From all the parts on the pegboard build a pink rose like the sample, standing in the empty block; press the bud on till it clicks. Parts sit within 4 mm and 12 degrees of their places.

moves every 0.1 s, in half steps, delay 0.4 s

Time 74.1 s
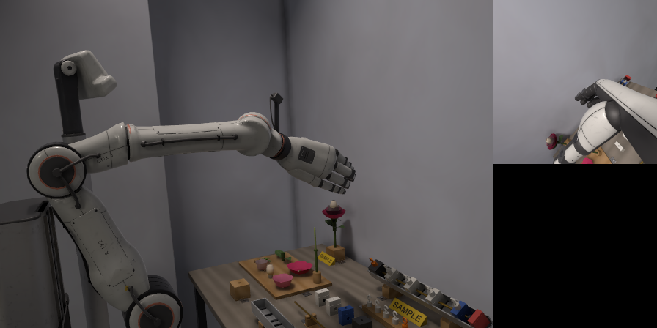C508 R546545542522534591590530467137t521485675i530648677m506649678r482650673l460647646e405525454

hold
Ri499500500m500498500
Ri497500500m500473498r500485502l500497502
Ri494500500m501437479r501441491l502469509
Ri493500499m502423446r502416458l509424494
Rm503445439r503430424l510414454
Rm502477457r501468434l506445436
Rm501495484r501494466l501486452
Rm500499491r501500492l500501478
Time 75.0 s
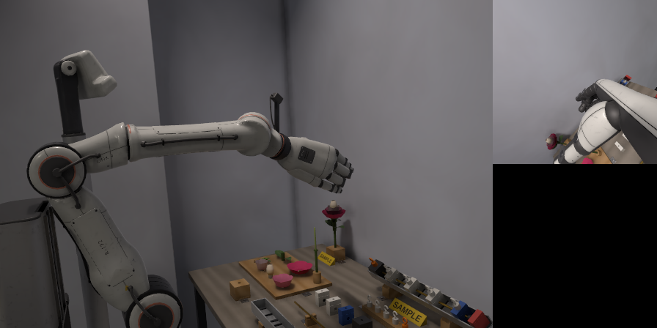C508 R546545542522534591590530467110t521484675i524647677m507584654r483588661l464609655e405525454

Ri499501500m500500493r501501497l501502491
R506498497497500497500t500506501i500496500
R516498493494502494500t500511501i500490500
R530496485489504486500t500513501i500488500
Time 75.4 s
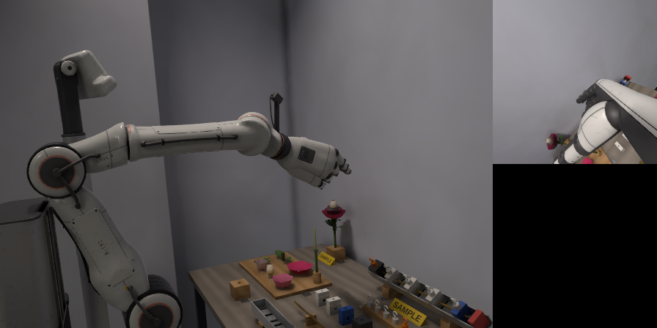C508 R546545542522534591590530467097t521484675i522643678m509562611r485556596l469555590e405525454

R544494479482504479500t500513500i500489500
R557490475477506474500t500512500i500488500
R561488473476506470500t500512500i500488500
R561484473473506467500t500513500i500489500
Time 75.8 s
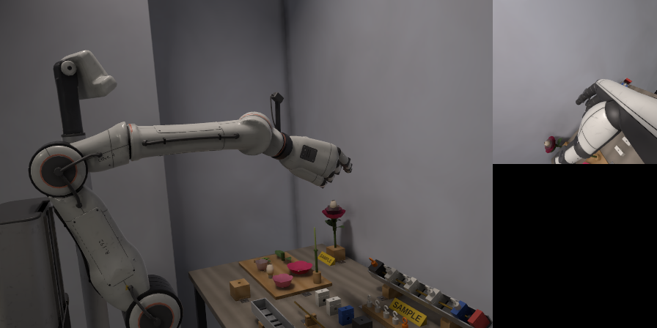C508 R550545540525537589591523465081t522495677i522633678m509562605r486557594l470556585e406524455

R561482473472504466500t500512500i500488500
R557480478473504467500t500511500i500488500
R555478479473504467500t500510500i500488500
R551476483472502466500t500510500i500488500
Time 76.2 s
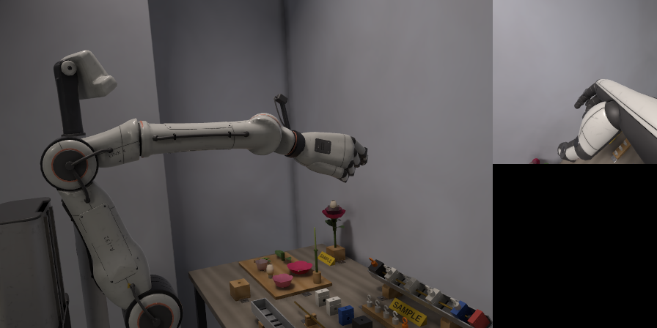C508 R563542534537547580592496460059t522510677i522619678m509562605r486557594l470556585e412522457

R548478486470500467500t500510500i500489500
R542476489472498469500t500510500i500494500
R540478492475498469500t500510500i500496500
R538478496475496469500t500506499i500490498m500500499r500500499l500500498
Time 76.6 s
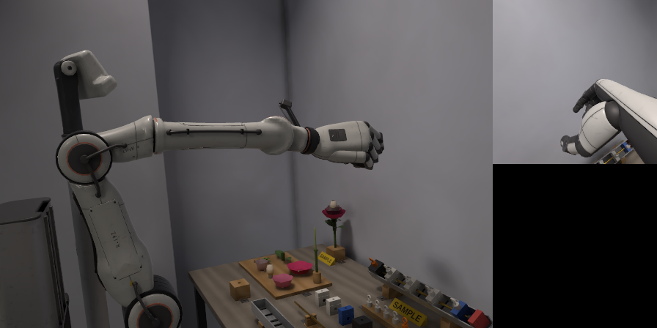C508 R576538530550553569586466463038t522524677i522604678m509562605r486557594l470556585e418520460

R535478499472494469500t499501500i499498500m500500501r500500501l501500500
R531482503472492469500t500502500i500497500m500500501r500500501
R528484509473492470500t501509498i501493498m500500497r500500497l501500498
R524486513473490470500t500501500i500502500m500501500r500499500l500499500
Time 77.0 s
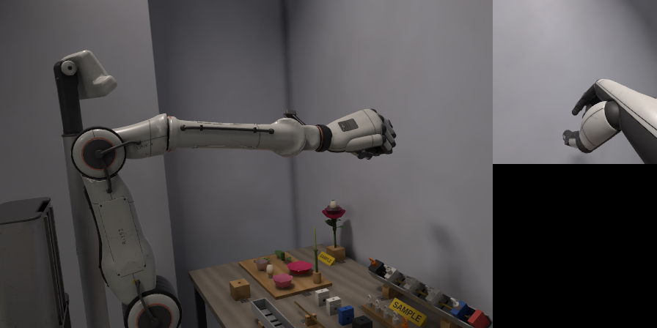C508 R585534529561554559576440476022t522536676i522595678m509562605r486557593l470556584e425518463

R521488518473490470500r500500501l500500501
R518494521473488470500m500500502r500500502
R515496524472486472500
R511504525473484473500
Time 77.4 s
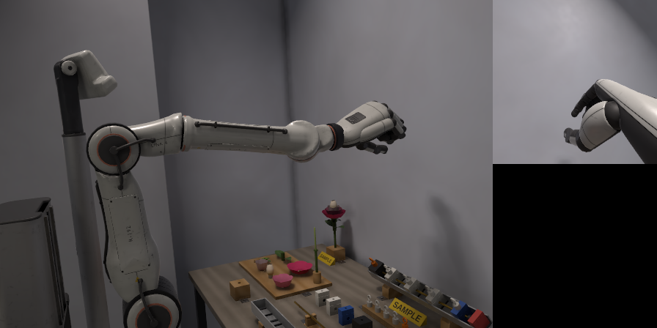C508 R592530531569551551561421497014t522541675i523589677m509562603r486557592l470555583e431517465

R508506528472484472500
R506512528472484474500
R501516530472480474500
R499522530473478476500
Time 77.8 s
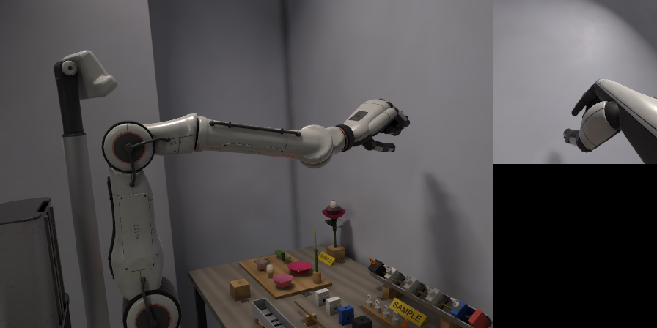C508 R596529536575547547542412521021t521537676i522596678m509562605r486557594l470556585e439517468

R496528530473478479500
R491534528473478479500
R490538527473476479500
R489542525473476479500
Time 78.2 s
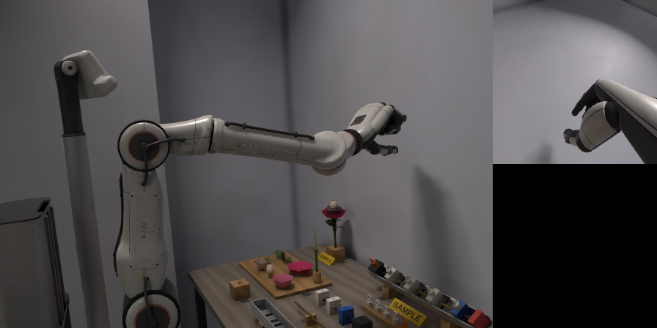C508 R597533543577542548520413545021t521536676i522596678m509562605r486557594l470556585e446517469

R484550524472474480500
R480554520473472482500
R479556516475472483500
R476560513473472484500
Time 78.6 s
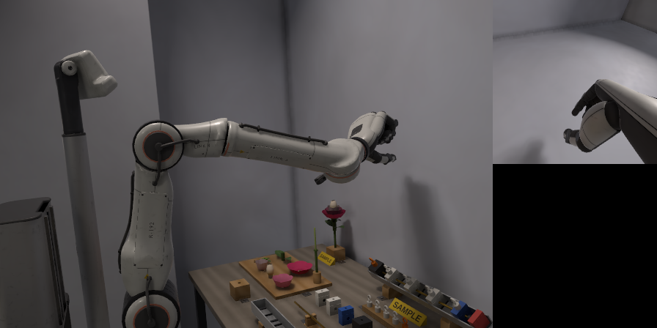C508 R596541550576540552497423564021t521536676i522596678m509562605r486557594l470556585e453518471

R473566510473470484500
R473570504475468486500
R470572499475468489500
R467572493475468489500
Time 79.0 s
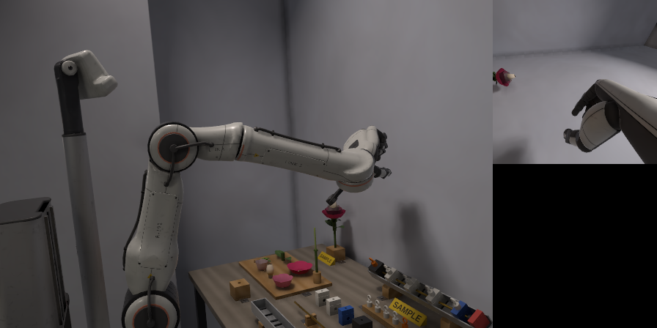C508 R591554554570541558472441575021t521536676i522596678m509562605r486557594l470556585e460520472

R465578487473466490500
R465580482475466491500
R462578476476466493500
R460578469476466493500
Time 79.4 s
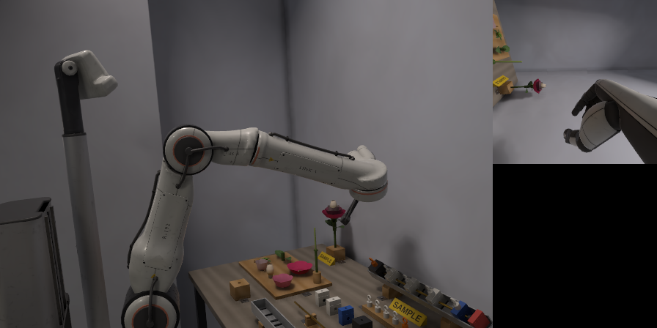C508 R584570555561545565448460576021t521536676i522596678m509562605r486557594l470556585e468522472

R460578460476464496500
R463578460477466497500
R472574466479470499500
R482574482484478499500
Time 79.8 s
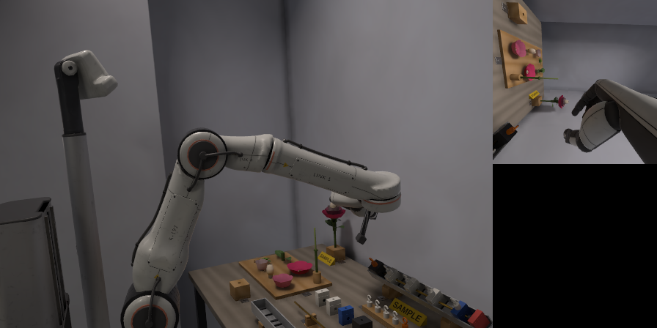C508 R575588551547554570428478565021t521536676i522596678m509562605r486557594l470556585e475525472

R494578500
R500572511
R501550513499500501500
R501528507
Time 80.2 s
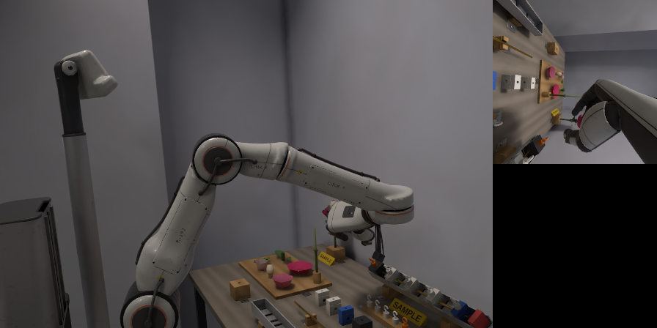C508 R568606544533563571414489550021t521536676i522596678m509562605r486557594l470556585e482528473

hold
hold
hold
hold
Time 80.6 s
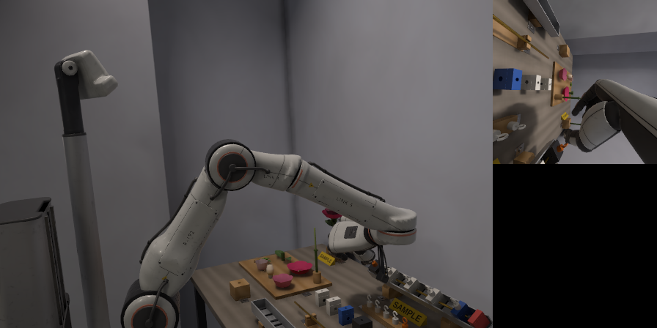C508 R569618546531564570414488549021t521536676i522596678m509562605r486557594l470556585e488532474

hold
hold
R499496499
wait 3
B498500505
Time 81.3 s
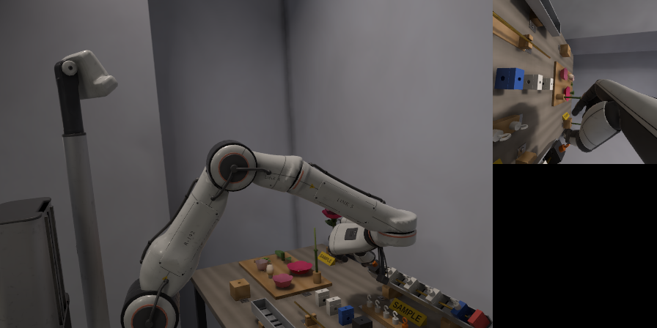C508 R569618546532564570414489549021t521536676i522596678m509562605r486557594l470556585e488532474

B492499519
R496498499 B484497537
B478496549
B477496550
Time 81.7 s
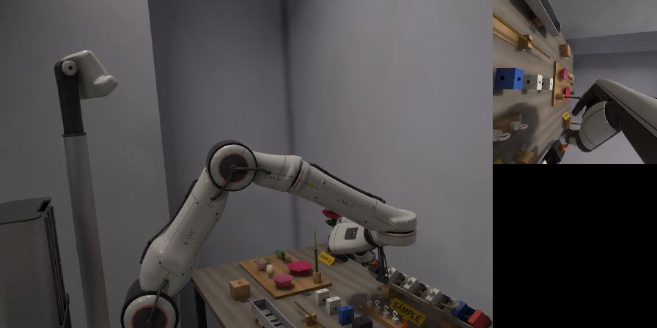C508 R568618547531564570413489549021t521536676i522596678m509562605r486557594l470556585e487532475

B482497540
B490498525
hold
hold
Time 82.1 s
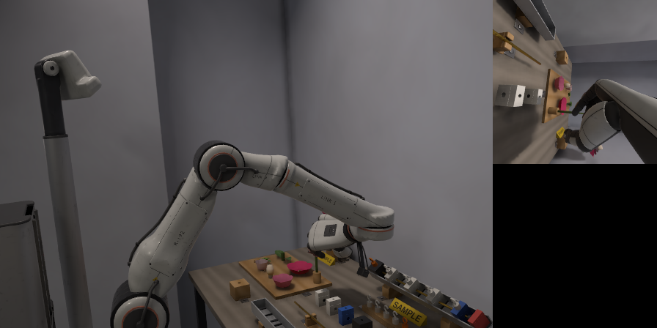C508 R548618560522564574408489537021t521536676i522596678m509562605r486557594l470556585e478532478

hold
hold
hold
R500500507t500505500i499495500
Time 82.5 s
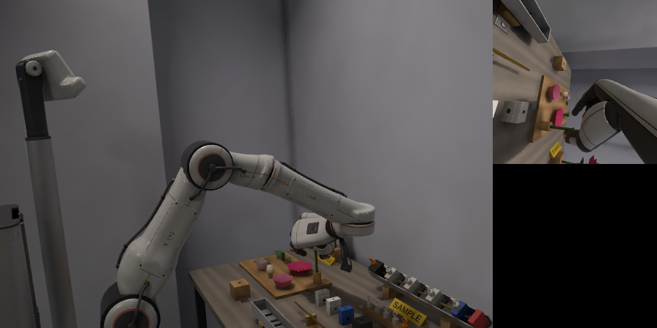C508 R542618564519564574406489533021t521536676i522596678m509562605r486557594l470556585e475532479

R504504517
R507508524t500505500i500495500
R508508526t500504500i501494500
R506506523t500503500i501494500
R504504519t500503500i500494500
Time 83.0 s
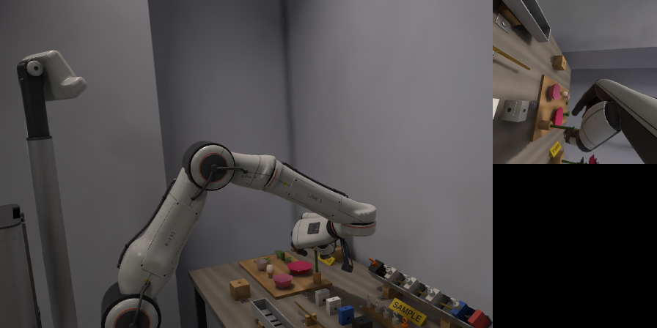C508 R542618566519564575406489533018t521539676i521594678m509562605r486557594l470556585e476533480

R503502515t500504500i500494500
R504502512i500494500
Rt500504500i501494500
Rt500504500i501494500
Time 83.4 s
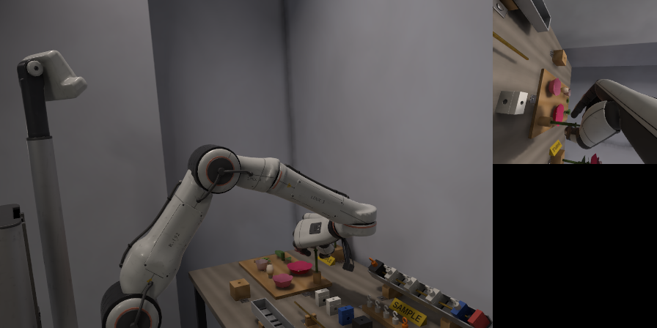C508 R544620571518564574406489533009t522544676i522587678m509562605r486557594l470556585e478535483

Rt500504500i501494500
Rt499504500i500495500
Rt499500500i500498499
Rt500506498i501493497m500500499r500500498l500500498
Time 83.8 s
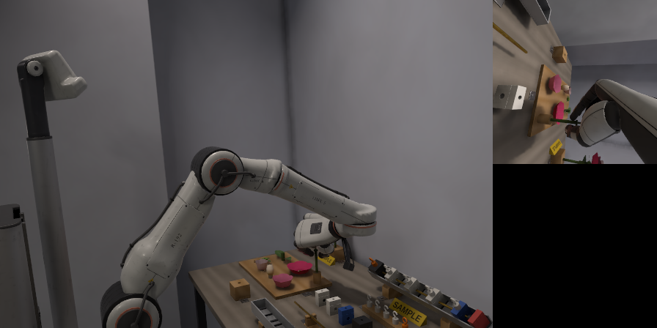C508 R545621574519564575406489533002t522548676i523580679m509562605r486557594l470556585e479536484

Rt501512496i502487495m500500496r500500496l501500496
Rt502519494i502487494m500500495r500500496
Rm500500495r500500496l501501496
R500490500m500500495r500500496l501501496
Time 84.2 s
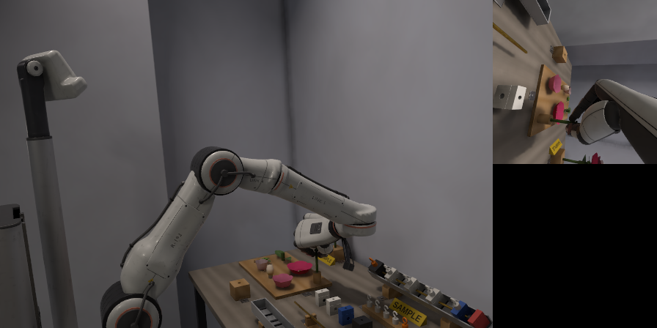C508 R545621573519564575406489533000t521549677i523575679m509562605r486557594l470556585e479536484

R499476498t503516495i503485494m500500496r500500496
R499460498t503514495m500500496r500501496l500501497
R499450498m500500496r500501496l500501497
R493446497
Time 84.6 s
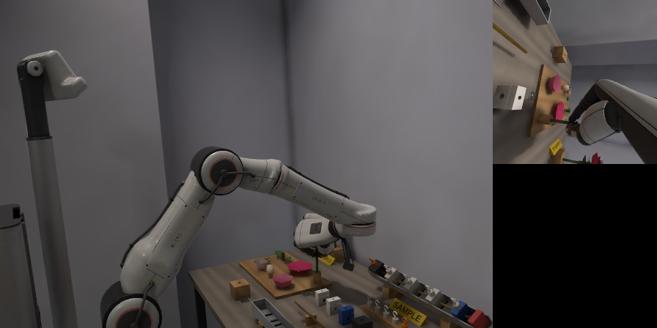C508 R545621574519564575406489533000t521552676i523575678m509562599r486557589l470556580e479535484

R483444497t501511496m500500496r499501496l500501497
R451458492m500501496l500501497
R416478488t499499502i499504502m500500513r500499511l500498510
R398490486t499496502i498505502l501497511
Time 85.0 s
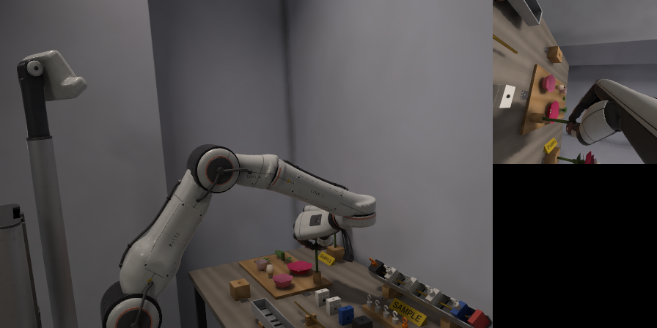C508 R545612573519564575406489533000t522555675i525571677m509562594r486558584l470558576e476533482

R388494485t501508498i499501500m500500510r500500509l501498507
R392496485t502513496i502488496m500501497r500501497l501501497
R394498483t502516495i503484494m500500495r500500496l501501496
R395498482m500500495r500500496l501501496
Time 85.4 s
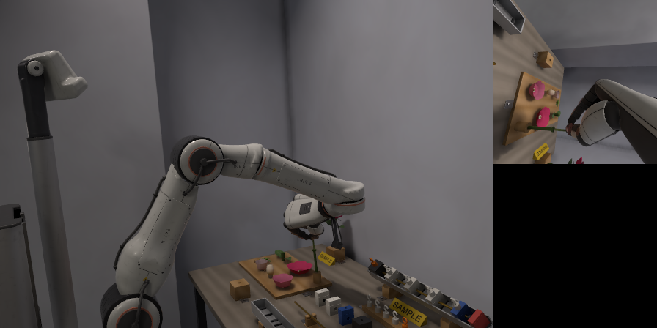C508 R533605572519564575406489534000t521552676i525570677m509561598r486557588l469556579e462525478

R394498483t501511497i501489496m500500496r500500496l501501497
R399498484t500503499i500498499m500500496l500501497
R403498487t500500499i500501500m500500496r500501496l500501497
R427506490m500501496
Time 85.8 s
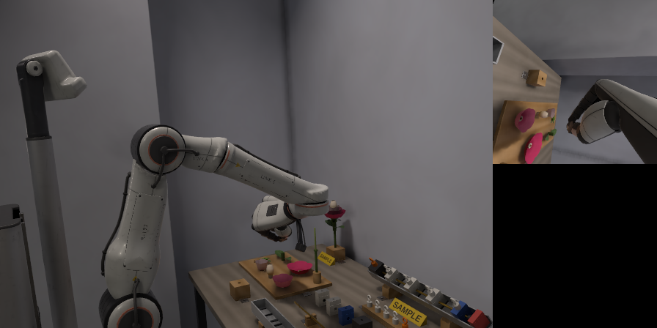C508 R509604569520564575407489534000t521555676i524570677m509562600r486557589l470556580e443519471

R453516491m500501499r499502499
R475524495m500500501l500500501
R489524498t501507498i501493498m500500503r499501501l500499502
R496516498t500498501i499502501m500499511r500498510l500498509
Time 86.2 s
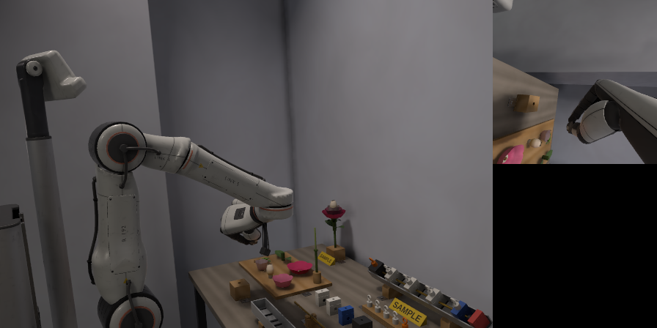C508 R488604566520564575407489534000t521554676i524572678m509562595r486558584l470558576e427517463

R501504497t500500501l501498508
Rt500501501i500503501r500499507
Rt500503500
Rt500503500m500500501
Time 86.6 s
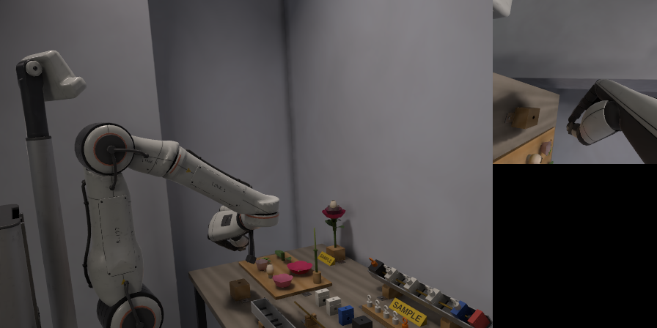C508 R483609565519564575406489533000t521554675i524571678m509562596r486559585l469557577e427517463

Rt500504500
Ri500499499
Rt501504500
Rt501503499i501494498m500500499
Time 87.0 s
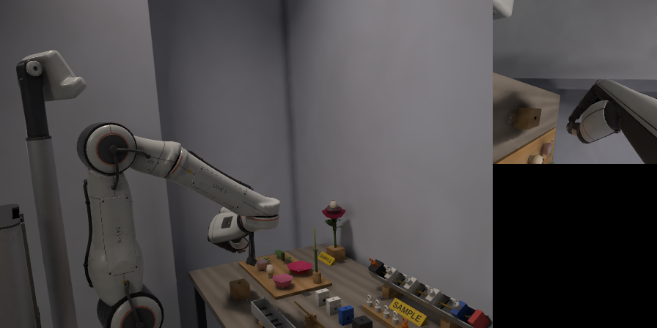C508 R483610565519564575406489533000t521554676i524575679m509562605r486557594l470556585e427517463

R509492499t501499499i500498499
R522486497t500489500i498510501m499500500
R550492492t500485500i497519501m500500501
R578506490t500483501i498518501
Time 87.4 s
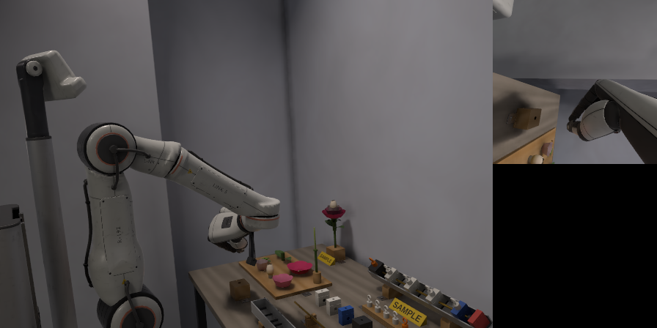C508 R483610565519564575406489533000t521557677i524576679m509562605r486557594l470556585e427517463

R599514488i499514499
R606514488t500494500i500506499
R607514487
R606516488
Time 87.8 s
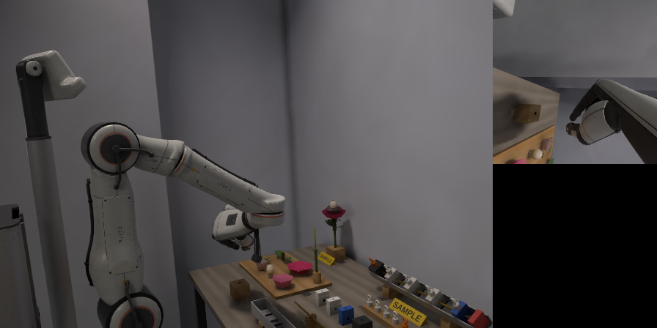C508 R490608564519564575406489533008t521545676i522587679m509562606r486557594l470556585e434517467

R603514487
R603514487
R597514496
R584516505
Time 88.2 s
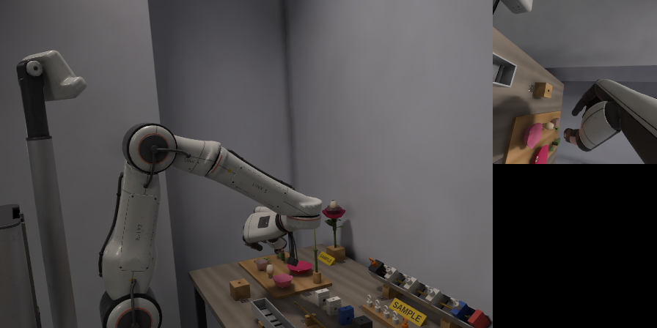C508 R513611561518564575406488532020t521537677i522596678m509562606r486557594l470556585e453521474

R557516516
R531512524
R512506521
hold
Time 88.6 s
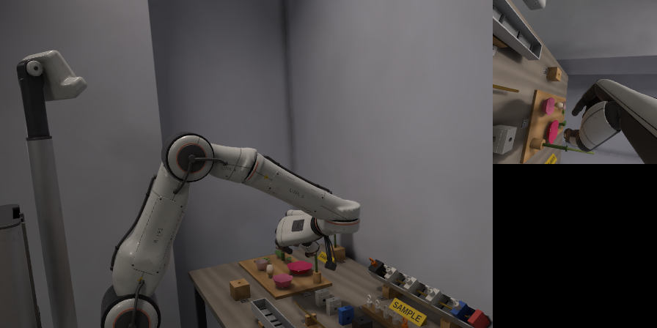C508 R535615560517564575406488532021t521537677i522596678m509562606r486557594l470556585e471529477

hold
R499498498
hold
R501500502t500505500i500495500
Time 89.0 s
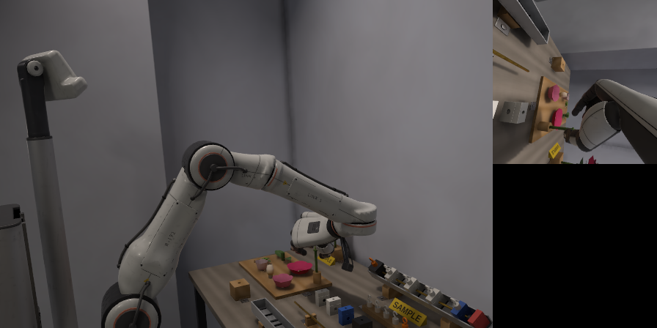C508 R542617564518564575406488533021t521537677i522596678m509562606r486557594l470556585e475532479

R502502511
R506506520t500505500i500494500
R507508524t500504500i500494500
R508510526t500504500i500494500
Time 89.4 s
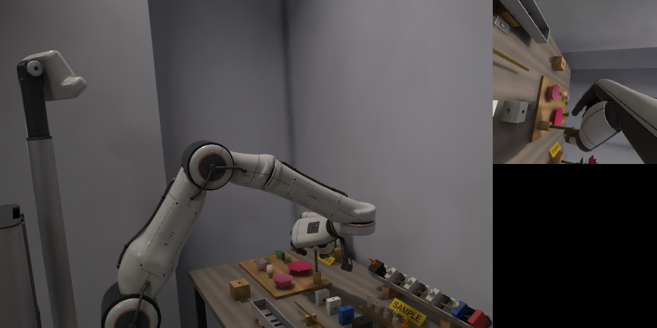C508 R542617564519564575406489533021t521537677i522596678m509562606r486557594l470556585e475532479

R506508523t500504500i501494500
R504506517t500504500i501494500
R505504514t500504500i501494500
R502502511t499504500i500494500
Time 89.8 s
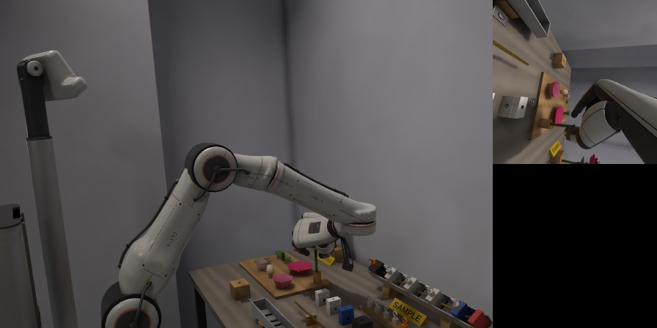C508 R544619569518564575406489533010t521543677i522588678m509562606r486557594l470556585e477534482

R501500504t499504500i500494500
Rt500505500i501494500
Rt501505500
R499498498t501504499i501494498m500500499
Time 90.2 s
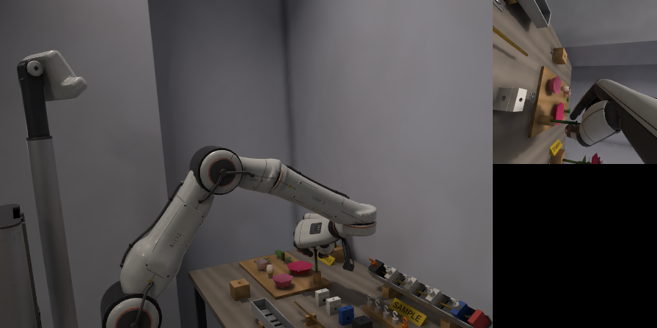C508 R545621573518564575406489533002t522548677i523581679m509562606r486557594l470556585e479536484

Rt501510496i501488495m500500496r500501496l500500497
Rt502516494i503483493m500499495r500500496l501500496
Rm500500495r500500496
Rt502516495i503483494m500500495r500500496l501501496
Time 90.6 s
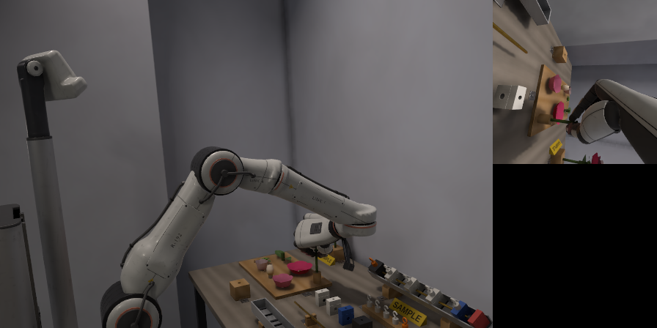C508 R545621573519564575406489533000t521551677i523577679m509562606r486557594l470556585e479536484

R499494498t501516495m500500495r500500496
R499484498m500500496r500501496l501501497
R499472498m500500496r500501496l500501497
R499458498m500500496r500501496l500501497
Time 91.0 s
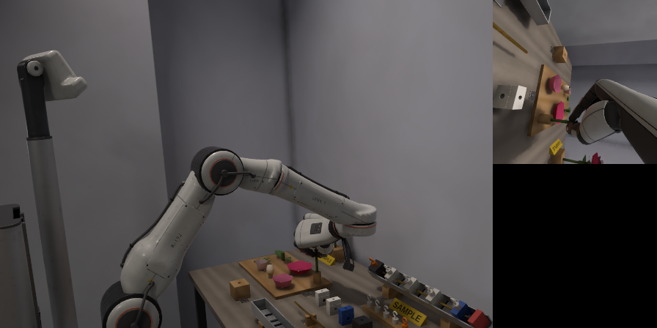C508 R545621573519564575406489533000t522552676i524575678m509561600r486557589l470556581e479536484

R496448498t502516495m500500496r500501496l500501497
R493442497m500501496l500501497
R475448495r499502498
R440466490
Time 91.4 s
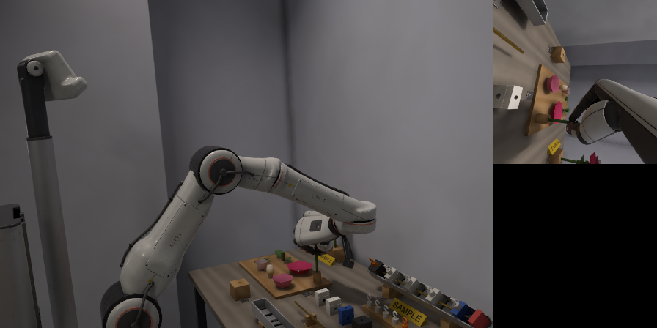C508 R545617573519564575406489533000t521552676i524575679m509562594r486558584l470557576e477534483

R409480488m500502499r499502498l500501499
R397492484
R394496483
R394498483
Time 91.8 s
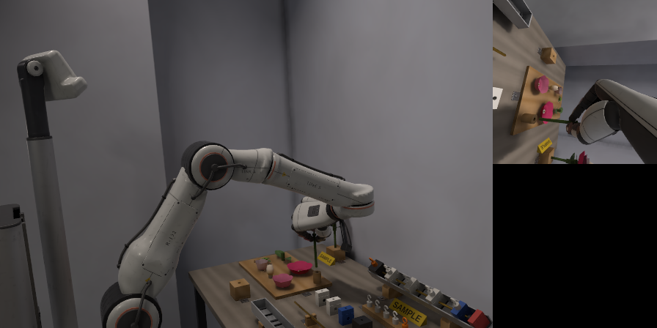C508 R541606573519564574406489533000t521552676i524575679m509562590r486559581l469559573e469529481

R397498484
R394496483
R394496483
R398498483
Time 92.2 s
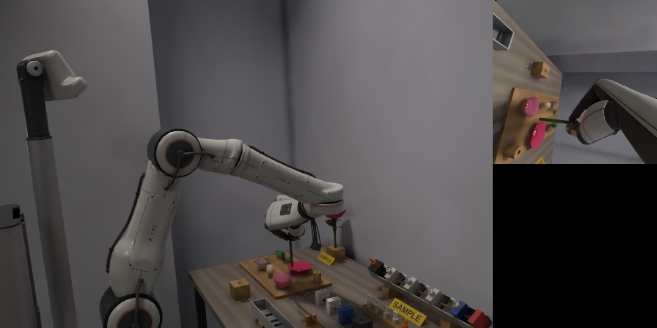C508 R519604570520564575407489534000t521552676i524575679m509564589r486560579l469560572e451521474

R412502485
R437510490
R457518493
R479524498
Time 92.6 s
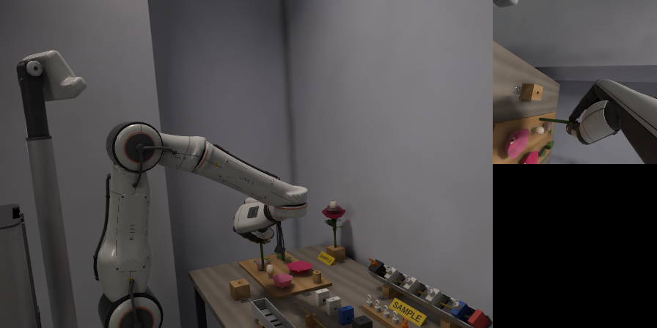C508 R496604566520564574407489534000t521552676i524575679m509564589r486560579l469560572e432517466

R492522498
R499512498
hold
hold
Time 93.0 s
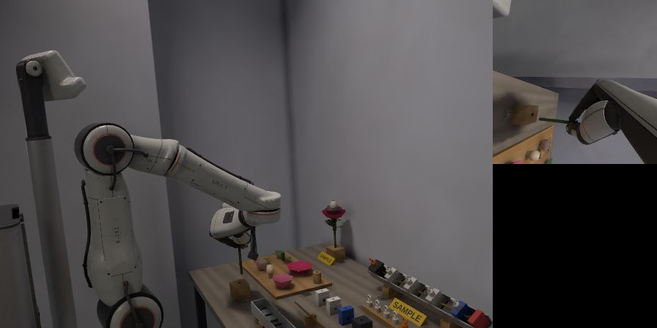C508 R483607565520564575407489534000t521552676i524575679m509564589r486560579l469560572e426517463

R500506500501500502500
R499512498504500502500
R499512498
R499510498
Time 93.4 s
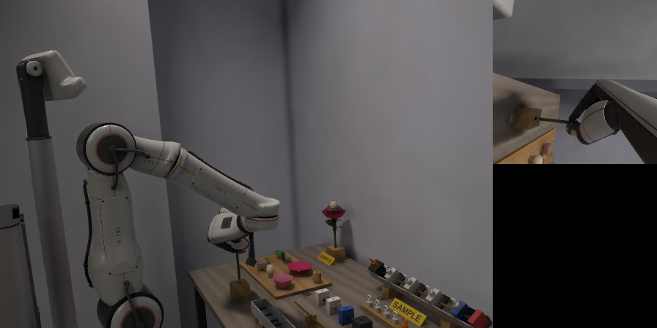C508 R483610565519564575406489533000t521552676i524575679m509564589r486560579l469560572e427517463

R499508498
R502508499
R502506499
R499506498
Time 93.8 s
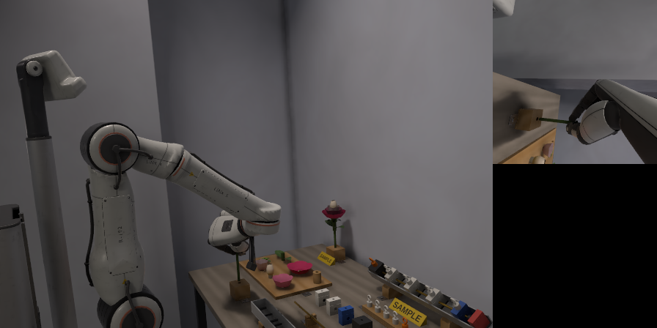C508 R482612565518563576406487533000t521552676i524575679m509564589r486560579l469560572e429517464

R499502498
hold
hold
hold
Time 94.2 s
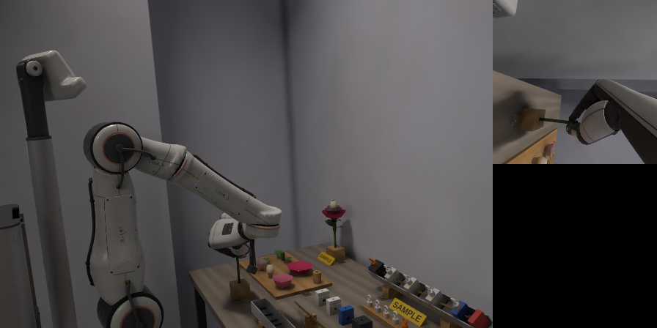C508 R483614565518563576406487533000t521552676i524575679m509564589r486560579l469560572e430517465

R499512498
R499524498
R500530500
R501530497
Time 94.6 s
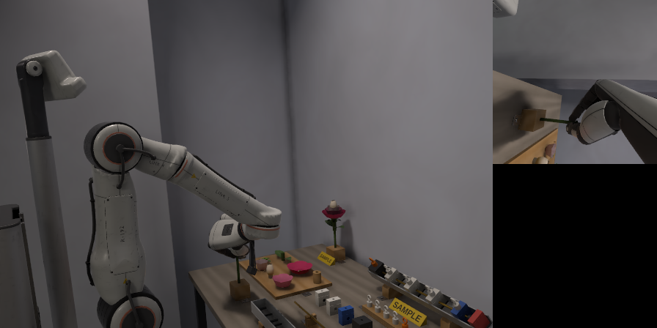C508 R482614565518563576406487533000t521552676i524575679m509564589r486560579l469560572e430517465

R501524497
R501516497
hold
hold
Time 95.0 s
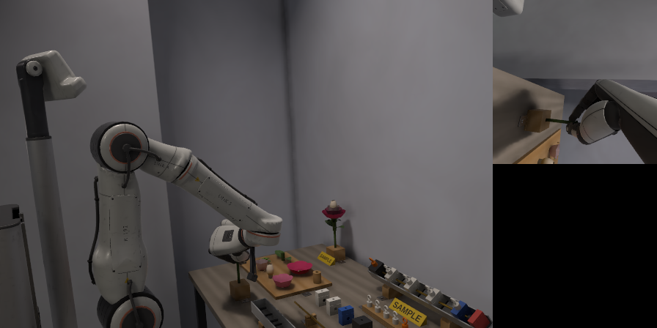C508 R482620565518563576406487533000t521552676i524575679m509564589r486560579l469560572e433517467

R500498500
hold
hold
hold
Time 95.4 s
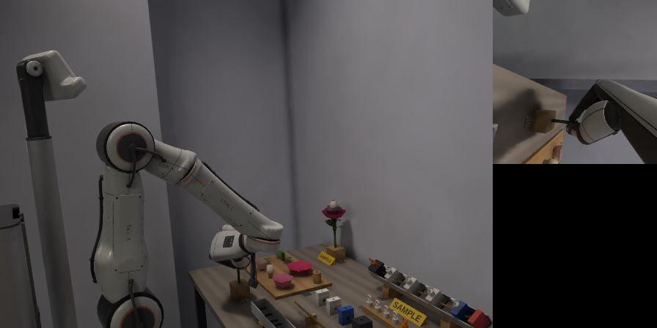C508 R482623565518563576406487533000t521552676i524575679m509564589r486560579l469560572e435517468

R499498498t501508498i501492497
R499496498t499500500i500499500
R499494498t500499500i500501500
R501494497t500499500i500501500
R499488496t501498500i500502500
R498480494t501498500i500503500
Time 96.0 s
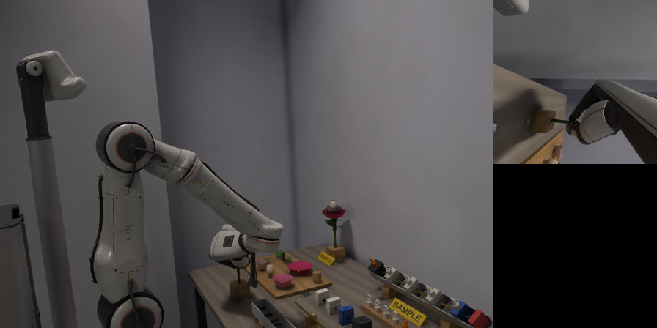C508 R482622565518563576406487533000t521551677i523576679m509564589r486560579l469560572e435517468

R497466492t500492500i498513500m500497504r500500504l501497503
R496452488t500487500i499512499m500499505r500498505l500498504
R494442485t500484500i499515499m500498510r501496506l501497508
R496442488t500489500i499513500m500500507r500498508l501500505
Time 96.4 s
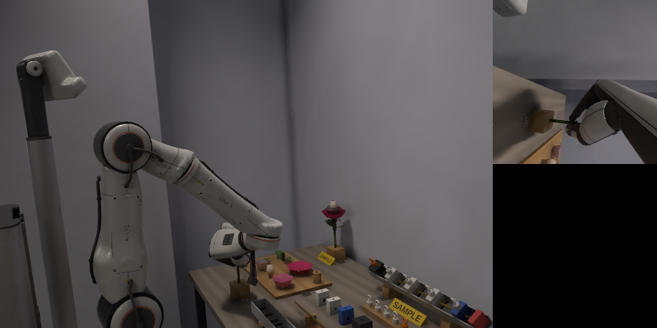C508 R482620564518563576406487533002t522549677i523578679m509564589r486560579l469560572e432517467

R505452507497498499500t500496500m500500504r500500506l501500503
R513464530496496501500m500500503r500500506l500500502
R523488562491494501500t500501500m499500503r500500503l500500502
R533506587487492502500r500500503l500500502
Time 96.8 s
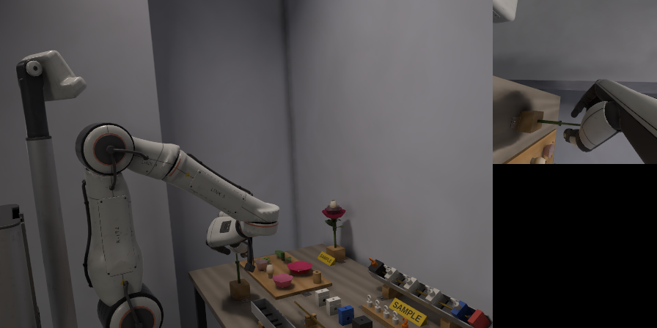C508 R481608562518563575407487533024t521533677i522595678m509562599r486557587l469556579e424517462

R537516596487490502500m500500503l501500502
R538516598488490501500m500500503
R537516599488492501500m500500503l501499502
R537516596488492501500
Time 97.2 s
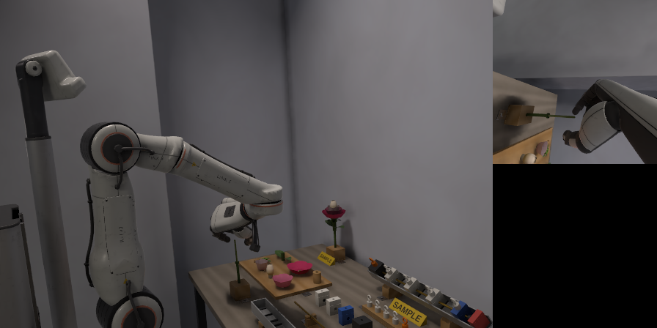C508 R486605574515569571405489530027t521533677i522600679m509562602r486557593l469557582e433517468

R542518593487490502500
R550522590487490502500
R556524581488492501500
R558526570490492500500
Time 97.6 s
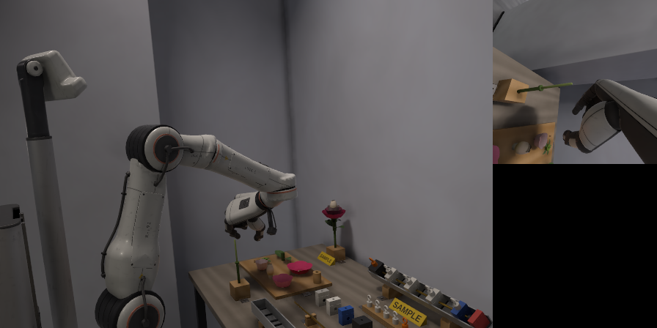C508 R494609595509576564403491524027t521533677i522600679m509562605r486557594l470556584e451523485

R562526554492494498500
R564526543492494498500
R561526536493494500500
R555532530493496500500
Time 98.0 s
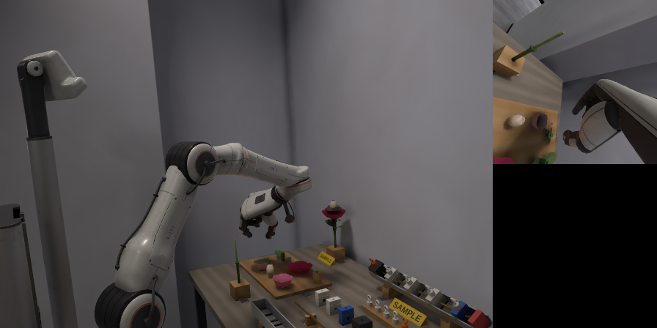C508 R505615613502583555402492517027t521533677i522600679m509562605r486557594l470556584e467537504

R547536526494496499500
R534534521496498498500
R518534512
R506520505
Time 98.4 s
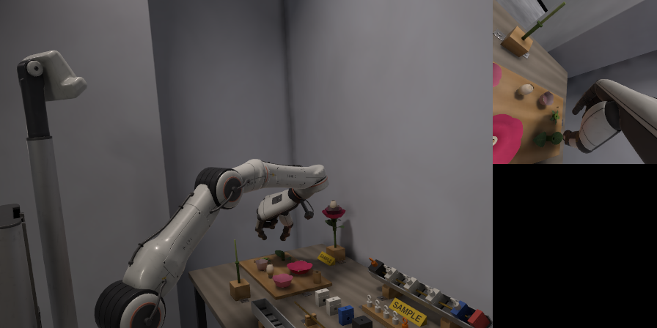C508 R518622622499587549401492512027t521533677i522600679m509562605r486557594l470556584e480557517

R500508500
hold
R501496497
R501496497
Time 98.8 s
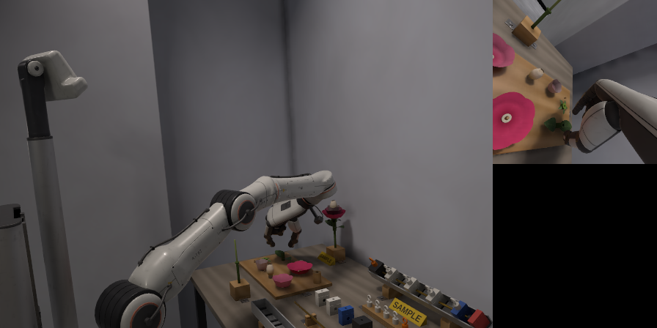C508 R522629625499588547401493511027t521533677i522600679m509562605r486557594l470556584e485569522

Rt500502500i500497500
R499506498t500505500i500493500
R501518502t500505500
R501526504t500505500i500493499
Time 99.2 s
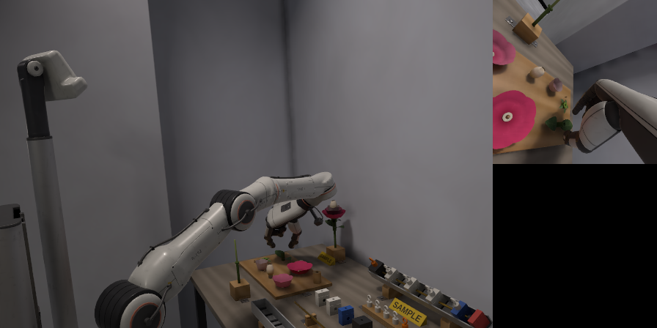C508 R523629625499588547401493511027t521533677i522600679m509562605r486557594l470556584e485569522

R501526504t500504500i500493500
R499522503t500504500i500494500
R498518501t500504500i500495500
R500508500t500505500i501493500
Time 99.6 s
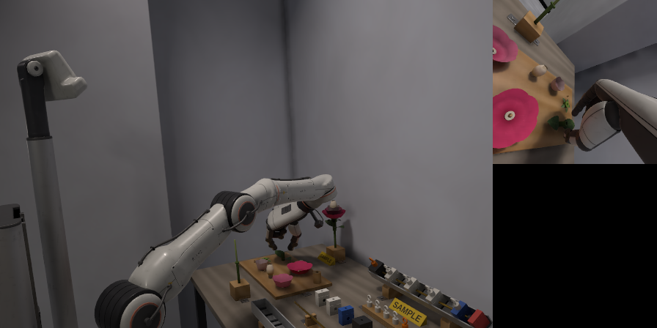C508 R523633626499588547401493511018t522538677i522593678m509562605r486557594l470556584e485570523

R499500498t500505500
Rt500505500i501494500
Rt499505500i500493500
Rt499505500i500494500
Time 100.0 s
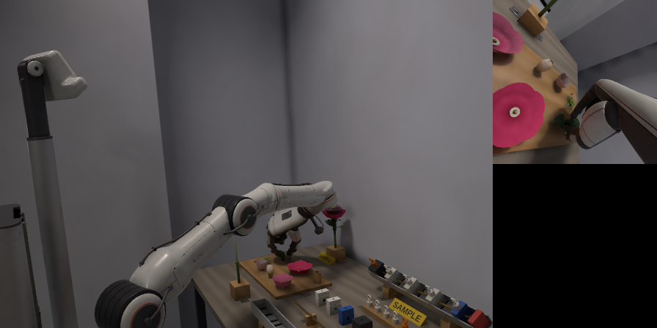C508 R523637627499588547401493511010t522543677i522586679m509562605r486557594l470556584e486573523

Rt500505500i500498499
Rt501505498i501493497r500500499
Rt501510496i502488495m500500496r500500496l500500497
Rt502515495i503482494l501500496
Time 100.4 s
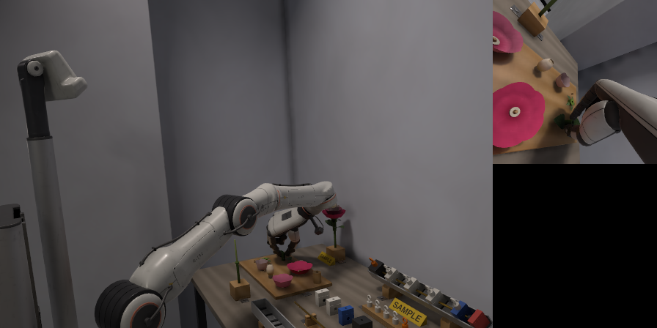C508 R523637627499588547401493511001t521548677i523580679m509562605r486557594l470556584e486572523

R501490497m500500495r500500496l501501496
R501480497m500500495r500500496l501501496
R498464494i503484494r500500496
R495448489m500500496r500501496l500501497
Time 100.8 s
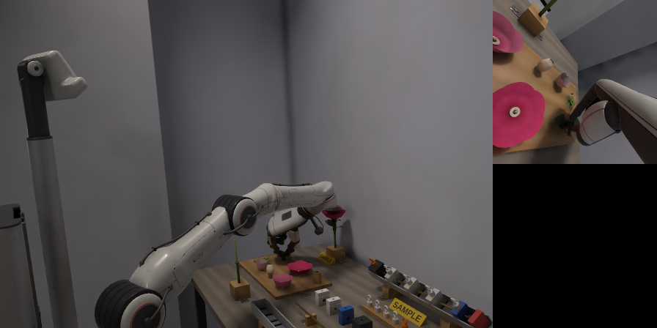C508 R523637627499588547401493511000t522550676i523578678m509562602r486557591l470556582e486572523

R483440473t501515495m500500496r500501496l500501497
R470446453
R461448440i502485495m500500496r499501496l500501497
R457446430m500500496l500501497
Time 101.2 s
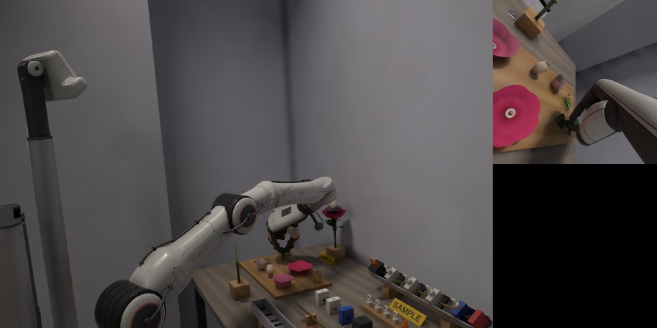C508 R523630626499588547401493512000t522549677i523578678m509562597r486557586l470557577e485569522

R453444425
R451442422m500501497r500502498l500501498
R450444420
R451444422
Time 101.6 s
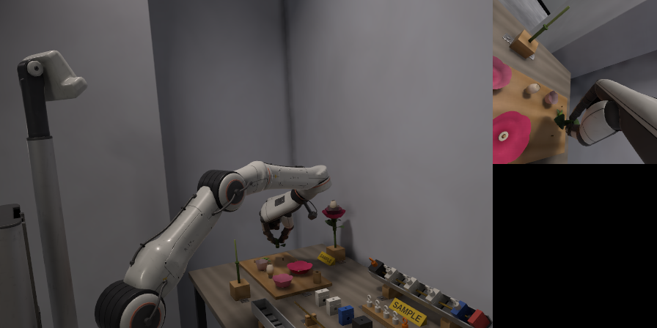C508 R515619615500588548401494512000t521549676i523578679m509562592r486559581l469559574e476548512

R451444422
R451446422
R451446422
R450448420
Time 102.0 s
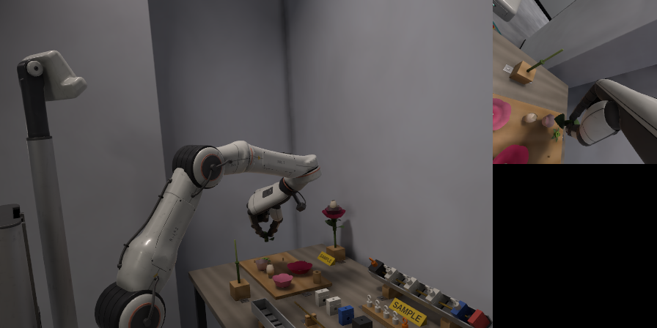C508 R505607598501588548401494512000t521549676i523578679m509563590r486560580l469560572e464532498

R450450420
R451454422
R457464430
R466480443
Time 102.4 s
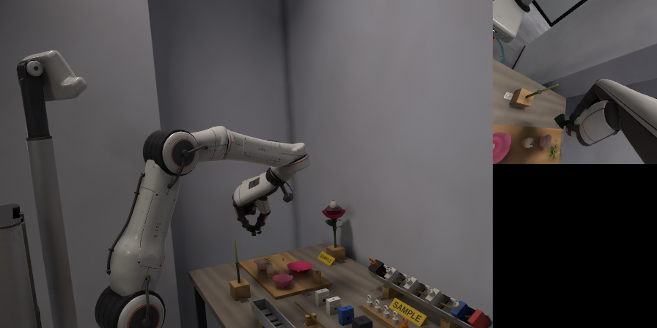C508 R494596581501588548401494512000t521550676i523578679m509564590r486560580l469560572e451522484

R476498461
R488514479
R496520491
hold
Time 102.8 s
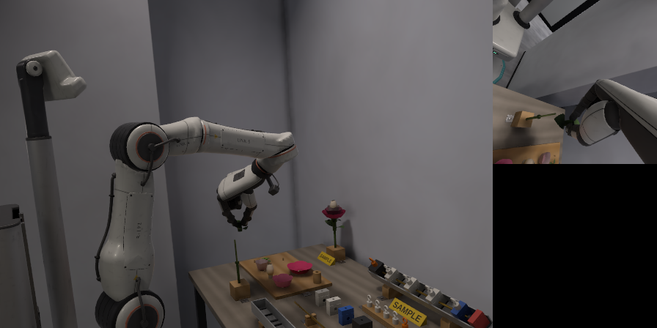C508 R484588566501588548401494512000t521550676i523578679m509564590r486560580l469560572e438518472

hold
R501498497
hold
hold
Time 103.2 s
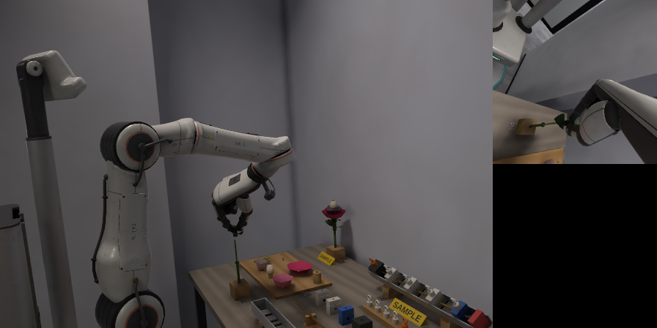C508 R482591564500588547401493512000t521550676i523578679m509564590r486560580l469560572e437518471

R499502498503500501500
R496504498506500501500
R495504496
R495504496504500499500
R498504497
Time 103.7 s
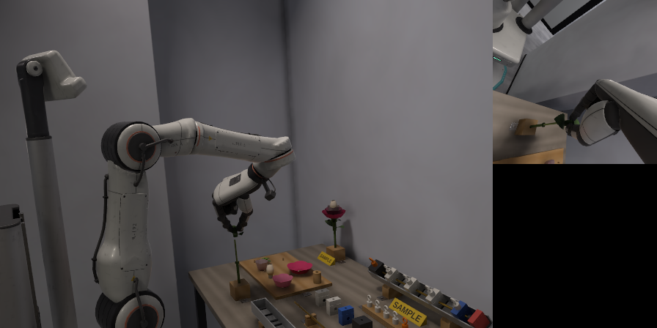C508 R482592564499588548401493511000t521550676i523578679m509564590r486560580l469560572e437518471

R499506498
R499508498
R499508498
R499506498
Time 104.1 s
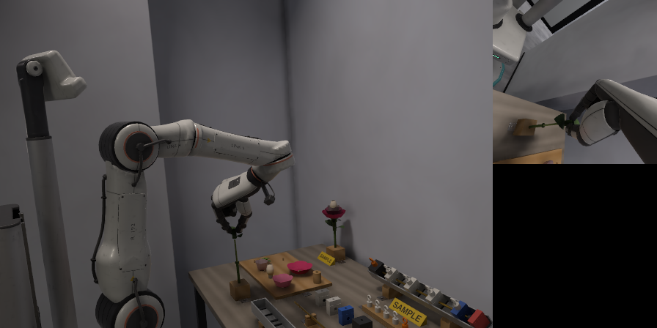C508 R482593563499586551401493511000t521550676i523578679m509564590r486560580l469560572e436518470

R501506497
hold
hold
hold
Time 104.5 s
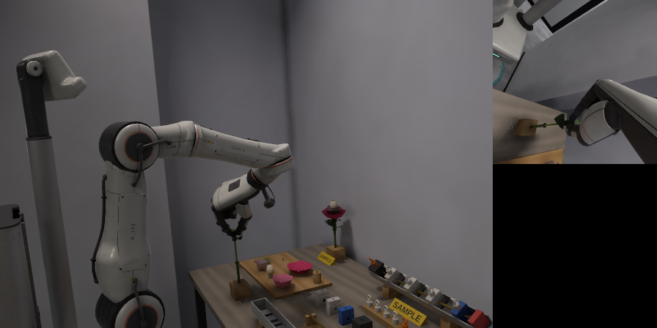C508 R482595563499586550401493511000t521550676i523578679m509564590r486560580l469560572e436518470

R500510500
R501522502
R502532503498498501500
R502534503
R502536503
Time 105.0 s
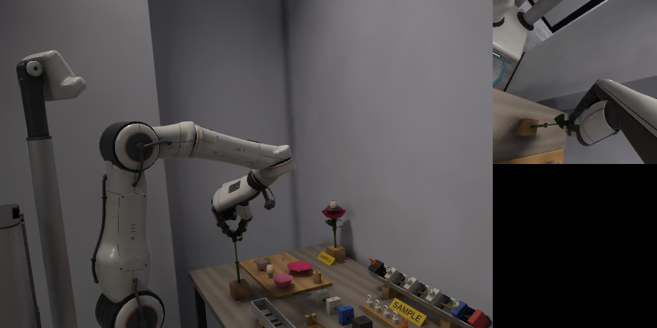C508 R482595563499586551401493511000t521550676i523578679m509564590r486560580l469560572e437518471

R501534502500498500500
R501534502
R501532502
R500522500
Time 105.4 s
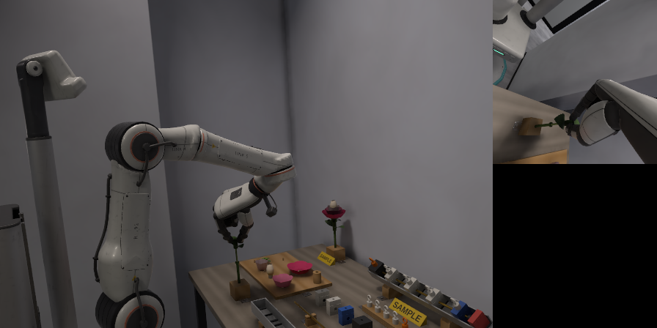C508 R482603565498587550401492510000t521550676i523578679m509564590r486560580l469560572e440518473

R502514499500500500500
Rt503515495m500501499r499501499
hold
hold
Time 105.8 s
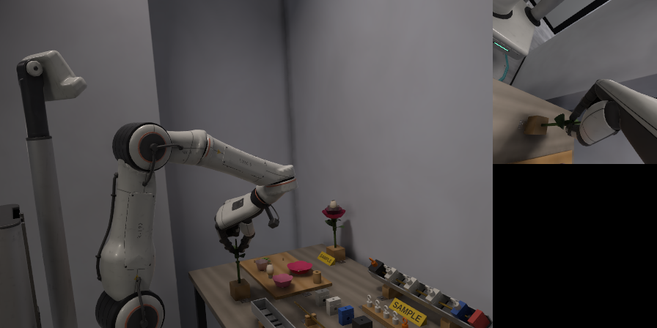C508 R483610565498587549401492509000t521550676i523578679m509564590r486560580l469560572e442519475

R499498498
Rt502514496i503485495
Rt501506499i501497499m500499501
Rt500483504i499518503m500498504r500500502l501499501
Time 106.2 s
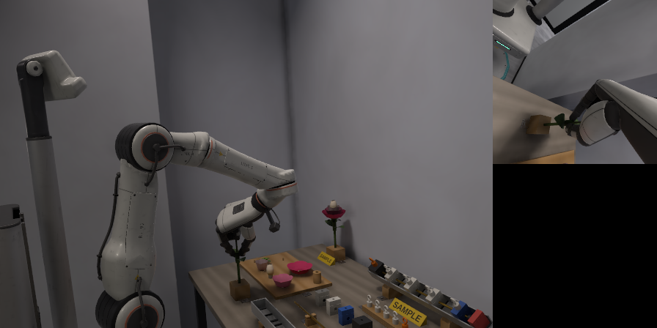C508 R483612565498587549401492509000t522550676i523578679m509565589r485561579l469560572e443519476

Rt499460504i497553502m500499505r500498506l501498504
Rt499442500i497560499m500499512r500497510
Rt500452496i500539497m500499511r500497511l501498509
Rt500472495i501523495m500500509l501498508
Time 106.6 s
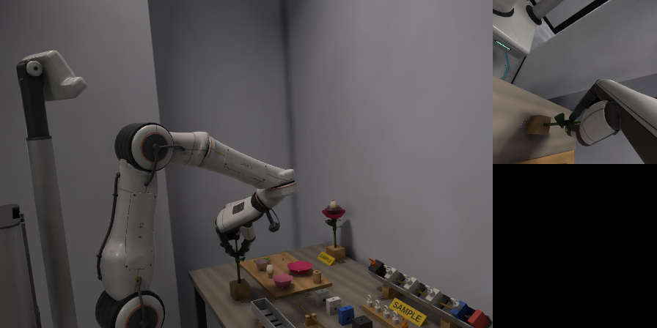C508 R483612565498587549401492509001t522549676i523579679m509564589r485561579l469560572e443519476

Rm500500505r500499504
Rr500500502l501499503
Rl500500502
R499492496t500507501i500493501
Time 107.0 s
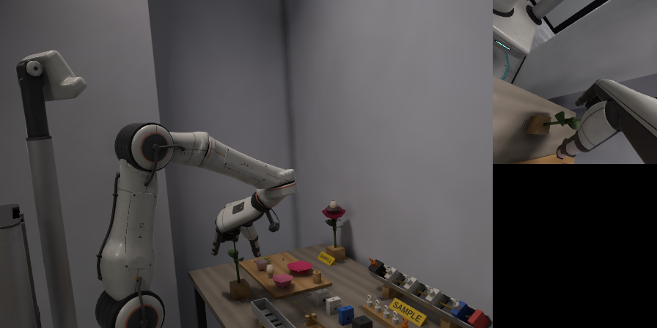C508 R483612565498587549401492509089t522490677i521638679m509562602r486557591l469557579e443519476

R498482494t500513501i500488501l500500501
R498468494t500515501i500488501
R498456494t500512500i500493499
R498464508497500499500t500512500i500492499
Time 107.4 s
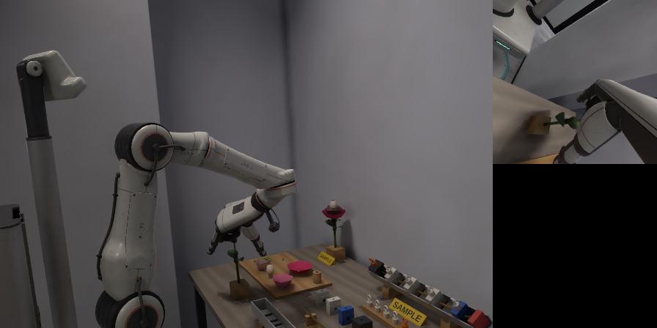C508 R483612565498587549401492509099t522485675i522647677m509562606r486557594l470555584e442519475

R499490534496500501500t500513500i500490500
R500510556494498502500t500513500i500489500
R500520560494500502500t500511500i500488500
R499522559496500501500t500509497i500489498
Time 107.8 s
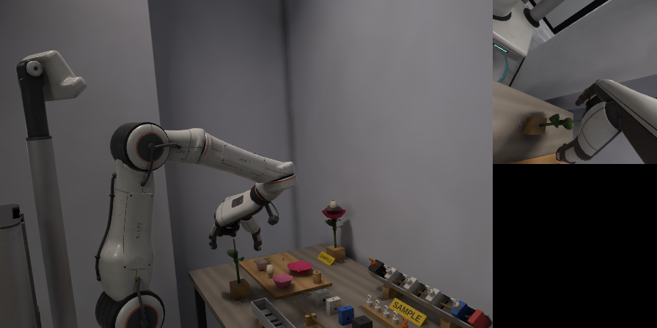C508 R482604565498587549401492510074t522502677i522632678m509562606r486557594l469555585e440518474

R498522557497500499500t500509491i500489490
R501520558497500499500t500510484i501488481
R504522558496502501500i502489482
R508522558496502501500t501503491i501497491
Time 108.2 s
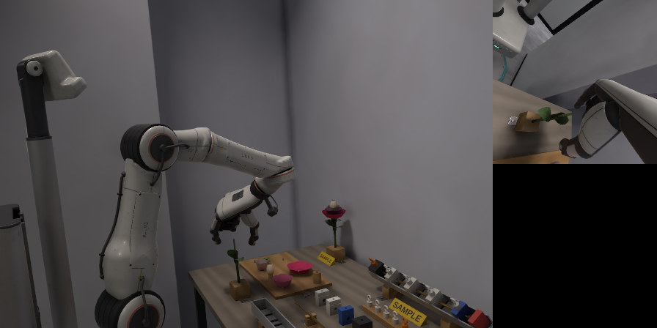C508 R482607576497589545401492510051t522517677i522617678m509562606r486557594l469555585e447521483

R511522555497500499500t501505493i499501501
R515522553498500501500t501504496i500499499
R519522552498502501500t501503497
R525524553497502499500t501501499i501497497
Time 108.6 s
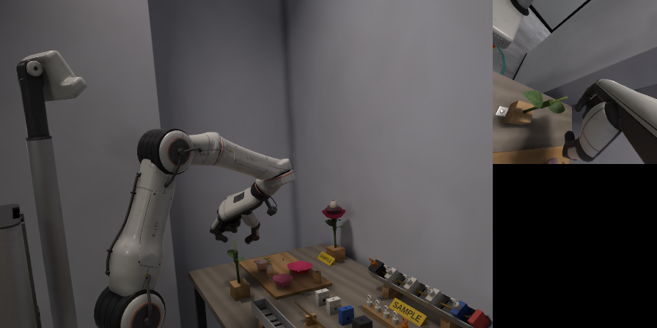C508 R483612589496591540401492510031t522529661i523601658m509562606r486557594l469555585e454526493

R527522549497500499500t500501499
R532522546497500499500
R535520544497502499500
R535522544497500499500
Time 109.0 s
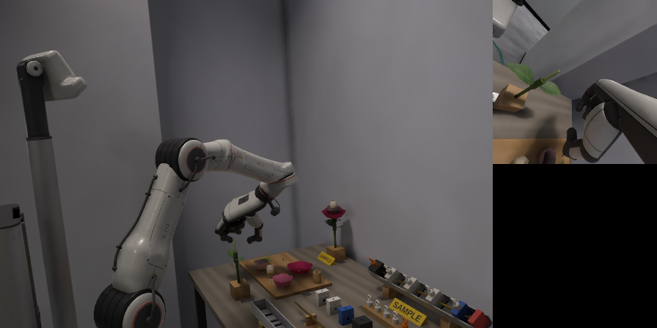C508 R487617602496593537401491511027t524533656i523600657m509562606r486557594l469555585e461533504

R536522545497500499500
R538522544497502499500
R537522543494502499500
R534526539
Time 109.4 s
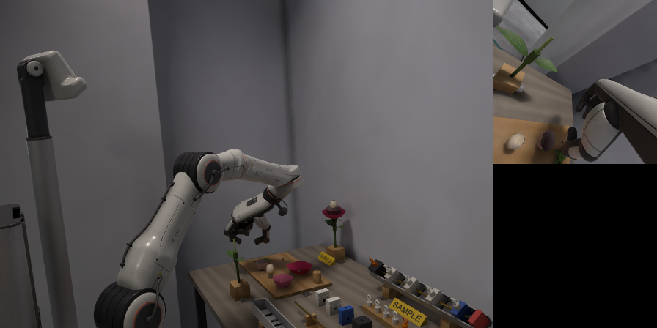C508 R494623612495594533401491511026t523534655i524599657m509562606r486557594l469555585e469545515

R528534537499500498500
R519534524
R506528513
R502516506
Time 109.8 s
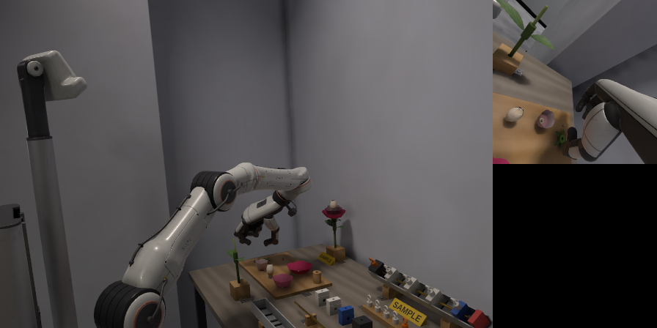C508 R502628622494596529401491511026t523534655i524599657m509562606r486557594l469555585e476562525

hold
R501498497500500500500
hold
hold
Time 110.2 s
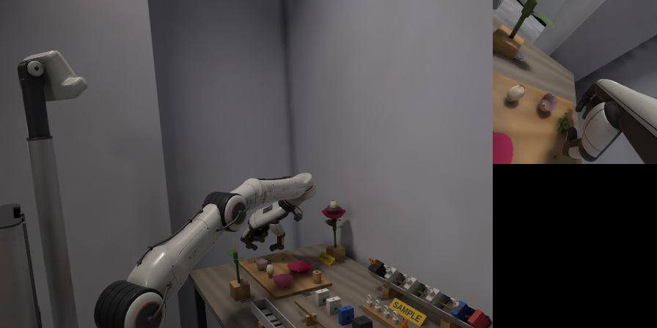C508 R505636627495596529401491511026t523534655i524599657m509562606r486557594l469555585e479572529

R500510500t501506500i501495500
R499522503
R499526503i501495500
R498522501i500495500
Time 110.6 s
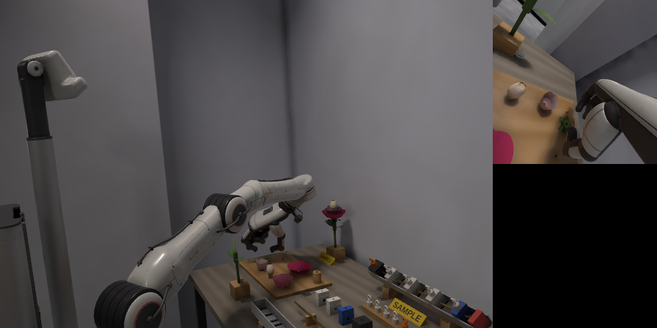C508 R505636627495596528401491511026t523534655i524599657m509562606r486557594l469555585e479572529

R498518501t500501500i500495500
R500516500t500502500i500495500
Rt500503500i500495500
R501500497t500503500i500495500
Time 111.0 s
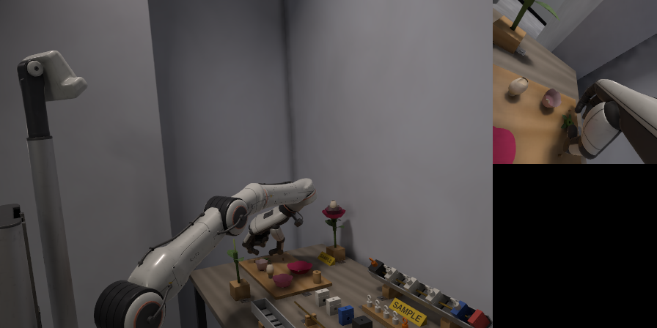C508 R506641628495596528401491511017t524540655i525594657m509562606r486557594l469555585e480575530

Rt500503500i501495500
Rt500503500i501494500
Rt500504500i501494500
Rt500504500i500495500
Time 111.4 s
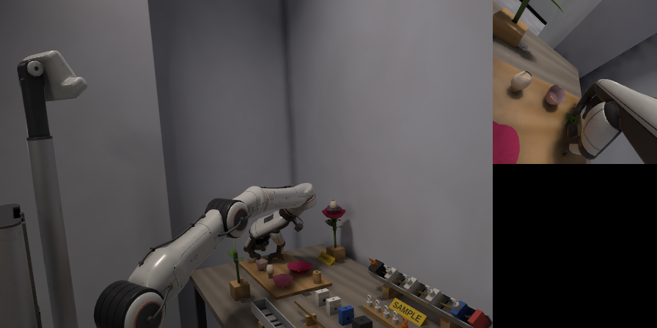C508 R506644629495596529401491511012t524542655i525588657m509562606r486557594l469555585e480576530

Rt500504500i499501499
Rt500500499i500498498
Rt501502498i501495497m500500497r500500498l501500498
Rt501503498i501492497m500499495r500500496l501501496
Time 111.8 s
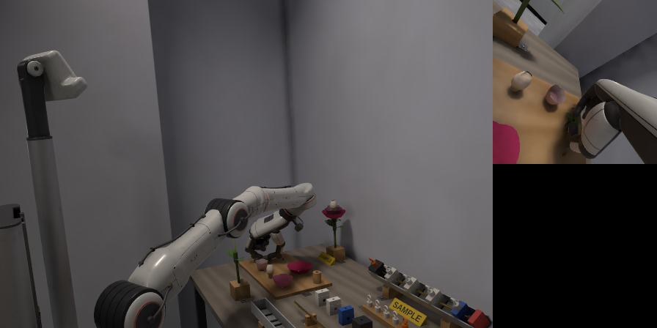C508 R506644629495596528401491511004t524547655i526581657m509562606r486557594l469555585e480576530

R499498498t501505498r500500496
Rt500507498m500500495r500500496l501501496
R499496498m500500495r500500496l501501497
R499488498r500501496l501501497
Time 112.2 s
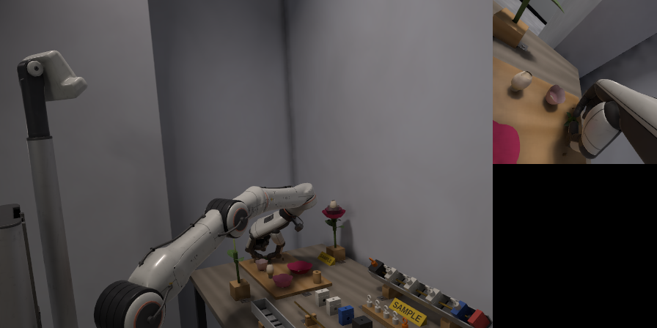C508 R506644629495596528401491511004t524546654i526581656m509562604r486557593l470555584e480576530

R498476497i501493497m500500496r500501496l500501497
R496454491500502500500m500500496r500501496l500501497
R494436485500504500500
R490434471500508500500m500500496r500501496l500501497
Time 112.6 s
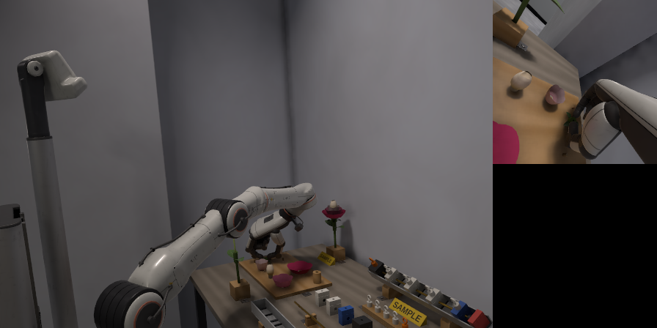C508 R506643629495596528401491511004t524546655i526581657m509562597r486557587l470557579e480576530

R483440458500512500500
R479444449500514500500m500501497r500501497l500501497
R476438441501514502500m500502498r499502498
R475432435501516502500
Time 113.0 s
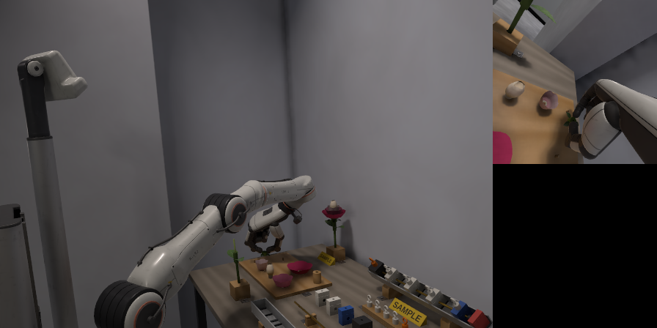C508 R505633627495596529401491513004t524546655i526581657m509562593r486558583l470558575e477565526

R472426427500520500500
R468428422498520501500
R466430419498520501500
R465436415498520501500
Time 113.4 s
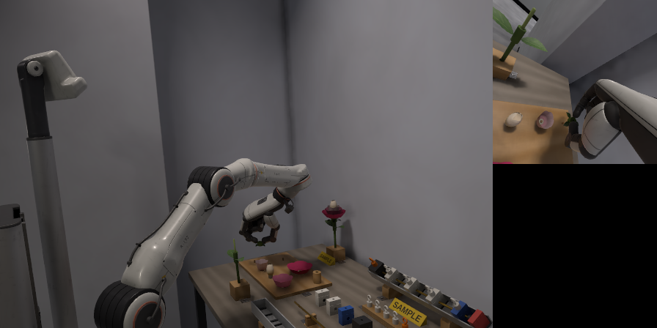C508 R500621616499595530403491524004t524546655i526581657m509563589r486559580l469559572e469543512

R464444409498520501500
R464454409498518501500
R462460407498518501500
R461464405498518501500
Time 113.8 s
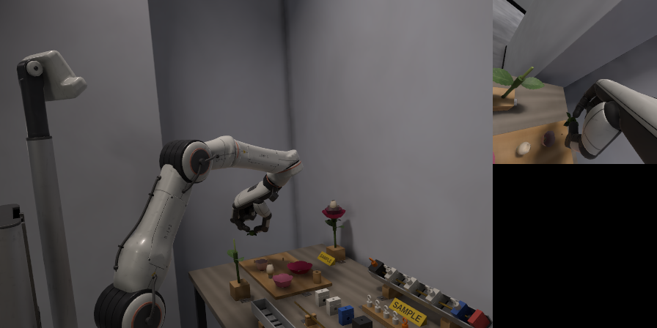C508 R494606599504595530409491540005t524546655i526581657m509564589r485560579l469559572e454526493

R470480421497516502500
R477494438497512502500
R487512463
R494522485498502501500
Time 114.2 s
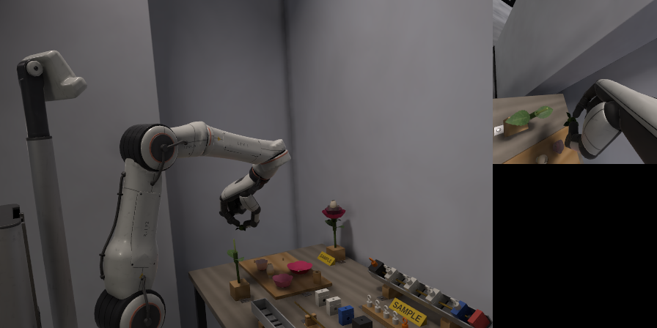C508 R486596579508595529416491553005t524546655i526581657m509564589r485560579l469559572e437518473

R499518496
R501506497
hold
hold
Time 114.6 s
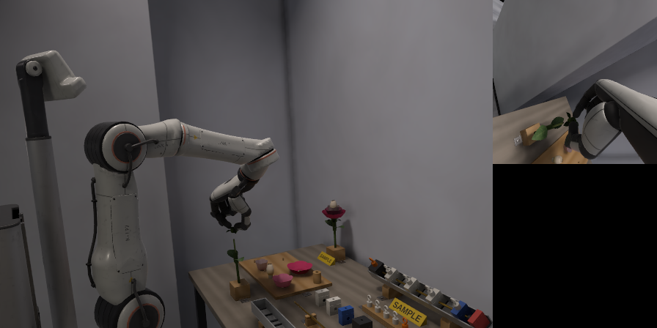C508 R482596567510595528420491559005t524546655i526581657m509564589r485560579l469559572e430517466

R498500501496500498500
R497502502489500495500
R498502504488500494500
R499502503491500494500
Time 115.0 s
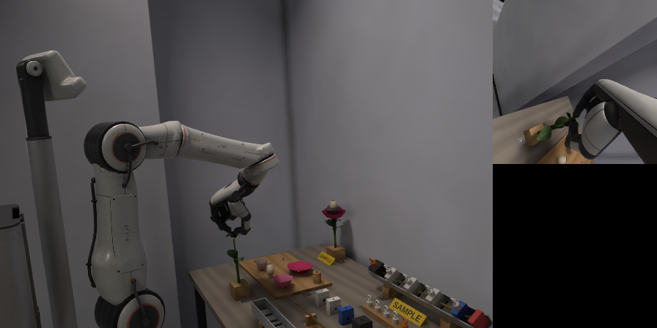C508 R482598567510596528420491560005t524546655i526581657m509564589r485560579l469559572e430517466

R497504499
R499504498
R501506497500500500500
R501508497
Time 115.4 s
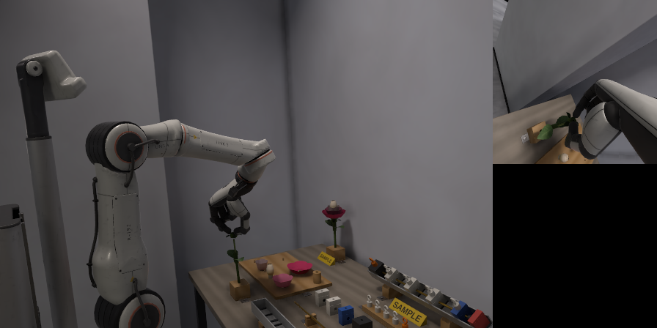C508 R482599568514597520420499560005t524546655i526581657m509564589r485560579l469559572e431517467

R499508498
R499506498
hold
R501500497
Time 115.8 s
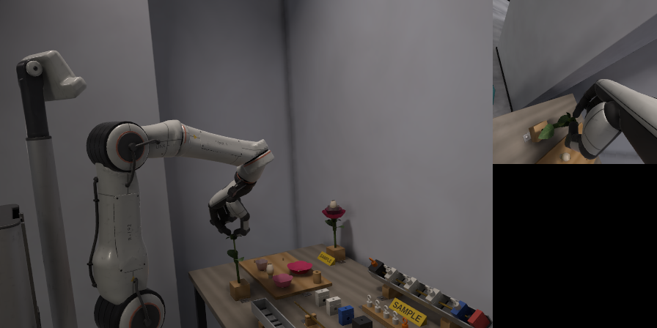C508 R481601568514597519420499560005t524546655i526581657m509564589r485560579l469559572e431517467

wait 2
R501504497500496500500
R502512496501492502500
R505522497499486503500
R508530497499482503500
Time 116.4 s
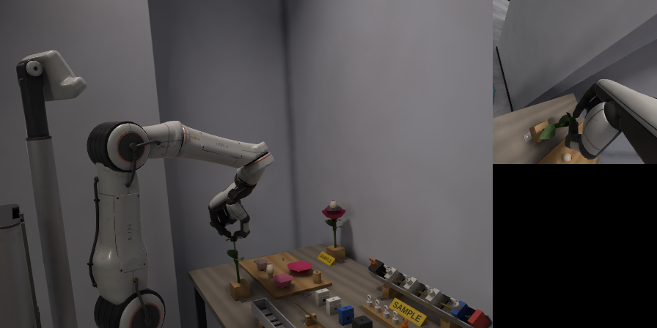C508 R481602568514597520420499560005t524546655i526581657m509564589r485560579l469559572e432517468

R508528497500484500500
R505522497500488500500
R502514496500492500500
R501510497
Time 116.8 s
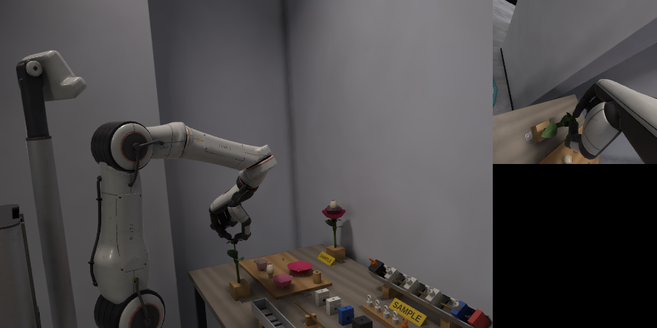C508 R482605567511597521415498553005t524546655i526581657m509564589r485560579l469559572e435518471

hold
R499502498
hold
hold
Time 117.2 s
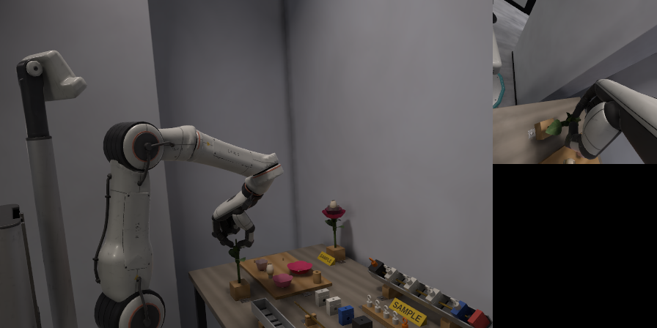C508 R483610567509597521411498546005t524546655i526581657m509564589r485560579l469559572e438518474

R501496497t500505498i501495498r500501500
Rt500502499i500498499
R499494498t500499500i500501500r500499500
R499494498t500498500i500502500r500499500
R499488496t500497500i500503500
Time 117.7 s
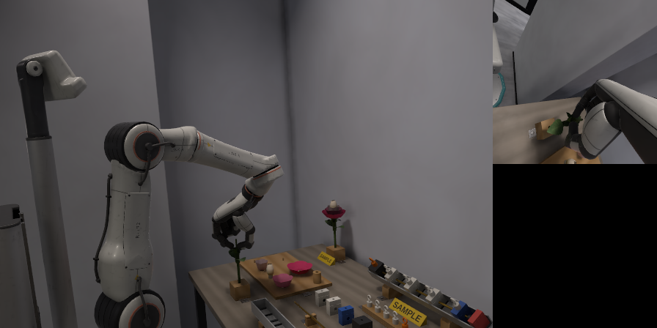C508 R483611567509597521411498547005t524546655i526581657m509564589r485560579l469559572e438518474

R498478494t500495500i499508500m500499505r500499503l500499502
R495462489t499490501i498512499m500498510r500498508l501497507
R494450487t499488500i498515499m500497511l501498505
R494450487t500491501m499500509l501498508
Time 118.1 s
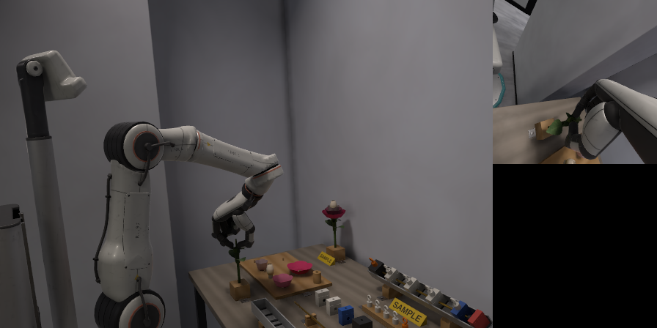C508 R483610567509597521412498547006t524545655i526582657m509564589r486559580l469559572e438518473

R495460489t500498499m499501506r500500503
R497478492r500500503l501499506
Rm500500502r500500503l501500503
Rr500500503
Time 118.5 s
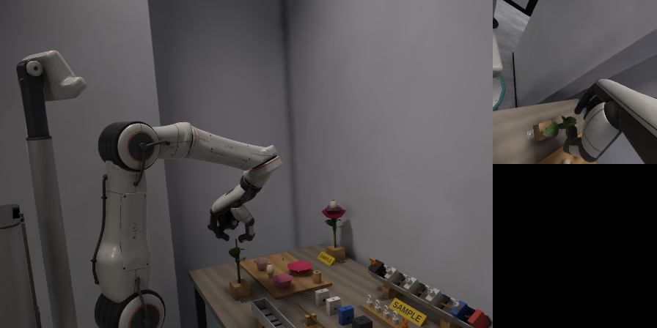C508 R482601565510597522412498547024t523534655i524596656m509561600r486557587l469557578e434517470

Rm500500501r500500503
hold
hold
Rt500499502i500502503r500500501
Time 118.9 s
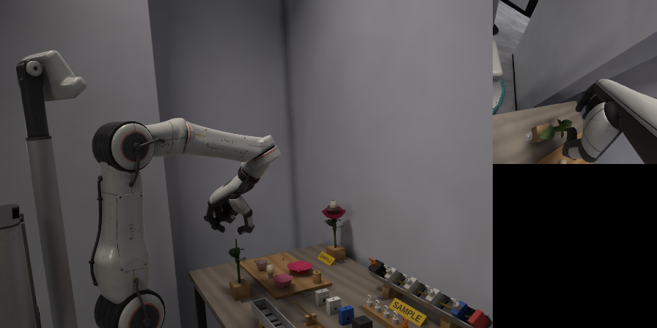C508 R481597564509597521412498547026t524534654i523599656m509562605r486557591l470556584e434517469

Rt500492511i498512513
Rt501478521i497529521
Rt500462519i499540516
Rt498461509i500532505
Rt497474500i501514499
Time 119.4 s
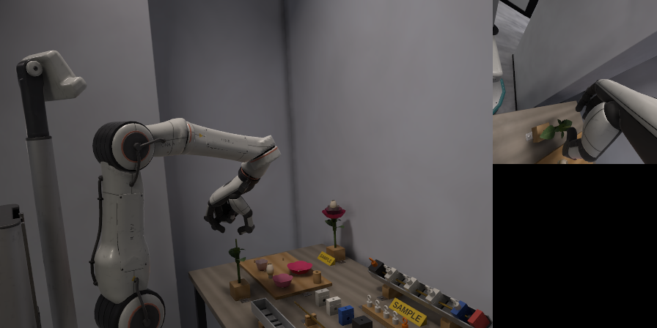C508 R481597564509597521411498547030t524531658i523604662m509562605r486557594l470556584e434517469

Ri500505498
Rt499496499
Ri500506498
R502498499t500502501i500499500
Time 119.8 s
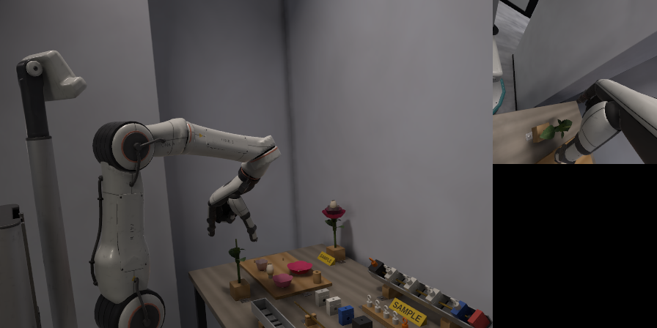C508 R481597564509597521411498547093t522488676i521643678m509562605r486557594l470556584e434517469

R505496504501502502500t500508501i500494500
R511494509502506506500t500512501i500491500
R518494519504510509500t500513501i500492499
R527498528506514513500i500491499
R531500534507518514500i500489500
R534502535507518514500t500503498i500488500
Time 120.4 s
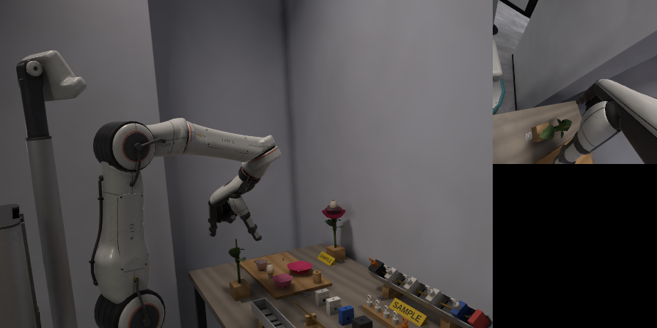C508 R482597565509597522412497548090t521488676i521637679m509562605r486557594l470556584e435518470

R538506530507518514500t500508499i500488500
R543510526509518516500t500511500i500488500
R542516519510520515500t500512500i500488500
R541518513509520513500t500512500i500488500
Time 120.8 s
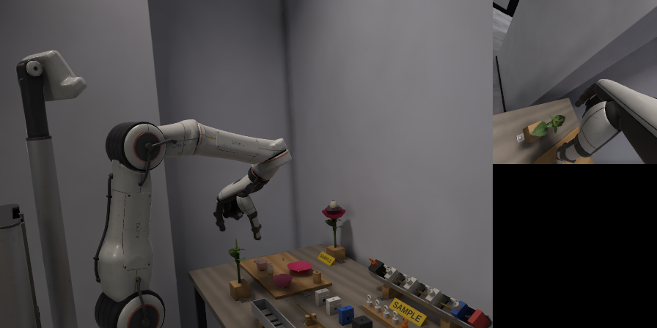C508 R487596572501597525419487557072t521500677i521624678m509562605r486557594l470556584e441519475

R536518507507518514500t500511500i500488500
R534518503509518516500t500511500i500495500
R534520501510520515500t500510500i500495500
R535522498509520513500t500511500i500497500
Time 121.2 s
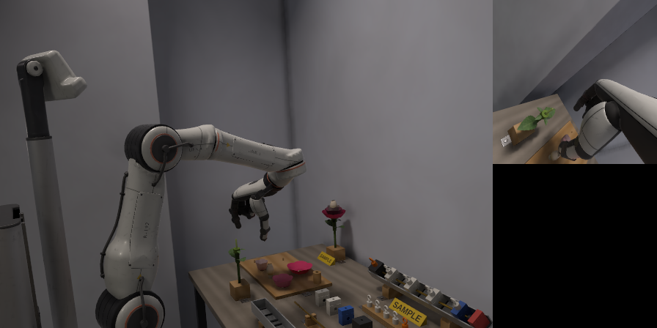C508 R496599578494595531430474566051t521513677i521609678m509562605r486557594l470556584e449521480

R537524497507518514500t500500499i500498500
R539526497507518514500t500506499i500491498m500500499r500500499l500500499
R539528497507518514500t500502500i500499500m500500501r499500500l500499500
R540528494507518514500t500504500m500500501r499500500
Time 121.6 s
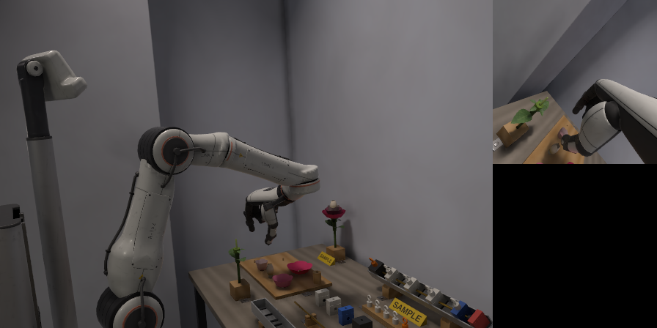C508 R504604580487592538444462573034t521526677i522601678m509562605r486557594l470556584e455523481

R540530492507520514500t500503501m500500501r500500501l500500501
R539530493507520514500t500505500i500494499m500500499r500500499l500500499
R540530494507518514500t500501500i499500500m500501500r501500500l501500500
R540528494507518514500t500501500m500500501
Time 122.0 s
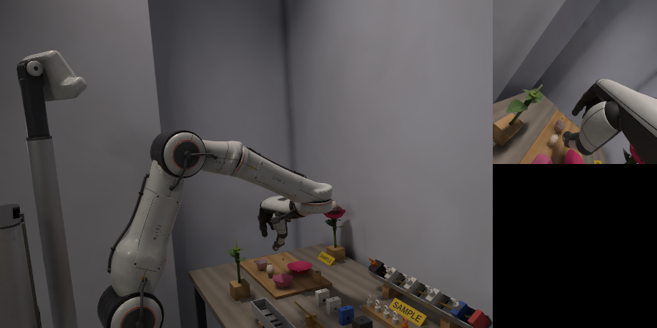C508 R512610580482588545459452578026t521532676i522597678m509562605r486557593l470555584e462526482

R540528494507518514500m500500501r500500501
R537530494507520514500
R538530495509520516500
R534530496507518514500
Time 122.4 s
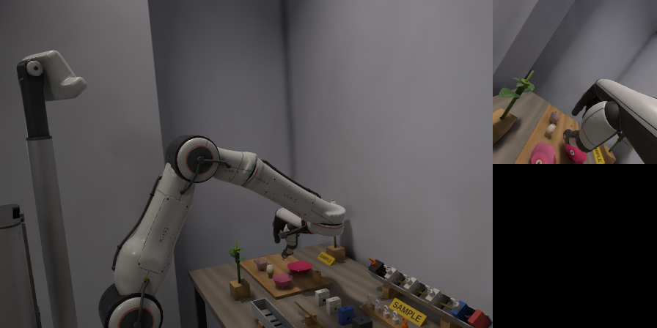C508 R521616579479583552477444579023t521535676i522597678m509562605r486557593l470555584e469529483

R528532502505514511500
R522534507503512508500
R514530510502506503500
R505524511
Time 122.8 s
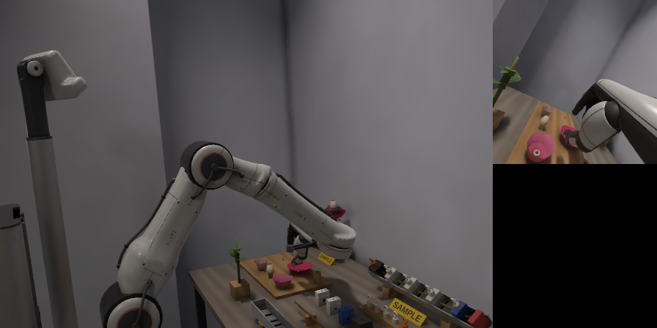C508 R530623579477577560495437578024t521535677i521598678m509562606r486557594l470555585e477534484

R500514507
hold
hold
R500510507t500503500i500496500
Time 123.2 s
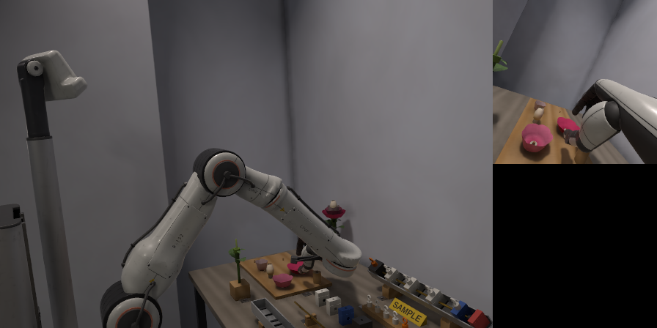C508 R535630581477574563503436576024t521535677i521598678m509562606r486557594l470555585e482538486

R500524514t500505500i500494500
R501530516t500505500i500494500
R499524513t500504500i500494500
R498516508t500504500i500494500
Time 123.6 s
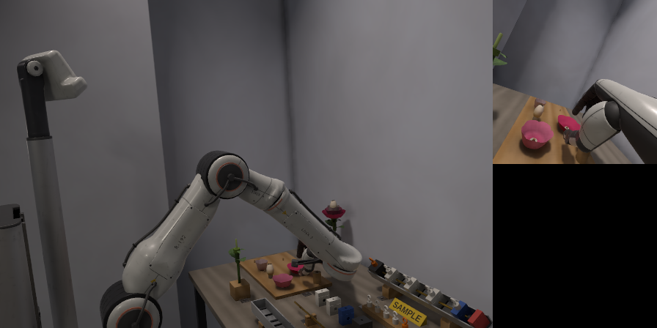C508 R535631582477574563503436576024t521535677i521598678m509562606r486557594l470555585e482539487

R499510506t499504500i500493500
R499506503t499503500i500493500
Rt499503500i501493499
R500502500t500502501i501493500
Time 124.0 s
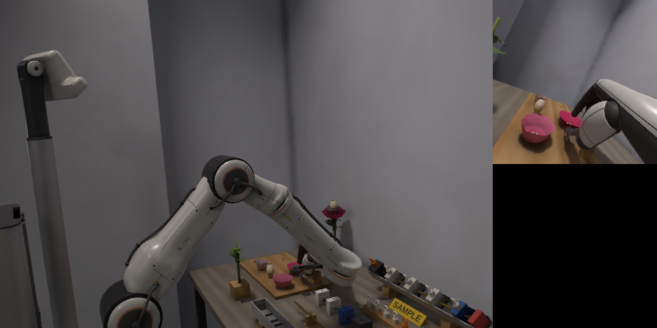C508 R535638585477574563503436577014t522541677i522591679m509562606r486557594l470555585e485542489

Rt500503501i501494500
Rt500503500i501495500
Rt500505500i501494500
Rt499505500
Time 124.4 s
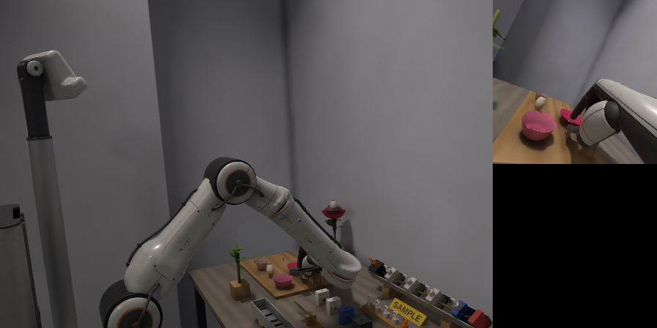C508 R535639586477574563503436577004t522547676i522582678m509562606r486557594l470555585e486543490

Rt499505500
Rt500505500
Rt501503499i501494498m500500499r500500499
Rt501506498i501490497m500500496r500501497l500501497
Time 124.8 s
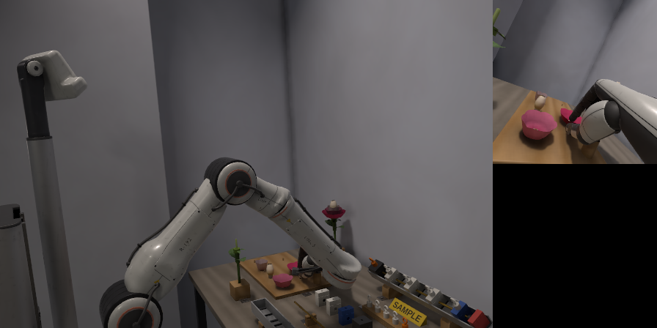C508 R535639586477574563503436577000t522552677i524576679m509562606r486557594l470555585e486543490

Rt501509496i502487495m500499495r500500496l501500496
R499496498i502488496m500500495r500500496l501501496
R499488498t501511496m500500495r500500496l501501496
R499476498t501511497m500500496r500500496l501501496
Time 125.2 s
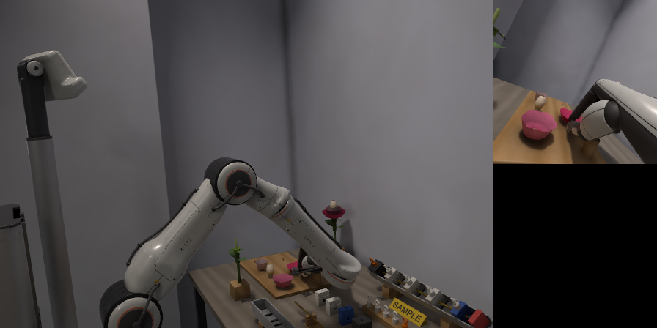C508 R535639586477574563503436577000t522554677i524574679m509562605r486557594l470555584e486543490

R495458496m500500496r500501496l500501497
R488440494m500500496r500501496l500501497
R470428482m500500496r500501496l500501497
R453422471m500500496r499501496l500501497
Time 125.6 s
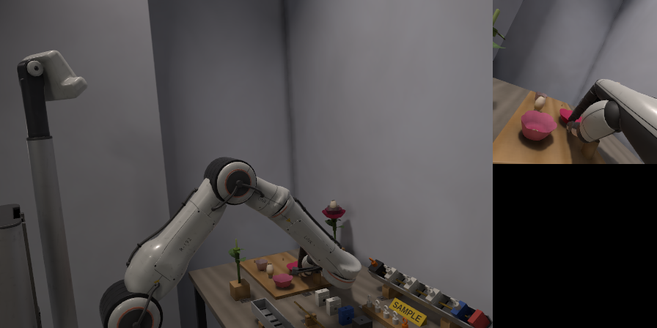C508 R535638586477574563503436577000t522554676i524573678m509562598r486557588l470557579e485542489

R445420465m500501496r499501497l500501497
R439422464
R435422462m500502498r500502498l500501499
R434424461
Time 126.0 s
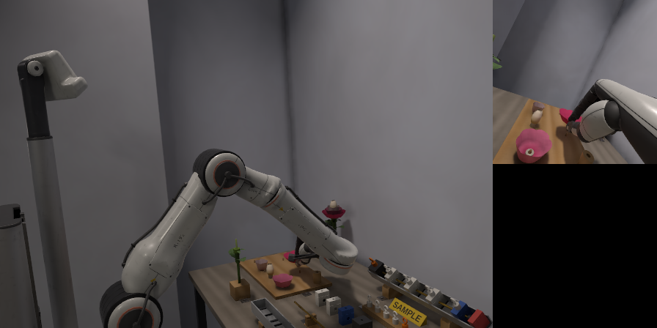C508 R531624583477574563503436576000t522555677i524573678m509562593r486558583l470558575e474533484

R431428460
R427436458r499502499
R423444456
R421452452
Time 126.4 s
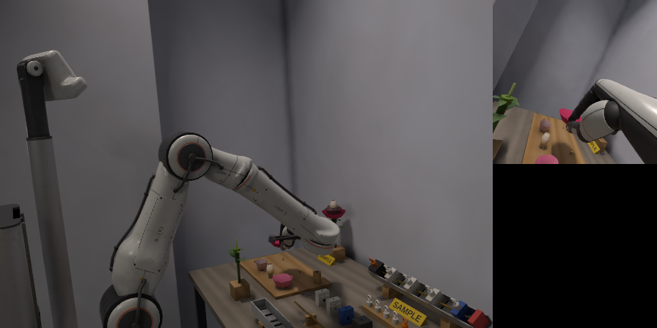C508 R517608576478574564504436576000t522555677i524573678m509563590r486559580l469559573e456522476

R418458452
R422468454
R435484462
R452498472
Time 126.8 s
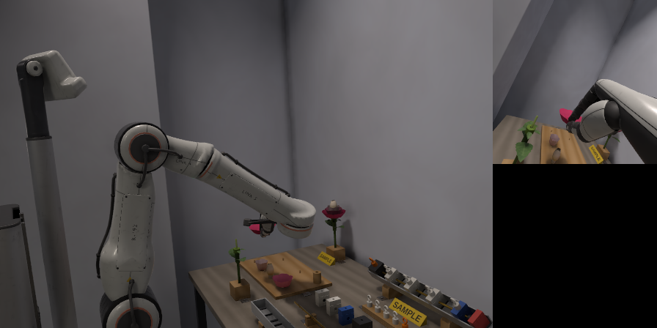C508 R501594566478574564504435576000t522555677i524573678m509564589r485561579l469560572e434517466

R473514485
R490522492
R498516497
hold
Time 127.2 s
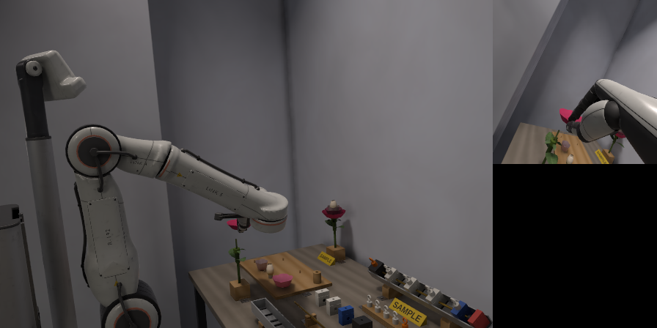C508 R486589557478574564504435576000t522555677i524573678m509564589r485561579l469560572e417518460

hold
hold
hold
hold
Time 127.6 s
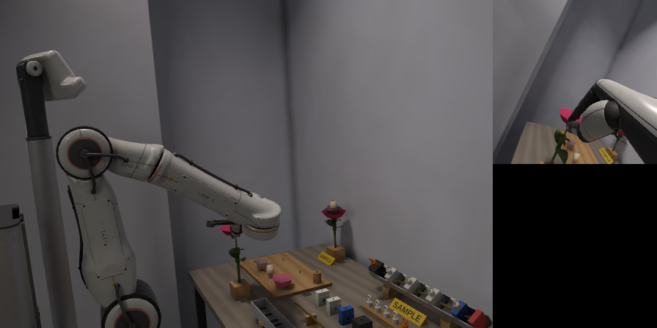C508 R484592556477574564503435576000t522555677i524573678m509564589r485561579l469560572e417518460

R502500499
hold
R502500499
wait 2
R502502499502500503500
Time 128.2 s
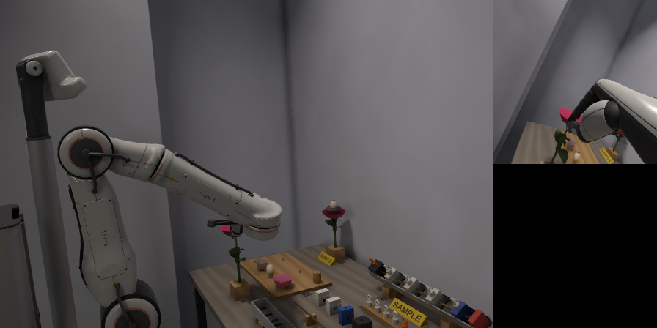C508 R484592556477574563503436576000t522555677i524573678m509564589r485561579l469560572e418518461

R504506499502500506500
R504510499502500506500
R504508499501500504500
R504508499
R502506499501500502500
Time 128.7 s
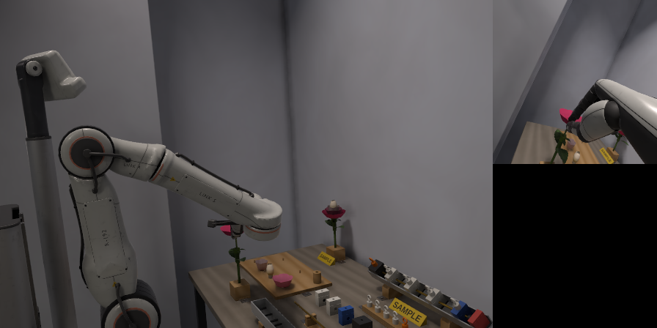C508 R484593556476573564504435576000t522555677i524573678m509564589r485561579l469560572e420518461

R499506498
R499508498
R500508500
R500506500
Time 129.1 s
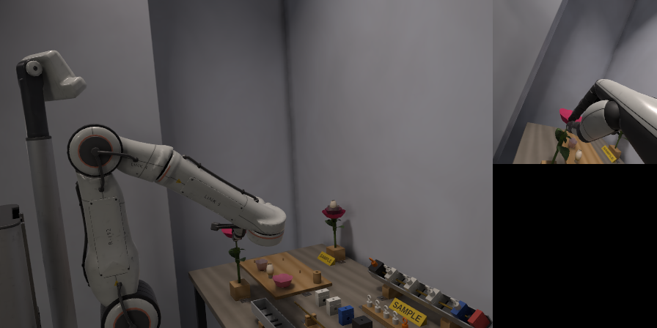C508 R485595556474572564506435576000t522555677i524573678m509564589r485561579l469560572e422517462

R501504497t502511497
hold
hold
hold
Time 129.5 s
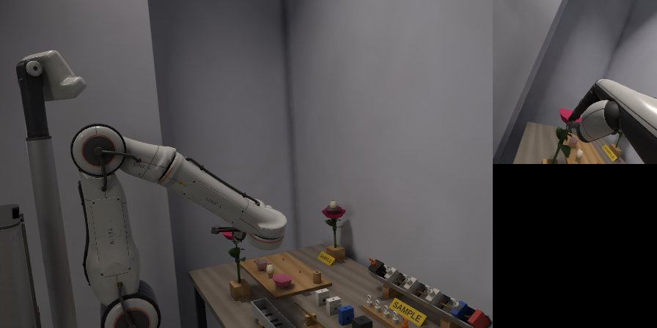C508 R485597556473572564506435575000t522555677i524573678m509564589r485561579l469560572e424517463

R497508499499504498500
R496516498499506498500
R493520497500508500500
R496520498500508500500
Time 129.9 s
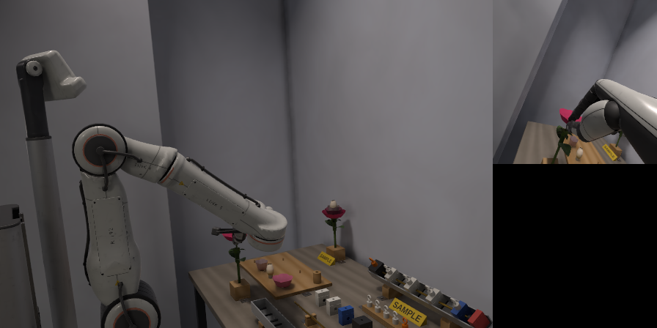C508 R485597556473572564506435575000t522555677i524573678m509564589r485561579l469560572e424517463

R497516499
R500510500
hold
hold
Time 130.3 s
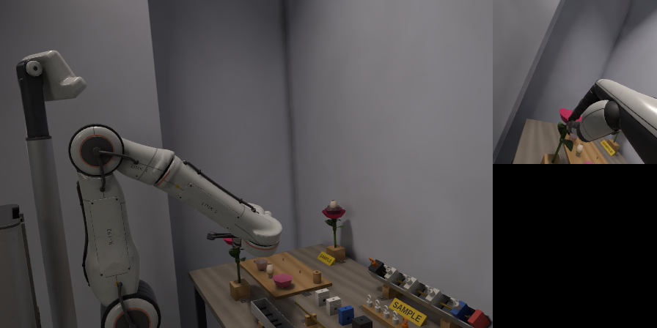C508 R484601556477572565510435575000t522555677i524573678m509564589r485561579l469560572e422517462

hold
Rt501506498i500495498
Rt499500500i500499500
R499496498t500499500i500501500
R501492497t500498500i500501500
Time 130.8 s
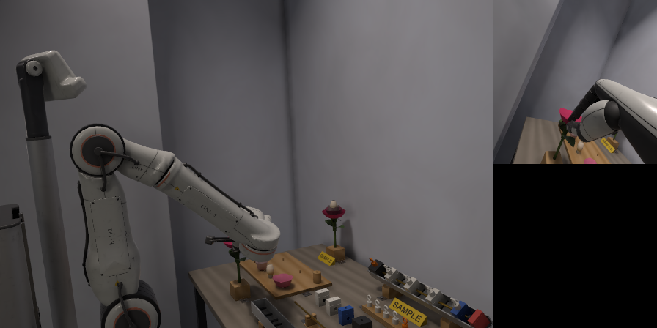C508 R484603556478572565510435575000t522555677i524573678m509564589r485561579l469560572e423517462

R499482491t501498500i500502500
R501474484t501497500i500502500
R515472483498502497500t500492500i498515502m500498504r500497504l501497503
R533478484495502496500t500488500i498516501m500497506r501496505l500498504
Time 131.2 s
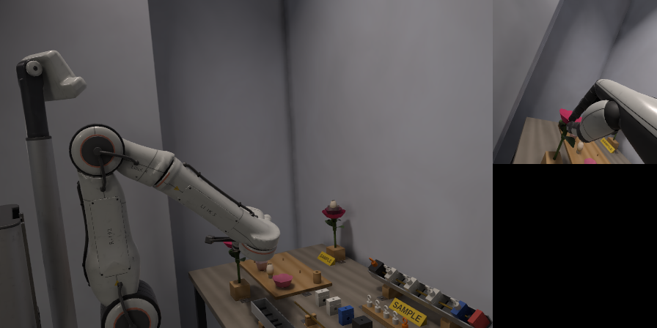C508 R484602556477572565510435575000t521553677i524575679m509564589r485561579l469560572e422517462

R559500498491500494500t499484500i498517500m500499511r500498509l501497508
R583528511486502490500t500487500i499515499m500500508r500499506l500500505
R593548518485502489500t499494500i499508499m500500504l501500503
R585556517485504489500t500499500m500500503r500500503l501500502
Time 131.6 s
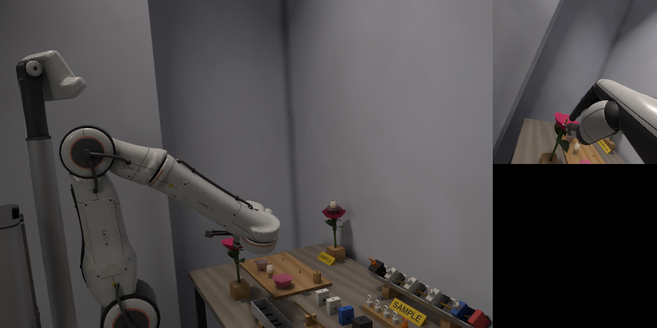C508 R487597553480574564510436576008t522545677i522586680m509562593r486558583l469557575e419518461

R572568513485506489500i500499499m500500503r500500503l501500502
R557578512486504487500m500500503r500500503l500500502
R541576513488504489500m500500503r500500503l500500502
R529568514490504490500
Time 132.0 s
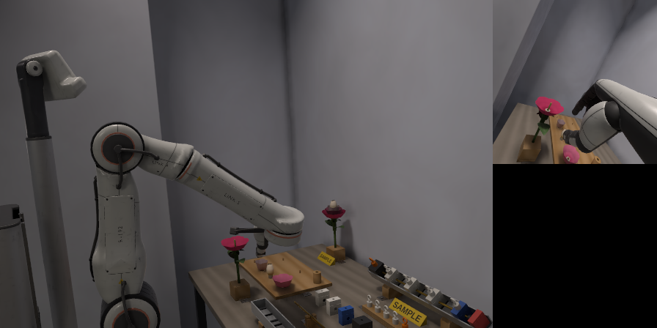C508 R506606556485582556506444583025t521534677i521599679m509562601r486557589l469557581e436517467

R515556511
R505538511498502497500l501499501
R501520504
hold
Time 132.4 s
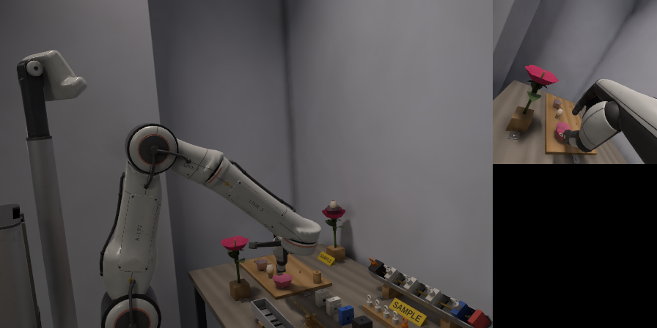C508 R517623558492587548504452588024t521534677i522598678m509561605r486557593l469556583e450520472

R499498498
hold
hold
hold
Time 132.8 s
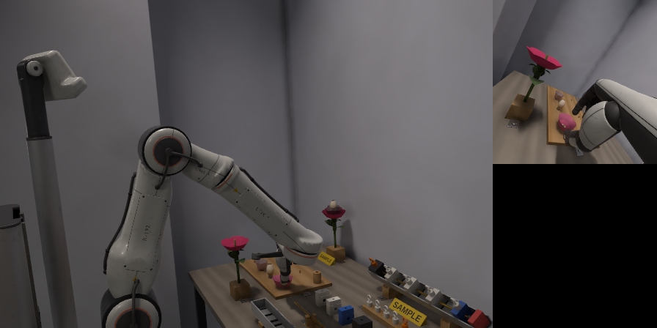C508 R518629560493588547504453588024t521534677i522598678m509561605r486557594l470555584e453521473

R499512503t500506500i500496500
R500526510
R499532513t500506500i500496500
R500528510t500505500i500496500
R499520506t500505500i500496500
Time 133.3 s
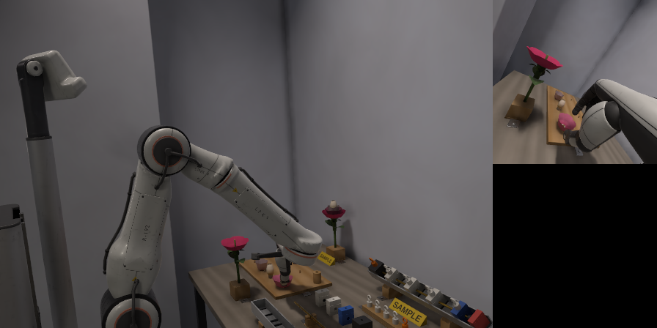C508 R518629560494588547505453588024t521535677i522598678m509561605r486557594l470555584e454521474

R498512504t500505500i500495500
R498506501t500505500i500495500
Rt500505500i500495500
Rt500505500i500495500
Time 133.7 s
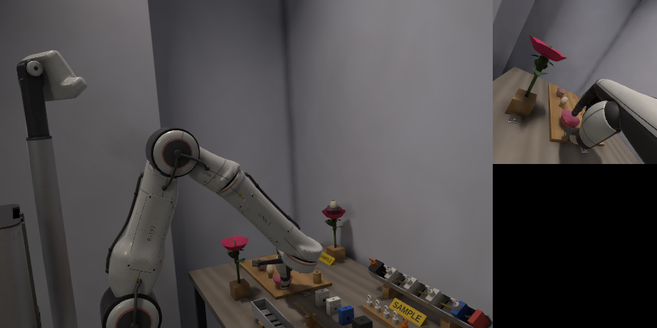C508 R518636563493588547505453588014t522542677i522593678m509561605r486557594l470555584e458523476

Rt499505500i500495500
Rt499505500i500495500
Rt500505500i501495500
Rt500505500i500495500
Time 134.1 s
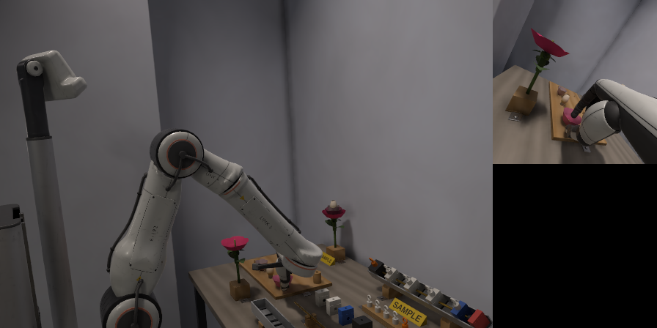C508 R518637563493588547505453588005t522549677i522587678m509561605r486557594l470555584e459523476

Rt500505500i500495500
Rt500504500i501495500
Rt500501500i501495500
Rt501504498i501496498m500500499r500500499
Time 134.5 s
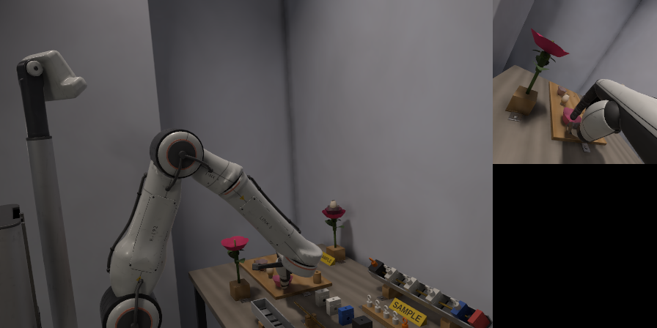C508 R518637563493588547505453588000t521555677i523581678m509561605r486557594l470555584e459523476

Rt501509497i501493497m500500496r500500496l500501497
Rt501512495i501492496m500499495l501501496
R499490498m500500495r500500496
R499476498t501510497i502491497m500500495r500500496l501501496
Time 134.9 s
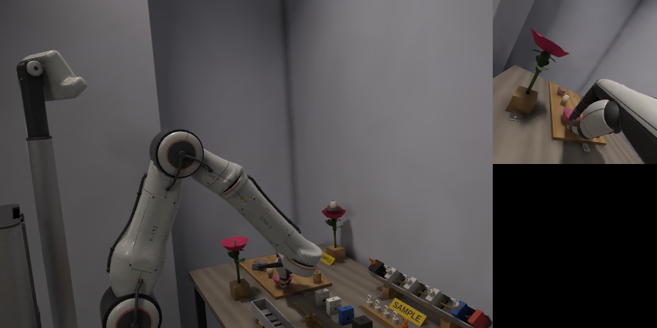C508 R518637563493588547505453588000t521556678i523577679m509561605r486557594l470555584e459523476

R497454499m500500495r500500496
R494434499m500500496r500501496l500501497
R488414496m500500496r500501496l500501497
R478400493t501509497i501490497m500500496r500501496l500501497
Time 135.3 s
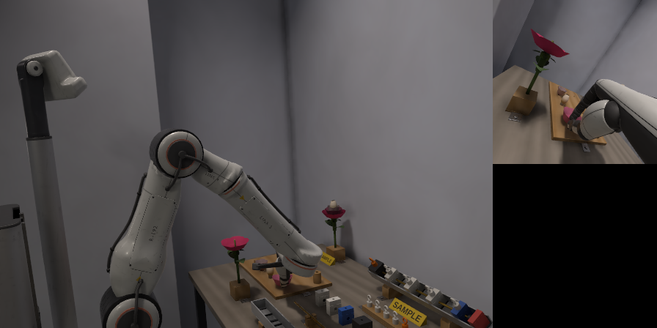C508 R518636563493588547505453588000t521559676i523577678m509561600r486557589l470556580e458523476

R474396494m500500496r500501496l500501497
R472398495
R468394493m500502498r499502498l500501498
R459400490
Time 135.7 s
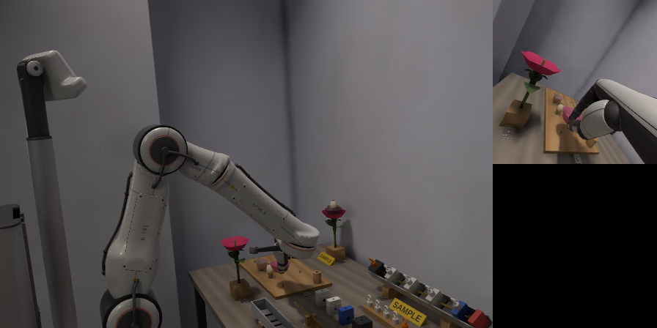C508 R516620563494588547505453588000t522559676i524577678m509562594r486558584l470558576e444519471

R443412488
R427428485m500501499r500502499
R413458483
R409486480
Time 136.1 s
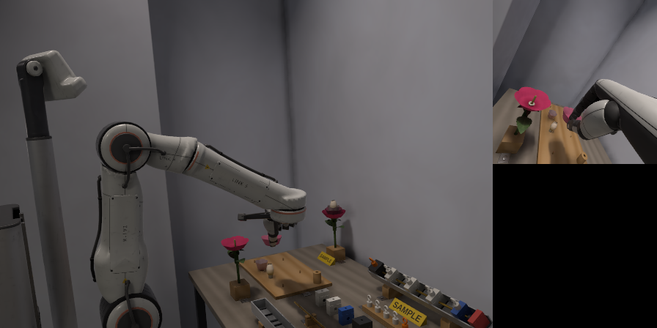C508 R510598561494588547505453588000t521559677i523577678m509563590r486560581l469559573e428517464

R424506485
R449516489
R477524494
R491526497
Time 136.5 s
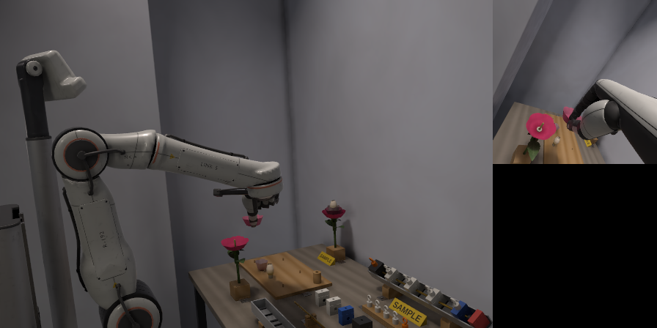C508 R493585558494588547505453588000t521559677i523577678m509564589r486561580l469559573e408520454

R497518499
hold
hold
hold
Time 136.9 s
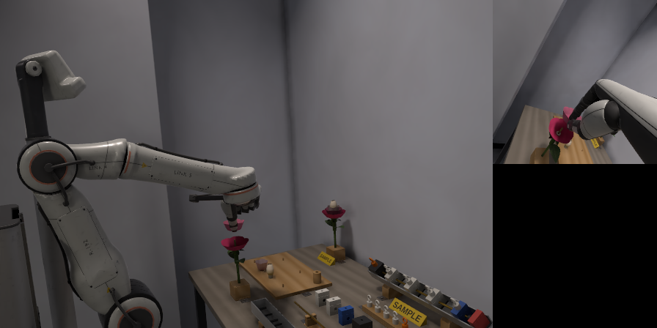C508 R483589556494588548505453588000t521559677i523577678m509564589r486561580l469559573e402522451

R502504496503500501500
R503508493507500500500
R503512493508500502500
R503512493508500502500
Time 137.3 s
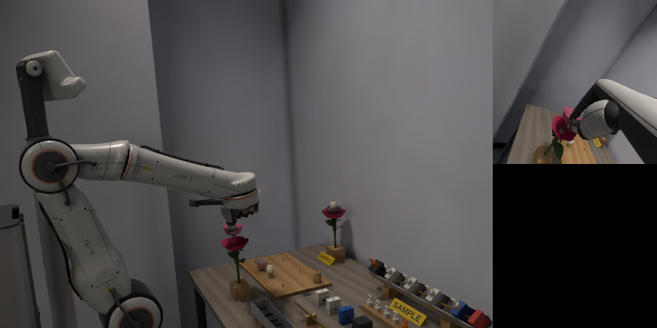C508 R482591556493588548505453588000t521559677i523577678m509564589r486561580l469559573e403522451

R502510496
R501510497
R500510500
R500510500
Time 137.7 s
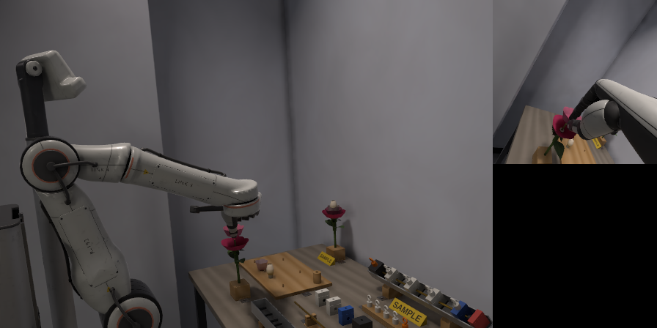C508 R483593555493585552505448585000t521559677i523577678m509564589r486561580l469559573e403521453

R502508503498502501500
R503506508
R504506509497502502500
R504506509497504502500
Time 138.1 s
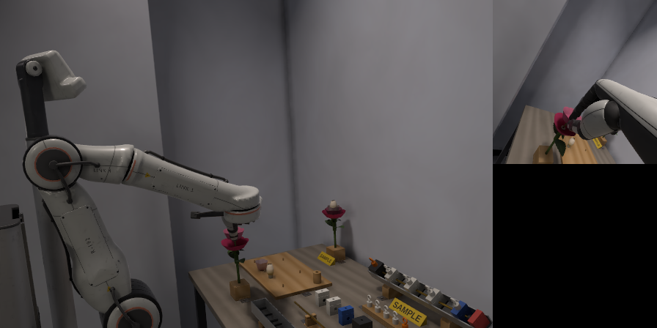C508 R483595555493585553505447585000t521559677i523577678m509564589r486561580l469559573e404521453

hold
hold
hold
Rt502507498i501493498
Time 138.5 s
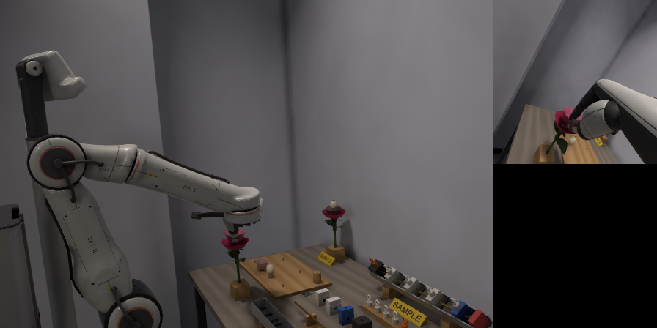C508 R484597557492586551508449586000t521559677i523577678m509564589r486561580l469559573e406521453

R502496499t500502499i500498499
Rt500499500i500501500
R500494500t500499500
R499494498t500499500i500502500
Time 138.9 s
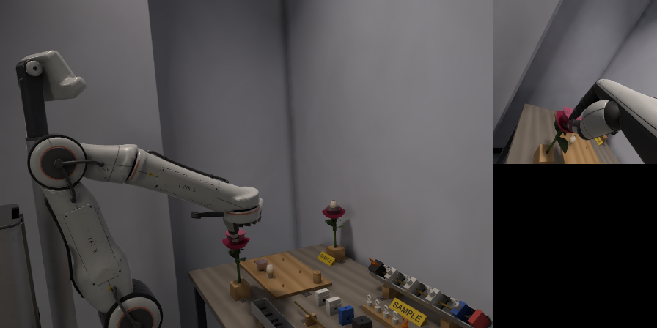C508 R484597557493586551508450586000t522558677i523577678m509564589r486561580l469559573e406521453

R501492497t500498500i500502500
R500482493t500493500i499506500m500499502r500499502l500499502
R500472490t500488500i498511500m500501505r500500505l500500504
R506468488501496497500t500484500i498515500m500500507r500499506l501497507
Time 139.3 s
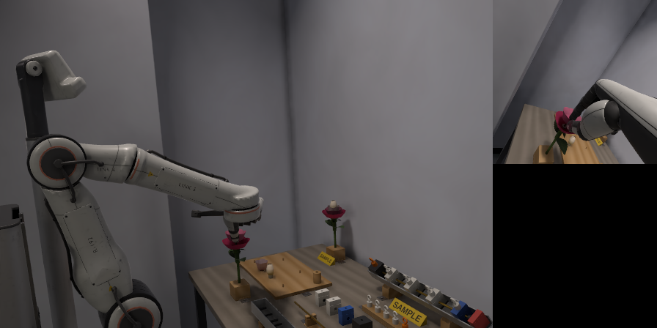C508 R484596557493586551508450586000t521556677i523578678m509564589r486561580l469559573e405521453

R519472492501492497500t500486500i499513500m500496508r500499504l501499504
R537494504501482494500t500491500m499498509r500496506l501497505
R551518518502472489500r500497505l501498504
R559532530504468488500m500500503r500498505l501498504
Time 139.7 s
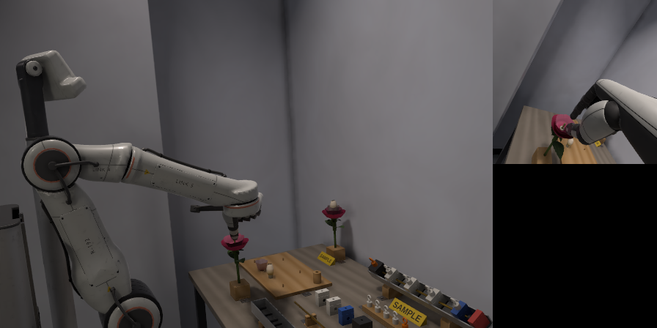C508 R484591556493586551506449586011t521545677i522589678m510564594r486561584l469558577e403522453

R557536536504468488500m500500503r500500503
R551538542504468488500r500500503l500500502
R541538549503470486500
R531534549504470485500
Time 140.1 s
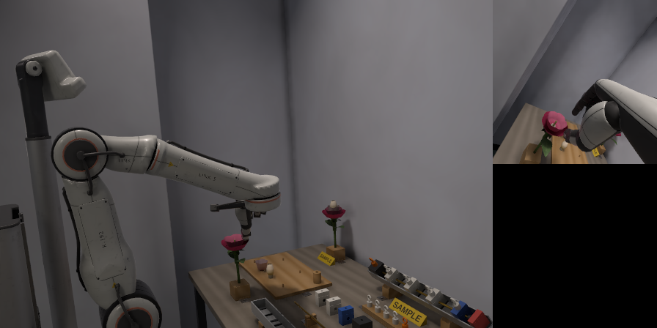C508 R494592559490586551487448585022t521536677i522597678m509562603r486557591l470555582e422517461

R523532547505468487500
R520530550505470487500
R515532553504470488500
R513534557503470486500
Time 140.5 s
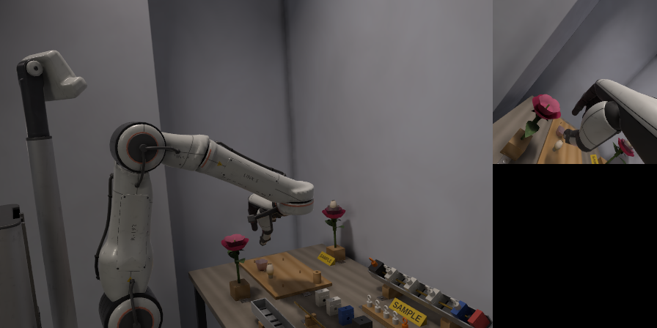C508 R503601570487586549461450577022t521536677i522597678m509562605r486557594l469555584e445519473

R515536560504470485500
R514532559505470487500
R512534560504470488500
R513536561504468485500
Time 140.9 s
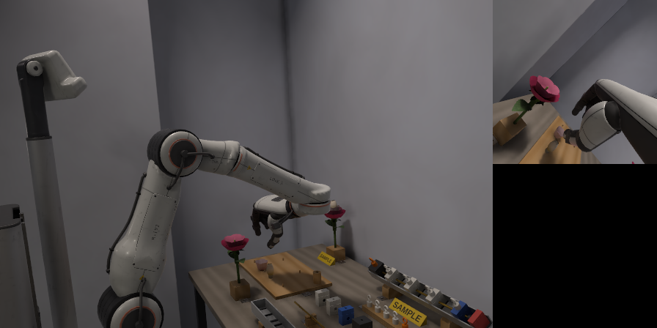C508 R507609582484587547439453564022t521536677i522597678m509562605r486557594l469555584e461526484

R511536558504470485500
R506534544505476489500
R501536533503484493500
R498534521502492496500
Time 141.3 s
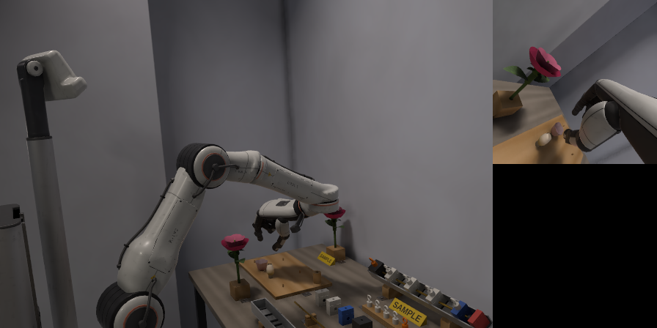C508 R510617596481587545421459545022t521536677i522597678m509562605r486557594l469555584e474537498

R494530512
R497516502
hold
hold
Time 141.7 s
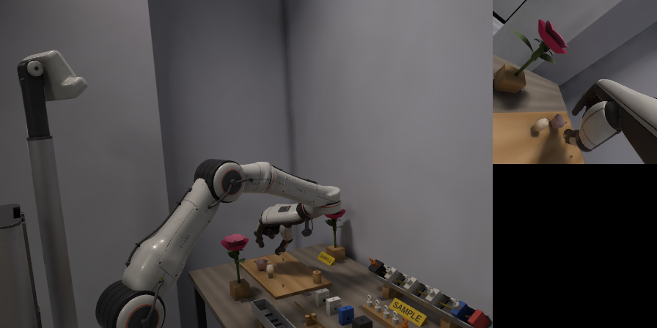C508 R510625604480588544413464533022t521536677i522597678m509562605r486557594l469555584e479547507

hold
hold
hold
R498496497
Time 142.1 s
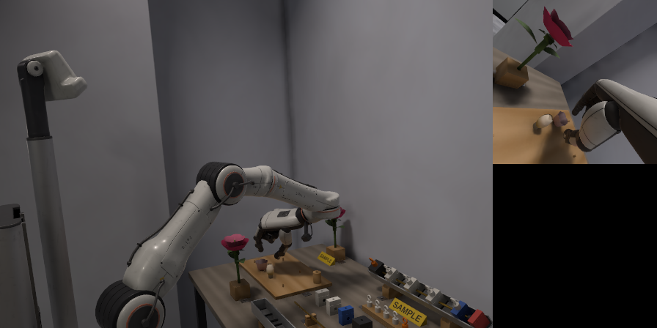C508 R510627605480587544413464533022t521536677i522597678m509562605r486557594l469555584e480547507

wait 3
R496514498t500506500i499494500
R492528498
R490532500i500494500
R491526501t500505500i501493500
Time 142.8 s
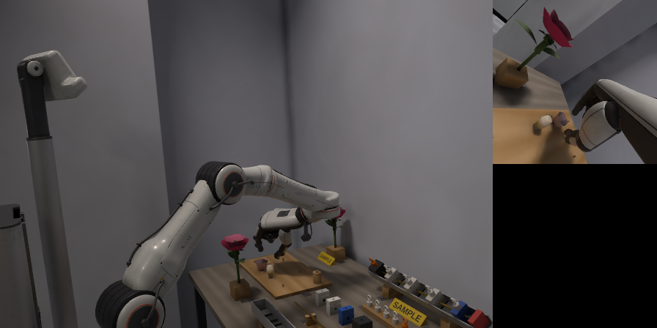C508 R510627604480588544413464533022t521536677i522597678m509562605r486557594l469555584e479547507

R493518500t500504500i501493500
R494512499t500504500i501493500
Rt500505500i501493500
R499502498t500505500i501493500
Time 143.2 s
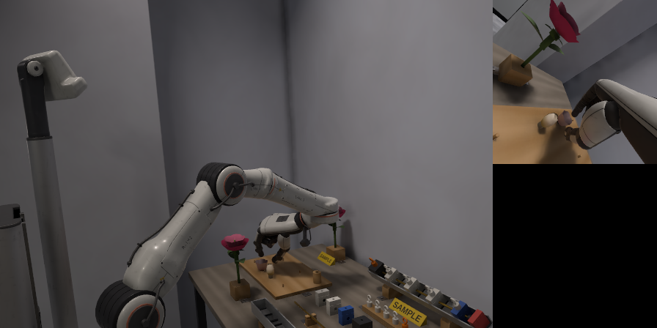C508 R508633605480588544413464533014t521542677i522591679m509562605r486557594l469555584e480548508

Rt500505500i500493500
Rt500505500i500493500
Rt500505500i501494500
Rt500505500i501496499
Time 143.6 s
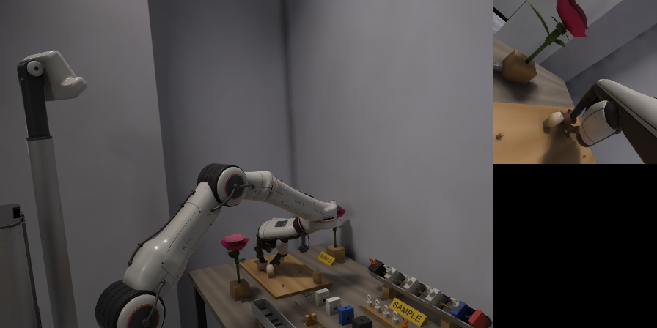C508 R508636605480587544413464533004t522547677i523582679m509562605r486557594l469555584e480549508

Rt499505500
Rt500503499i500496499
Rt501508497i501494498m500500498r500500498l501501498
Rt501512496i501490497m500500495r500500496l501501496
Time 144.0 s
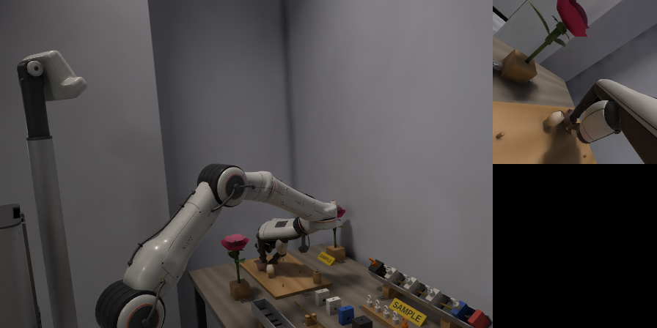C508 R508636605480588544413464533000t522553677i524575679m509562605r486557594l469555584e480549508

R501496497t501511496i502489496r500500496
R501488497m500500495r500500496l501501496
R498478497m500500496r500500496l501501496
R497460495m500500496r500500496
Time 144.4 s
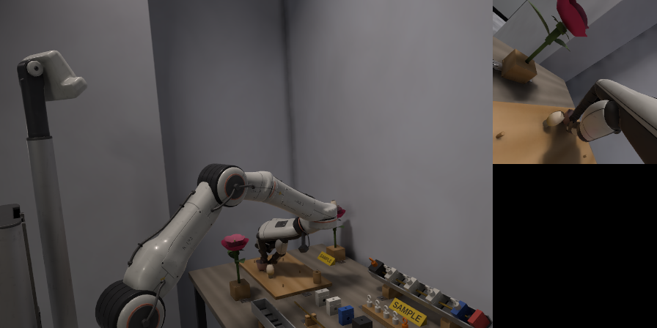C508 R508636605480588544413464533000t522554677i524573678m509562604r486557593l470556583e480549508

R496446491m500500496r500501496l500501497
R490432475m500500496r500501496l500501497
R482424459m500500496r500501496l500501497
R476418448m500500496r499501496l500501497
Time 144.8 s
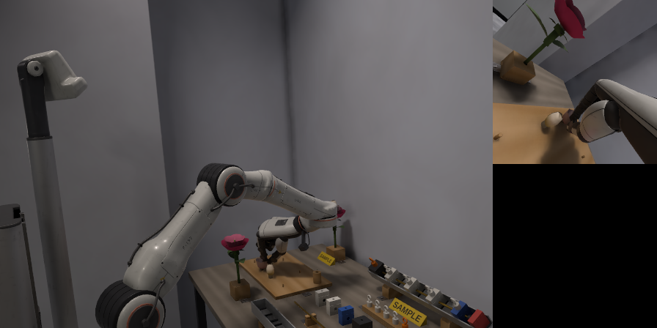C508 R507633605480588544413464533000t522555676i524573678m509562597r486557587l470557578e479547507

R475418442
R475420442m500502498r499502498l500501498
R473422443
R473422443
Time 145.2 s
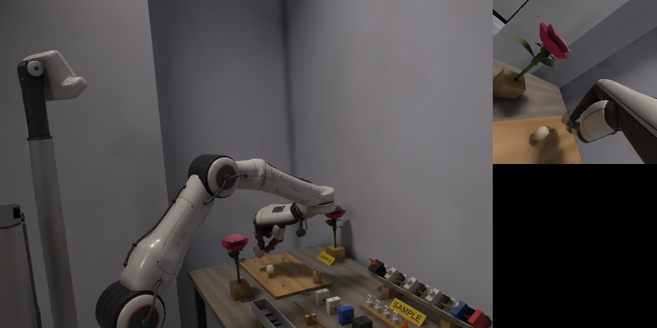C508 R505618599481587545413464533000t522555676i524573678m509562592r486558582l470558574e472537500

R474424441m500501499r500502499
R471428437
R468436432
R464454427498498501500
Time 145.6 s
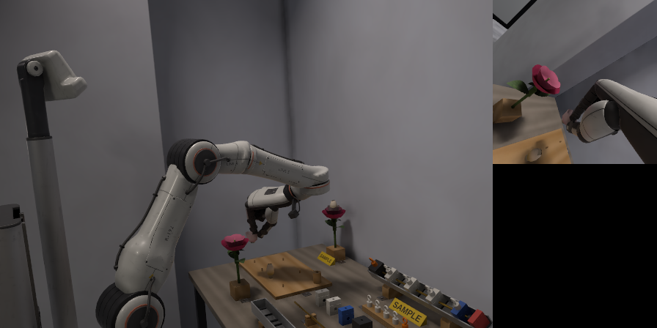C508 R499601587481587545413464533000t522555676i524573678m509564590r486560580l469559572e462528489

R467476428
R475498442
R483514461
R491524480
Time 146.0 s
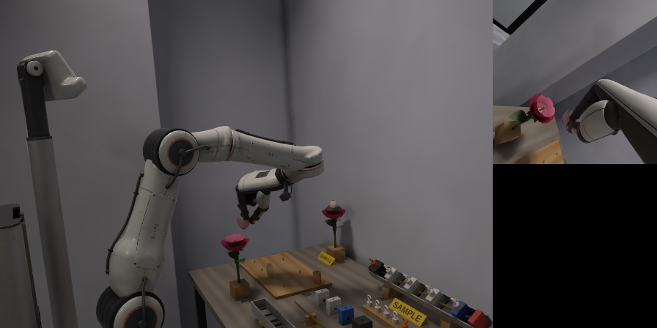C508 R493586573481587545413464533000t522555676i524573678m509565589r486561579l469559572e451521479

R496524491
R498516497
R499504498
hold
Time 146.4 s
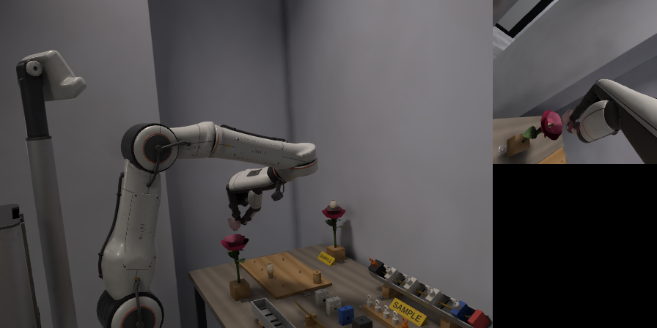C508 R487586562481587545413464533000t522555676i524573678m509565589r486561579l469559572e445519474

hold
R499506498503500498500
R497512499504500495500
R496512498
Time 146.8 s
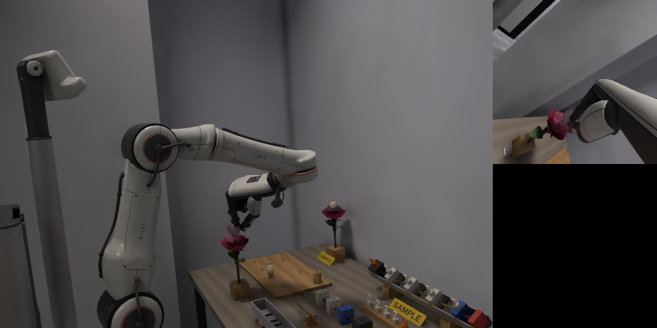C508 R487589561480588544413464533000t522555676i524573678m509565589r486561579l469559572e446519475

R498508497
R499508498
R500508500
R501506502500502500500t502510497
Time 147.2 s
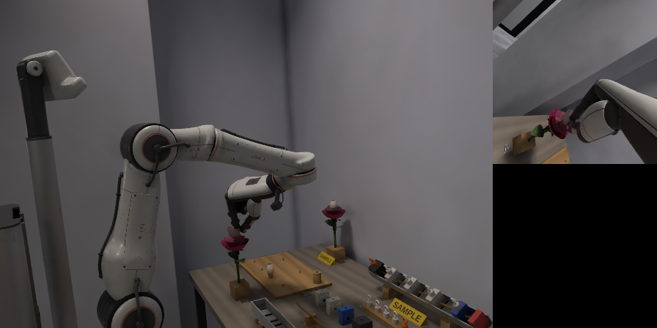C508 R487591562482587546412465532000t522555676i524573678m509565589r486561579l469559572e445519474

R503502505498504501500
R503502508497506502500
R503502508
R501500504
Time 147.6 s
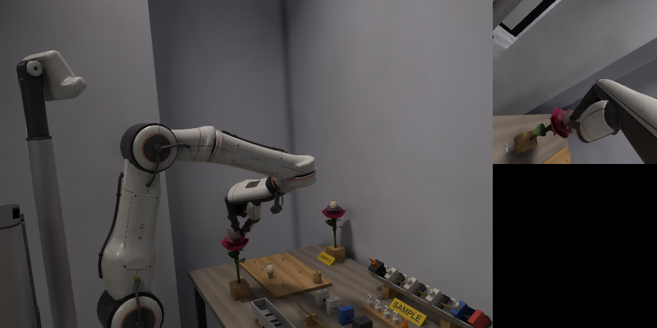C508 R487593562483587546412465533000t522555676i524573678m509565589r486561579l469559572e445519475

R500498500500502500500
hold
hold
Rt501505499i501495499
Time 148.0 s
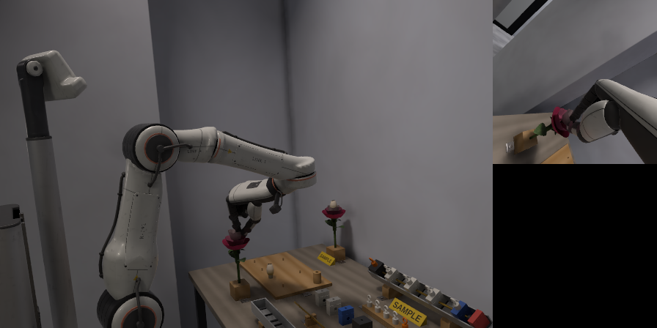C508 R488594564483588545413465536000t522555676i524572678m509565589r486561579l469559572e446520475

R499496498t500501500i500499500
R499494498t500499500i500501500
R499494498t500498500i500501500
R499494498t500498500i499503500
R501490497t500497500
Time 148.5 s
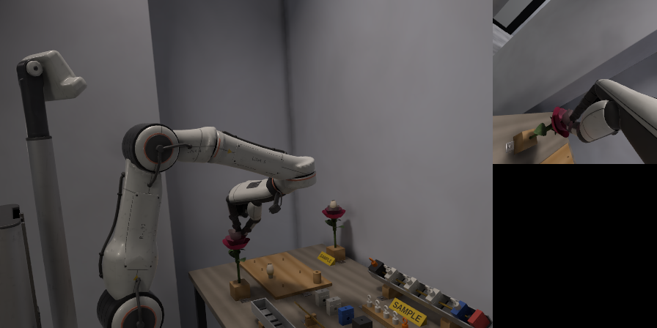C508 R488594564483588545414465536000t522554677i524574679m509565589r486561579l469559572e446520475

R505480497t500492500i498511500m500497505r500498505l501498505
R509472496t500487500i499510499m500499505l500498504
R520468498501498497500t500484500i498519501m500498510r500497510l501497508
R534470503503494493500t500486500i499517500m500499506r500499506l500499505
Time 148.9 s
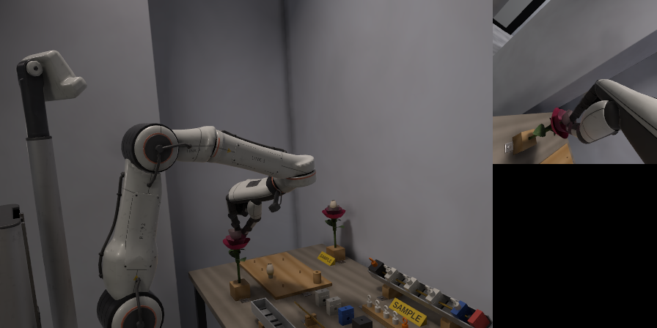C508 R488592564483588545414465536000t522551677i523576678m509565589r486561579l469559572e446519475

R556494515505488489500t500493500m500500504r500500505
R574526527508486487500t500498500m500500503r500500503l501500502
R575550535510484483500m500500503r500499504l501500502
R563560539512482479500m500500503r500500503l501500502
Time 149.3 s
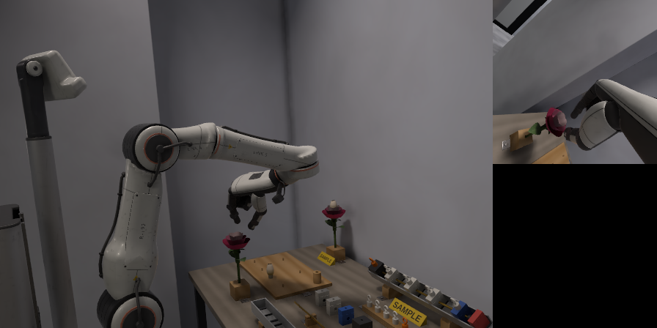C508 R492586564484588545412467534022t521535677i522594679m509562599r486558589l469556580e448520476

R541572545512480479500m500500503r500499502l500500503
R519584548511480478500m500500503
R500590549513480476500m500500503
R487586545512482479500
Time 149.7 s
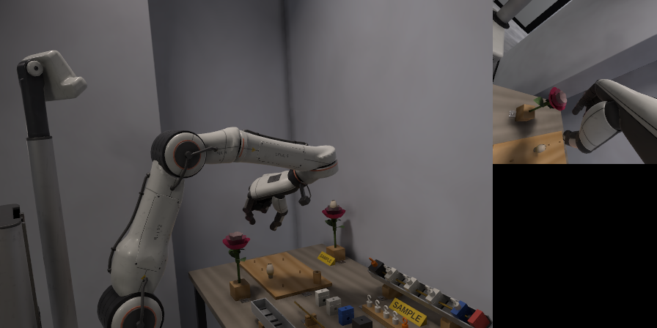C508 R508595572488586550405476520027t521533677i522600678m509562602r486558593l470556582e462526485

R485580537510488483500
R489568527506492488500
R494554516504494492500
R497536509
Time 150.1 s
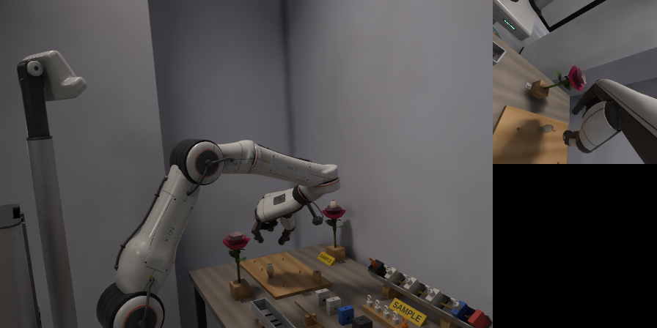C508 R510614583493583555401489504027t521533677i522600678m509562605r486557594l469556584e468532493

R497520502
hold
hold
R499496498
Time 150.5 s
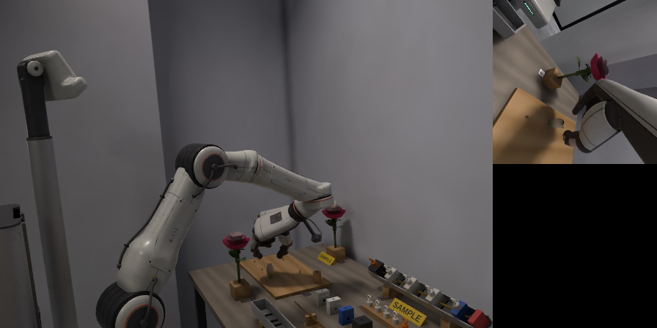C508 R509626588495582558400494499027t521533677i522600678m509562605r486557594l469556584e470535497

R499500498t500503500i500497500
R498508501t500506500i500495500
R499516503
R499518503t500505500i500495500
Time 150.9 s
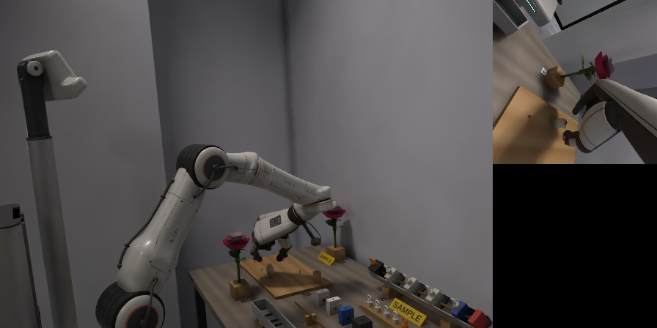C508 R509627588495581558400495499027t521533677i522600678m509562605r486557594l469556584e470535497

R498518501t500504500i500495500
R498516501t500505500i500495500
R500514500t500505500i500495500
R500506500t500504500i500494500
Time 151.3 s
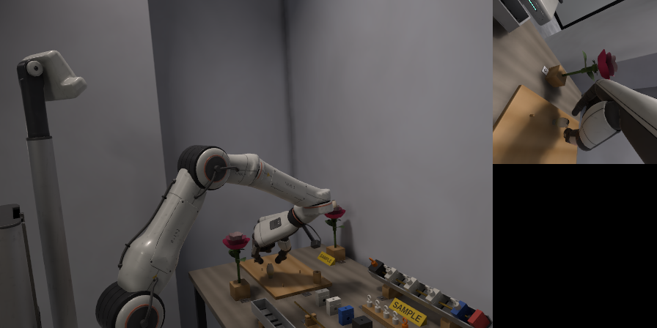C508 R509630589495582558400495499018t522539677i522595678m509562605r486557594l469556584e471536498

R499500498t499505500i500494500
Rt499505500i500494500
Rt500505500i501494500
Rt501503499i501496499
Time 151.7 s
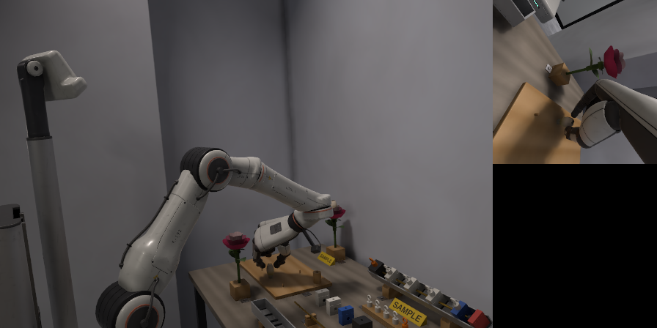C508 R509634589495582558400495499009t522545677i522588678m509562605r486557594l469556584e472537499

Rt501509497i501491497m500500497r500501497l501500498
Rt501515495i502485494m500499495r500500496l501501496
Rt501517494i502484494r500500496
R499496498t501518494i503483494m500500495r500500496l501501496
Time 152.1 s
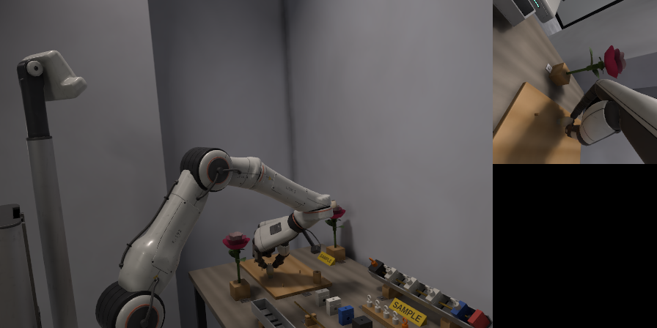C508 R509633589495581558400495499004t521547677i522584679m509562605r486557594l469556584e472537499

R499488498i503483494m500500495r500500496l501501497
R501476497i503482494r500501496l500501497
R499456496499502498500t501518495m500500496r500501496l500500497
R499436491m500500496r500501496l500501497
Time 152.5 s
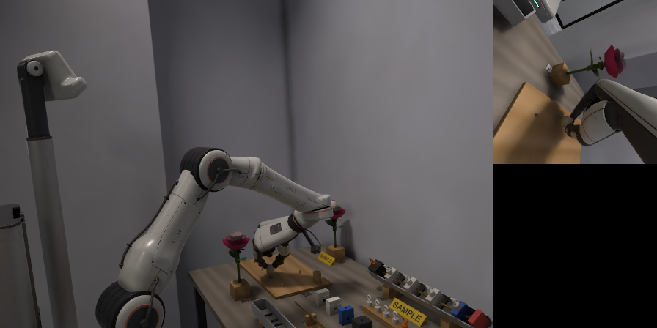C508 R509633589495582558400495499002t522549676i522583678m509561600r486557589l470557580e472537499

R497418482500508500500t502519494m500500496r499501496l500501497
R500406471501516502500m500500496r499501497l500501497
R499400467501518502500
R498398465500518500500i503481493m500501497r500502498l500501498
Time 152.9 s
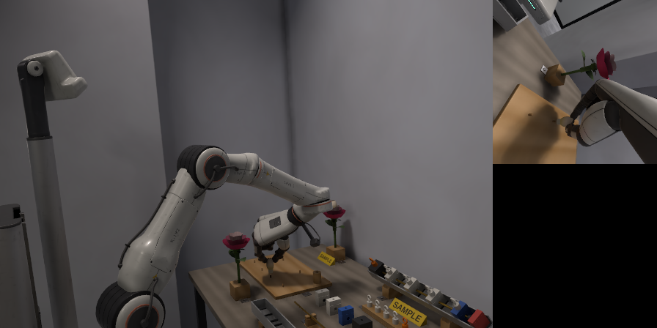C508 R509625589496582557400496500002t521549676i522583678m510562595r486558584l470558576e469534496

R498398465500518500500
R495398465501520502500m500502498l500500499
R487404463499522503500
R472408459498524501500
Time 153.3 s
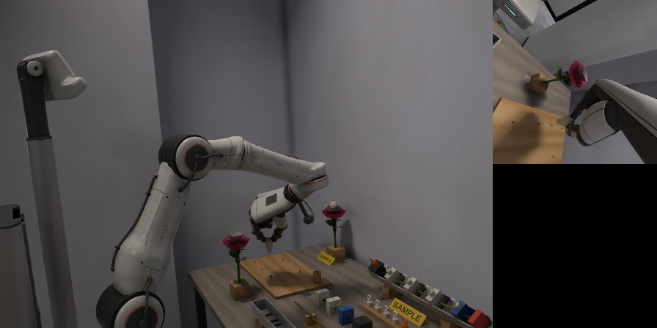C508 R509603582504582558401495513002t522549676i522583678m510562591r486559581l469559573e459526486

R443438459500524500500
R417468460502524499500
R407498464500520500500
R411516469500516500500
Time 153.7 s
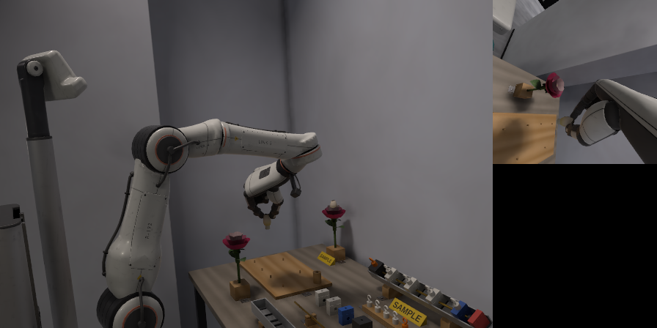C508 R507582574513582556405495530003t522549676i522583678m510564589r486560580l469559572e446520476

R435526479501512502500
R459528487501506502500
R478530493
R491526497498500501500
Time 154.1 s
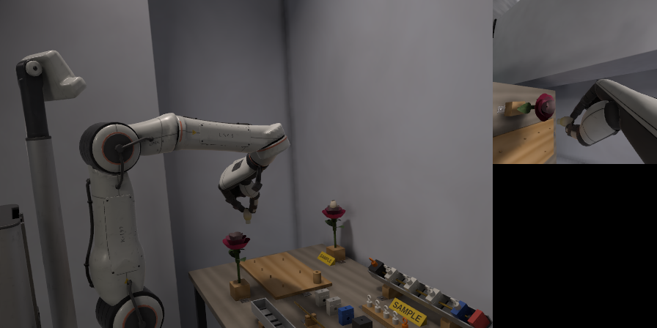C508 R488580567523581553411495545003t522549676i522583678m510564589r486560580l469559572e423517461

R499516498
hold
hold
hold
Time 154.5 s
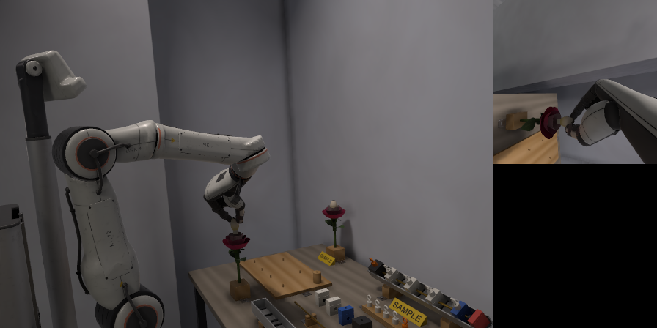C508 R483587565524581553413495548003t522549676i522583678m510564589r486560580l469559572e418518456

R503502501501500502500
R503506501499500503500
R503508501499500503500
R500508500
R499508498
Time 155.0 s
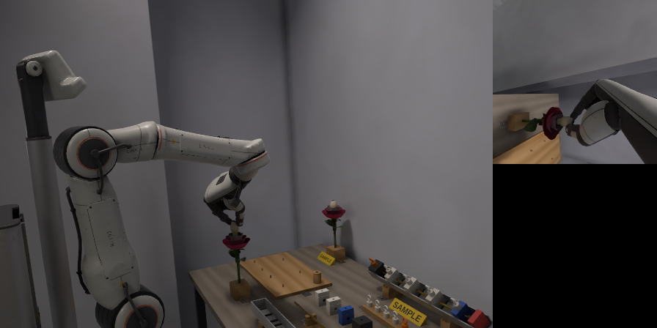C508 R483587565524582553413495548003t522549676i522583678m510564589r486560580l469559572e419518457

R499508498
R501510497
R501512497
hold
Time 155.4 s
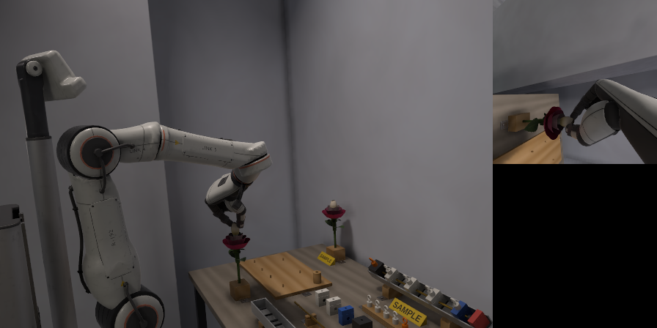C508 R483589565523582552413493548003t522549676i522583678m510564589r486560580l469559572e420518458

hold
hold
R499504498499500498500
R497512499499500496500
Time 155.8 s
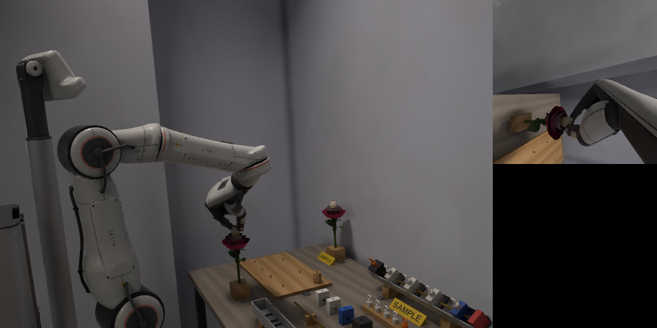C508 R483592565523582552413493548003t522549676i522583678m510564589r486560580l469559572e420518458

R497514499
R501514497
R501518497
R501520497
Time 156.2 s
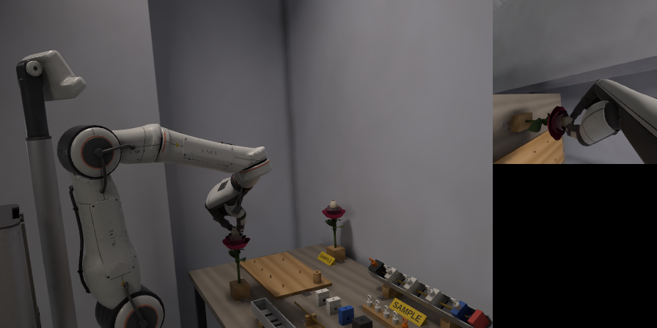C508 R483593566524582552413495548003t521549676i522583678m510564589r486560580l469559572e420518458

R501520497
hold
R502512499
R502506499
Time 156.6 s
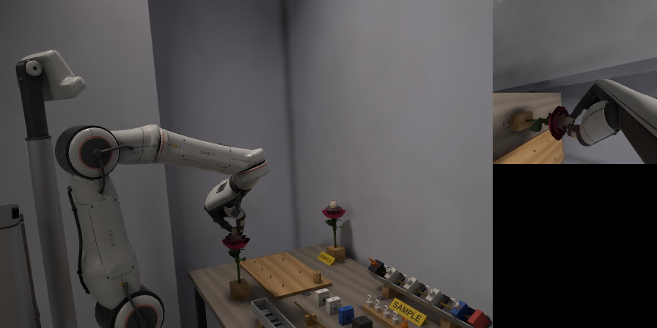C508 R483593565525581553413495548003t520550676i522583678m510564589r486560580l469559572e419518457

R502500499
R502494499
R502490499
R501488497
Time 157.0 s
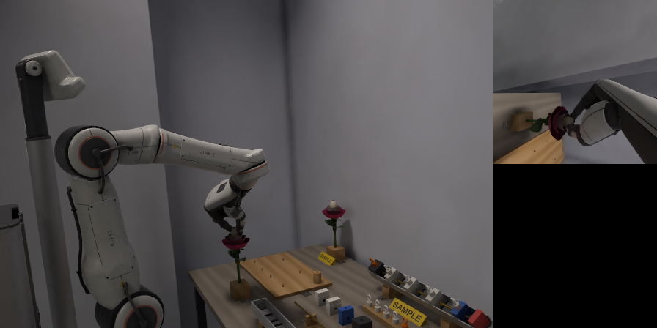C508 R483593565524581553413495548003t521550676i522583678m510564589r486560580l469559572e419518457

R501488497
R502490499
Rt500518494r499501499
hold
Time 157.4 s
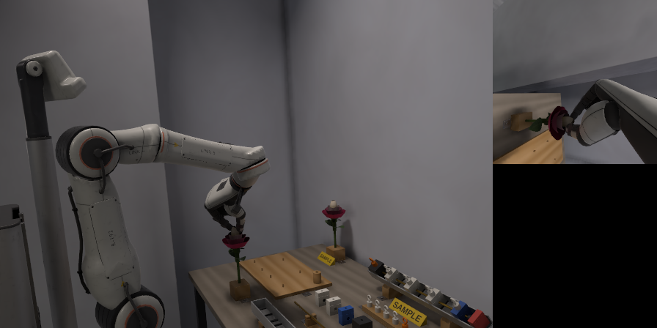C508 R483591565524582552413495548003t522549676i522583678m510564589r486560580l469559572e419518457

R499500498
hold
hold
hold
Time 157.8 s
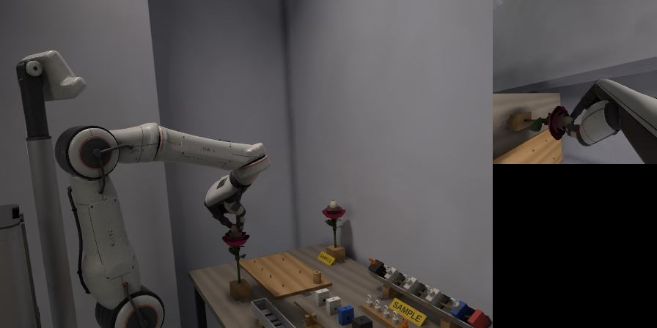C508 R483590565524582552413495548003t521549676i522583678m510564589r485561579l468559572e419518457

R501502497t500514496i503485495
R501506497501500502500t500511497i502488496
R502508499t500508498i502490497
R502508499t499507498i501492498
Rt499506498i501493498
R501500497i501494498m499500501r500500501l501500501
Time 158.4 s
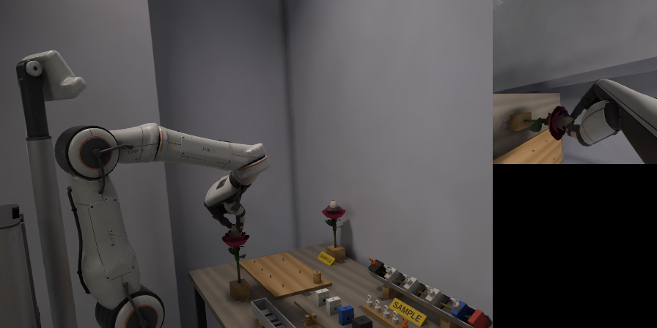C508 R483591565524582552413495548003t521549676i523583678m510564589r485561579l468559572e419518457

Rt500505498m499499503r500500502l501499502
Rt500505499i501495499r500499503
Rt499504499i500496499r500499501
Rt500502500i500499500m500501499r500500499l500500499
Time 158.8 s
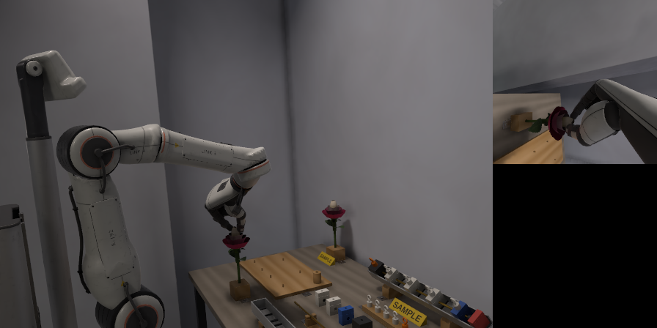C508 R483592565524582553413494548005t521548677i523583678m510564589r485561579l468559572e420518458

Rt500499500i500500499m500501498r500501498l500501499
Rt500499500i500501500l500501499
Rt500498500i500502500
Rt500498500i499503500
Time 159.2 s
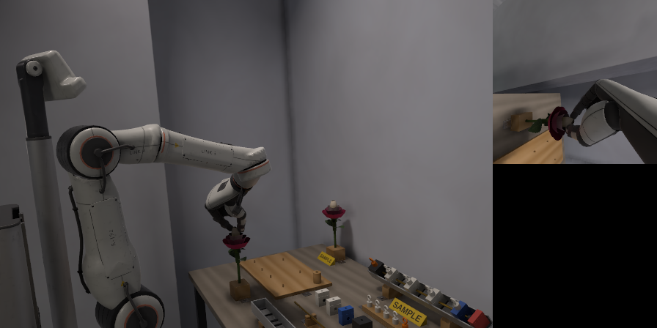C508 R483592565524582553413494548005t520548677i523584678m509563591r486560581l469558574e420518458

Rt500495500i499506500m500499502r500499502l501499502
Rt501490500i499511500m500501505r500497504l500499502
Rt501485500i499515500m500500507r500497509l501498504
Rt500487500i499514500m500499505l501498508
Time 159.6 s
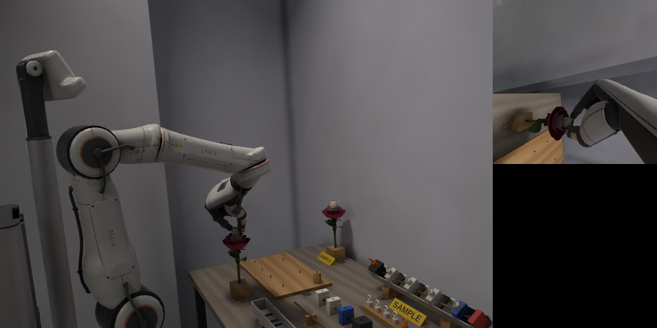C508 R483592565524582553413494548008t520545677i523586678m509564590r486561580l468559573e420518458

Rt500492500m500498509r500500506
Rm500498506r500500503l500500504
Rm500498506r500500503l501500502
Rm500500503r500500503l501500502
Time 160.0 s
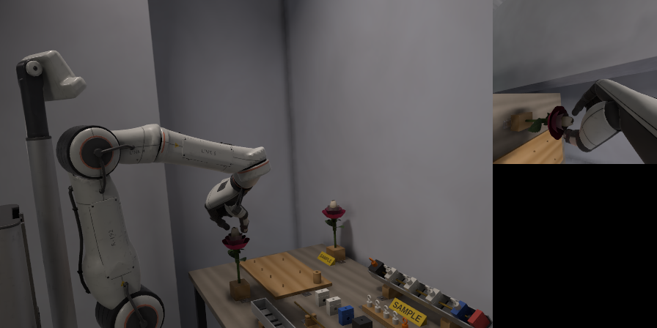C508 R483592565524582553413494548030t521531677i521601678m509564596r486557588l469557578e420518458

Rm500501503
Rl500499501
Rl500499501
R499490498
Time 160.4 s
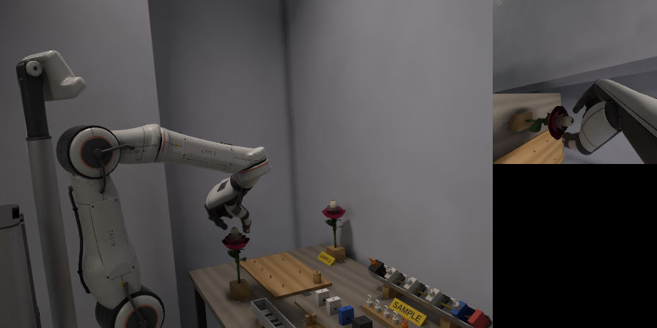C508 R483592565524582553413494548034t521528677i521605678m509561604r486557592l470556583e420518458

R501480497
R498462494
R495446486
R488442472
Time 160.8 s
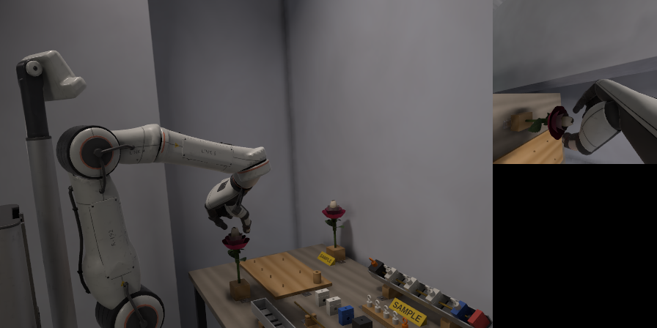C508 R483592565524582553413494548035t521528677i521605678m509562605r486557594l469555584e419518457

R482444456
R477446445
R476454444
R481466455
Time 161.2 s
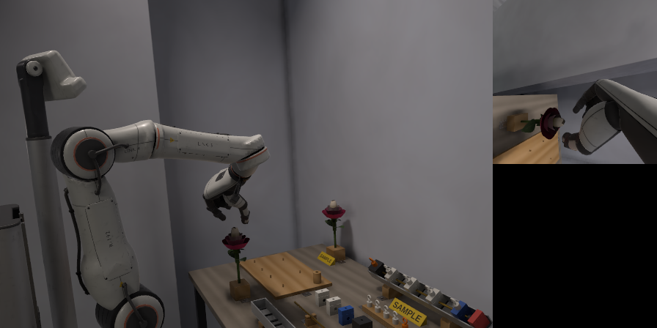C508 R482582562524582553413494548035t521528677i521605678m509562605r486557594l469555585e416518455

R487476467498500501500
R494488485
hold
hold
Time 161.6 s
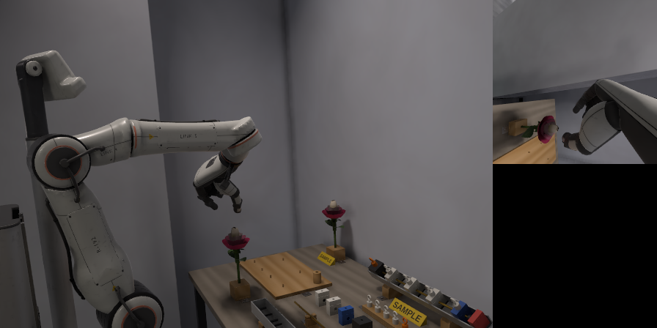C508 R477571551524581553413494548035t521528677i521605678m509562605r486557594l469555585e406521450

hold
hold
R502500499
R502502499
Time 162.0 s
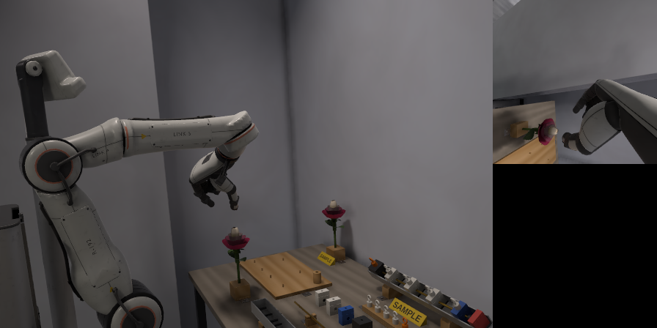C508 R476570549524582553413494548035t521528677i521605678m509562605r486557594l469555585e404522450

hold
hold
hold
hold
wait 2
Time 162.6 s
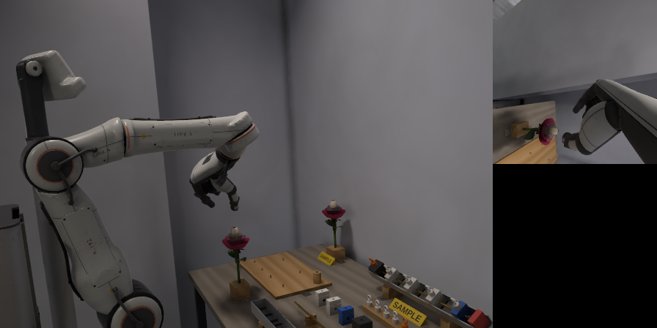C508 R476570549524582553413494548035t521528677i521605678m509562605r486557594l469555585e404522450

hold
hold
hold
hold
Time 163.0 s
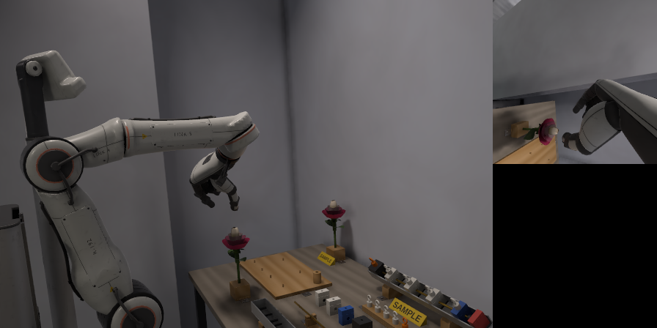C508 R476570549524582553413494548035t521528677i521605678m509562605r486557594l469555585e404522450

hold
hold
hold
hold
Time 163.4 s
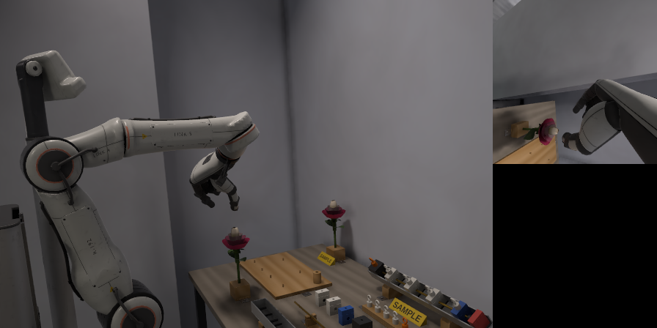C508 R476570549524582553413494548035t521528677i521605678m509562605r486557594l469555585e404522450

done
